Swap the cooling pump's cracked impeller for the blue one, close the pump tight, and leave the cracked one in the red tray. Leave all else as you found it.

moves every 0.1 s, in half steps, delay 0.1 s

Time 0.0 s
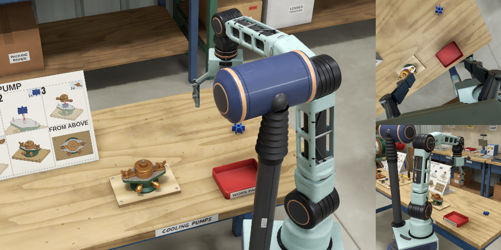C540 R531783614500600500600500496138e576705539

hold
R500496500
R500484500e500484500
R500470500e500468500
R500458500e500458500
R500448500e500458500
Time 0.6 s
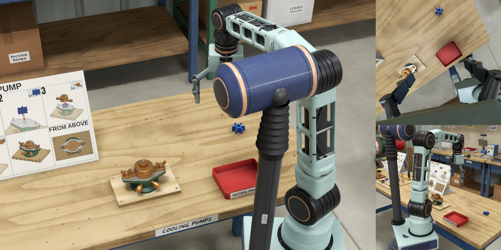C540 R531777614500600500600500496138e576700539

R500448500e500458500
R500458500e500460500
R500462500e500460500
R500458500e500458500
R500458500e500458500
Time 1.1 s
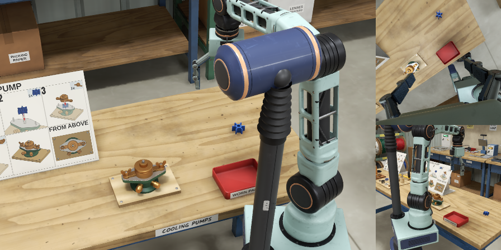C540 R531763614500600500600500496138e576689539

R500460500e500458500
R500460500e500458500
R500462500e500458500
R500470500e500458500
R500486500e500474500
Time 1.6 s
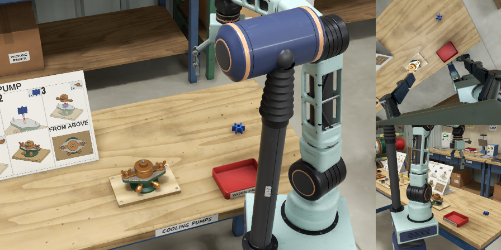C540 R531754614500600500600500496138e576677539

hold
hold
hold
hold
hold
B500502506
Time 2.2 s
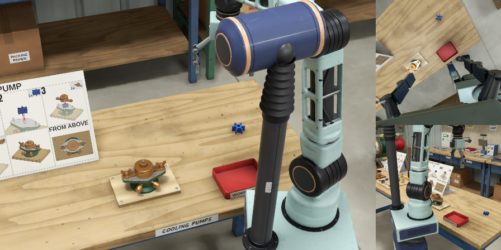C540 R531754614500600500600500496138e576676539

B499505519
B498510536
B497514551
B496517561
B496518567
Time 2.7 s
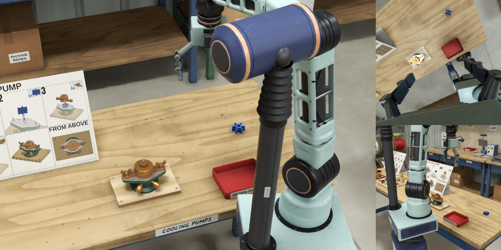C540 R509754603500600500599500513138e568676537

B496518568
B496517564
B496515554
B497511540
B499506523
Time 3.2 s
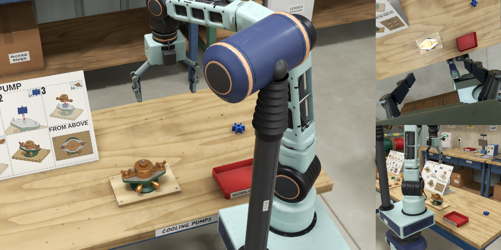C540 R486754584501600500595499532138e556676531

hold
hold
hold
hold
hold
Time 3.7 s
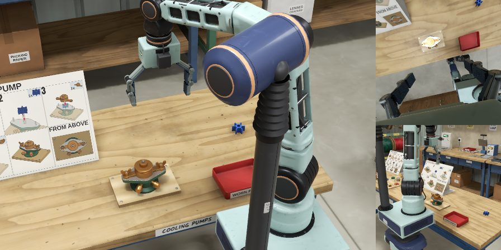C540 R486754584500600500595500533138e556676531

hold
R499524508500518500460
R498550520500538500460
R497576528500556500460
R497590534500568500460
R498598535500576500460
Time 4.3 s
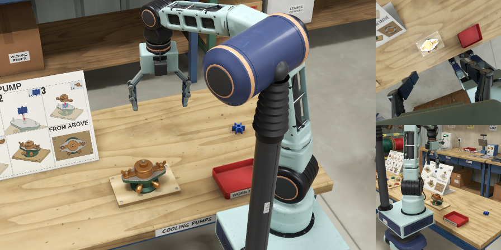C540 R485769589501600500600499494102e550678534

R498602538500578500460
R496600537501576502460
R498600538501576502460
R496600537501578502462
R496598537503576500500
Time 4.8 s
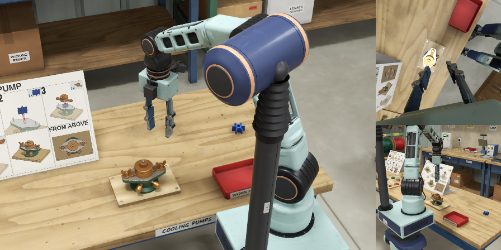C540 R485796600501600499570499429030e536683543

R497592531503564500500
R497582525501552502500
R498568517501532502500
R499550508501514502500
R500526500
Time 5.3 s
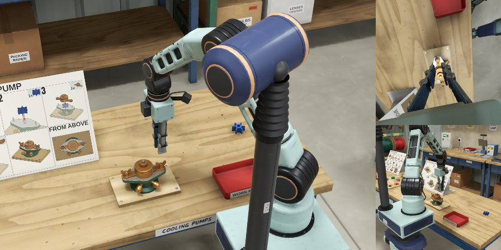C540 R484816605501600499537499407021e525691550

hold
hold
R500500500
R500504500
R500518500
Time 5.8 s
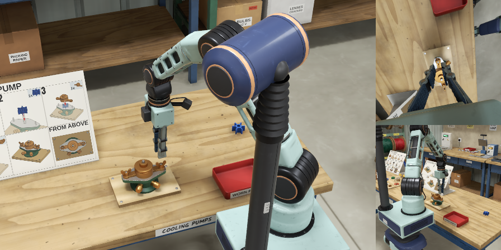C540 R484818605500600500537500407021e524691551

R498532501
R500536503
R501532502
R502528499500500500500
R500524500
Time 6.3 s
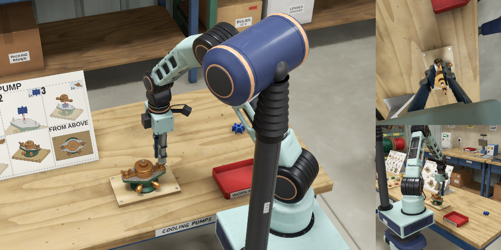C540 R484826605500600500537500407021e521695554

R500516500
hold
hold
hold
R500500500500500500480
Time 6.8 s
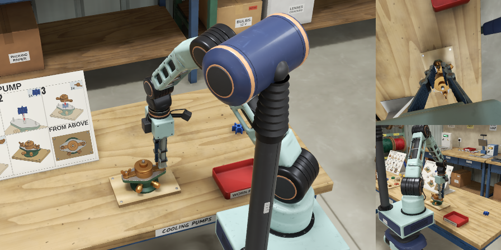C540 R484829605500600500537500407021e520696554

hold
hold
hold
hold
hold
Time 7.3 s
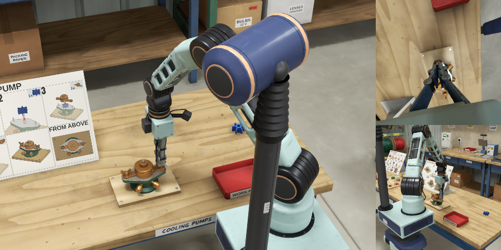C540 R484829605500600500537499407003e520696555

R498500501500496500500
R498498501500476500500
R500498500500450500500
R500498500500420500500
R498498501500396500500
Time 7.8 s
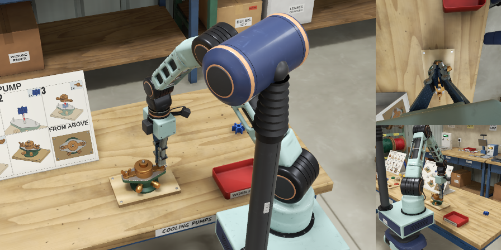C540 R484829605501600499574499433003e522695557

R498498501500386500500
R498498501500386500500
R498498501500384500500
R498498501500384500500
R497498503498384501500
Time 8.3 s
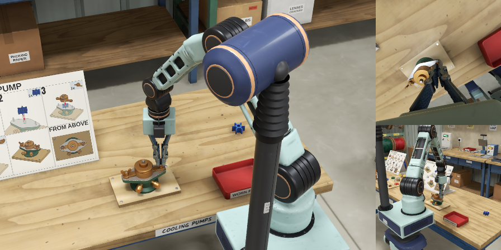C540 R485829605501600500594499534003e528695563

R497498503498384501500
R497500503498386501500
R497500503498384501500
R496500501497384500500
R496500501499384498500
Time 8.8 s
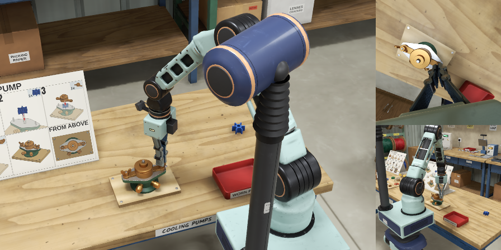C540 R485828605501600500514500599003e535696570

R496500501500384500500
R496500501500384500500
R496500501497384500500
R497500500497384500500
R497500500500386500500
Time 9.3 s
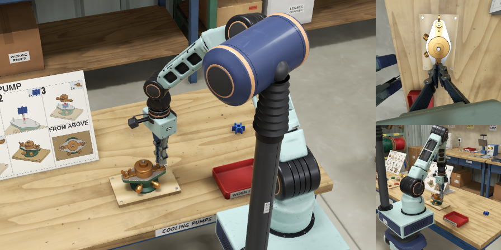C540 R485828606501600500419501559003e542699578

R496500498498384501500
R499500498498384501500
R499500498498384501500
R499500498497384500500
R499500498497388500500
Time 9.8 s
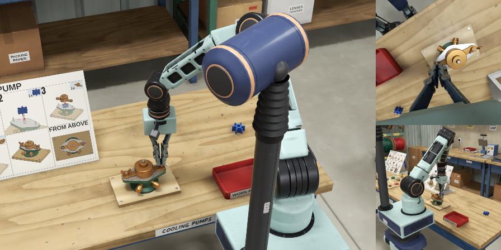C540 R484828606501600501410501456003e550703586

R499500498497410500500
R499500498497434500514
R502500499499464498500
hold
hold
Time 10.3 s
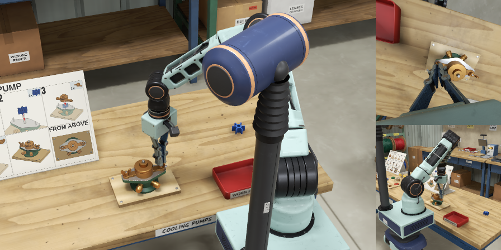C540 R484828605500600501435501424004e553706589

hold
R500500500
hold
hold
R500498500500508500500
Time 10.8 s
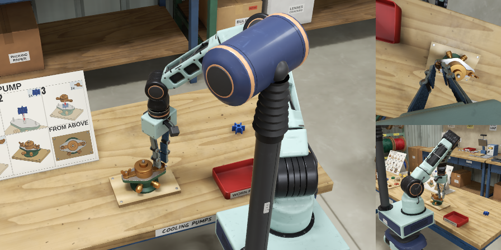C540 R484828605501600500435501424020e553706590

R500486500500548500500
R500476500500592500500
R499482498500612500500
R499496498501614502500
R498502501501616502500
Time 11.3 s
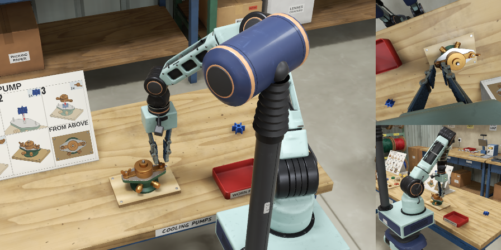C540 R484825605501600500400501492020e549700582

R500500500500616500500
R500498500500618500500
R500498500502616499500
R500500500502616499500
R498500501500616500500
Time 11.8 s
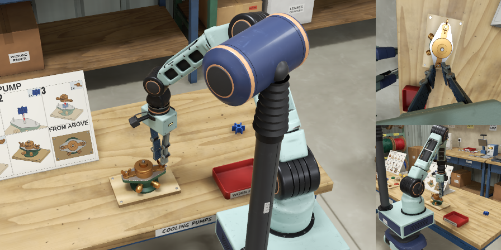C540 R484825605501600500446501584020e541696574

R500500500500618500500
R500500500500616500500
R500500500502614499500
R500500500502616499500
R500498500501616502500
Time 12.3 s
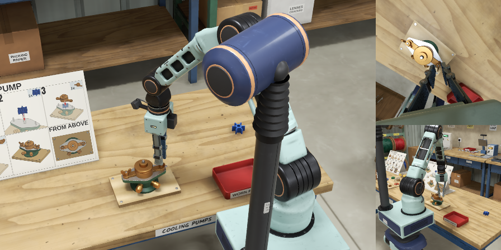C540 R484825605501600499550500587020e535694567

R500498500501616502500
R500500500500616500500
R499502498500614500500
R500500500500614500500
R500500500500616500500
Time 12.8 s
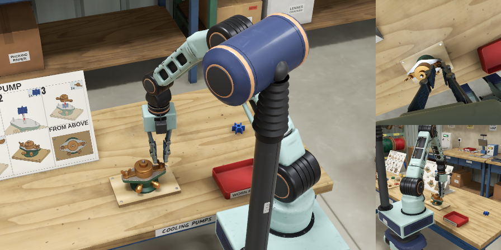C540 R484825605500600499599500485020e528693561

R500500500502616499500
R500500500502614499500
R500500500500614500500
R500500500500616500500
R500500500500616500500
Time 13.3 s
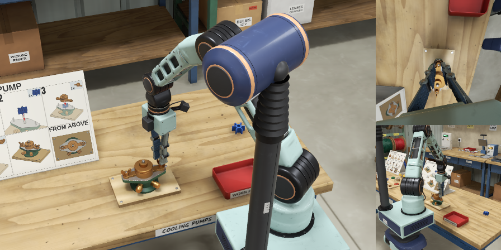C540 R484825605501600499533499405020e521694554

R499500498500614500500
R502502499500616500500
R500504500502612499500
R500512500502588499500
R500520500500562500500
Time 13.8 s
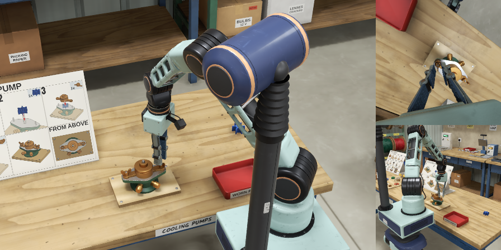C540 R484826605501600500447500415020e514697548

R500518500500532500500
hold
hold
hold
R500500500500450500480
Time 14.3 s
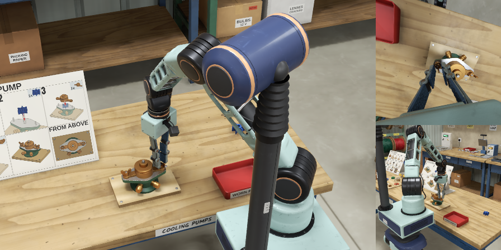C540 R484828605501600500435500424020e513698547

R500500500500400500500
R501498502500380500500
R500498497498378501500
R500498500500380500500
R500498500500380500500
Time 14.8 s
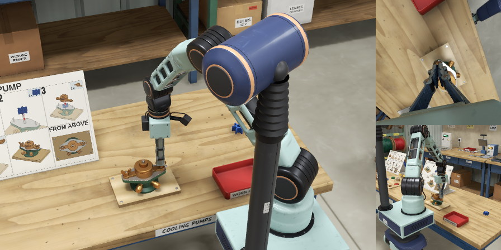C540 R484829605501600500543500410003e519696554

R500498500498380501500
R500498500497380500500
R500498503500380500500
R500498503498380501500
R498498501498380501500
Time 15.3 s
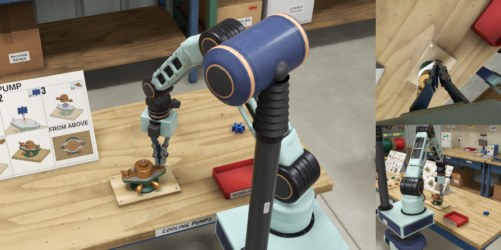C540 R485829605501600500600499500003e527695561

R497498503498382501500
R497498503497380500500
R496498501497378500500
R496498501498382501500
R496498501498380501500
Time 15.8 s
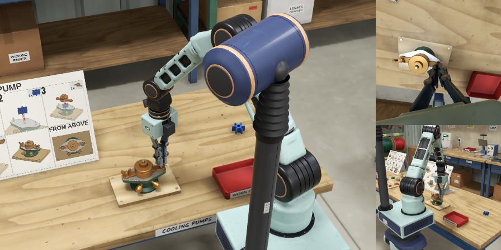C540 R485828605501600500544500590003e534695568

R494498499499382498500
R494498499499380498500e531510534
R493498498497380500500
R495498497497380500500
R495498497498382501500
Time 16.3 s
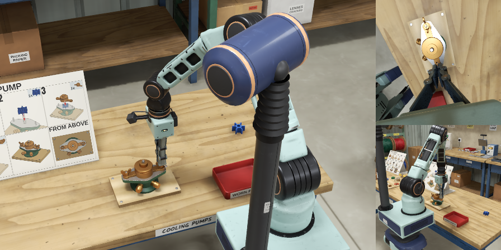C540 R485828605501600500448501585003e541698577

R493498495498380501500
R495498494497378500500
R495498494497378500500
R495500494497380500500
R496500493496382501500
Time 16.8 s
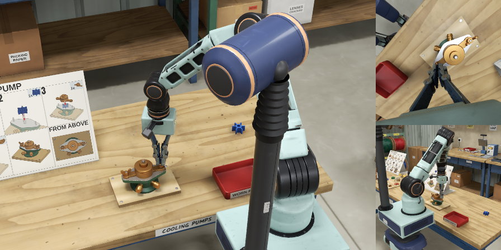C540 R484828606501600501402502479003e549702585

R496500493496382501500
R496500493494388499514
R498500494496428498500
R498500494497474500500
hold
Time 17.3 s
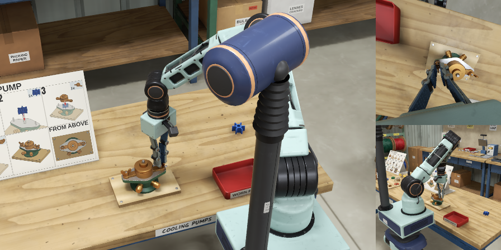C540 R484828605501600501435501424020e554707590

R502500499497508500500
R502486499499548498500
R500476500500592500500
R499482498501612502500
R500496500501618502500
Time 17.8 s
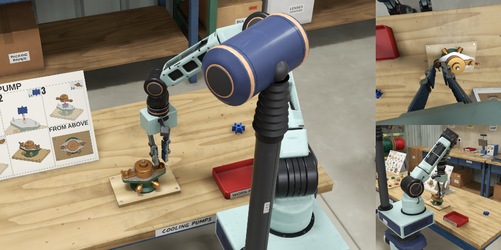C540 R484825605500600500404500471020e551702585

R500502500500616500500
R500500500500616500500
R500498500500616500500
R502500499500616500500
R501500502502614499500
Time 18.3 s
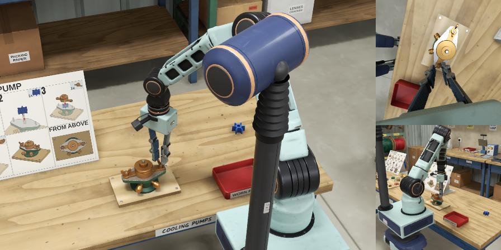C540 R484825605500600499438501578020e544697577

R501498502502616499500
R498498501500616500500
R500500500500616500500
R500500500500616500500
R500500500502616499500
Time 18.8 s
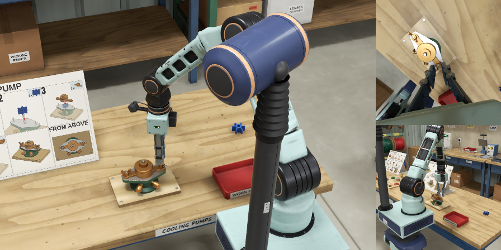C540 R484825605501600499540500592020e537694569

R500500500502616499500
R498500501501616502500
R501498502501616502500
R503500500500614500500
R500500500500616500500
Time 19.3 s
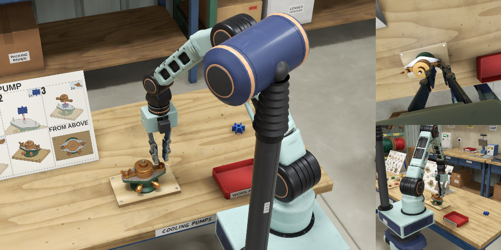C540 R484825605500600500600500507020e531693562

R500500500500616500500
R500500500500616500500
R500500500500616500500
R500500500502614499500
R500500500502616499500
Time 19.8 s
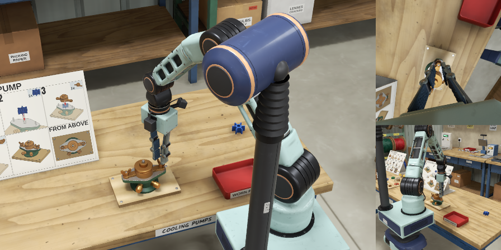C540 R484825605501600500552499415020e524694556

R500500500500618500500
R500500500500616500500e480506482
R501500502500616500500
R500502500500610500500
R500514500500588500500
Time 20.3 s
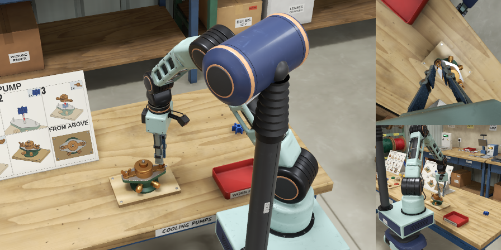C540 R484825606500600499452500412020e518695550

R500522500502562499500
R500518500502532499500
R500506500
hold
hold
R500500500500448500480
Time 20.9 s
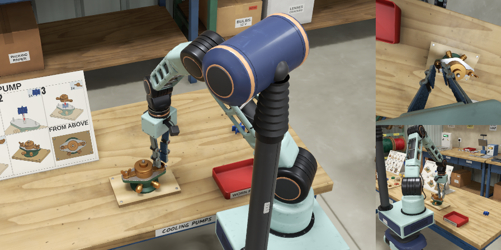C540 R484828606501600500435501424020e514697549

R500500500500400500500
R500500500498382501500
R500500500498380501500
R500498500500380500500
R500498500500380500500
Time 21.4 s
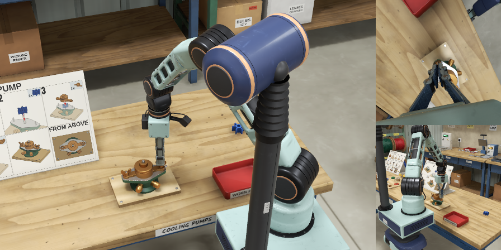C540 R484828605501600500522500402003e521695556

R500498500500382500500
R500498500500380500500
R498498501500380500500
R498498501499382498500
R498498501500380500500
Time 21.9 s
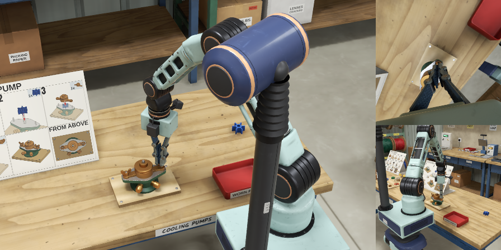C540 R485828605501600500597499477003e528695562

R498498501498380501500
R498500501498380501500
R496500501497378500500
R496500501497382500500
R494500499498380501500
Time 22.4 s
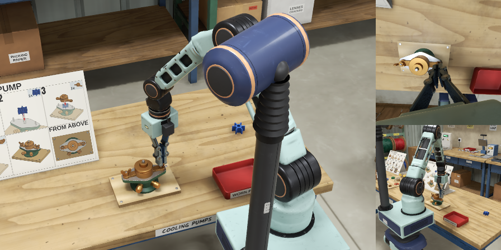C540 R485828605501600500554500584003e535695570

R494500499500380500500
R494500499500380500500e531512534
R495500497497382500500
R495500497497380500500
R495500497497380500500
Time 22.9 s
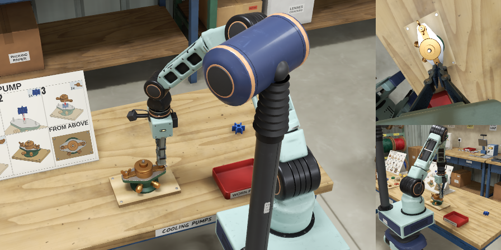C540 R485828605501600500448501585003e543698578

R493500495498380501500
R495500494498380501500
R495500494497380500500
R495500494497378500500
R496500493497380500500
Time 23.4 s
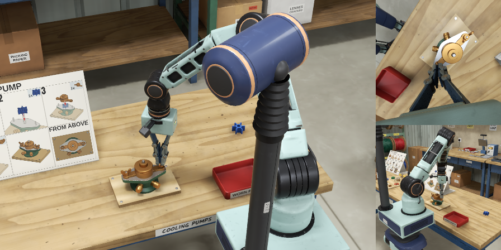C540 R484828606501600500400501501003e550703586

R496502493497380500500
R496502493497388500514
R496502493497430500500
hold
R498502494497496500500
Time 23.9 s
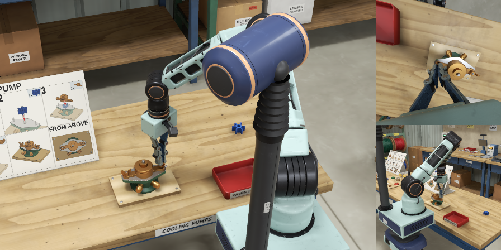C540 R484828605501600501435501424003e555708591

hold
hold
hold
R500500497
R500498497498508501500
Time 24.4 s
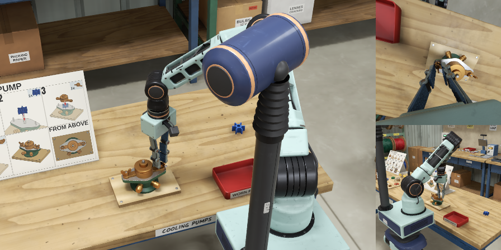C540 R484828605501600500436501423020e555708592

R500486500500550500500
R500476500500592500500
R499482498500612500500
R501494502500616500500
R500500503500616500500
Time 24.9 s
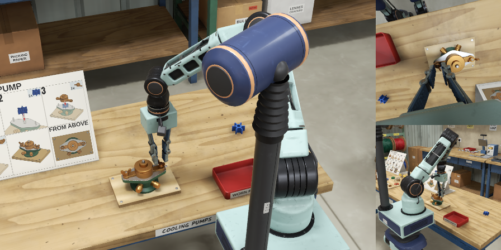C540 R484825605500600499400500492020e551702584

R500500500502616499500
R500500500502616499500
R500500500500616500500
R501500502500616500500e480488475
R501498502500616500500
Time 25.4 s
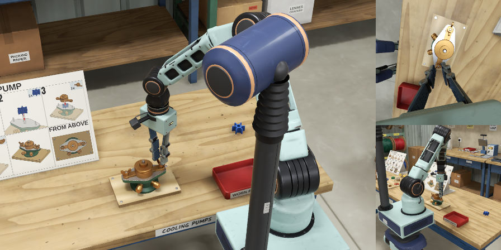C540 R484825605501600499437501578020e544697577

R500498500502616499500
R500500500502618499500
R500500500501616502500
R501500502501616502500
R501500502500618500500
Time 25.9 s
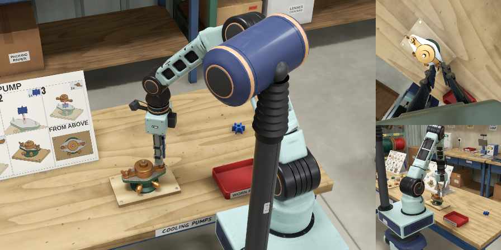C540 R484825605500600500550500587020e537694569

R498500501500616500500
R500498500500616500500
R502500499500616500500
R500500500500614500500
R500500500500616500500
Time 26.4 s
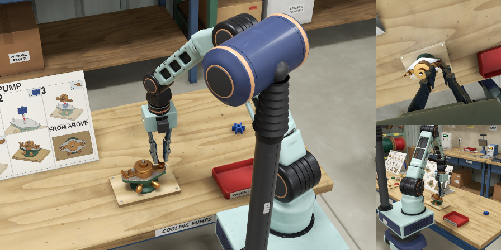C540 R484825605500600499600500496020e531693562

R500500500502616499500
R500500500502616499500
R500500500500616500500
R501500502500616500500
R501500502500616500500
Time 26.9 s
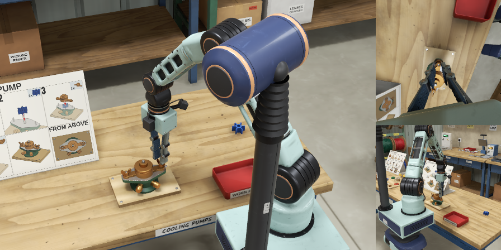C540 R484824605501600500552499415020e524694556

R500500500500614500500
R500500500500614500500
R500502500500612500500
R500514500502590499500e478510489
R500524500502562499500e480512498
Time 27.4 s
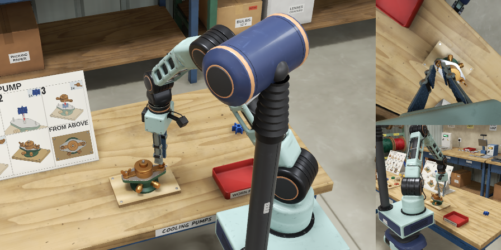C540 R484825606500600499452500412020e518696550

R501518502500530500500e487510500
R501506502500510500500e494504499
hold
hold
R499500498500450500480
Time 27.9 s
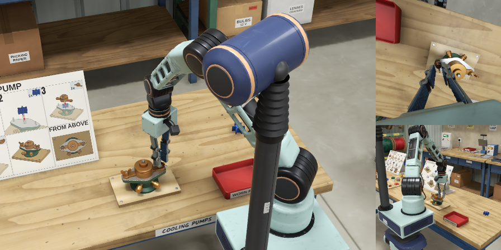C540 R485828606501600500435500424020e516697550

R499500498500400500500
R500498500500380500500
R500498500500380500500
R500498500500382500500
R500498500498380501500
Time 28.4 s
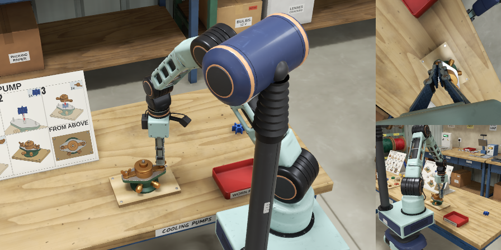C540 R484828605501600500532500405003e522695556

R500498500497382500500
R500498500500380500500
R498498501500382500500
R498498501500382500500
R498498501498380501500
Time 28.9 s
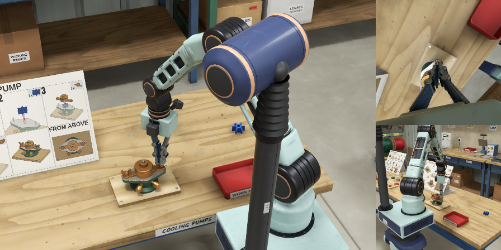C540 R485828605501600500599499487003e529695563

R498498501498382501500
R497498500500380500500
R497498500499382498500e529506533
R497498500497382500500
R496498498497380500500
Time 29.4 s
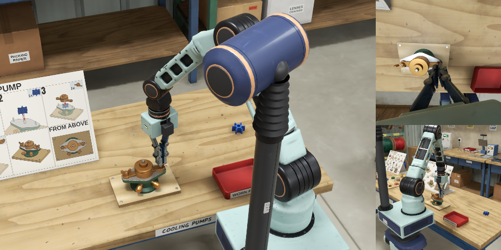C540 R485828605501600500565499576003e537696571

R496498498497380500500
R496498498497382500500
R495500497497380500500
R495500497499380498500
R495500497500382500500
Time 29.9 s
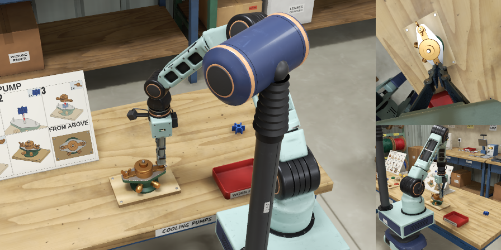C540 R485828605501600500460500592003e544699579

R495500494498382501500
R495500494497380500500
R495500494497380500500
R495500494497380500500
R496500493497384500500
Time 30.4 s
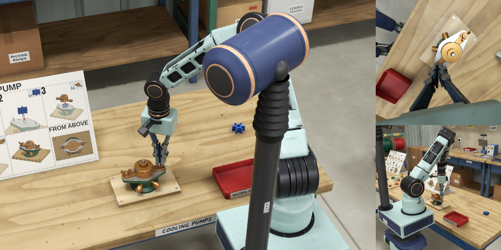C540 R484828606501600500400501505003e551704587

R496500493497406500500
R496500493497432500514e519522523
R496500493497464500500
R496500493497488500500
R500502497
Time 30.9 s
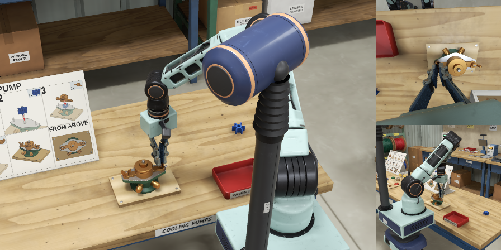C540 R484827605501600500417501444020e554708591

R502500499498508501500
R502488499498548501500
R502476499500590500500
R500482500500610500500
R500494500500612500500
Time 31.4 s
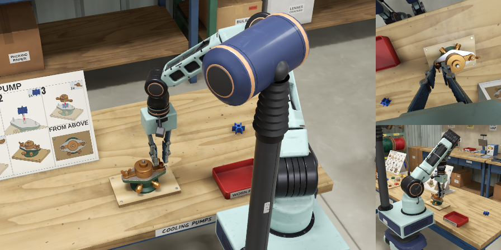C540 R484824605500600500401500485020e552703586

R500502503500614500500
R498500501502614499500
R500500500502612499500
R500498500500612500500
R501498502500614500500
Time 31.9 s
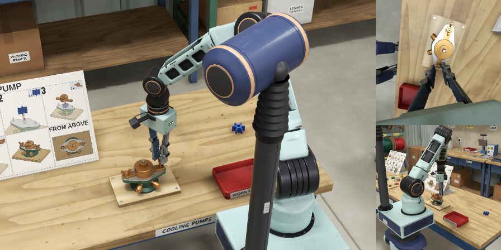C540 R484824605501600499447501585020e545697578

R500500500501612502500
R500500500502612499500
R500500500500612500500
R500500503500612500500
R501502502500608500500
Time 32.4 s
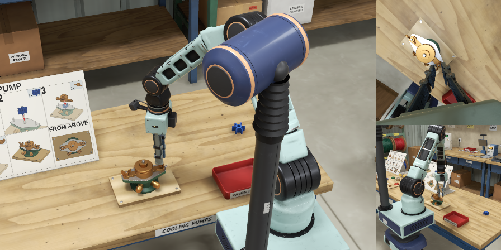C540 R484824605500600499548500588020e538694570

R500512500502586499500
R500520500502560499500
R500516500500532500500
hold
hold
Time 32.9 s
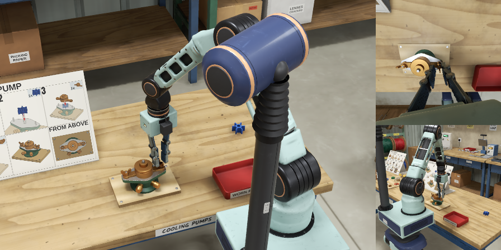C540 R484827605501600499584500555020e534695568

hold
R500502500500498500480
R502500499500492500500
R502498499500452500500e517502515
R502496499500410500500
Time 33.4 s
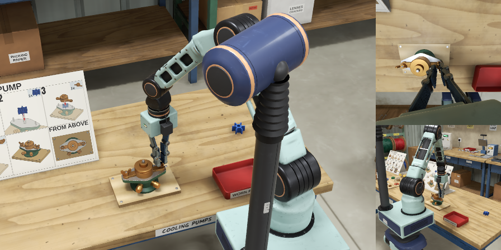C540 R485827605501600500568500574003e535695570

R499496496500390500500
R499494496500386500500
R499492496497384500500
R501492494497386500500
R501490494499386498500
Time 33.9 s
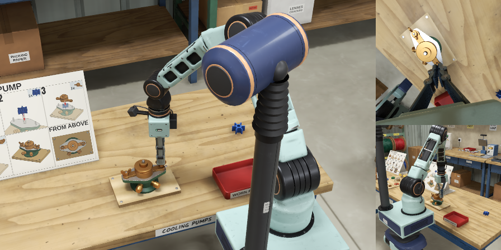C540 R485827605501600500469500595003e542697576

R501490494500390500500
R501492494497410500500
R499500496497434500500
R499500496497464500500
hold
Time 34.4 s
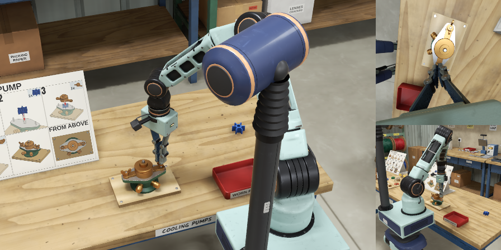C540 R485826605501600500420500560003e547699581

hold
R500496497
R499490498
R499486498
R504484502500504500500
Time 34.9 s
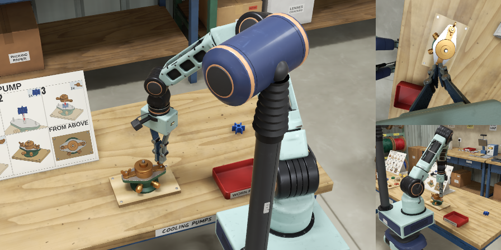C540 R484824605500600500419501559005e548699580

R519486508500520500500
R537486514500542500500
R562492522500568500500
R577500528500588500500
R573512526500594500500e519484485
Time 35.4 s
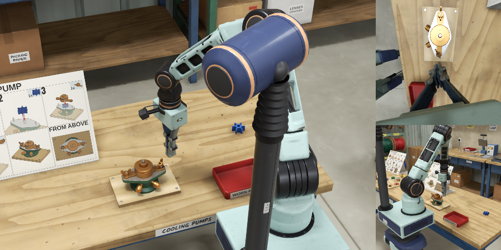C540 R499822610500600500464500593000e553693575

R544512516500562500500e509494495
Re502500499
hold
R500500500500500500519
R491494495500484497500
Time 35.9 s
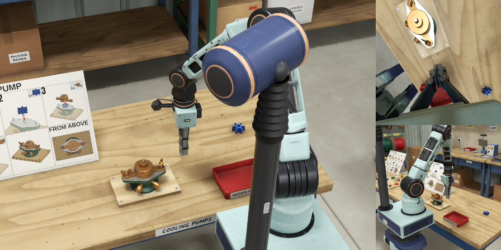C540 R502823611500600500481500598000e554693574

R474486487502460490500
R453484477508442481500
R439488470514430476500
R432494468517430476500
R433498469516436479500
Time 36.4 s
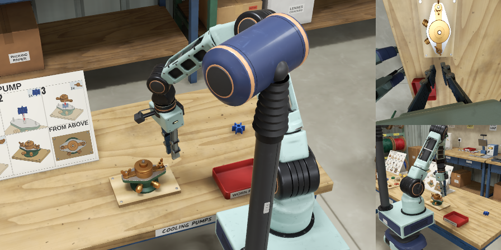C540 R488820604515598514431501572019e542694572

R454508478513454487500
R475520492506474495500
R493526501502488499500
R501528504
R504520505
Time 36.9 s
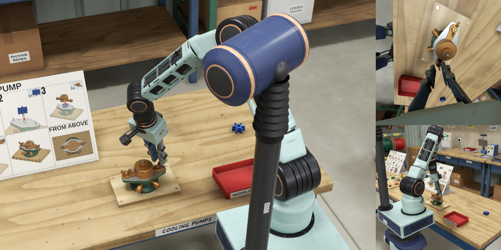C540 R483826603517596521419502558019e534698573

hold
hold
hold
R498500501
R498500501501500502481
R498500501
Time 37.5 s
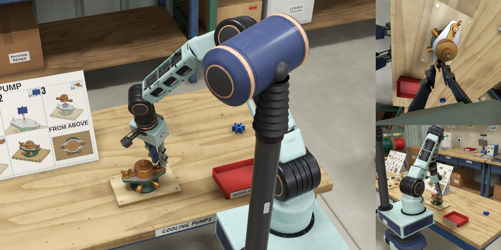C540 R483827603516597521419501558019e534698573

hold
hold
hold
hold
hold
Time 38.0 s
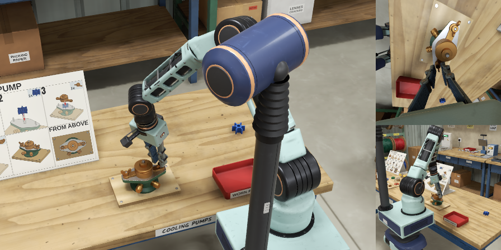C540 R483826603516596521419500558004e534698573

hold
hold
hold
hold
R500496500
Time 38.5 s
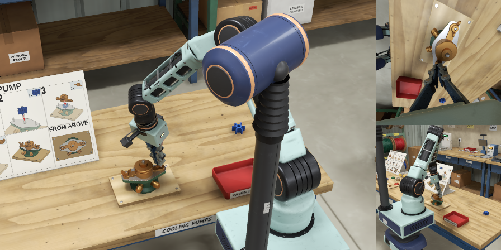C540 R483826603516596521419500558003e534698573

R499490498
R497486497
R500482497
R510478502500506500500
R525476508498514501500
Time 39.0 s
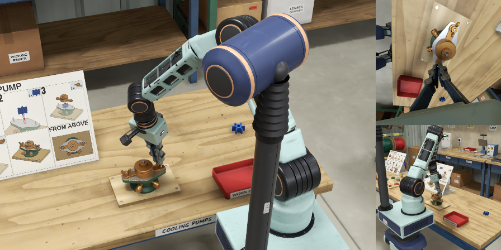C540 R484822603516596521420500559002e536696571

R552486519492528506500
R575496529485540513500
R586504533475548526500
R584510530472550536500
R566530524474552544500
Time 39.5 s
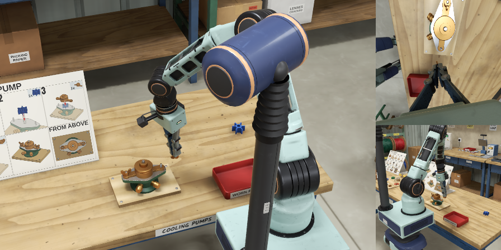C540 R502822610502600501447500585002e555692574

R542550517479554543500
R519564510485550535500
R504570505493546526500
R500568500499542514500
R500560500501536504500
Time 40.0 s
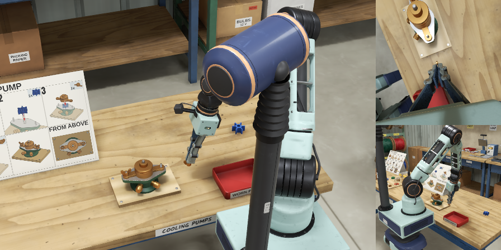C540 R508838612472596496489501599002e570700585

R499542498500524500500
R499528498502512499500
R501518502502504499500
R500516500
hold
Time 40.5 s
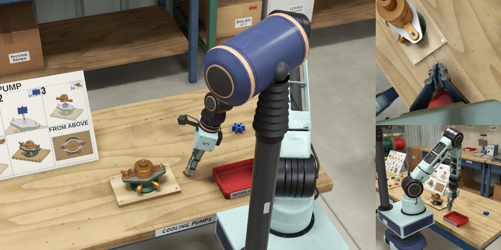C540 R508846612472596500501500600003e565703588

hold
R500504500500500500514
hold
hold
hold
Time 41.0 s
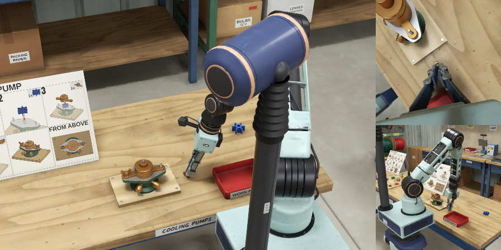C540 R508846612471596500501500600020e565703588

hold
hold
hold
R500478500500504500500
R500452500500512500500
R500428500500534497500
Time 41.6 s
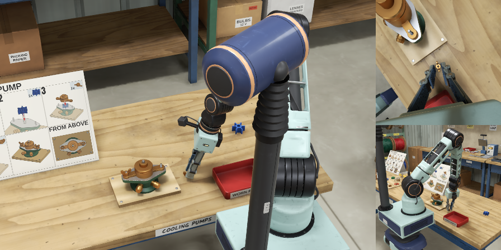C540 R508843613471596501504500600020e566699584

R499414498498558494500
R496402498497574490500
R492404496494580487500
R471436490490582485500
R452472485487582487500
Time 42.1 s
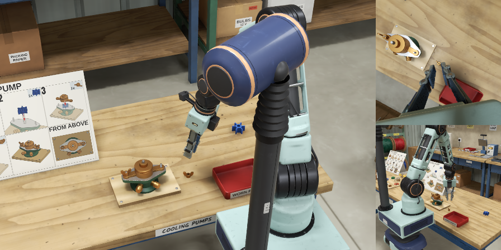C540 R505819611486598512565500576020e552684558

R435492481486586489500
R429498476484592490500e429522504
R423500472484598493500
R422502474485600497500
R420502472490600500500
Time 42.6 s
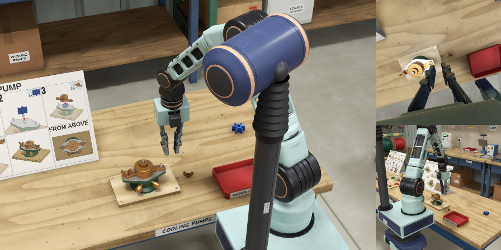C540 R486818605501600502600499499020e534689557

R420500472494600502500
R422500474498598501500
R422500474501598502500
R424504474501594502500
R430510477501588502500
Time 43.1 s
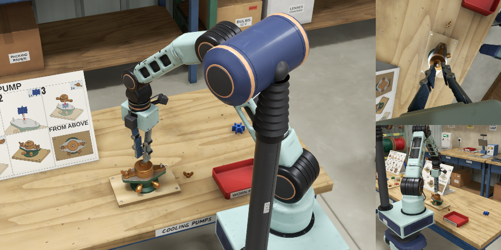C540 R467818598501600500567499425020e518696552

R450524484501564502500
R475540492501532502500
R494544499
R500538500
R500524500
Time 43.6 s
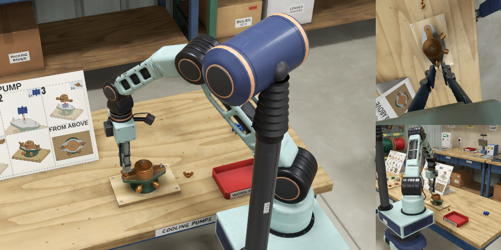C540 R458827596501600500533500406020e510702551

R500510500500500500500
hold
hold
R500500500500500500480
hold
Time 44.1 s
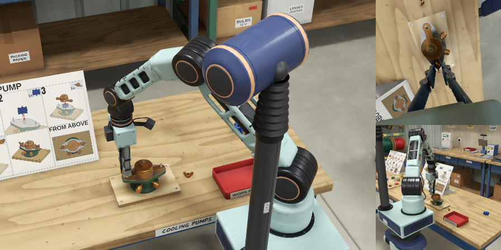C540 R458829596501600500533500406019e509702551

R500500503500496500500
R500500503498476501500
R500500500498450501500
R500500500500418500500
R500500500500394500500
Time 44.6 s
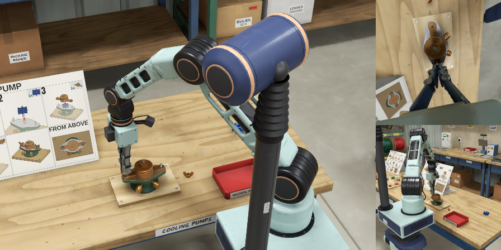C540 R458829596501600500565499424003e511702554

R498500501500384500500
R498500501500382500500
R498500501500382500500
R498500501500382500500
R498500501498382501500
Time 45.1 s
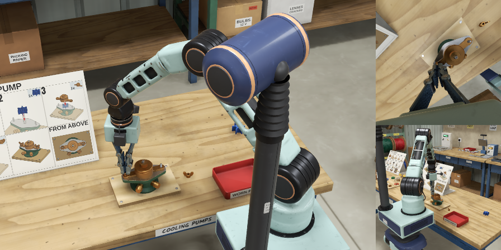C540 R458829596501600500597499523003e517702562

R498500501498384501500
R497500503498382501500
R497500503500382500500
R497500503500384500500
R496500501499382498500
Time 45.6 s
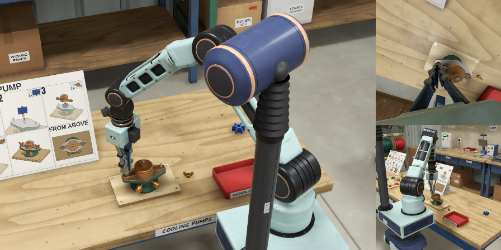C540 R458829596500600500524500597003e522704571

R496500501499380498500e523518541
R497500500499382498500
R497500500498382501500
R497500500498382501500
R497500500500380500500
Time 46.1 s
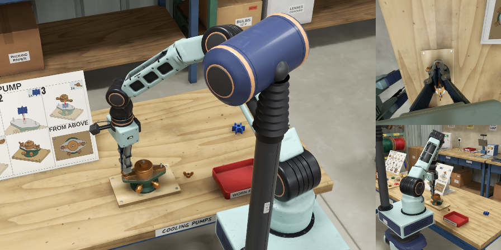C540 R458828596501600500432500573003e528708580

R497500500500384500500
R499500498499384498500
R499500498499380498500
R499502498497382500500
R499502498497384500500
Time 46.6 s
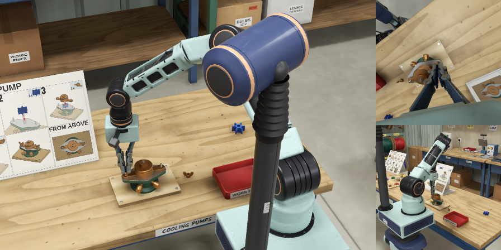C540 R458828596501600501404501472003e533714588

R499502498497382500500e521532535
R500502500497390500514
R500502500497430500500
R502502499
R502500499499496498500
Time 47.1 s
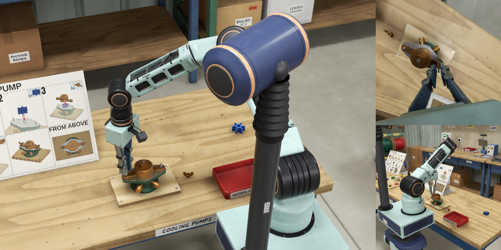C540 R458828596500600500458500409020e536719594

R502498499500508500500
R500486500500548500500
R500476500500592500500
R499482498500614500500
R500496500500616500500
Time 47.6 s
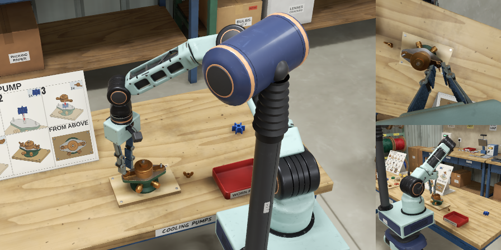C540 R458825596501600500417500445020e535714589

R498500501500618500500e486478473
R500500500500616500500
R500500500500614500500
R500498500502616499500
R500498500502616499500
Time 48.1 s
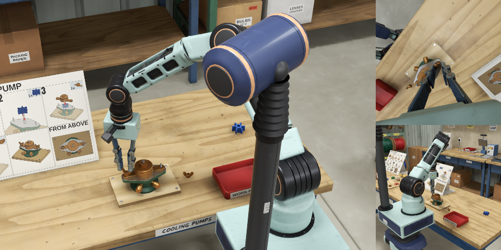C540 R458825596501600499413501549020e530708581

R500500500500616500500
R500500500501618502500
R500500500500616500500
R500498500500616500500
R500500500500616500500
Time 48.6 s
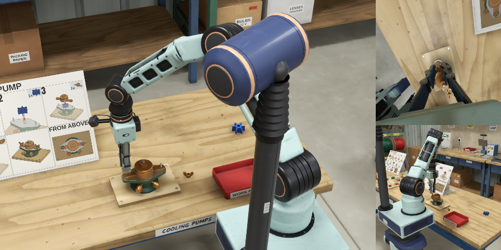C540 R458825596500600499503501600020e525703572

R500500500500616500500
R500500500500616500500
R500500500502616499500e481494474
R500500500502616499500
R500500500500618500500
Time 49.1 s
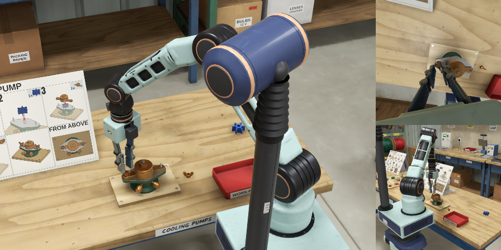C540 R458825596501600500584499554020e520701564

R500500500500616500500
R500500500500616500500
R500500500500616500500
R500500500500618500500
R500500500500616500500
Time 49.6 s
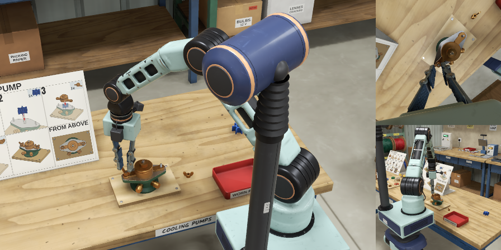C540 R458825596500600499580499441020e514701556

R499500498502614499500
R500500500502616499500
R500500500500616500500
R500502500500610500500
R500512500500590500500
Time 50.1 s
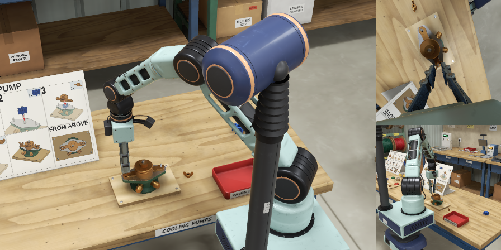C540 R458825596500600499486499401020e509702548

R500522500500560500500
R500518500502532499500
R500506500
R499500498500502500500
hold
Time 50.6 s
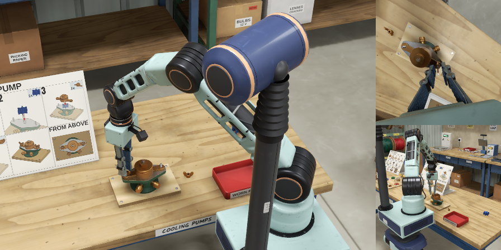C540 R458828596501600500458500409020e506704546

R501500502500492500480
R500500500500448500500
R500500500500404500500
R500500500500384500500
R500498500500380500500
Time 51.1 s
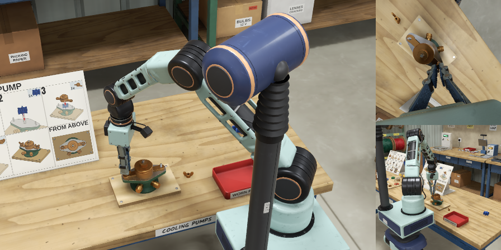C540 R458829596501600500505500400003e509703551

R500498500498380501500
R500498500498380501500
R500498500498380501500e527498540
R498498501498382501500
R498498501498380501500
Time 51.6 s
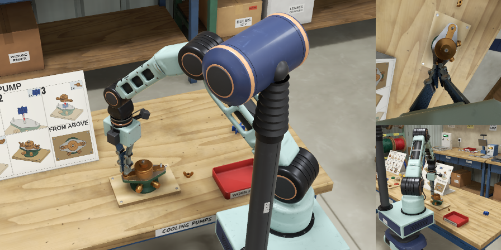C540 R458829596501600500596499471003e515702560

R498498501498380501500
R498498501498380501500
R497498503498380501500
R497498503500380500500
R497498503499382498500
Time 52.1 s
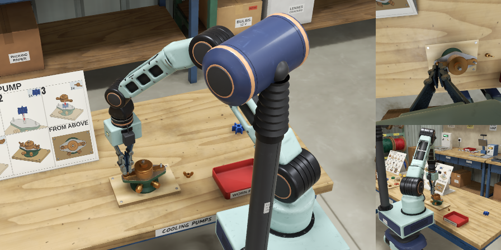C540 R458828596501600500567499574003e521703568

R496498501497380500500
R496498501497378500500
R496498501500382500500
R496500501500380500500e523518538
R496500498500380500500
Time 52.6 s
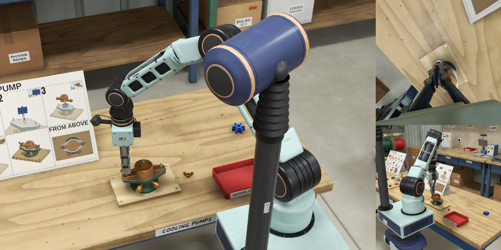C540 R458828596501600500473500596003e526706577

R496500498497382500500
R496500498499380498500
R496500498500380500500
R497500497498378501500
R497500497498380501500
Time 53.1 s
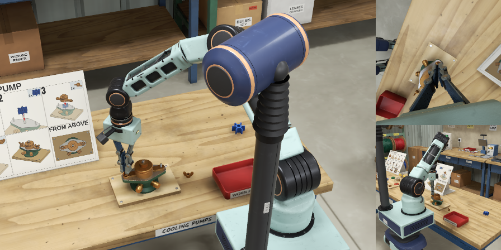C540 R458828596501600500400501506003e532712586

R497500497498382501500
R497500497497378500500
R497500497499380498500e518534534
R497500497499388498514
R499500498497428500500
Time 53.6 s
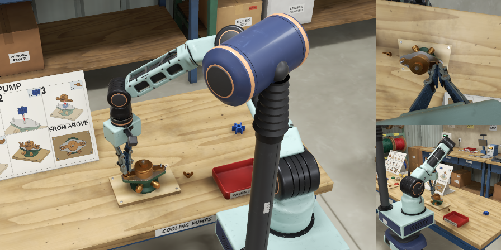C540 R458828596501600501440501420003e536719594

hold
hold
R502500499499508498500
R502488499500548500500
R502476499500592500500
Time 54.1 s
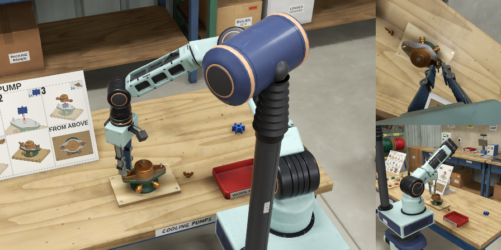C540 R458827596500600500446500416020e536718594

R500482497500612500500
R499494498500616500500
R500502500500616500500
R500500500500616500500
R500500500500616500500e486480473
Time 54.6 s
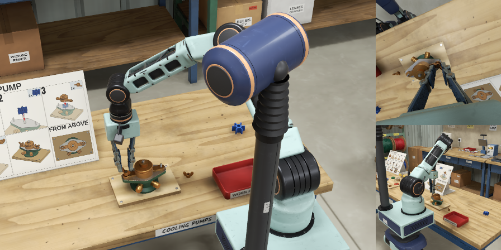C540 R458825596500600499400500507020e532710585

R500498500500618500500
R501500502500616500500
R500498500502614499500
R500500500502614499500
R500500500500618500500
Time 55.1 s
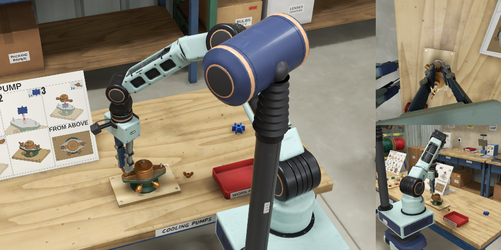C540 R458825596501600500451501587020e527705576

R500500500500616500500
R500498500500616500500
R498498501500614500500
R500500500500614500500
R500500500500616500500
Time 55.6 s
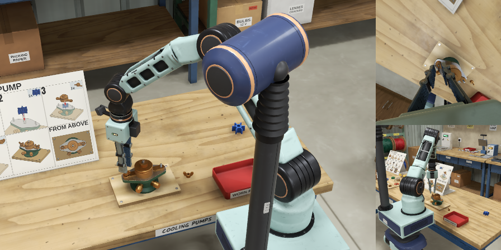C540 R458825596500600499554500584020e522702568

R500500500500618500500e484494474
R500500500502614499500
R501500502502614499500
R500500500500616500500
R500500500500616500500
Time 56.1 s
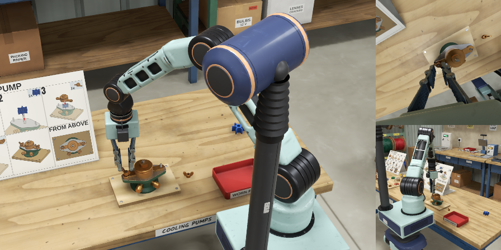C540 R458825596501600500600499491020e517701560

R500500500500616500500
R500500500500614500500
R500500500500614500500
R500500500502616499500
R502500499502616499500
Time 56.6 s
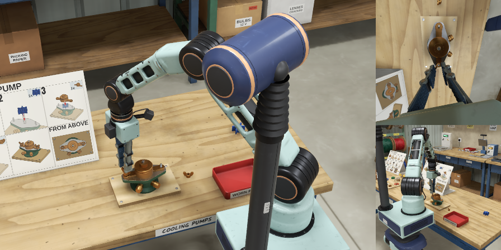C540 R458825596500600499528499404020e512701552

R500502500500612500500
R500514500500590500500
R500522500500560500500
R500518500500530500500
R500506500500510500500
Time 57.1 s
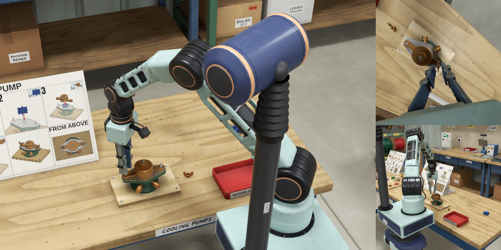C540 R458828596500600499459499409020e507703547

hold
hold
R500500500500450500480
R500500500500400500500
R501498502500382500500e525492537
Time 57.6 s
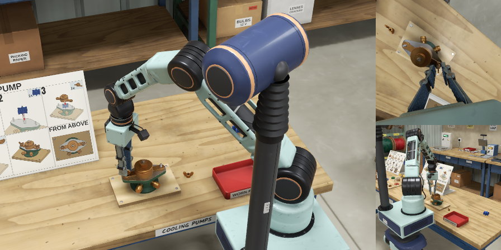C540 R458828596501600499493499400009e508703550

R500498500500380500500
R500498500501380502500
R500498500500380500500
R498498501500380500500
R500498503500380500500
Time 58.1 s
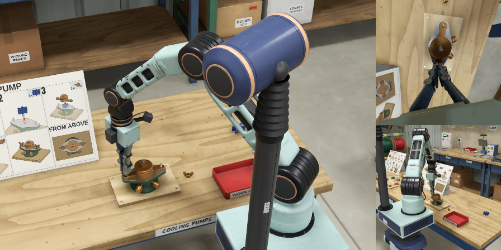C540 R458828596501600500581499442003e514702559

R500498503498382501500
R498498501498380501500
R498498501498380501500
R498498501500382500500
R497498503500380500500
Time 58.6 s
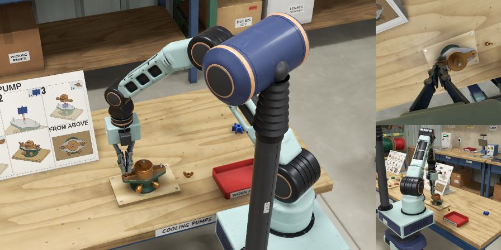C540 R458828596501600500588499548003e520702567

R497498503497380500500e526512541
R496498501497380500500
R496498501500380500500
R497498500500380500500
R497498500500380500500
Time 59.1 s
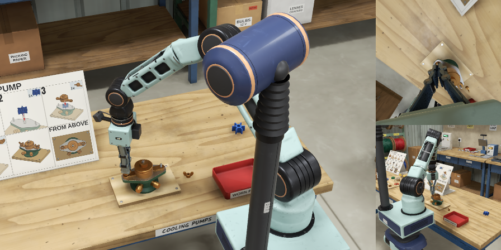C540 R458828596501600500485500599003e526705576

R496498498499380498500
R496500498499378498500
R496500498499378498500e522526539
R497500497500380500500
R497500497498380501500
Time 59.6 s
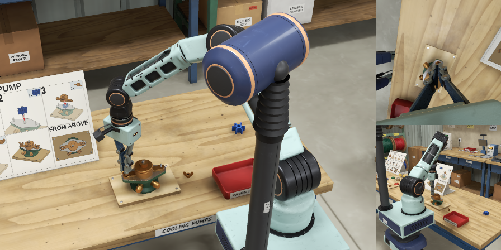C540 R458828596501600500408501539003e531711585

R497500497497380500500
R497500497499380498500
R497500497497380500500
R497500497497380500500
R499500496497388500514e518532529
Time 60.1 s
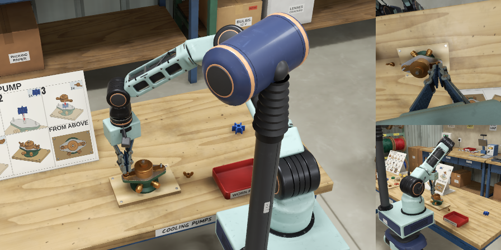C540 R458828596501600501424501435003e536718593

R499500496497428500500
R500500497
R500502500499496498500
R500498500500508500500
R502488499500548500500
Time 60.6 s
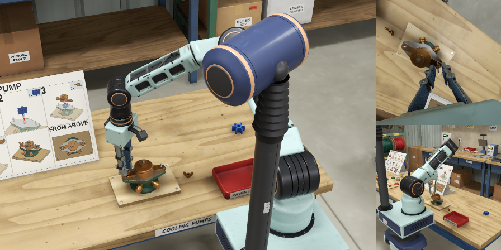C540 R458828596500600500457500410020e537721595

R502476499500592500500
R500482500500614500500
R500496500500616500500
R500502500500614500500
R500500500500614500500e487478475
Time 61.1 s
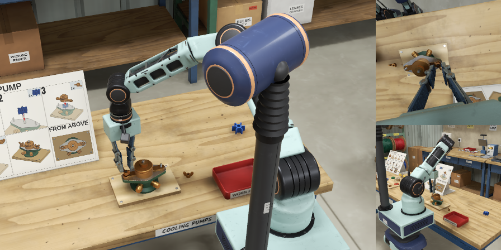C540 R458825596501600499401500486020e534712587

R500498500500616500500
R500500500500616500500
R500498500502616499500
R500500500502616499500
R500500500500616500500
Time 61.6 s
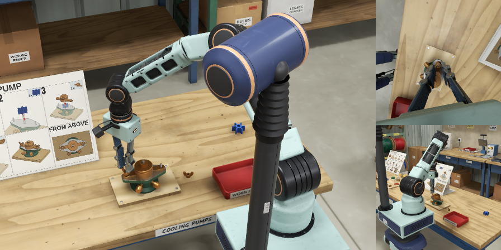C540 R458825596501600500441501581020e529706579

R498500501501616502500
R501500502500616500500
R500498500500616500500e484488474
R500500500500616500500
R500500500500614500500
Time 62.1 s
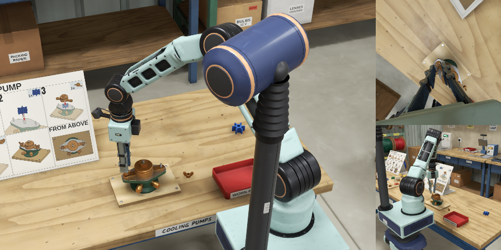C540 R458825596500600499535500594020e524702571

R500500500500614500500
R500498500502616499500
R500498500502616499500
R500500500500614500500
R500500500500614500500
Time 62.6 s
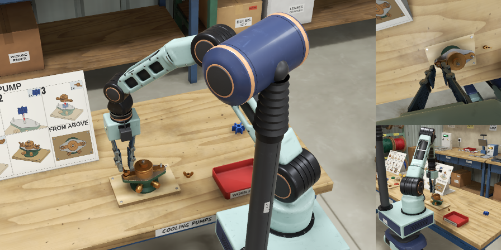C540 R458825596501600499600499502020e519701562

R500500500500616500500
R500500500500616500500
R501500502500616500500
R500500500502616499500
R500500500502616499500
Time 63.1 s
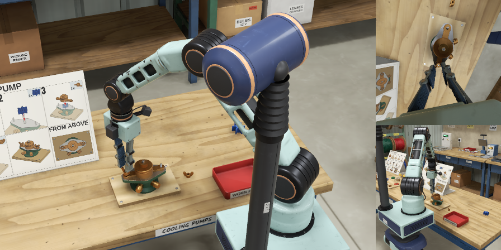C540 R458824596500600499557499418020e513700554

R500502500500614500500e484502474
R500504500500610500500
R500512500500590500500
R499520498502562499500
R500518500502532499500
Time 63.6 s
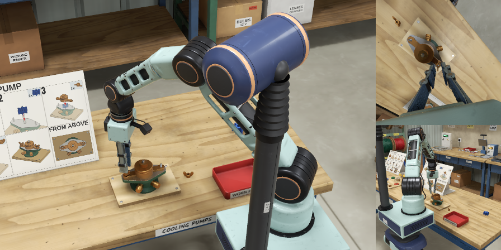C540 R458826596500600499467499406020e508702548

hold
hold
hold
R500500500500452500480
R500500500500406500500
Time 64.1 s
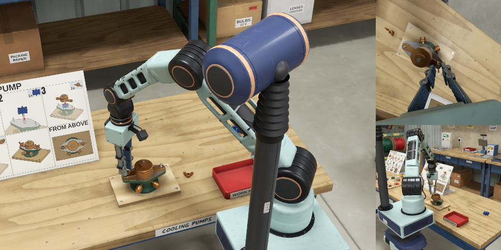C540 R458828596501600500462500407020e508703549

R501498502498390501500
R502498499498388501500
R501498502500386500500
R501498502500386500500e525498534
R501498502500388500500
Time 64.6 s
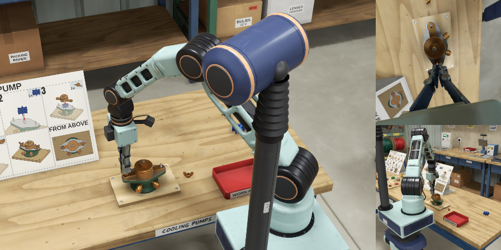C540 R458828596501600500568499427003e514702557

R501498502500388500500
R500498503500388500500
R500498503500388500500
R500498503498388501500
R498498501498386501500
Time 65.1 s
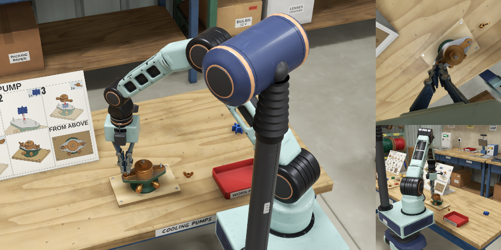C540 R458828596501600500597499523003e519702565

R498498501500386500500
R497498503500388500500
R497498503498388501500e523512538
R496498501498386501500
R496498501499388498500
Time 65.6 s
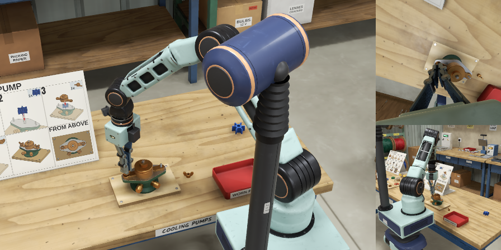C540 R458828596500600500537500593003e525704574

R496498501500388500500
R497500500500388500500
R496500498500388500500
R496500498500386500500e520522538
R496500498499386498500
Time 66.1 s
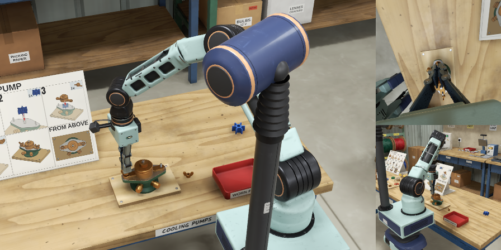C540 R458828596500600500430500571003e530709582

R497500497499388498500
R497500497498386501500
R497500497498388501500
R497500497499392498500
R499500496499410498500
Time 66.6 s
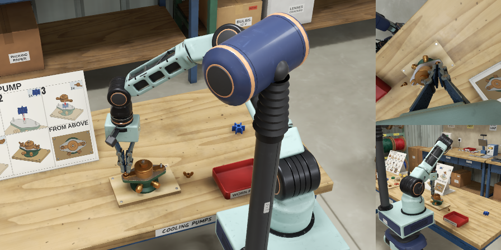C540 R458828596501600500401501485003e534715590

R499500496498436501514
R499500496498464501500
hold
hold
R501498502499510498500
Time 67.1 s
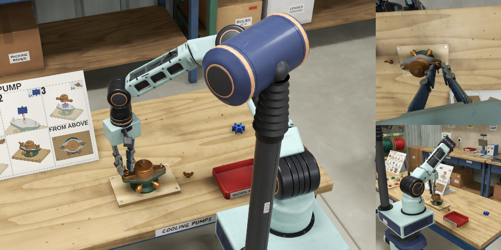C540 R458828596500600500415500447020e535717592

R501486502499548498500
R500476500500588500500e497472477
R499482498501608502500e493470472
R500496500500614500500
R500502500500612500500
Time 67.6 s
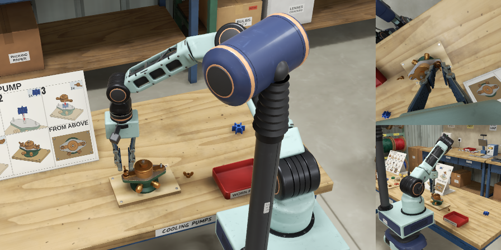C540 R458824596500600500402500521020e533711586

R500500500500612500500
R500498500500614500500
R498498501500614500500
R500500500500612500500
R501500502502612499500
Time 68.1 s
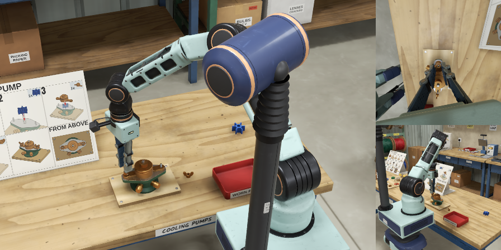C540 R458824596500600499470501595020e528705577

R501500502502612499500
R498498501500614500500e484488474
R500500500500612500500
R500502500500608500500
R499512498500586500500
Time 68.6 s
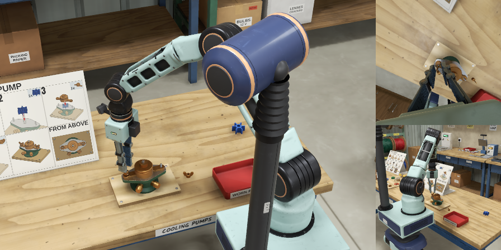C540 R458824596501600499559500580020e523702570

R500522500500560500500
R501518502500532500500
hold
hold
R502500499500498500480
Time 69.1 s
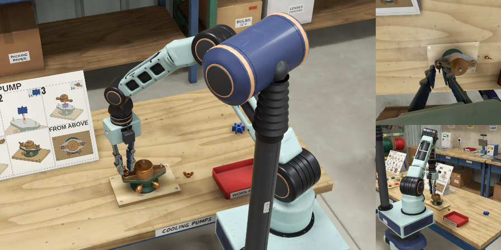C540 R458828596500600499585500552020e521703568

R500500500500490500500
R502498499500452500500
R502496499500410500500
R500494497500390500500
R502492496500386500500
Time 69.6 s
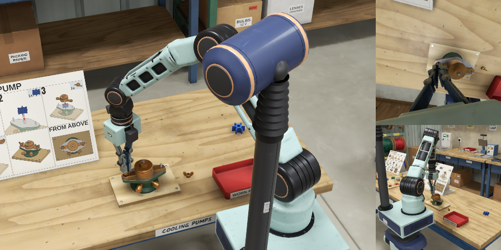C540 R458828596501600500554500584003e523704572

R502492496500384500500e528510534
R502490496500384500500
R502488496497386500500
R502488496499390498500
R502490496500410500500
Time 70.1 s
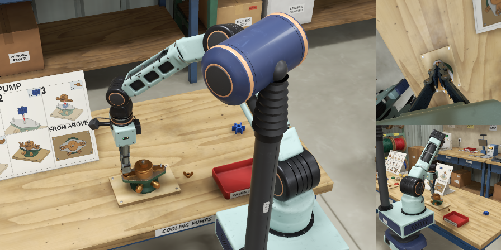C540 R458826596500600500444500583003e530707580

R500500497499434498500
R502502499497464500500
hold
hold
hold
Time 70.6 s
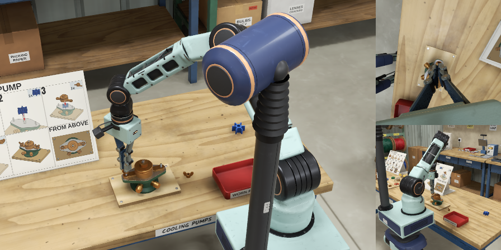C540 R458826596500600500421500562003e532708583

R500498500
R500494500
R500488500
R497484500502502499500
R482484494500516500500
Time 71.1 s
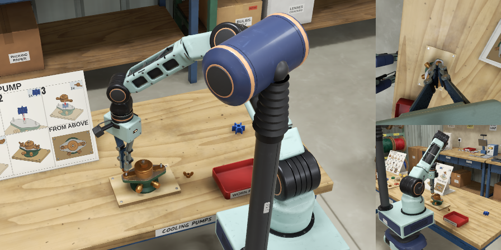C540 R458823596500600500422500562003e532707582

R463486486500534500500
R440492480500556500500
R422500471500574500500
R423518472501584502500
R437536477503588500500
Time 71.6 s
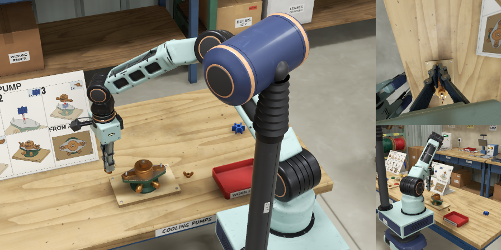C540 R441824589501600500474501597003e518711576

R461558488501586502500
R486574496501576502500e465534495
R498576501500568503500
R501564502500556503500
R500544500501536502500
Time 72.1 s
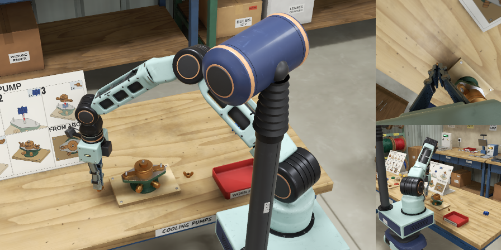C540 R437841588501600499533500594003e508720573

R500528500501518502500
R500520500500508500500
R500516500
R500510500
hold
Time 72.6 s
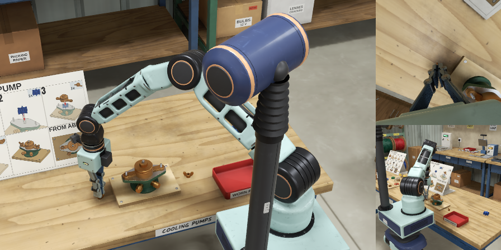C540 R437846588500600500541500591003e506723573

hold
R500502500500500500514
hold
hold
hold
hold
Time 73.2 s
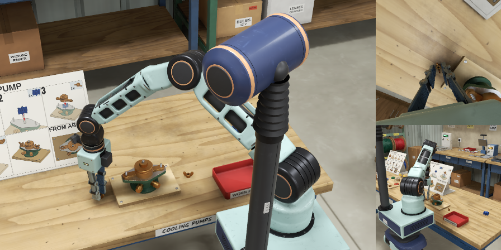C540 R437847588500600500541500591020e506723573

hold
R500476500500496500500
R500450500500490500500
R500424500500476500500
R503410500500462500540
R514404504500454500540
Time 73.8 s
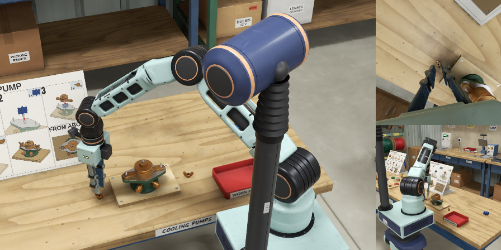C540 R437834588500600500529500596020e511715572

R532410510499450498540
R559442522499454498540
R583474533499460498540
R597496537499464498540
R599504536499466498540
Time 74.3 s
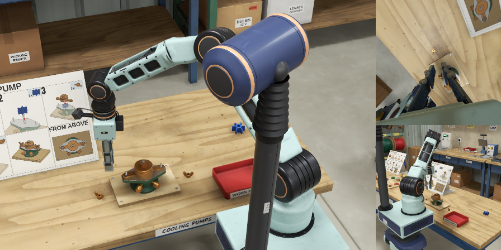C540 R452818593500600500488500599033e528703574

R592510533500470500533
R581518529500474500500e554488518
R552536519500484497500e526506523
R520554509e495522522
R501552502e483524517
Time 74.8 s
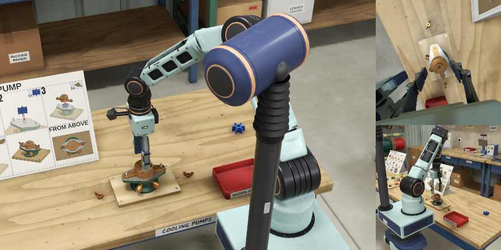C540 R472824600500600500466500594072e538702579

R499540498e483518511
R500520500
hold
hold
hold
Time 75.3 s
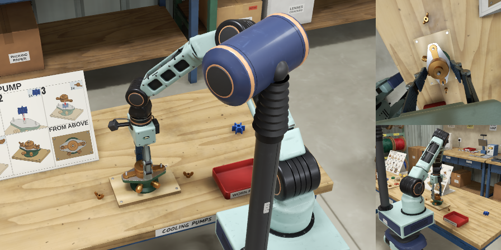C540 R472831601501600500467500594072e535704581

R500500500500500500460
R500498500498500501460
R500486500498500501460
R500472500500500500460
R499462498500500500490
R499454498500500500490
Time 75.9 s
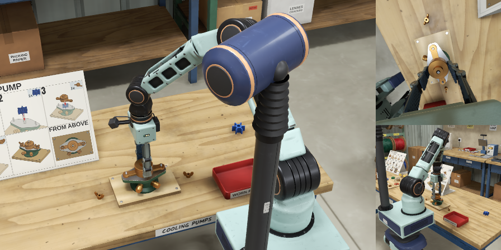C540 R471827601500600499467501594057e537702580

R500442500500500500490
R498438507
R486456540
R477482576
R472500595
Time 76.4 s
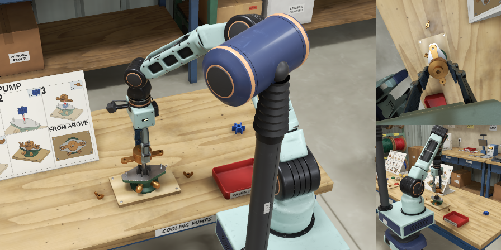C540 R469815609501600499466501594056e539701580

R470504597
R469510592
R471520588
R478544565
R486564537
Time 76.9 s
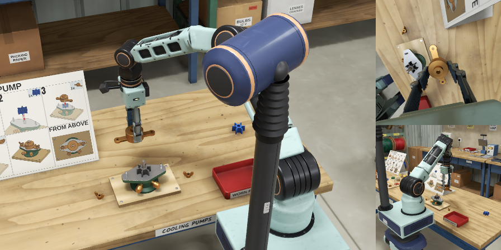C540 R462821632501600498467502594056e531718591

R494578515
R498580504
R502576499
R500566497
R499546498
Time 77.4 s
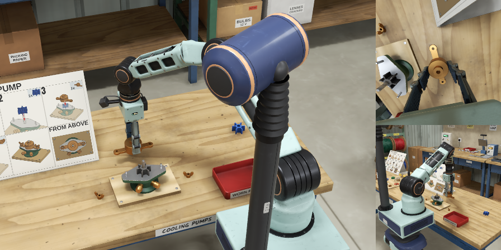C540 R461842634501600499467501594056e527729595

R500526500
R500516500
R500514500
hold
hold
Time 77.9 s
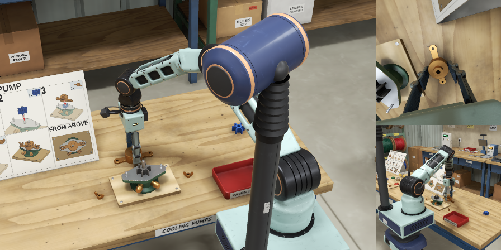C540 R461846634500600499467501594056e526732596

R502506499500500500516
hold
hold
hold
R500500500
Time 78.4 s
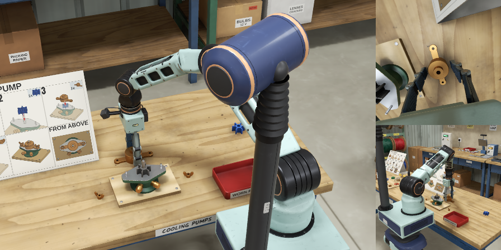C540 R461847634500600500467501594073e526732596

hold
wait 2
R500476500e510488500
R500448500e515474496
R500420500
R500404497500500500484
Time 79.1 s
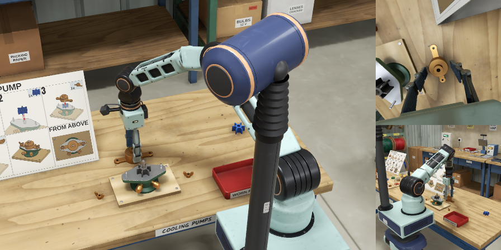C540 R461837634500600500467500594073e528727594

R506398485
R512408467
R521442437
R529476412
R534498400
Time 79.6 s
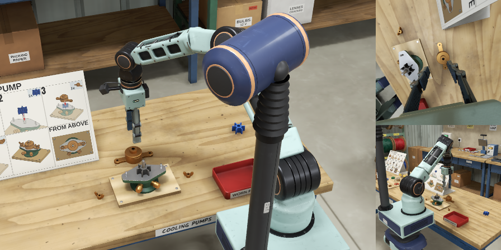C540 R465819621500600500467500594057e535709585

R533504401
R529514412
R523526430e507482484
R514542460
R504552486
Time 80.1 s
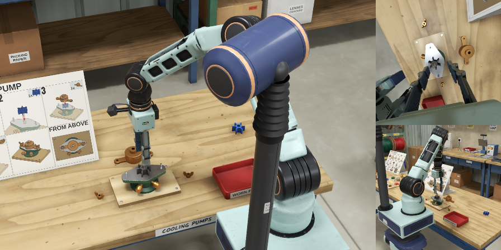C540 R472824601500600500467500594057e538700578

R499548498
R498538501
R501520502
hold
R500500500
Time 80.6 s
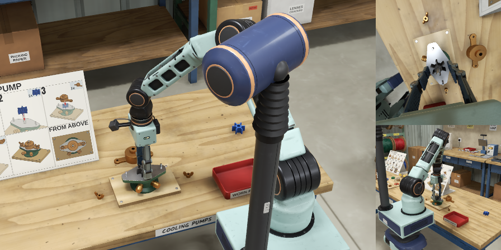C540 R472832601500600500467500594057e535704581

hold
R500500500500500500460
R500500500500500500460
R500500500500500500460
R500500500500500500460
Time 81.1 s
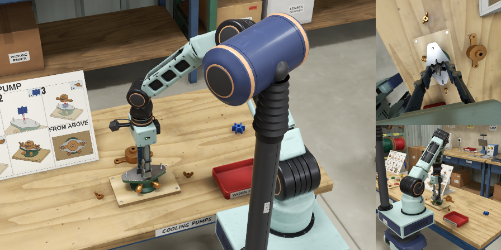C540 R472832601500600500467500594040e535704581

R500500500500500500490
R500500500500500500490
R500498500500500500490
R500486500
R500470500
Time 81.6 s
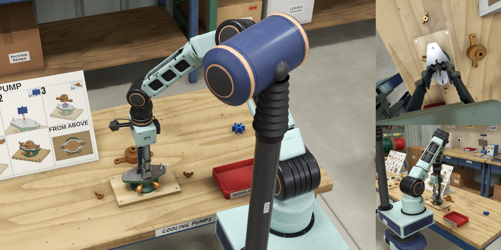C540 R472831601500600500467500594039e536704581

R500460500
R500456500
R502444499
R511438501
R547458503
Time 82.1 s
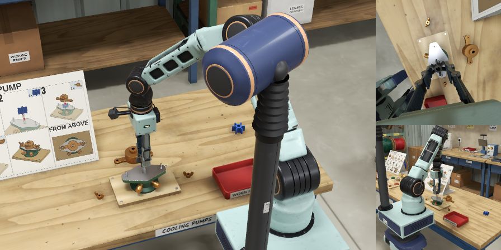C540 R473817601500600500467500594039e541697576

R582484505
R602502507
R604506508
R604508508
R604506508
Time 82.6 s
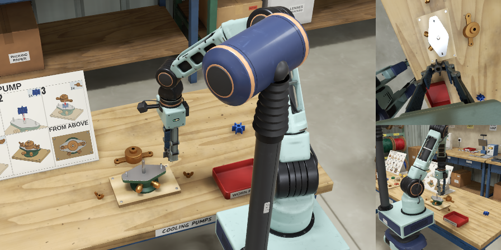C540 R501816603499600500467500594039e556689569

R604508508
R603508506e549484478
R604506508
R604506508
R604508508
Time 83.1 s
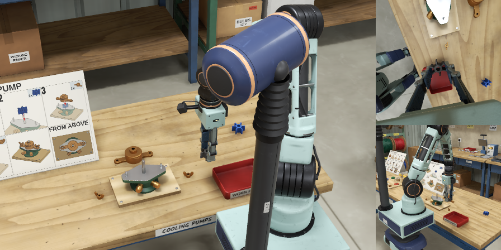C540 R529818605499600500466500594039e569684562

R600514506
R586534504
R566552505500500497500
R539556504
R515546503
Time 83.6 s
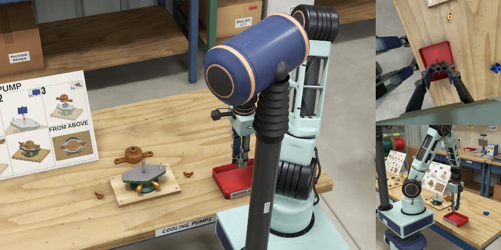C540 R547828606500600499467501594039e577686565

R503526500
R500508500
hold
hold
R500522500
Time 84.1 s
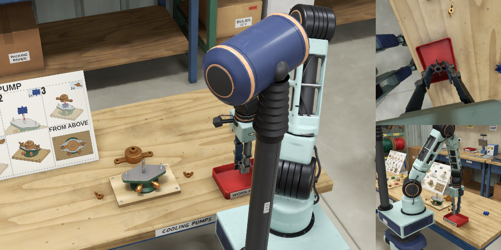C540 R547832606500600500467500594039e576687568

R500546500
R498554501
R498550501
R499536498
R500524500
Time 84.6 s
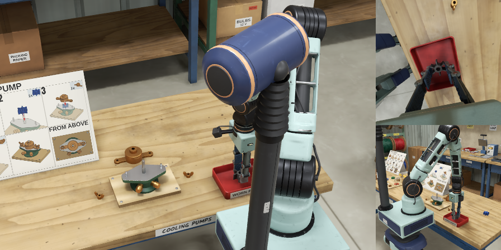C540 R547844606500600499467501594039e572694578

R500516500
R500514500
R500508500
hold
hold
R500504500500500500517
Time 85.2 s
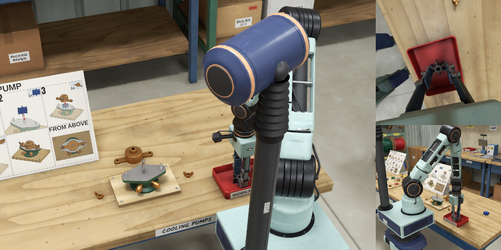C540 R547846606500600500467500594039e571695580

hold
R500502500
hold
hold
hold
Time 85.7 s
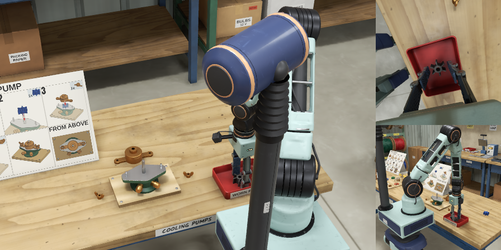C540 R547847606500600500467500594056e570696580

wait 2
R500478500
R500454500
R503436500
R501430507499500498506
R502440537497504500500
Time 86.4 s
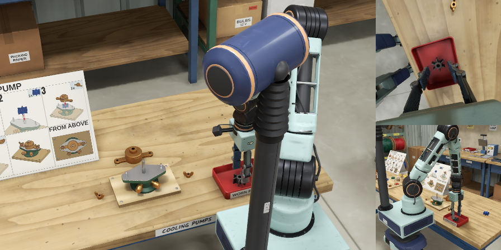C540 R547834606501600500467500594058e575689570

R502454568498508501500
R504478590498512501500
R503494601500514500500
R504502603500514500500
R505502604502514499500
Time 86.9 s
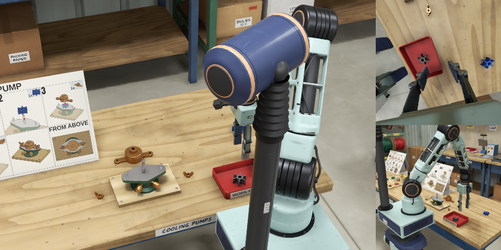C540 R548828630500600499477501597062e579695578

R504502603503514500500
R504502603503514500500e506550552
R505502601502512499500
R504502603503512500500
R501504600503512500500
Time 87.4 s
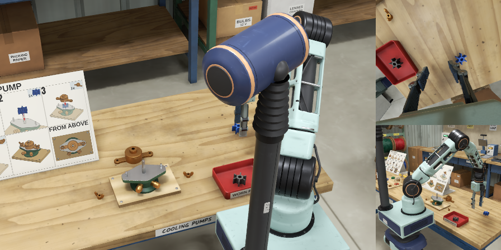C540 R549829654501600499488502599062e580709592

R502510588503512500500
R502522563503508500500
R501532533502504499500
R499522511
R500508503
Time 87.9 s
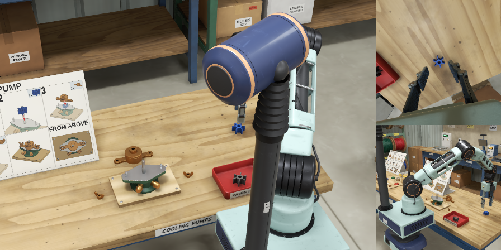C540 R550834671501600498496502600062e577721601

hold
hold
R500522500501500502494
R500542497
R503548497
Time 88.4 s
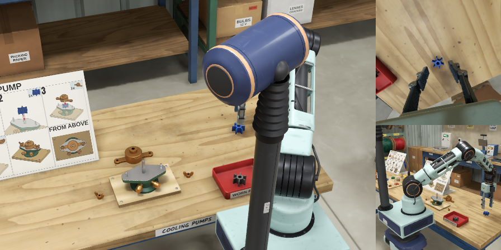C540 R550839671500600499496501600056e577722602

R500540500
R500534500
R500530500
R500518500
R500506500
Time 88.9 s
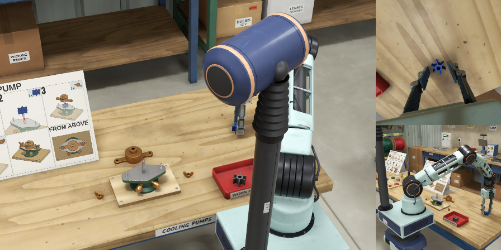C540 R550847671500600499495501600056e577727604

hold
hold
R500500500500500500460
R500500500500500500460
R500500500500500500460
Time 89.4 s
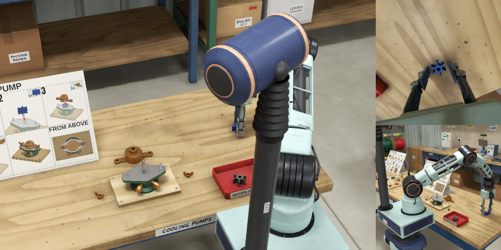C540 R550847671500600500495500600047e577727604

R500500500500500500460
R500500500500500500490
R500500500500500500490
R500496500500500500490
R500476500
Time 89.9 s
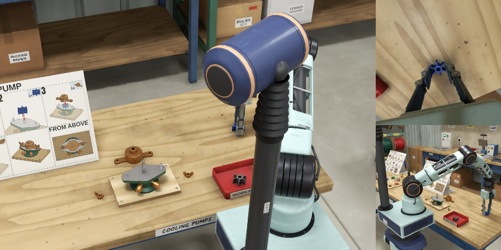C540 R550847671500600500495500600039e577727604

R500452500
R499426498
R494410492
R480402482499498498500
R466408468499496498500
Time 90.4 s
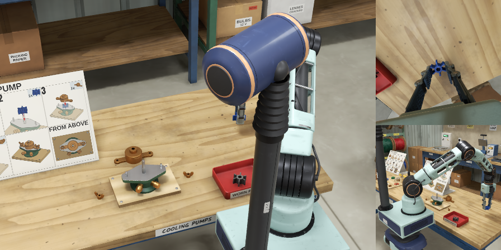C540 R549830670500600500495500600039e577715597

R445428452498494501500
R431452438498492501500
R423476431499492498500e476464471
R418490428499492498500
R418498428498490501500
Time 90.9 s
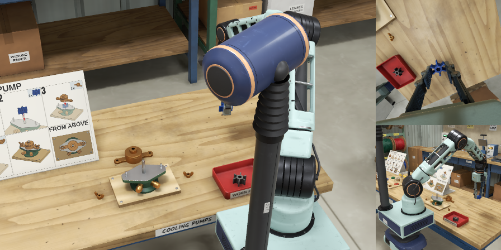C540 R530816653501600500488500599039e570702588

R419500426498490501500
R419502426498492501500
R416502426498492501500
R419500426498492501500
R419500426500490500500
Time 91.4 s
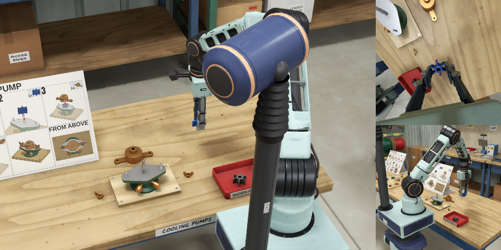C540 R510816635500600500481500598039e561697582

R418500425500490500500
R416500426498492501500
R418500428498492501500
R419502426498490501500
R421502428500492500500
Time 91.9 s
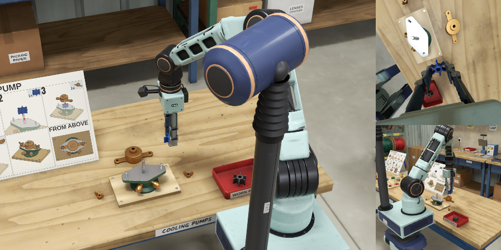C540 R486816613500600500471500596039e549696577

R423502431500492500500
R437502445498492501500
R457504463
R479504481
hold
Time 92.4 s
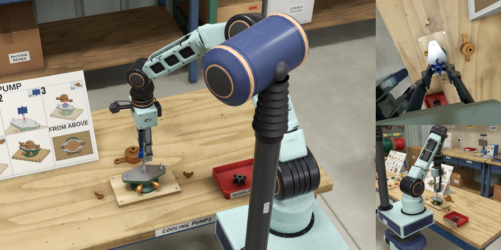C540 R471817601500600499467501594039e540697575

hold
hold
R498510501
R498520501
R501522502
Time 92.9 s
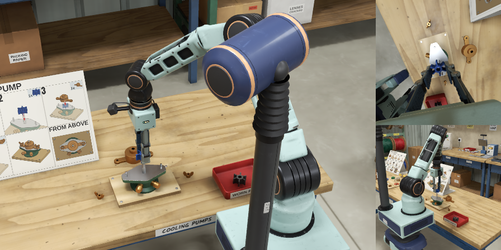C540 R471818601500600499467501594039e539698576

R501520502
R500518500
R499520498
R500520500
R500520500
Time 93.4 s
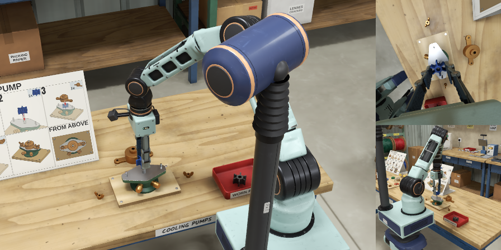C540 R471824601500600499467501594039e537701578

R500520500e498510510
R500520500e498510510
R500520500e495510507
R500520500e494508505
R500520500e492508506
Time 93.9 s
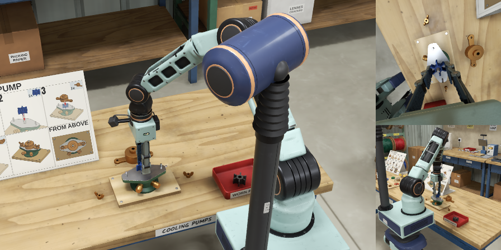C540 R471830601500600499467501594039e536704580

R500518500e494508505
Re497506503
R502506499
R502506499500500500500
hold
R500506500500500500517
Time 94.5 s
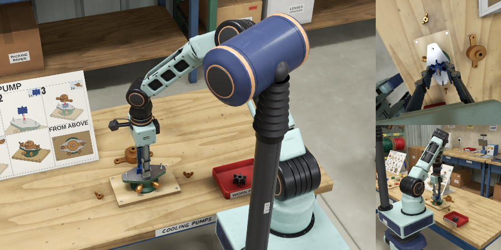C540 R471832601500600500467500594039e535704581

hold
hold
hold
hold
hold
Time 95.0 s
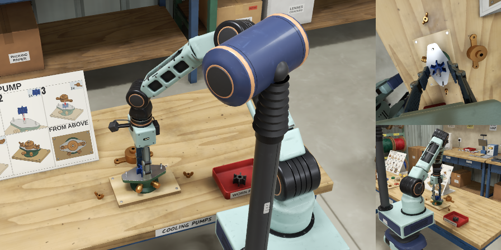C540 R471833601500600500467500594057e535705581

R500478500
R500454500500500500516
R500436503
R496430514
R484450547
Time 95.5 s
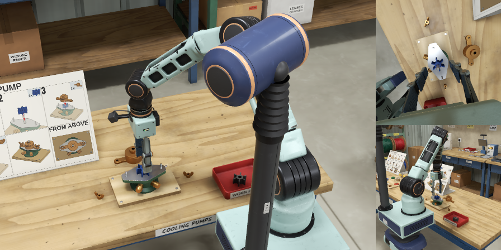C540 R471818603500600500467500594072e539699577

R475480577
R471498594
R469504595
R470512589
R473524584
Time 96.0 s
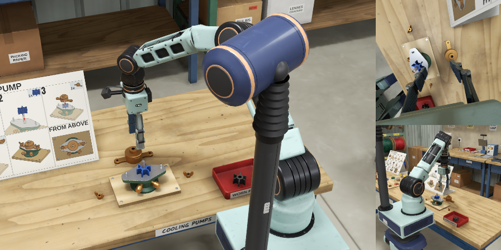C540 R463819627501600499467501594072e534712587

R479550563
R488570536
R494566515
R498548504
R499526498
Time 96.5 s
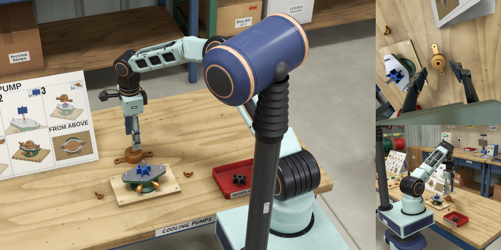C540 R461833634500600499467501594072e528725593

hold
hold
hold
R500520500e500514510
R500542500
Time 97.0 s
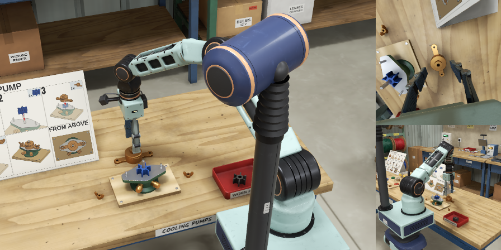C540 R461837634500600500467501594072e528726594

R500548500
R499538498
R499534498
R500532500
R501518502
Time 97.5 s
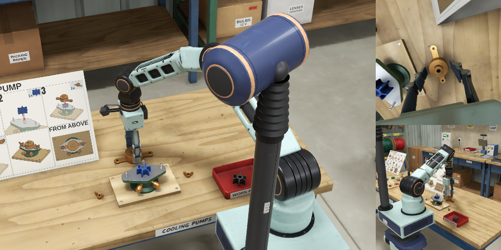C540 R461847634500600499467501594072e526732596

hold
R502500499
hold
R500500500500498500460
R500500500500498500460
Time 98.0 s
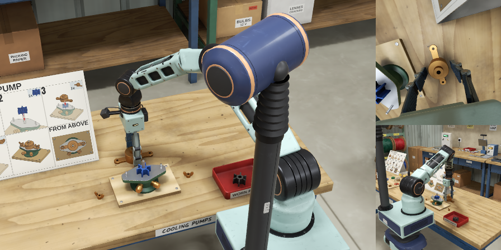C540 R461847634500600500466500594069e526732596

R500500500500500500460
R500500500500500500460
R500500500500500500490
R500500500500500500490
R500496500500500500490
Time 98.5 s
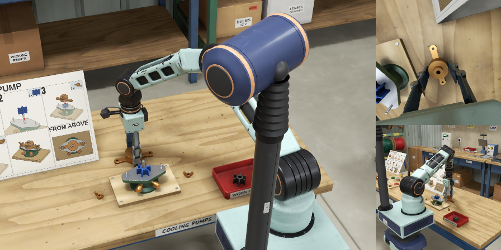C540 R461847634500600500466500594056e526732596

R500478500
R500454500
R500428500
R500412500
R500400500
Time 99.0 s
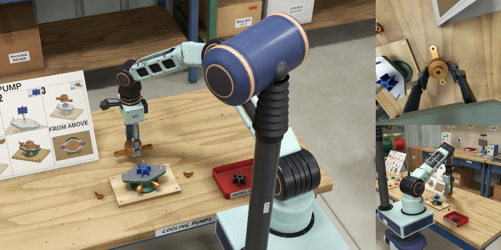C540 R461831634500600500466500594056e529724593

R502400493
R510416468
R520440440
R525470417
R531492408
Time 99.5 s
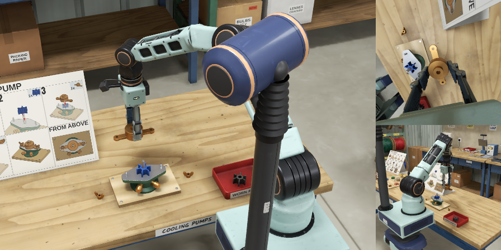C540 R465815620500600500466500594056e535708585

R532502404e526452466
R530500411
R524502429
R516504450
R508504475
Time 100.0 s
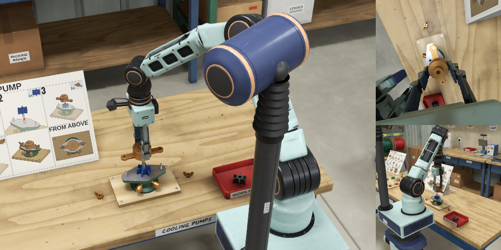C540 R471816602500600500466500594056e541697576

R504500492
hold
hold
R500510500
R500522500
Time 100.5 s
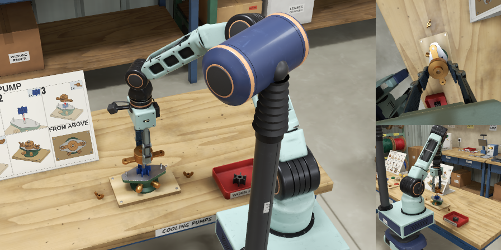C540 R472818601500600500466500594056e540698576

R499530498
R499526498
R500524500
R500522500
R500520500
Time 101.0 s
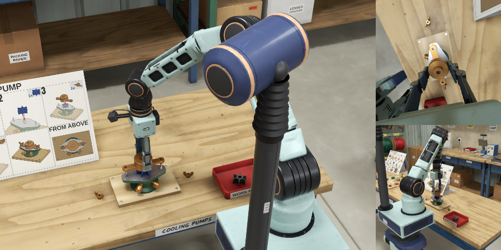C540 R471825601500600500466500594056e538701578

R502518499
R500518500500498500500
R500520500
R500520500
R502516499
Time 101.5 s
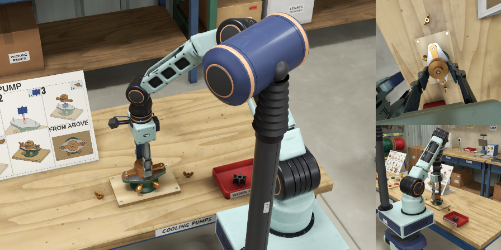C540 R472831601500600499465501594056e536704580

R502508499
hold
hold
R500506500500500500516
hold
hold
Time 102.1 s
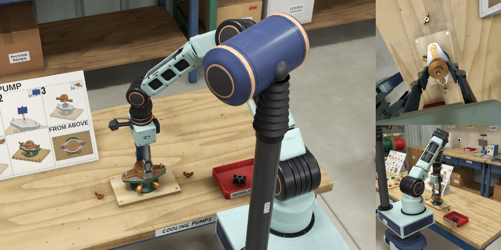C540 R471832601500600499465501594069e535704581

hold
hold
hold
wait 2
R500478500
R503454500500502500460
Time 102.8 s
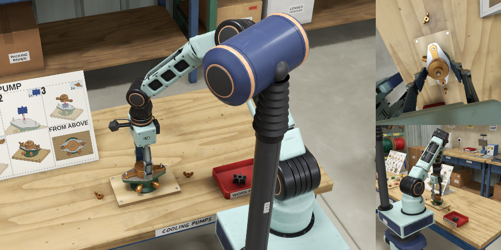C540 R471829601500600500466500594073e536703580

R517436505500504500460
R534436511500508500460
R560456520500516500460
R584486530499520498500
R596500535499524498500
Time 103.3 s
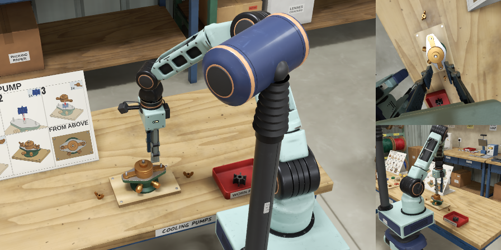C540 R487818606500600500478500598025e547694574

R595504534500524500500
R587520530500524500500
R576540526499524498500
R548560518499518498500
R525572508500514500500
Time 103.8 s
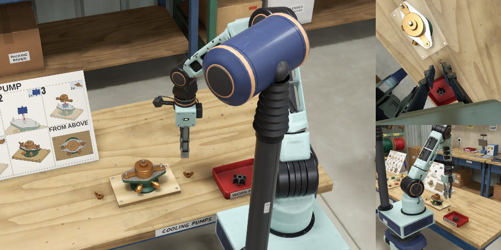C540 R505828612500600499498501600025e555693575

R508566504502510499500
R501550502502506499500
R500526500
R500508500
hold
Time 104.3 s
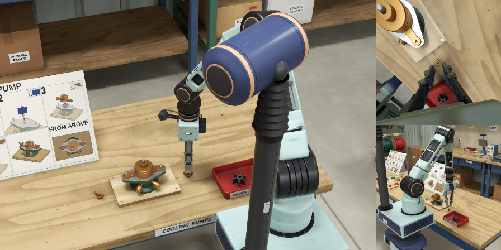C540 R506837612500600500502500600025e551698581

hold
R500514500500502500496
R500526500
R500530500e494518518
R499526498
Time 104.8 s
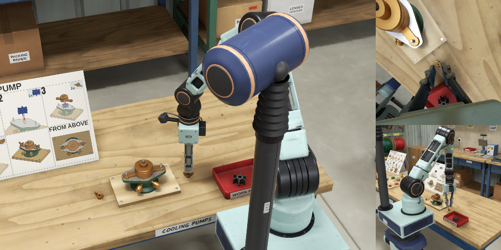C540 R506842612500600499503501600021e550701583

R502526499
R500522500
R500512500
R500504500
hold
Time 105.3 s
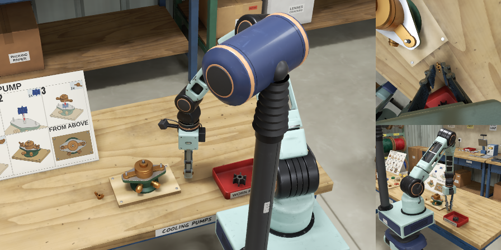C540 R506846612500600500503500600021e548703585

hold
R500500500500500500479
hold
hold
hold
hold
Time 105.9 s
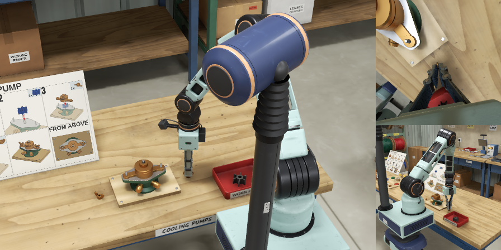C540 R506846612500600500503500600003e548703585

hold
R500496500500498500500
R500474500500488500500
R500450500500472500500
R500424500500448500500
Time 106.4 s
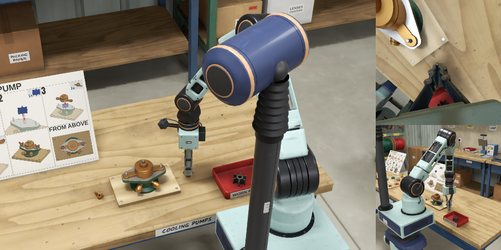C540 R506842612500600500496500600003e551700583

R497408500499424498500
R478414492499410498500
R455434483497404500500
R427466474497406500500
R411492470498416501500
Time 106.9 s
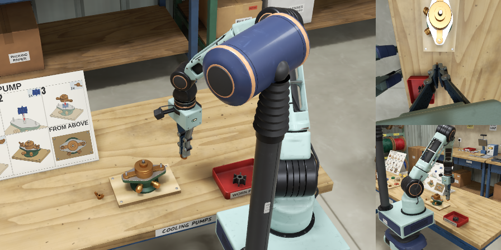C540 R499822610500600500429500570003e558696580

R422506471500434500500
R444508479500454500500
R471504490500476503500
hold
hold
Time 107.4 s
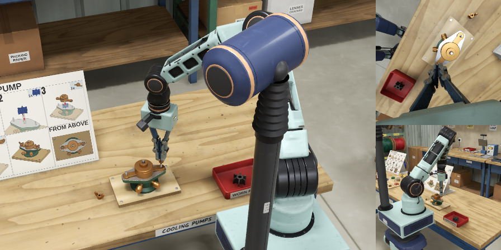C540 R484822605500600499405500532003e553701584

R500500497500500500500
R500502500
R500508503
R499516506
R499518506
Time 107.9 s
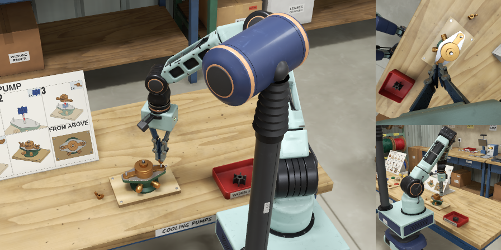C540 R484824605500600499405500532003e552702585

R500516503
R500514500
R502514499
hold
R500504500
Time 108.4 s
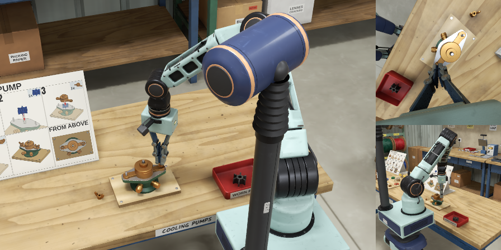C540 R484827605500600499405500532003e551703586

hold
hold
R500504500502524499500
R500504500500552500500
R500504500500584500500e483490483
R500502500502606499500
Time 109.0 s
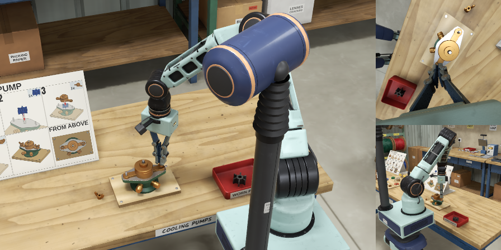C540 R485827605500600500422500563003e549701584

R500502500500618500500
R500502500500620500500
R500500500500618500500
R500500500500618500500
R500500500500618500500
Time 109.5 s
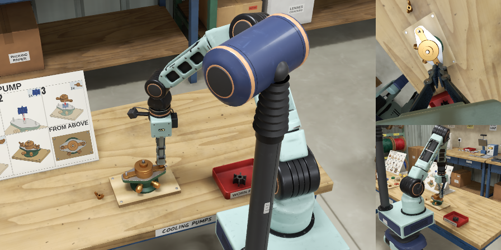C540 R485828605500600500521500598003e541697575

R500500500500618500500
R500500500500616500500
R500500500500616500500
R498500501500618500500
R498500501500618500500
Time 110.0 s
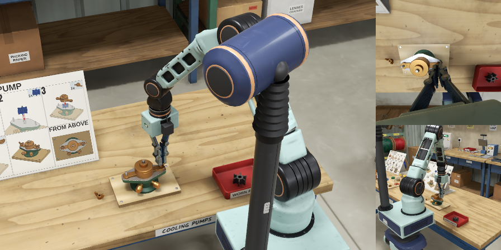C540 R485828605500600500597500525003e534695568

R498500501500616500500
R498500501500618500500e478498479
R498500501500618500500
R498500501500618500500
R498500501500618500500
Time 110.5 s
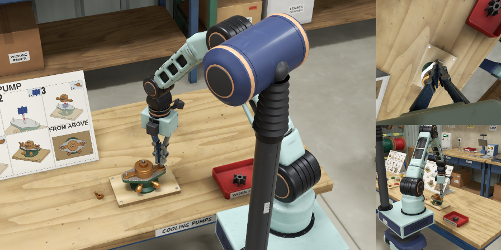C540 R485828605501600499575499433003e527695561

R498500501500618500500
R498500501500618500500
R498500501502612499500
R498500501503592500500
R498500501503568500514
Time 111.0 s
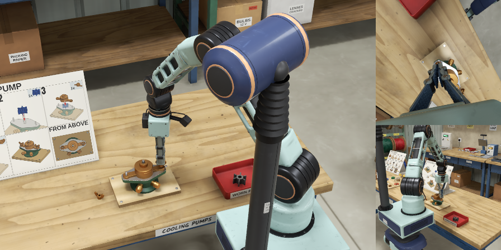C540 R485828605500600499471500404003e520695555

R498500501500538500500
hold
R502500499
R502498499500492500500
R499486498500452500500
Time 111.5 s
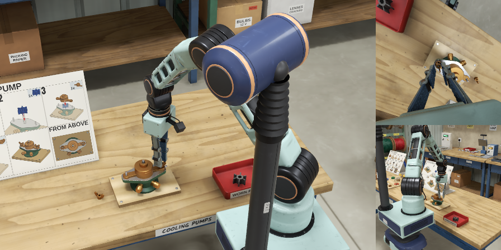C540 R484828606500600499456500410020e519695554

R500476500500408500500
R503482500500388500500
R502496499500384500500
R500502500500384500500
R500502500500382500500e530498530
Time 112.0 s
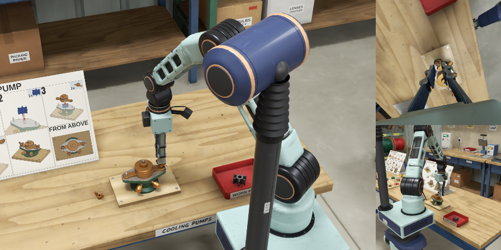C540 R484824605500600500542500409020e527693558

R500500500500384500500
R500500500500386500500
R500500500500384500500
R502500499500384500500
R502500499499384498500
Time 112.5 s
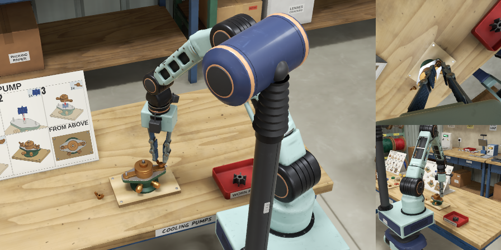C540 R484824605500600500600500494020e534693565

R500500500499382498500
R498502501498384501500
R500502500498386501500
R502500499500384500500
R500500500500384500500
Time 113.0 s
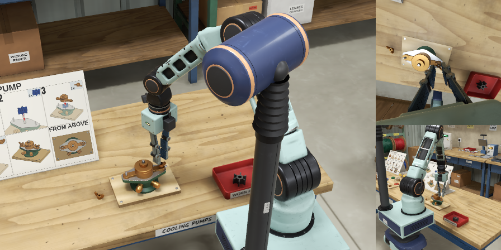C540 R484824605500600500551500586020e540695572

R500500500500384500500
R500500500500384500500e529514533
R502500499500384500500
R500502500499386498500
R500502500499384498500
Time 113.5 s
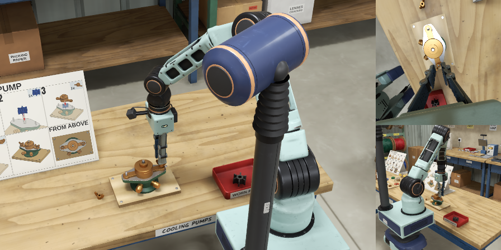C540 R485824605500600500448500585020e547698580

R500500500500384500500
R500500500500386500500
R502500499500384500500
R500502500498384501500
R500500500498384501500e531532534
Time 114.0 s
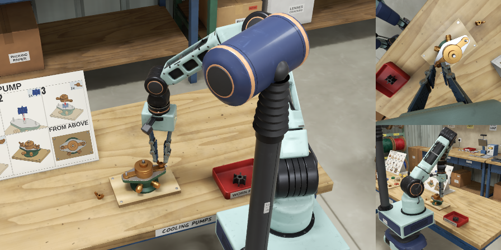C540 R485824605501600500400501493020e554704588

R500500500500384500500
R499504498500390500500
R499514498499412498500
R500522500499438498500
R500518500500468500500
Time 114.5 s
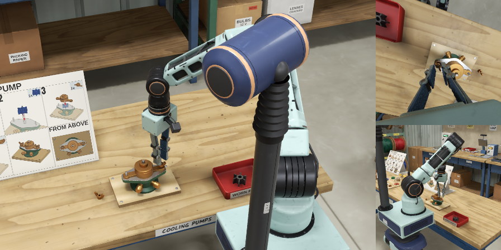C540 R484827605501600499451500413020e559712595

hold
hold
R500500500500500500500
hold
hold
R500500500500550500480
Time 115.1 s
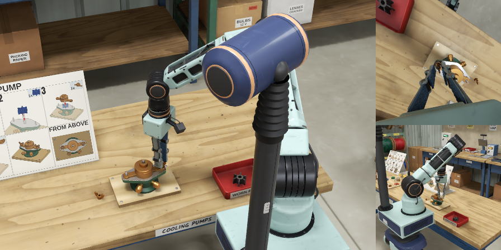C540 R485828605501600500456500410020e559713596

R500500500500600500500e484476480
R498498501501618502500
R497498500501620502500
R500498500500620500500
R498498501500620500500
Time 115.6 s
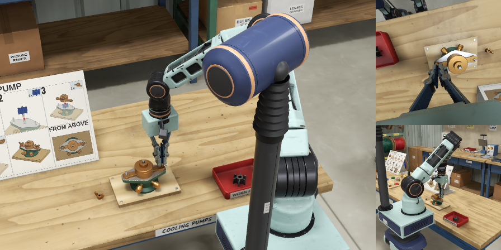C540 R484828605500600499402500481003e553705589

R498498501502620499500
R498498501502620499500
R500498500500620500500
R500498500500620500500
R500498500502620499500
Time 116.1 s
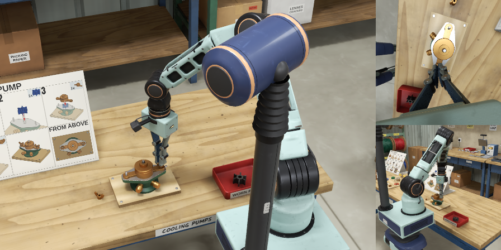C540 R484828605500600499440501580003e545699580

R500498500502620499500e476486473
R500498500500620500500
R500498500500620500500
R500498500500618500500
R500498500500618500500
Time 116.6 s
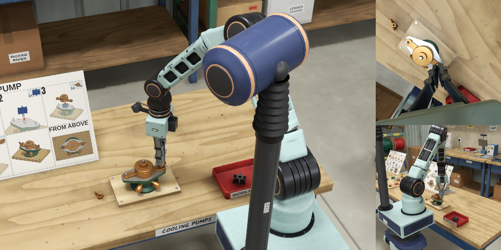C540 R484828605500600499547501588003e538696573

R500498500500620500500
R500498500499620498500
R500498500499622498500
R499498498500620500500
R499498498500620500500
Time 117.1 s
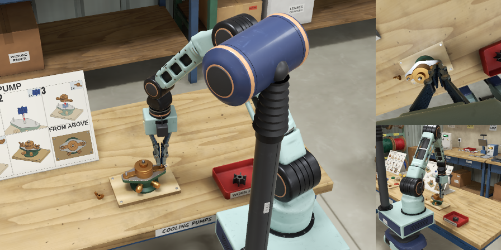C540 R485828606500600500599500485003e531695565

R499498498500620500500
R497498500500620500500
R497498500500620500500
R497498500500620500500
R497498500500620500500
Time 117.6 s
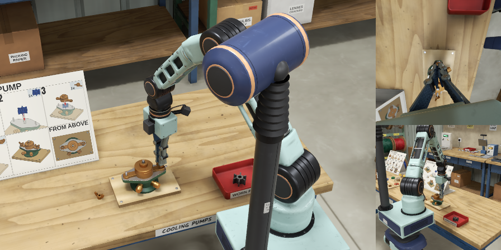C540 R485828605500600500530499405003e523695557

R497498500500620500500
R497498500500612500514
R496498501500572500500
hold
hold
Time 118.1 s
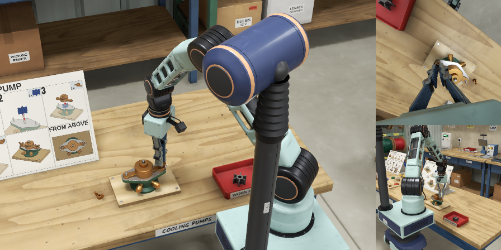C540 R484828606500600500455500411020e518696552

R503498500500492500500
R502486499500452500500
R502476499500408500500e537484516
R501482502500386500500
R501496502500382500500
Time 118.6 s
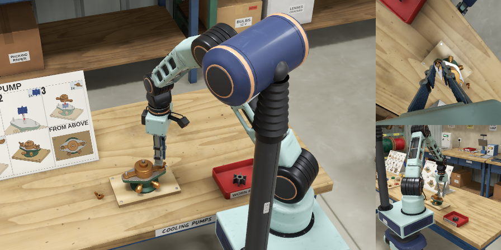C540 R485824606500600500511500401020e524694555

R500502500500384500500
R502500499500386500500
R500500500500386500500
R500500500500384500500
R500500500500384500500
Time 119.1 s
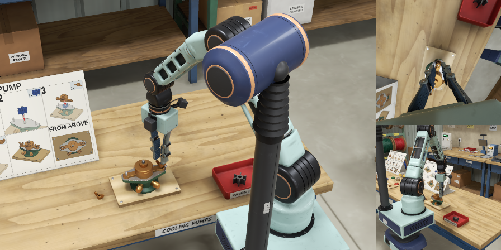C540 R484825605500600500588500453020e530693561

R500500500500384500500
R500500500500384500500
R500500500500382500500
R502502499499384498500
R500502500499384498500
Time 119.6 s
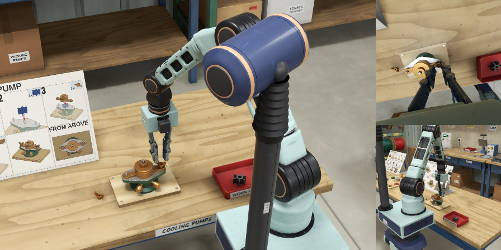C540 R485825605500600500576500565020e536694568

R500500500500384500500e529508533
R500498500500384500500
R500500500500386500500
R500502500498386501500
R500502500499384498500
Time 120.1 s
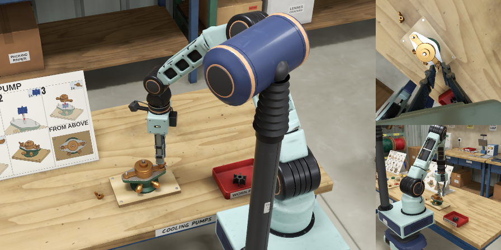C540 R484825605500600500478500597020e544696576

R500500500500384500500
R499500498500384500500
R502500499500384500500
R500500500500386500500
R500502500499386498500
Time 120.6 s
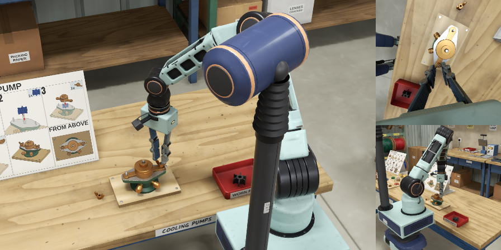C540 R484824605500600500406500535020e550701583

R500502500499384498500
R500500500498384501500
R500500500498384501500e533532535
R500502500500388500500
R500514500500412500500
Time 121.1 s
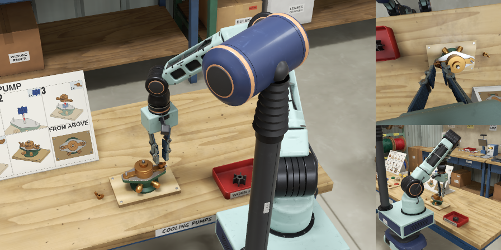C540 R484825605500600499425500434020e558709592

R499522498500438500500
R500518500500468500500
R500506500
hold
hold
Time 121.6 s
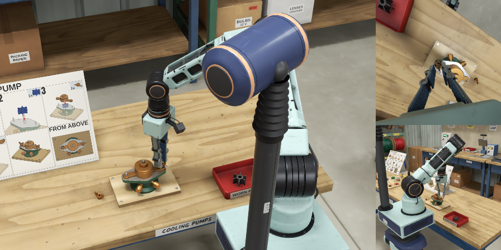C540 R484828605500600500456500410020e558712595

R500500500500550500480
R500500500500600500500
R500500500500620500500
R500498500500620500500
R500498500500620500500
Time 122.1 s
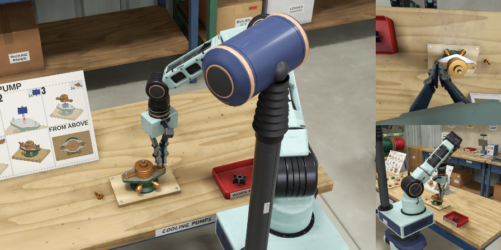C540 R484828605500600499408500460003e553706589

R500498500500620500500
R500498500502620499500e473478473
R498498501502622499500
R498498501500620500500
R498498501502620499500
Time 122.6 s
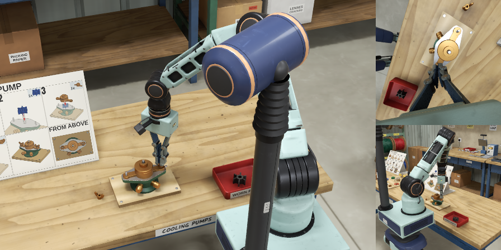C540 R484828605500600499424501565003e546700582

R498498501502620499500
R498498501500620500500
R498498501500618500500
R498498501502620499500
R498498501502620499500
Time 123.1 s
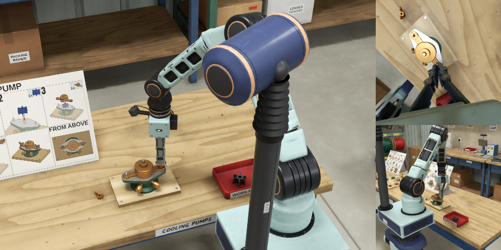C540 R485828605500600499526501597003e538696573

R498498501500620500500
R498498501500620500500
R498498501499620498500
R498498501499618498500
R498498501500618500500
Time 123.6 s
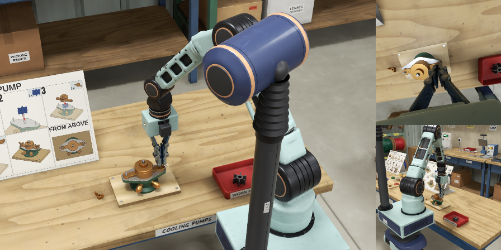C540 R485828605500600499600500508003e531695565

R498498501500620500500
R498498501500620500500
R498498501500620500500
R498498501500620500500
R498498501500620500500
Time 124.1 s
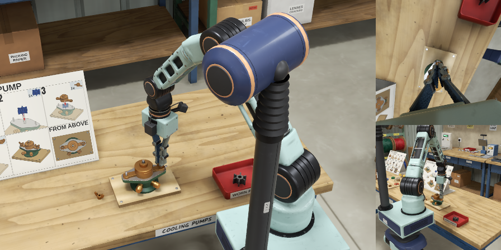C540 R485828605500600499559499419003e523695558

R498498501500620500500
R498498501500620500500e478504476
R498498501500610500514
R498498501500570500500
R500500500502526499500
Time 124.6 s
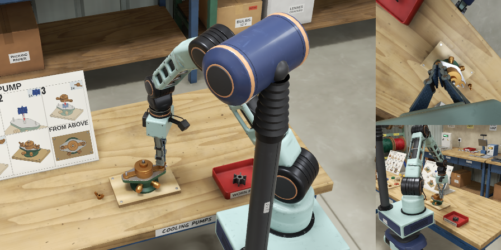C540 R484828606499600499457499410016e518696553

hold
R502498499499492498500
R502486499499450498500
R500476500500408500500
R500482500500388500500
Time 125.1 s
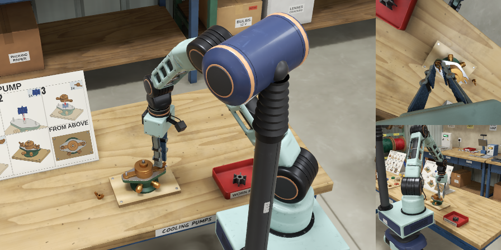C540 R484825606500600500489500401020e521694553

R500496500500384500500
R500502500500384500500
R502500499498386501500
R500500500498384501500
R500500500500384500500
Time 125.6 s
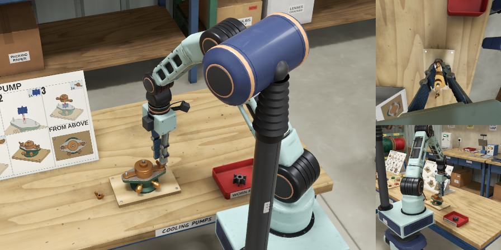C540 R484825605500600499583499444020e528693560

R500500500500384500500
R500500500500384500500
R501502502500384500500
R500502500500384500500
R500500500500384500500
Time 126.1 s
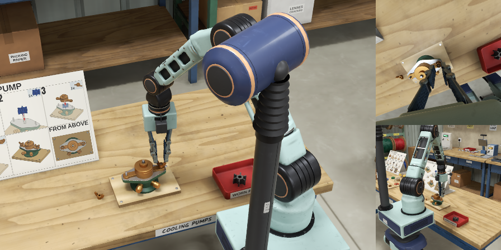C540 R484825606500600500588500548020e534694566

R500498500500386500500e531506532
R500500500500386500500
R500500500497384500500
R500500500499384498500
R500500500500382500500
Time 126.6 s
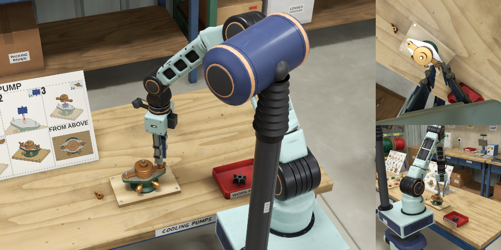C540 R484825606501600499499501600020e541696574

R502500499500384500500
R500502500498386501500
R500502500498386501500
R500500500500384500500
R500500500500384500500
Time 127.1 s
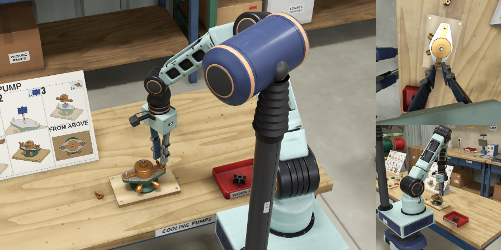C540 R484825605500600499411500545020e548699581

R500500500500384500500
R500500500500384500500
R500502497500386500500
R499502498500384500500
R498502501500390500500
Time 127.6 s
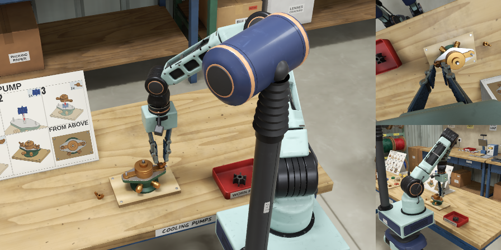C540 R484825605500600500412500452020e555705589

R501512502500412500500e521534532
R500522500497440500500e512532527
R500518500498468501500e504520515
R500506500500490500500
hold
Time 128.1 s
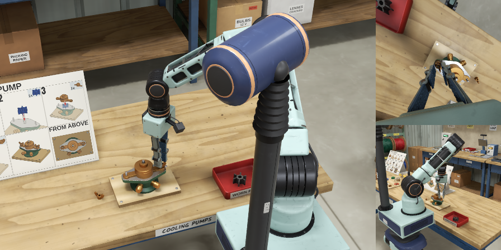C540 R484828605500600499456499410020e558711595

hold
R500502500500548500480
R500500500500596500500
R499500498500614500500
R500498500500618500500
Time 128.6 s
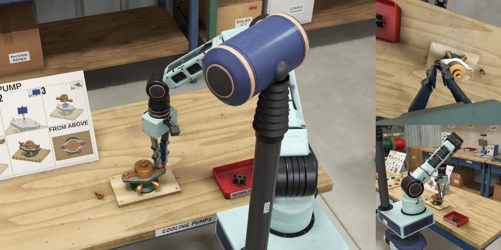C540 R484828605500600499415500448003e554707591

R499498498500616500500
R499498498502616499500
R499498498502616499500
R499498498502614499500
R499498498500616500500
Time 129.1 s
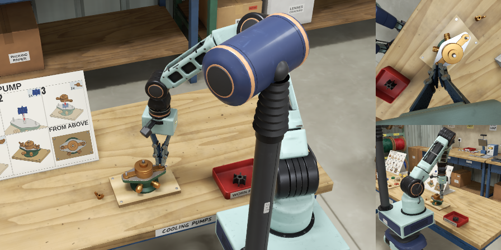C540 R485828605500600499414500552003e547701582

R497498500500614500500
R497498500500614500500
R497498500500616500500
R497498500500616500500
R497498500500616500500
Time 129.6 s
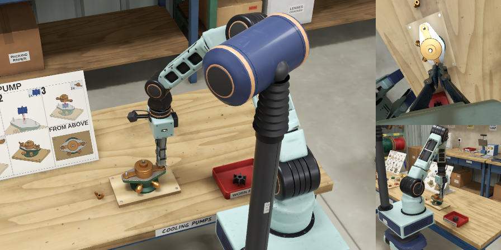C540 R485829605500600499505501600003e539697574

R497498500499616498500
R497498503499614498500
R497498503500616500500e477496478
R498498501502614499500
R498498501499616498500
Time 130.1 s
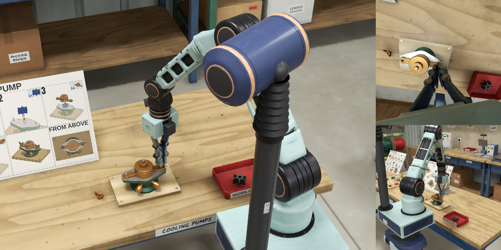C540 R485829605500600499586500552003e532695567

R498498501500616500500
R498498501500616500500
R498498501500616500500
R498498501500616500500
R498498501500616500500
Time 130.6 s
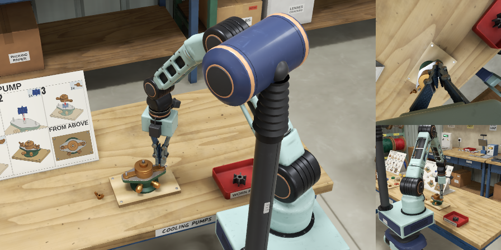C540 R485829605500600499580499440003e525695560

R498498501500616500500
R498498501500616500500
R500498500500614500500
R500498500500612500500
R500498500500590500500
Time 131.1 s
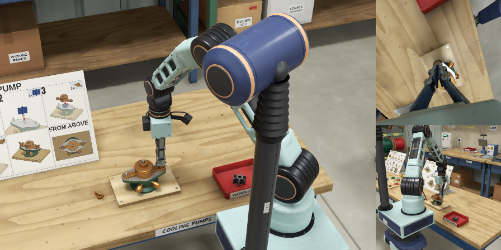C540 R485829605500600499485499401003e518696553

R500498500500566500514
R500498500500536500500
hold
hold
R502500499500492497500
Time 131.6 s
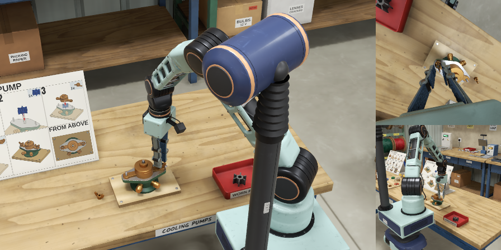C540 R484828606500600499455499411020e516697551

R500486500502454499500
R500476500500412500500
R503482500500392500500
R500496500500388500500
R500502500500388500500
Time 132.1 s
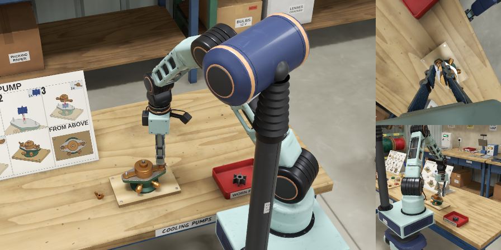C540 R485825605500600500529500404020e522694554

R500500500500388500500
R500500500498386501500
R500500500498388501500e528498531
R501500502500386500500
R500500500500388500500
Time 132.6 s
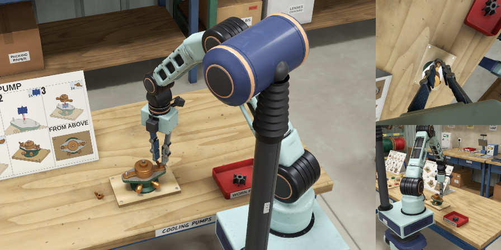C540 R485825606500600499598500478020e529693561

R499500498500388500500
R500500500500388500500
R501500502500388500500
R500502500500392500500
R500512500500414500500
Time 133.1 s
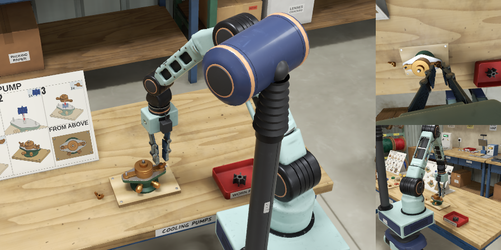C540 R484825606500600500574500567020e535694567

R500522500500442500500
R499518498498468501500
hold
R500500500
hold
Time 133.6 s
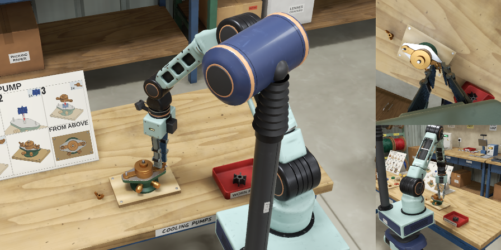C540 R484828605500600499544501590020e536696571

R501500502502500499480
hold
hold
hold
hold
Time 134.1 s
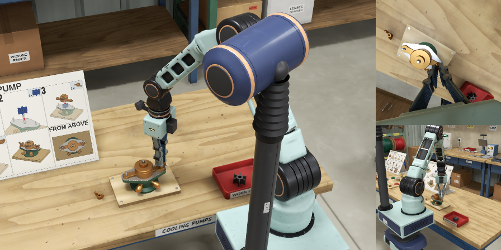C540 R484828605500600500544500590003e535696570

hold
R500500500500508500500
R500500500500544500500
R500500500500584500500
R500500500500604500500
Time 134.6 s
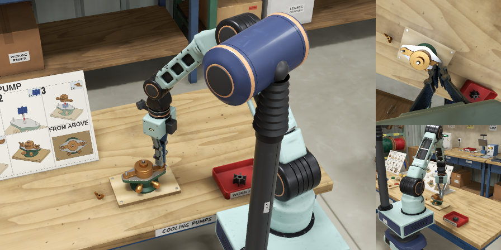C540 R484828605500600500571500571003e533695568

R500500500500606500500
R500500500500606500500
R500500500500608500500
R500500500500608500500
R500500500500606500500
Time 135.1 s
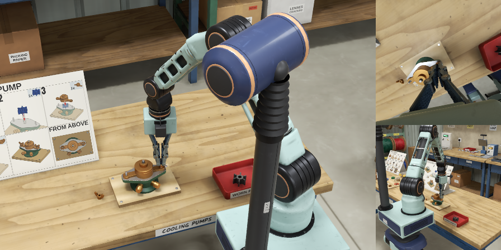C540 R485828606500600499598500478003e527695562

R499500498500606500500
R497500500500604500500
R497500500500584500500
R497500500500564500500e492502491
R497500500500550500500
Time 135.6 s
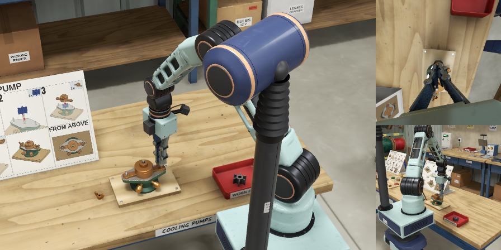C540 R485829605500600499551499414003e522695557

R497500500500540500500
R497500500500528500500
R497500500500520500500
hold
hold
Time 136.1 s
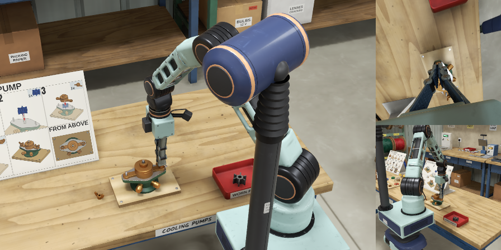C540 R485828605501600499532499405003e521696556

R497500500500504500514
hold
hold
hold
hold
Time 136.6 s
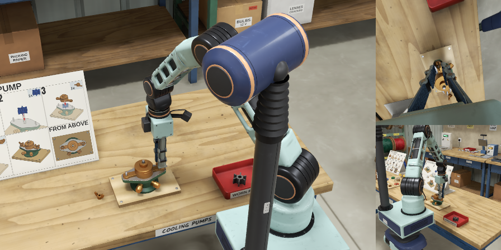C540 R484828605501600499530499405020e521696556

hold
R501478502
R497456500500496500504
R480448491501476502500
R458456483500450500500
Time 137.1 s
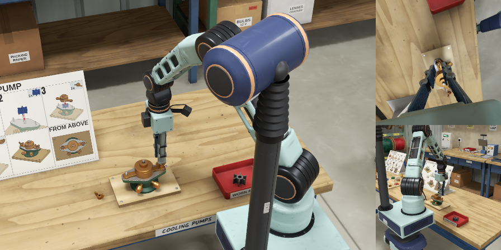C540 R482820604500600500542500409024e524693553

R435474478500426500500
R423492472500410500500
R419500471500406500500
R418500469500404500500
R418500469500404500500
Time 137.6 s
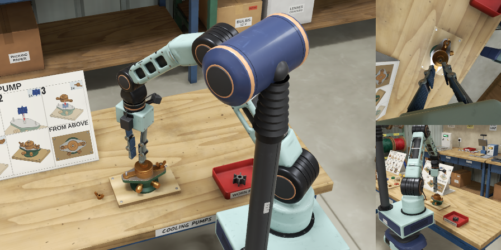C540 R461818597501600500596499472024e519696555

R419502471498406501500
R419502471498406501500
R422504471500404503500
R430520472500404503500
R445540480501408502500
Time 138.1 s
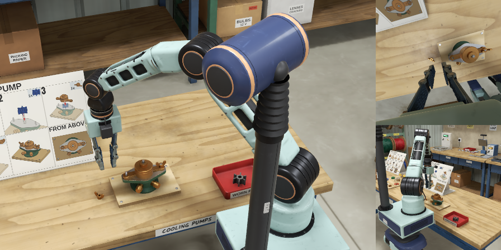C540 R440821589501600499582500557024e511705559

R467562491501416502500
R486574496500428503500
R497568500498446501500
R499552498498462501500
R500528500501480502500
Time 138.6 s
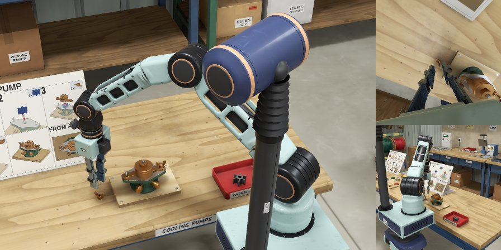C540 R437837588501600499542501591024e506716566

hold
hold
hold
R500514500500502500496
R502528499
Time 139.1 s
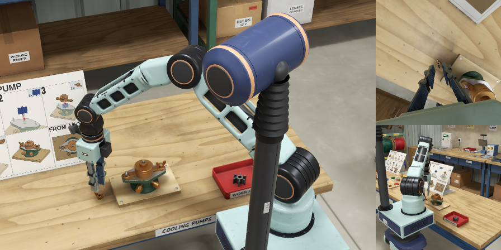C540 R437839588500600500542500591020e505717566

R500532497500502500500
R502528499
R500526500
R500522500
R500512500
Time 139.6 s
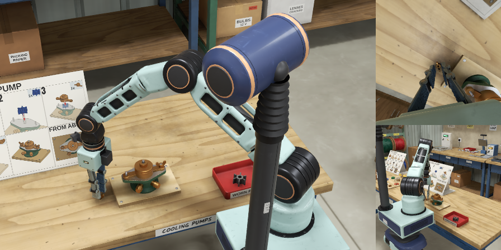C540 R437846588500600500542500591020e503721567

hold
R500500500
hold
R500500500500500500480
hold
hold
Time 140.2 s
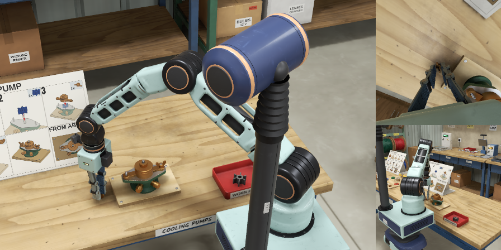C540 R438846588500600500542500591004e503721567

hold
hold
hold
R500496500500498500500
R500478500500488500500
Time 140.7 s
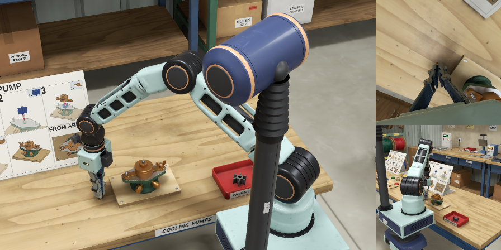C540 R438846588500600500542500591003e503721567

R500456500500474500500
R500436500500446500500
R500422500500420500500
R504420502499408498500
R512424505499404498500
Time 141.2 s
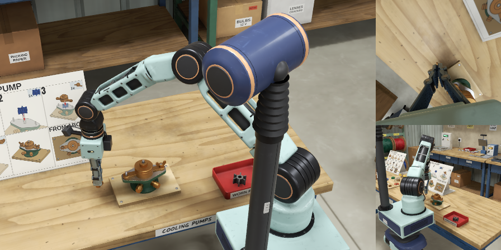C540 R438827588500600500478500598003e511713569

R534450513499404498500
R558474520500404500500
R573494526500406500500
R574502527499410498500
R560506523499428498500
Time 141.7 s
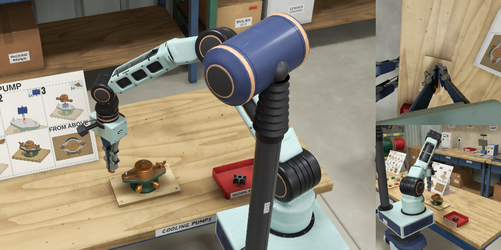C540 R452822593500600500415500553003e526706576

R542508517499450498500
R522506508500474500500
hold
hold
hold
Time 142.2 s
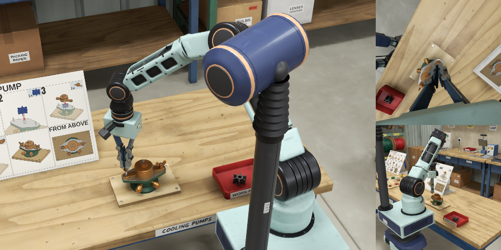C540 R458823596500600499405500532003e530705579

R500508503
R499516506
R500518503
R500516500
R500514500
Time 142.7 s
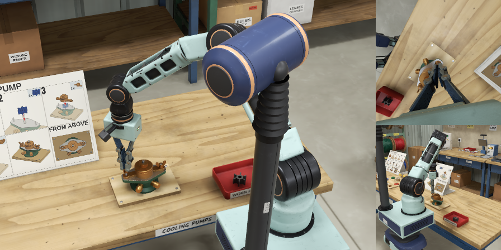C540 R458826596500600499405500532003e529707580

R501514502
hold
R500504500
hold
hold
R500504500500524500500
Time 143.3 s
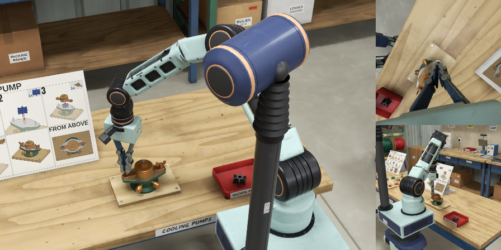C540 R458828596500600499405500532003e529707580

R500504500499552498500
R500502500499582498500
R500502500500604500500
R500502500500616500500
R500500500500618500500
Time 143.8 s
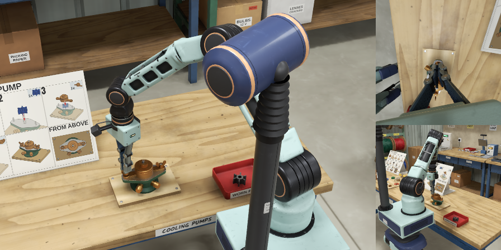C540 R458828596500600499455501589003e525704574

R499500498500616500500e481492474
R497500500500614500500
R498500501500616500500
R498500501500618500500
R498500501500616500500
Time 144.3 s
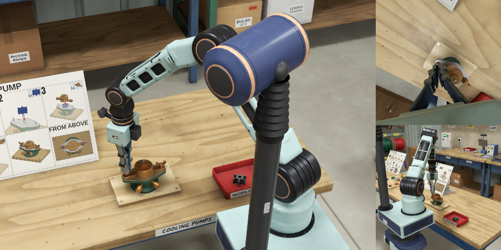C540 R458828596500600499567500574003e520702566

R498500501499616498500
R498500501499616498500
R498500501500618500500
R498500501500616500500
R498500501500616500500
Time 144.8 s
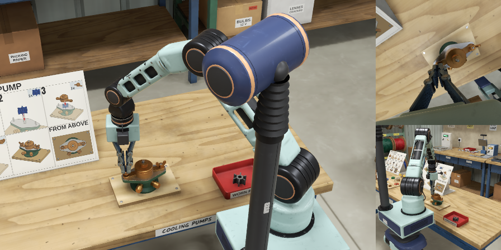C540 R458828596500600499599500486003e514702557

R498500501500614500500
R498500501500616500500
R498500501500616500500
R498500501500616500500
R498500501500616500500
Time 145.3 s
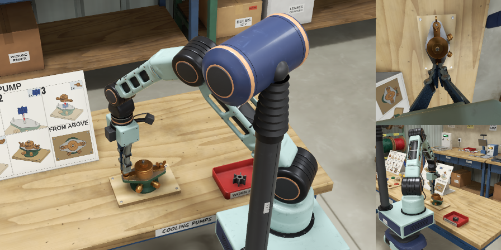C540 R458828596500600499534499406003e508703549

R498500501500612500500
R498500501500592500500
R500500500502566499514
R500500500502536499500
R502500499499512498500
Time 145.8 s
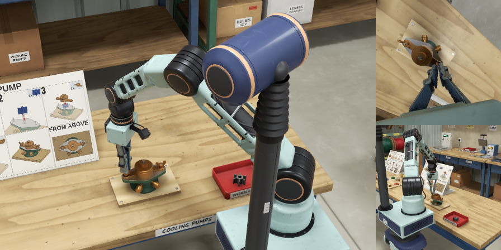C540 R458828596500600500461500408020e504704543

hold
R500500500500492500500
R499488498500452500500
R500476500500408500500
R501480502501388502500
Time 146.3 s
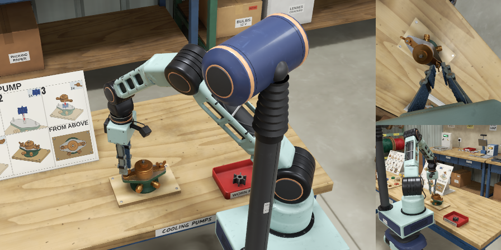C540 R458825596501600499496499400020e507703546

R500494500501384502500
R502502499500384500500
R500502500500382500500
R500500500500384500500
R500500500500384500500
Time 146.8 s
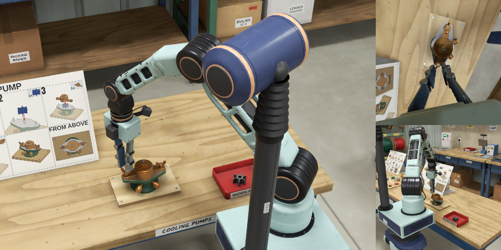C540 R458825596500600500586500450020e513700553

R500500500498384501500
R501500502498384501500
R501500502500386500500
R500500500500384500500
R500500500500384500500
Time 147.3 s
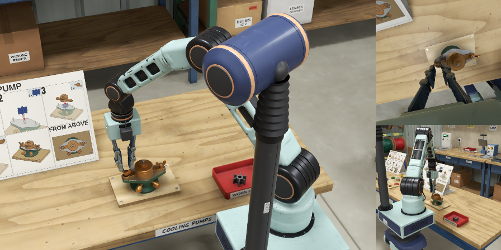C540 R458825596500600499584500553020e518700561

R500500500500386500500
R502500499500384500500
R500500500500384500500
R500500500500384500500
R500500500500384500500
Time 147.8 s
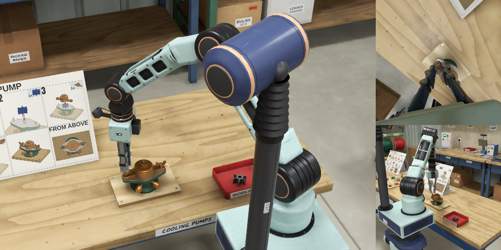C540 R458824596500600500481500598020e523702569

R502502499500386500500
R502502499500384500500
R500500500500384500500
R500500500500386500500
R500500500500384500500e522522539
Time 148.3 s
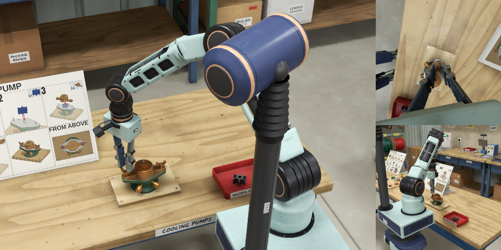C540 R458824596500600500408500540020e529705577

R500500500499382498500
R500500500497384500500
R500502500498386501500
R500500500501386502500
R502502499500388500500
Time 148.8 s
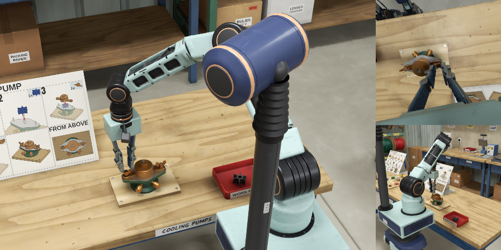C540 R458824596500600500422500437020e534711587

R500514500500410500500
R500524500500440500500
R499518498500468500500
hold
hold
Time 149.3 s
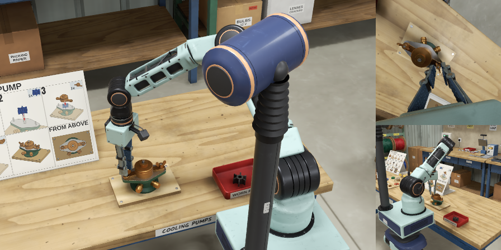C540 R458828596500600500462500408020e535716591

R500500500498550501480
R500500500500600500500
R500500500500618500500
R500498500500620500500
R500498500500620500500
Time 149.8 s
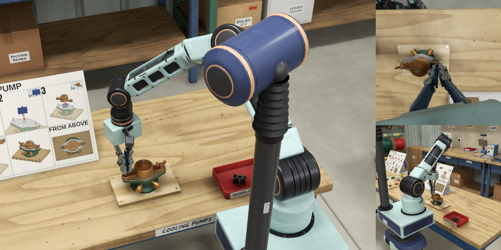C540 R458828596500600499403500474003e532711585

R500498500500620500500
R500498500500622500500
R500498500499620498500
R500498500499620498500
R500498500499620498500
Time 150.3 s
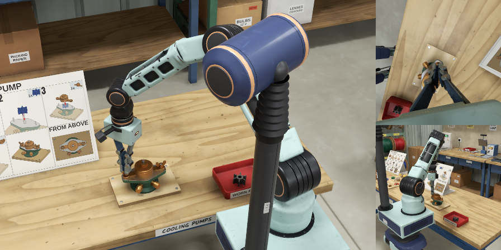C540 R458828596500600499427501569003e526706576

R500498500500620500500
R500498500502618499500
R500498500500620497500
R500498500499622498500
R500498500500618500500
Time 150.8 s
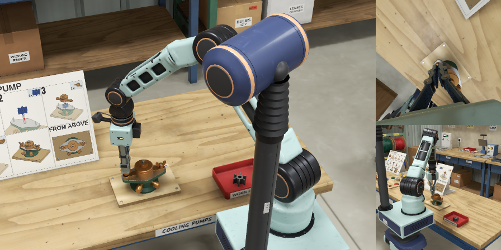C540 R458828596500600499531501595003e520703567

R500498500500618497500
R500498500500620497500
R500498500500620500500
R500498500500622500500
R500498500499620498500
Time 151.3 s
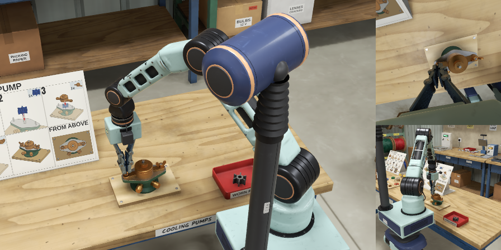C540 R458828596500600499600500503003e515702558

R500498500499618498500
R499498498499620498500
R497498500500620500500
R497498500500620500500
R497498500500620500500
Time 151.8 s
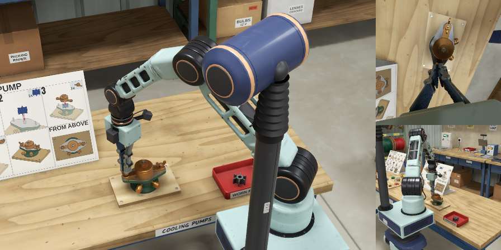C540 R458828596500600499555499417003e509703550

R497498500500618500500
R497498500500620500500
R497498500502612499514
R497498500502572499500
hold
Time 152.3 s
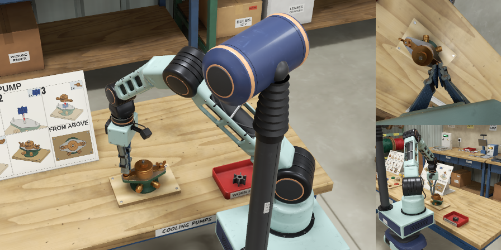C540 R458828596500600500463500407012e504705542

hold
R503498500500492500500
R502486499500452500500
R501476502500408500500
R501482502500386500500
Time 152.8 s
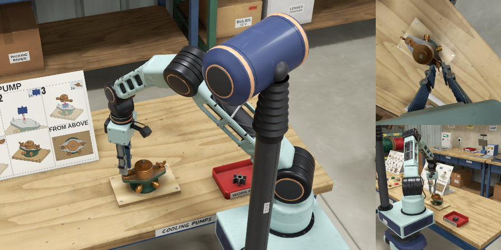C540 R458825596500600500506500400020e506703544

R500496500500384500500
R500502500500384500500
R500500500500384500500
R500500500498384501500
R500500500498384501500
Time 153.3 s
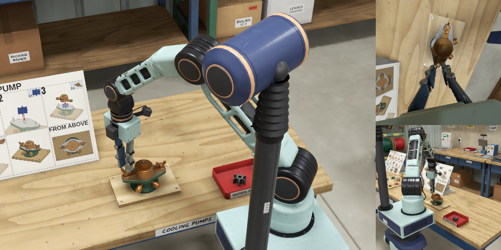C540 R458825596500600499587499450020e512701552

R498500501500386500500
R500500500500384500500
R500500500500382500500
R501500502498386501500
R500500500498384501500
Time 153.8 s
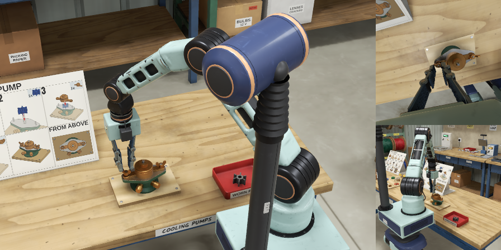C540 R458825596500600499585500553020e517701560

R500500500500384500500
R500500500500384500500
R500500500500384500500
R500500500500384500500e525508537
R502500499498384501500
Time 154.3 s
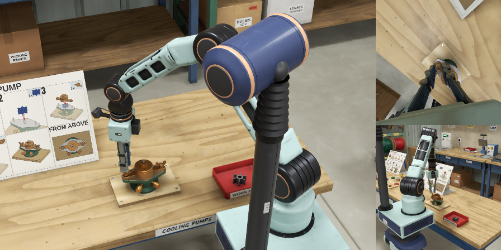C540 R458825596501600499481501598020e523702569

R500502500498386501500
R500502500500384500500
R500500500500386500500
R500500500500384500500
R501500502498384501500
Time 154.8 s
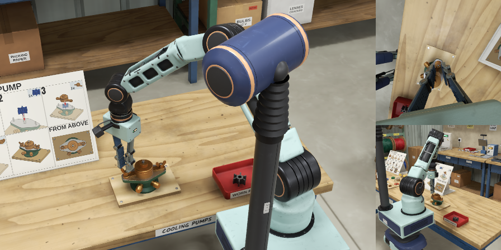C540 R458825596501600499404501529020e528706578

R500500500498386501500
R500500500500384500500
R500500500500384500500
R500502500498384501500
R502504499498388501500
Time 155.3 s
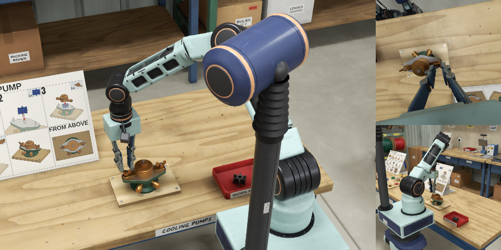C540 R458825596500600499429499430020e533711586

R500512500501410502500
R500522500500438500500
R500518500500468500500
hold
hold
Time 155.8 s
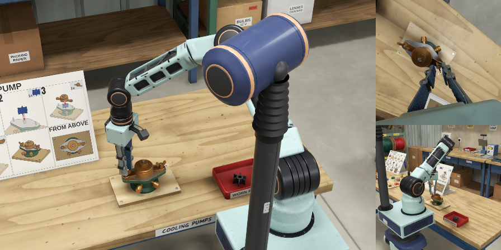C540 R458828596500600499462500407020e535715590

hold
hold
R500500500500550500480
R500500500500600500500
R500500500500620500500
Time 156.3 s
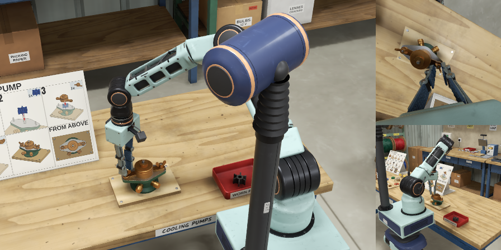C540 R458828596500600499424500435008e533713588

R500500500500620500500
R500498500500620500500
R500498500499620498500
R500498500499620498500
R500498500502622499500
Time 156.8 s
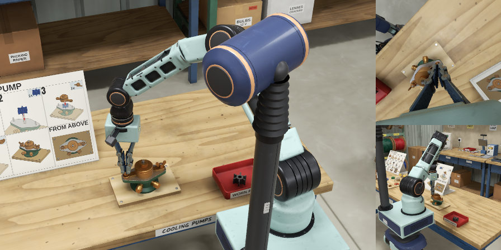C540 R458828596500600499405500530003e528707579

R498498501502620499500
R498498501502620499500
R498498501502620499500
R498498501502620499500
R498498501500620497500
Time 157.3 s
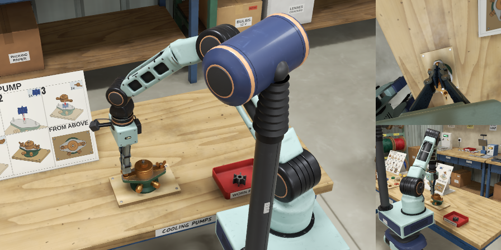C540 R458828596500600499486501599003e522703570

R498498501500620497500
R498498501500618497500
R498498501502620499500
R498498501500620497500
R498498501499620498500
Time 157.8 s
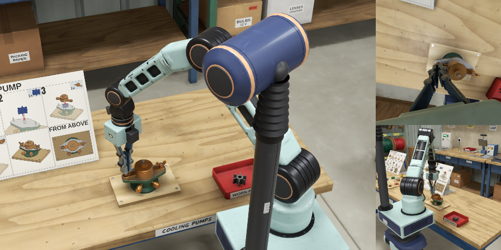C540 R458828596500600499583500556003e516702561

R498498501500622500500
R498498501500620500500
R498498501499618498500
R498498501499620498500
R498498501500620500500
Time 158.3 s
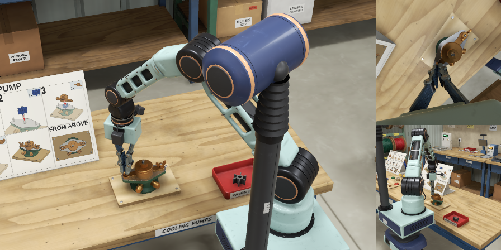C540 R458829596500600499587499450003e510702553

R498498501502622499500
R498498501502620499500
R498498501502618499500
R498498501500618497500
R497498500500612497514
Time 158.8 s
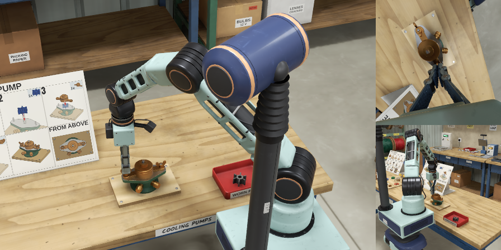C540 R458829596500600499492499400003e505705545

R497498500502570499500
hold
hold
R503500500499492498500
R503488500499452498500
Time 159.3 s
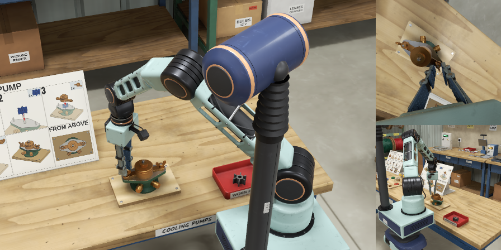C540 R458828596500600499463499407020e503705542

R503476500500408500500
R500482500501386502500
R500496500501384502500
R500502500500384500500
R500500500500384500500
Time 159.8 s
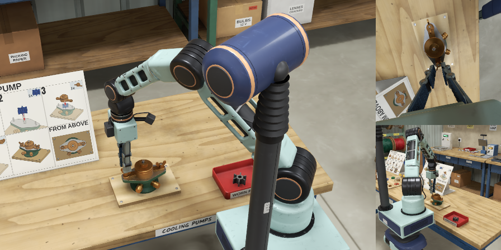C540 R458825596500600499565499424020e509702549

R500498500500384500500
R500500500500382500500
R500500500498384501500
R500500500498384501500
R500500500500384500500
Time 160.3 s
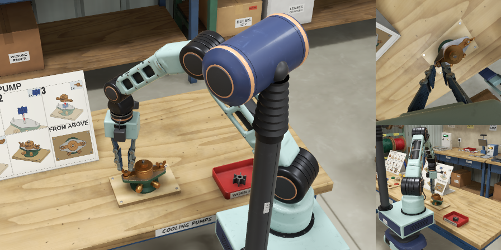C540 R458825596500600499597500523020e515700557

R500500500500384500500
R500500500500384500500
R500500500500384500500
R500502500498384501500
R500500500498384501500
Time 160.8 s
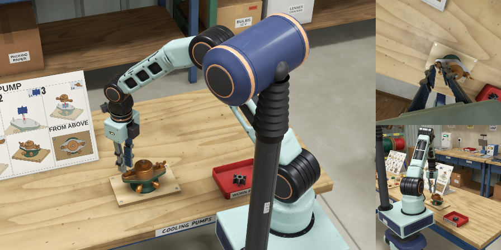C540 R458825596500600499535501594020e520701565

R501500502500386500500
R500500500500384500500
R500500500500384500500
R500500500500384500500
R500500500498386501500
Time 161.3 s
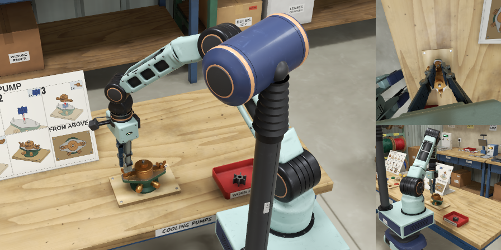C540 R458825596501600499433501574020e525703573

R500500500498386501500
R500502500500384500500
R500502500500384500500
R500500500500384500500
R500500500498384501500
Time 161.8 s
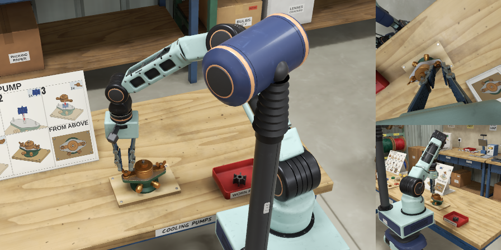C540 R458825596501600499406500465020e530708582

R502500499498382501500
R500502500498390501500
R500514500500410500500e513528531
R500524500501438502500
R500518500500468500500
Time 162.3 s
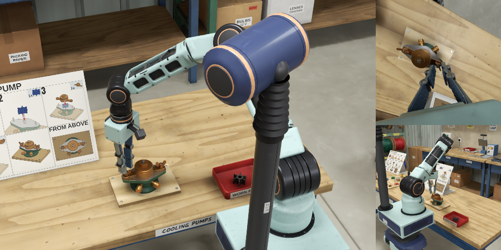C540 R458828596500600499458499409020e534714590

hold
hold
hold
R500500500500550500480
R500500500500598500500
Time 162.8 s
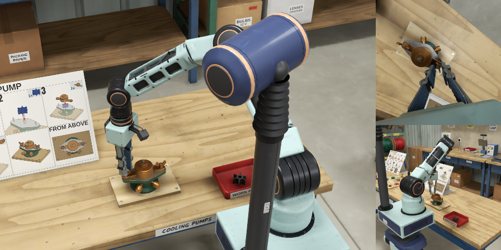C540 R458828596501600499441500420017e533714589

R499500498500616500500
R500500500500616500500
R500498500502616499500
R500498500502614499500
R500498500502616499500
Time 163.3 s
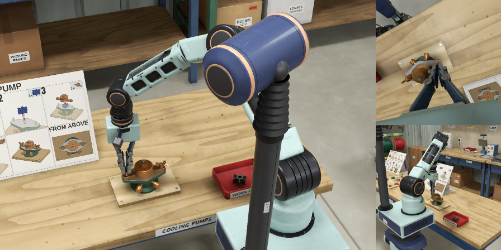C540 R458829596500600499401500514003e529708581

R500498500502616499500
R500498500502616499500
R498498501502616499500
R497498500502616499500
R497498500502616499500
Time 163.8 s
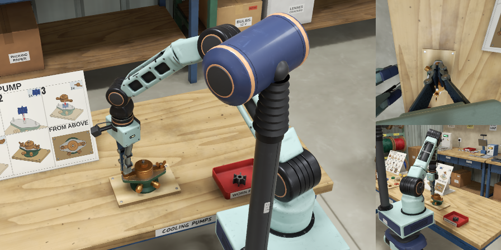C540 R458829596500600499456501590003e523704572

R497498500502616499500
R498498501500616497500
R498498501499616498500
R498498501500616497500
R498498501500616497500
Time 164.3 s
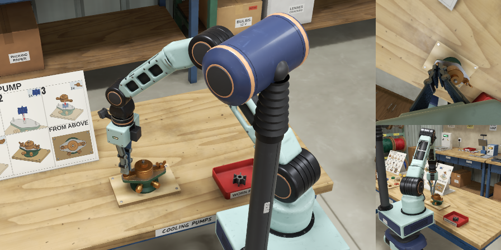C540 R458829596500600499559501580003e518702564

R498498501502616499500
R498498501500614500500
R498498501500616500500
R498498501499616498500
R498498501499616498500
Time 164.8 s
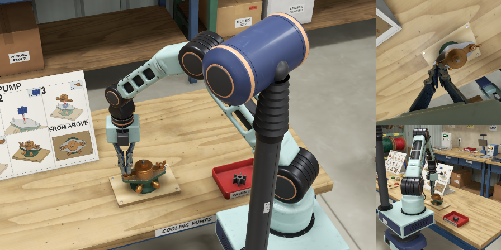C540 R458829596500600499597499475003e512702555

R498498501500616500500
R498498501500616500500
R498498501500616500500
R500498500500614500500
R500498500500616500500
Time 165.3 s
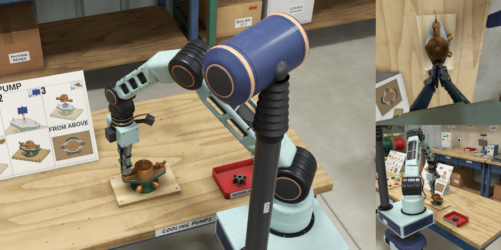C540 R458829596500600499523499403003e506704547

R500498500500612497500
R500498500500592497500
R500498500500566497514
R500498500499536498500
R500498500
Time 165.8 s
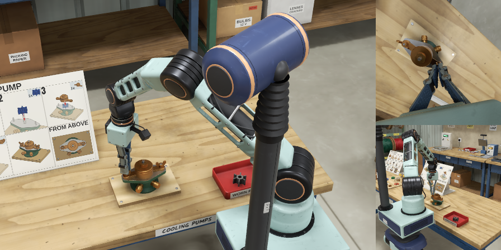C540 R458828596500600499462499408014e503706542

hold
R500500500502492499500
R502488499502452499500
R502476499500410500500
R501480502500392503500
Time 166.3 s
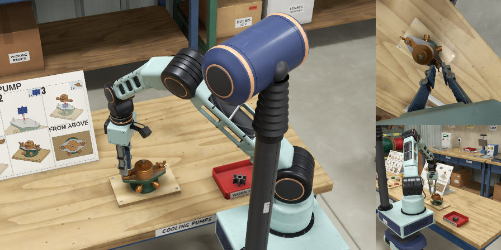C540 R458826596501600499494499400020e505704543

R500494500501388502500
R500502500500386500500
R500502500500388500500
R500500503500388500500
R500500500500386500500
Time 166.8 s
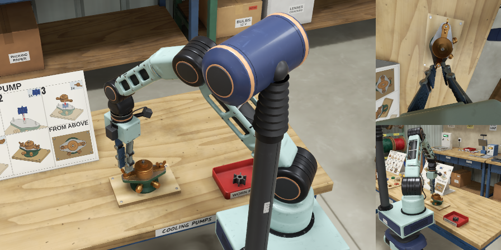C540 R458825596501600500589499455020e511701551

R499500498498388501500
R500500500498388501500
R501500502500388500500
R500500500500388500500
R500500500500388500500
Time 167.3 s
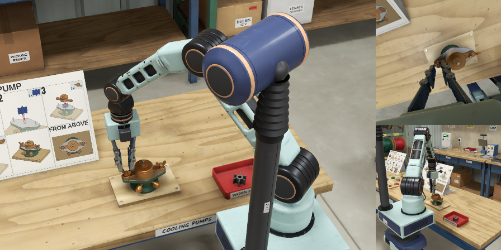C540 R458825596501600499584500555020e516701559

R500502500500392500500
R502512499498412501500
R500522500498438501500
R500518500500468500500
hold
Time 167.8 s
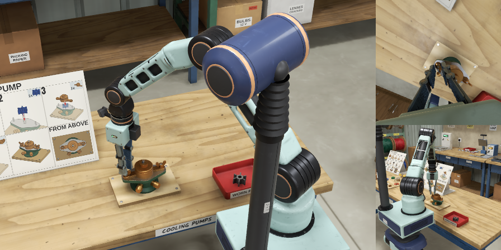C540 R458829596500600499539501592020e518703565

hold
hold
R500500500500500500480
hold
hold
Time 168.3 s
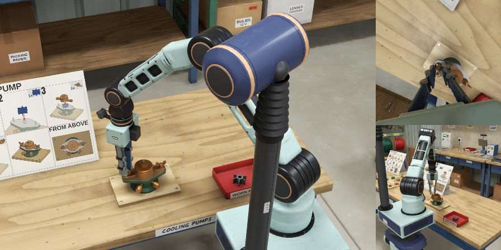C540 R458829596500600499538501592011e518702565

hold
hold
hold
R500500500500508500500
R500500500500546500500
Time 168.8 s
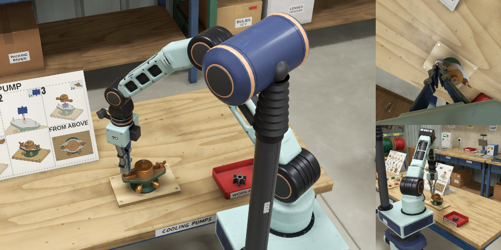C540 R458829596500600499540501591003e518702565

R500500500500588500500
R500500500500606500500
R500500500500610500500
R500500500500612500500
R499500498499610498500
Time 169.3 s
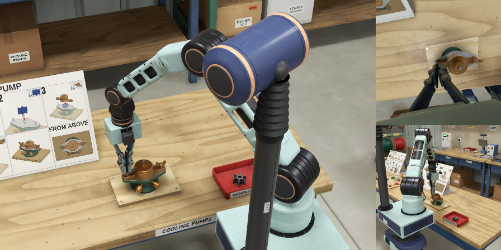C540 R458829596500600499599500512003e514702558

R499500498499610498500
R499500498499610498500
R499500498500610500500
R499500498500606500500
R499500498500588500500
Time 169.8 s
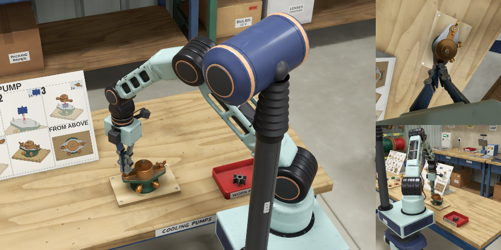C540 R458829596500600499571499430003e508703550

R497500500500568500500
R497500500500552500500
R497500500500540500500
R497500500500528500500
R497500500500520500500
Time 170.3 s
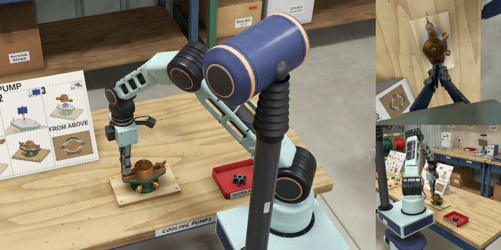C540 R458829596500600499534499406003e506704547

hold
R497500500500508500500
hold
hold
R497500500500504500514
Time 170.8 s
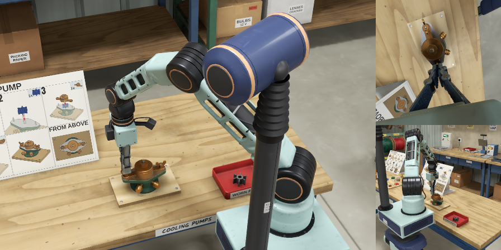C540 R458829596500600499531499405003e506704546

hold
hold
hold
hold
hold
R501476502
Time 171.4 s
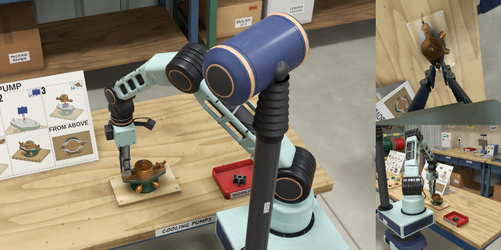C540 R458829596500600499529499404020e506704546

R503450500
R505424496
R511412491500500500540
R531412478
R553422464
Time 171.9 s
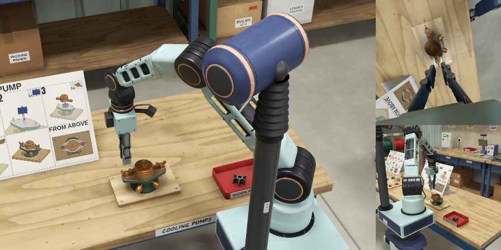C540 R461809594500600500529500404026e516694541

R564432458
R564440458
R553452464
R538468474
R520486486
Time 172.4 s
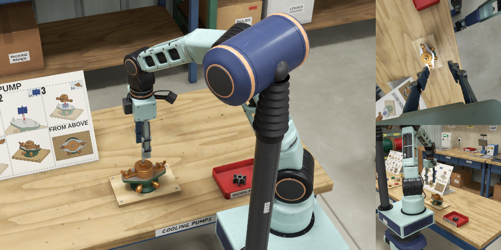C540 R475795585499600500529500404060e534682533

R506496495
hold
hold
hold
hold
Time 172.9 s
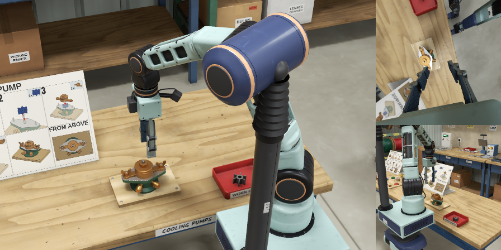C540 R477794584500600499529499404060e535682533

hold
hold
hold
hold
hold
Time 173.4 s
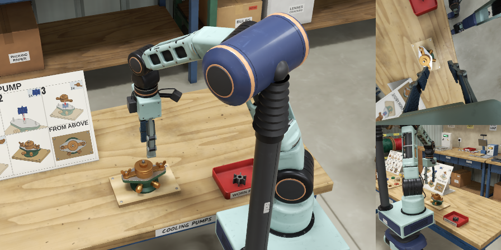C540 R477794584500600499529499404060e535682533

hold
hold
hold
hold
hold
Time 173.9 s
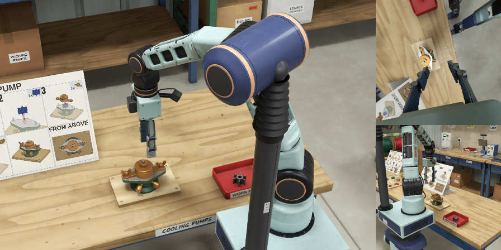C540 R477794584500600499529499404060e535682533

done
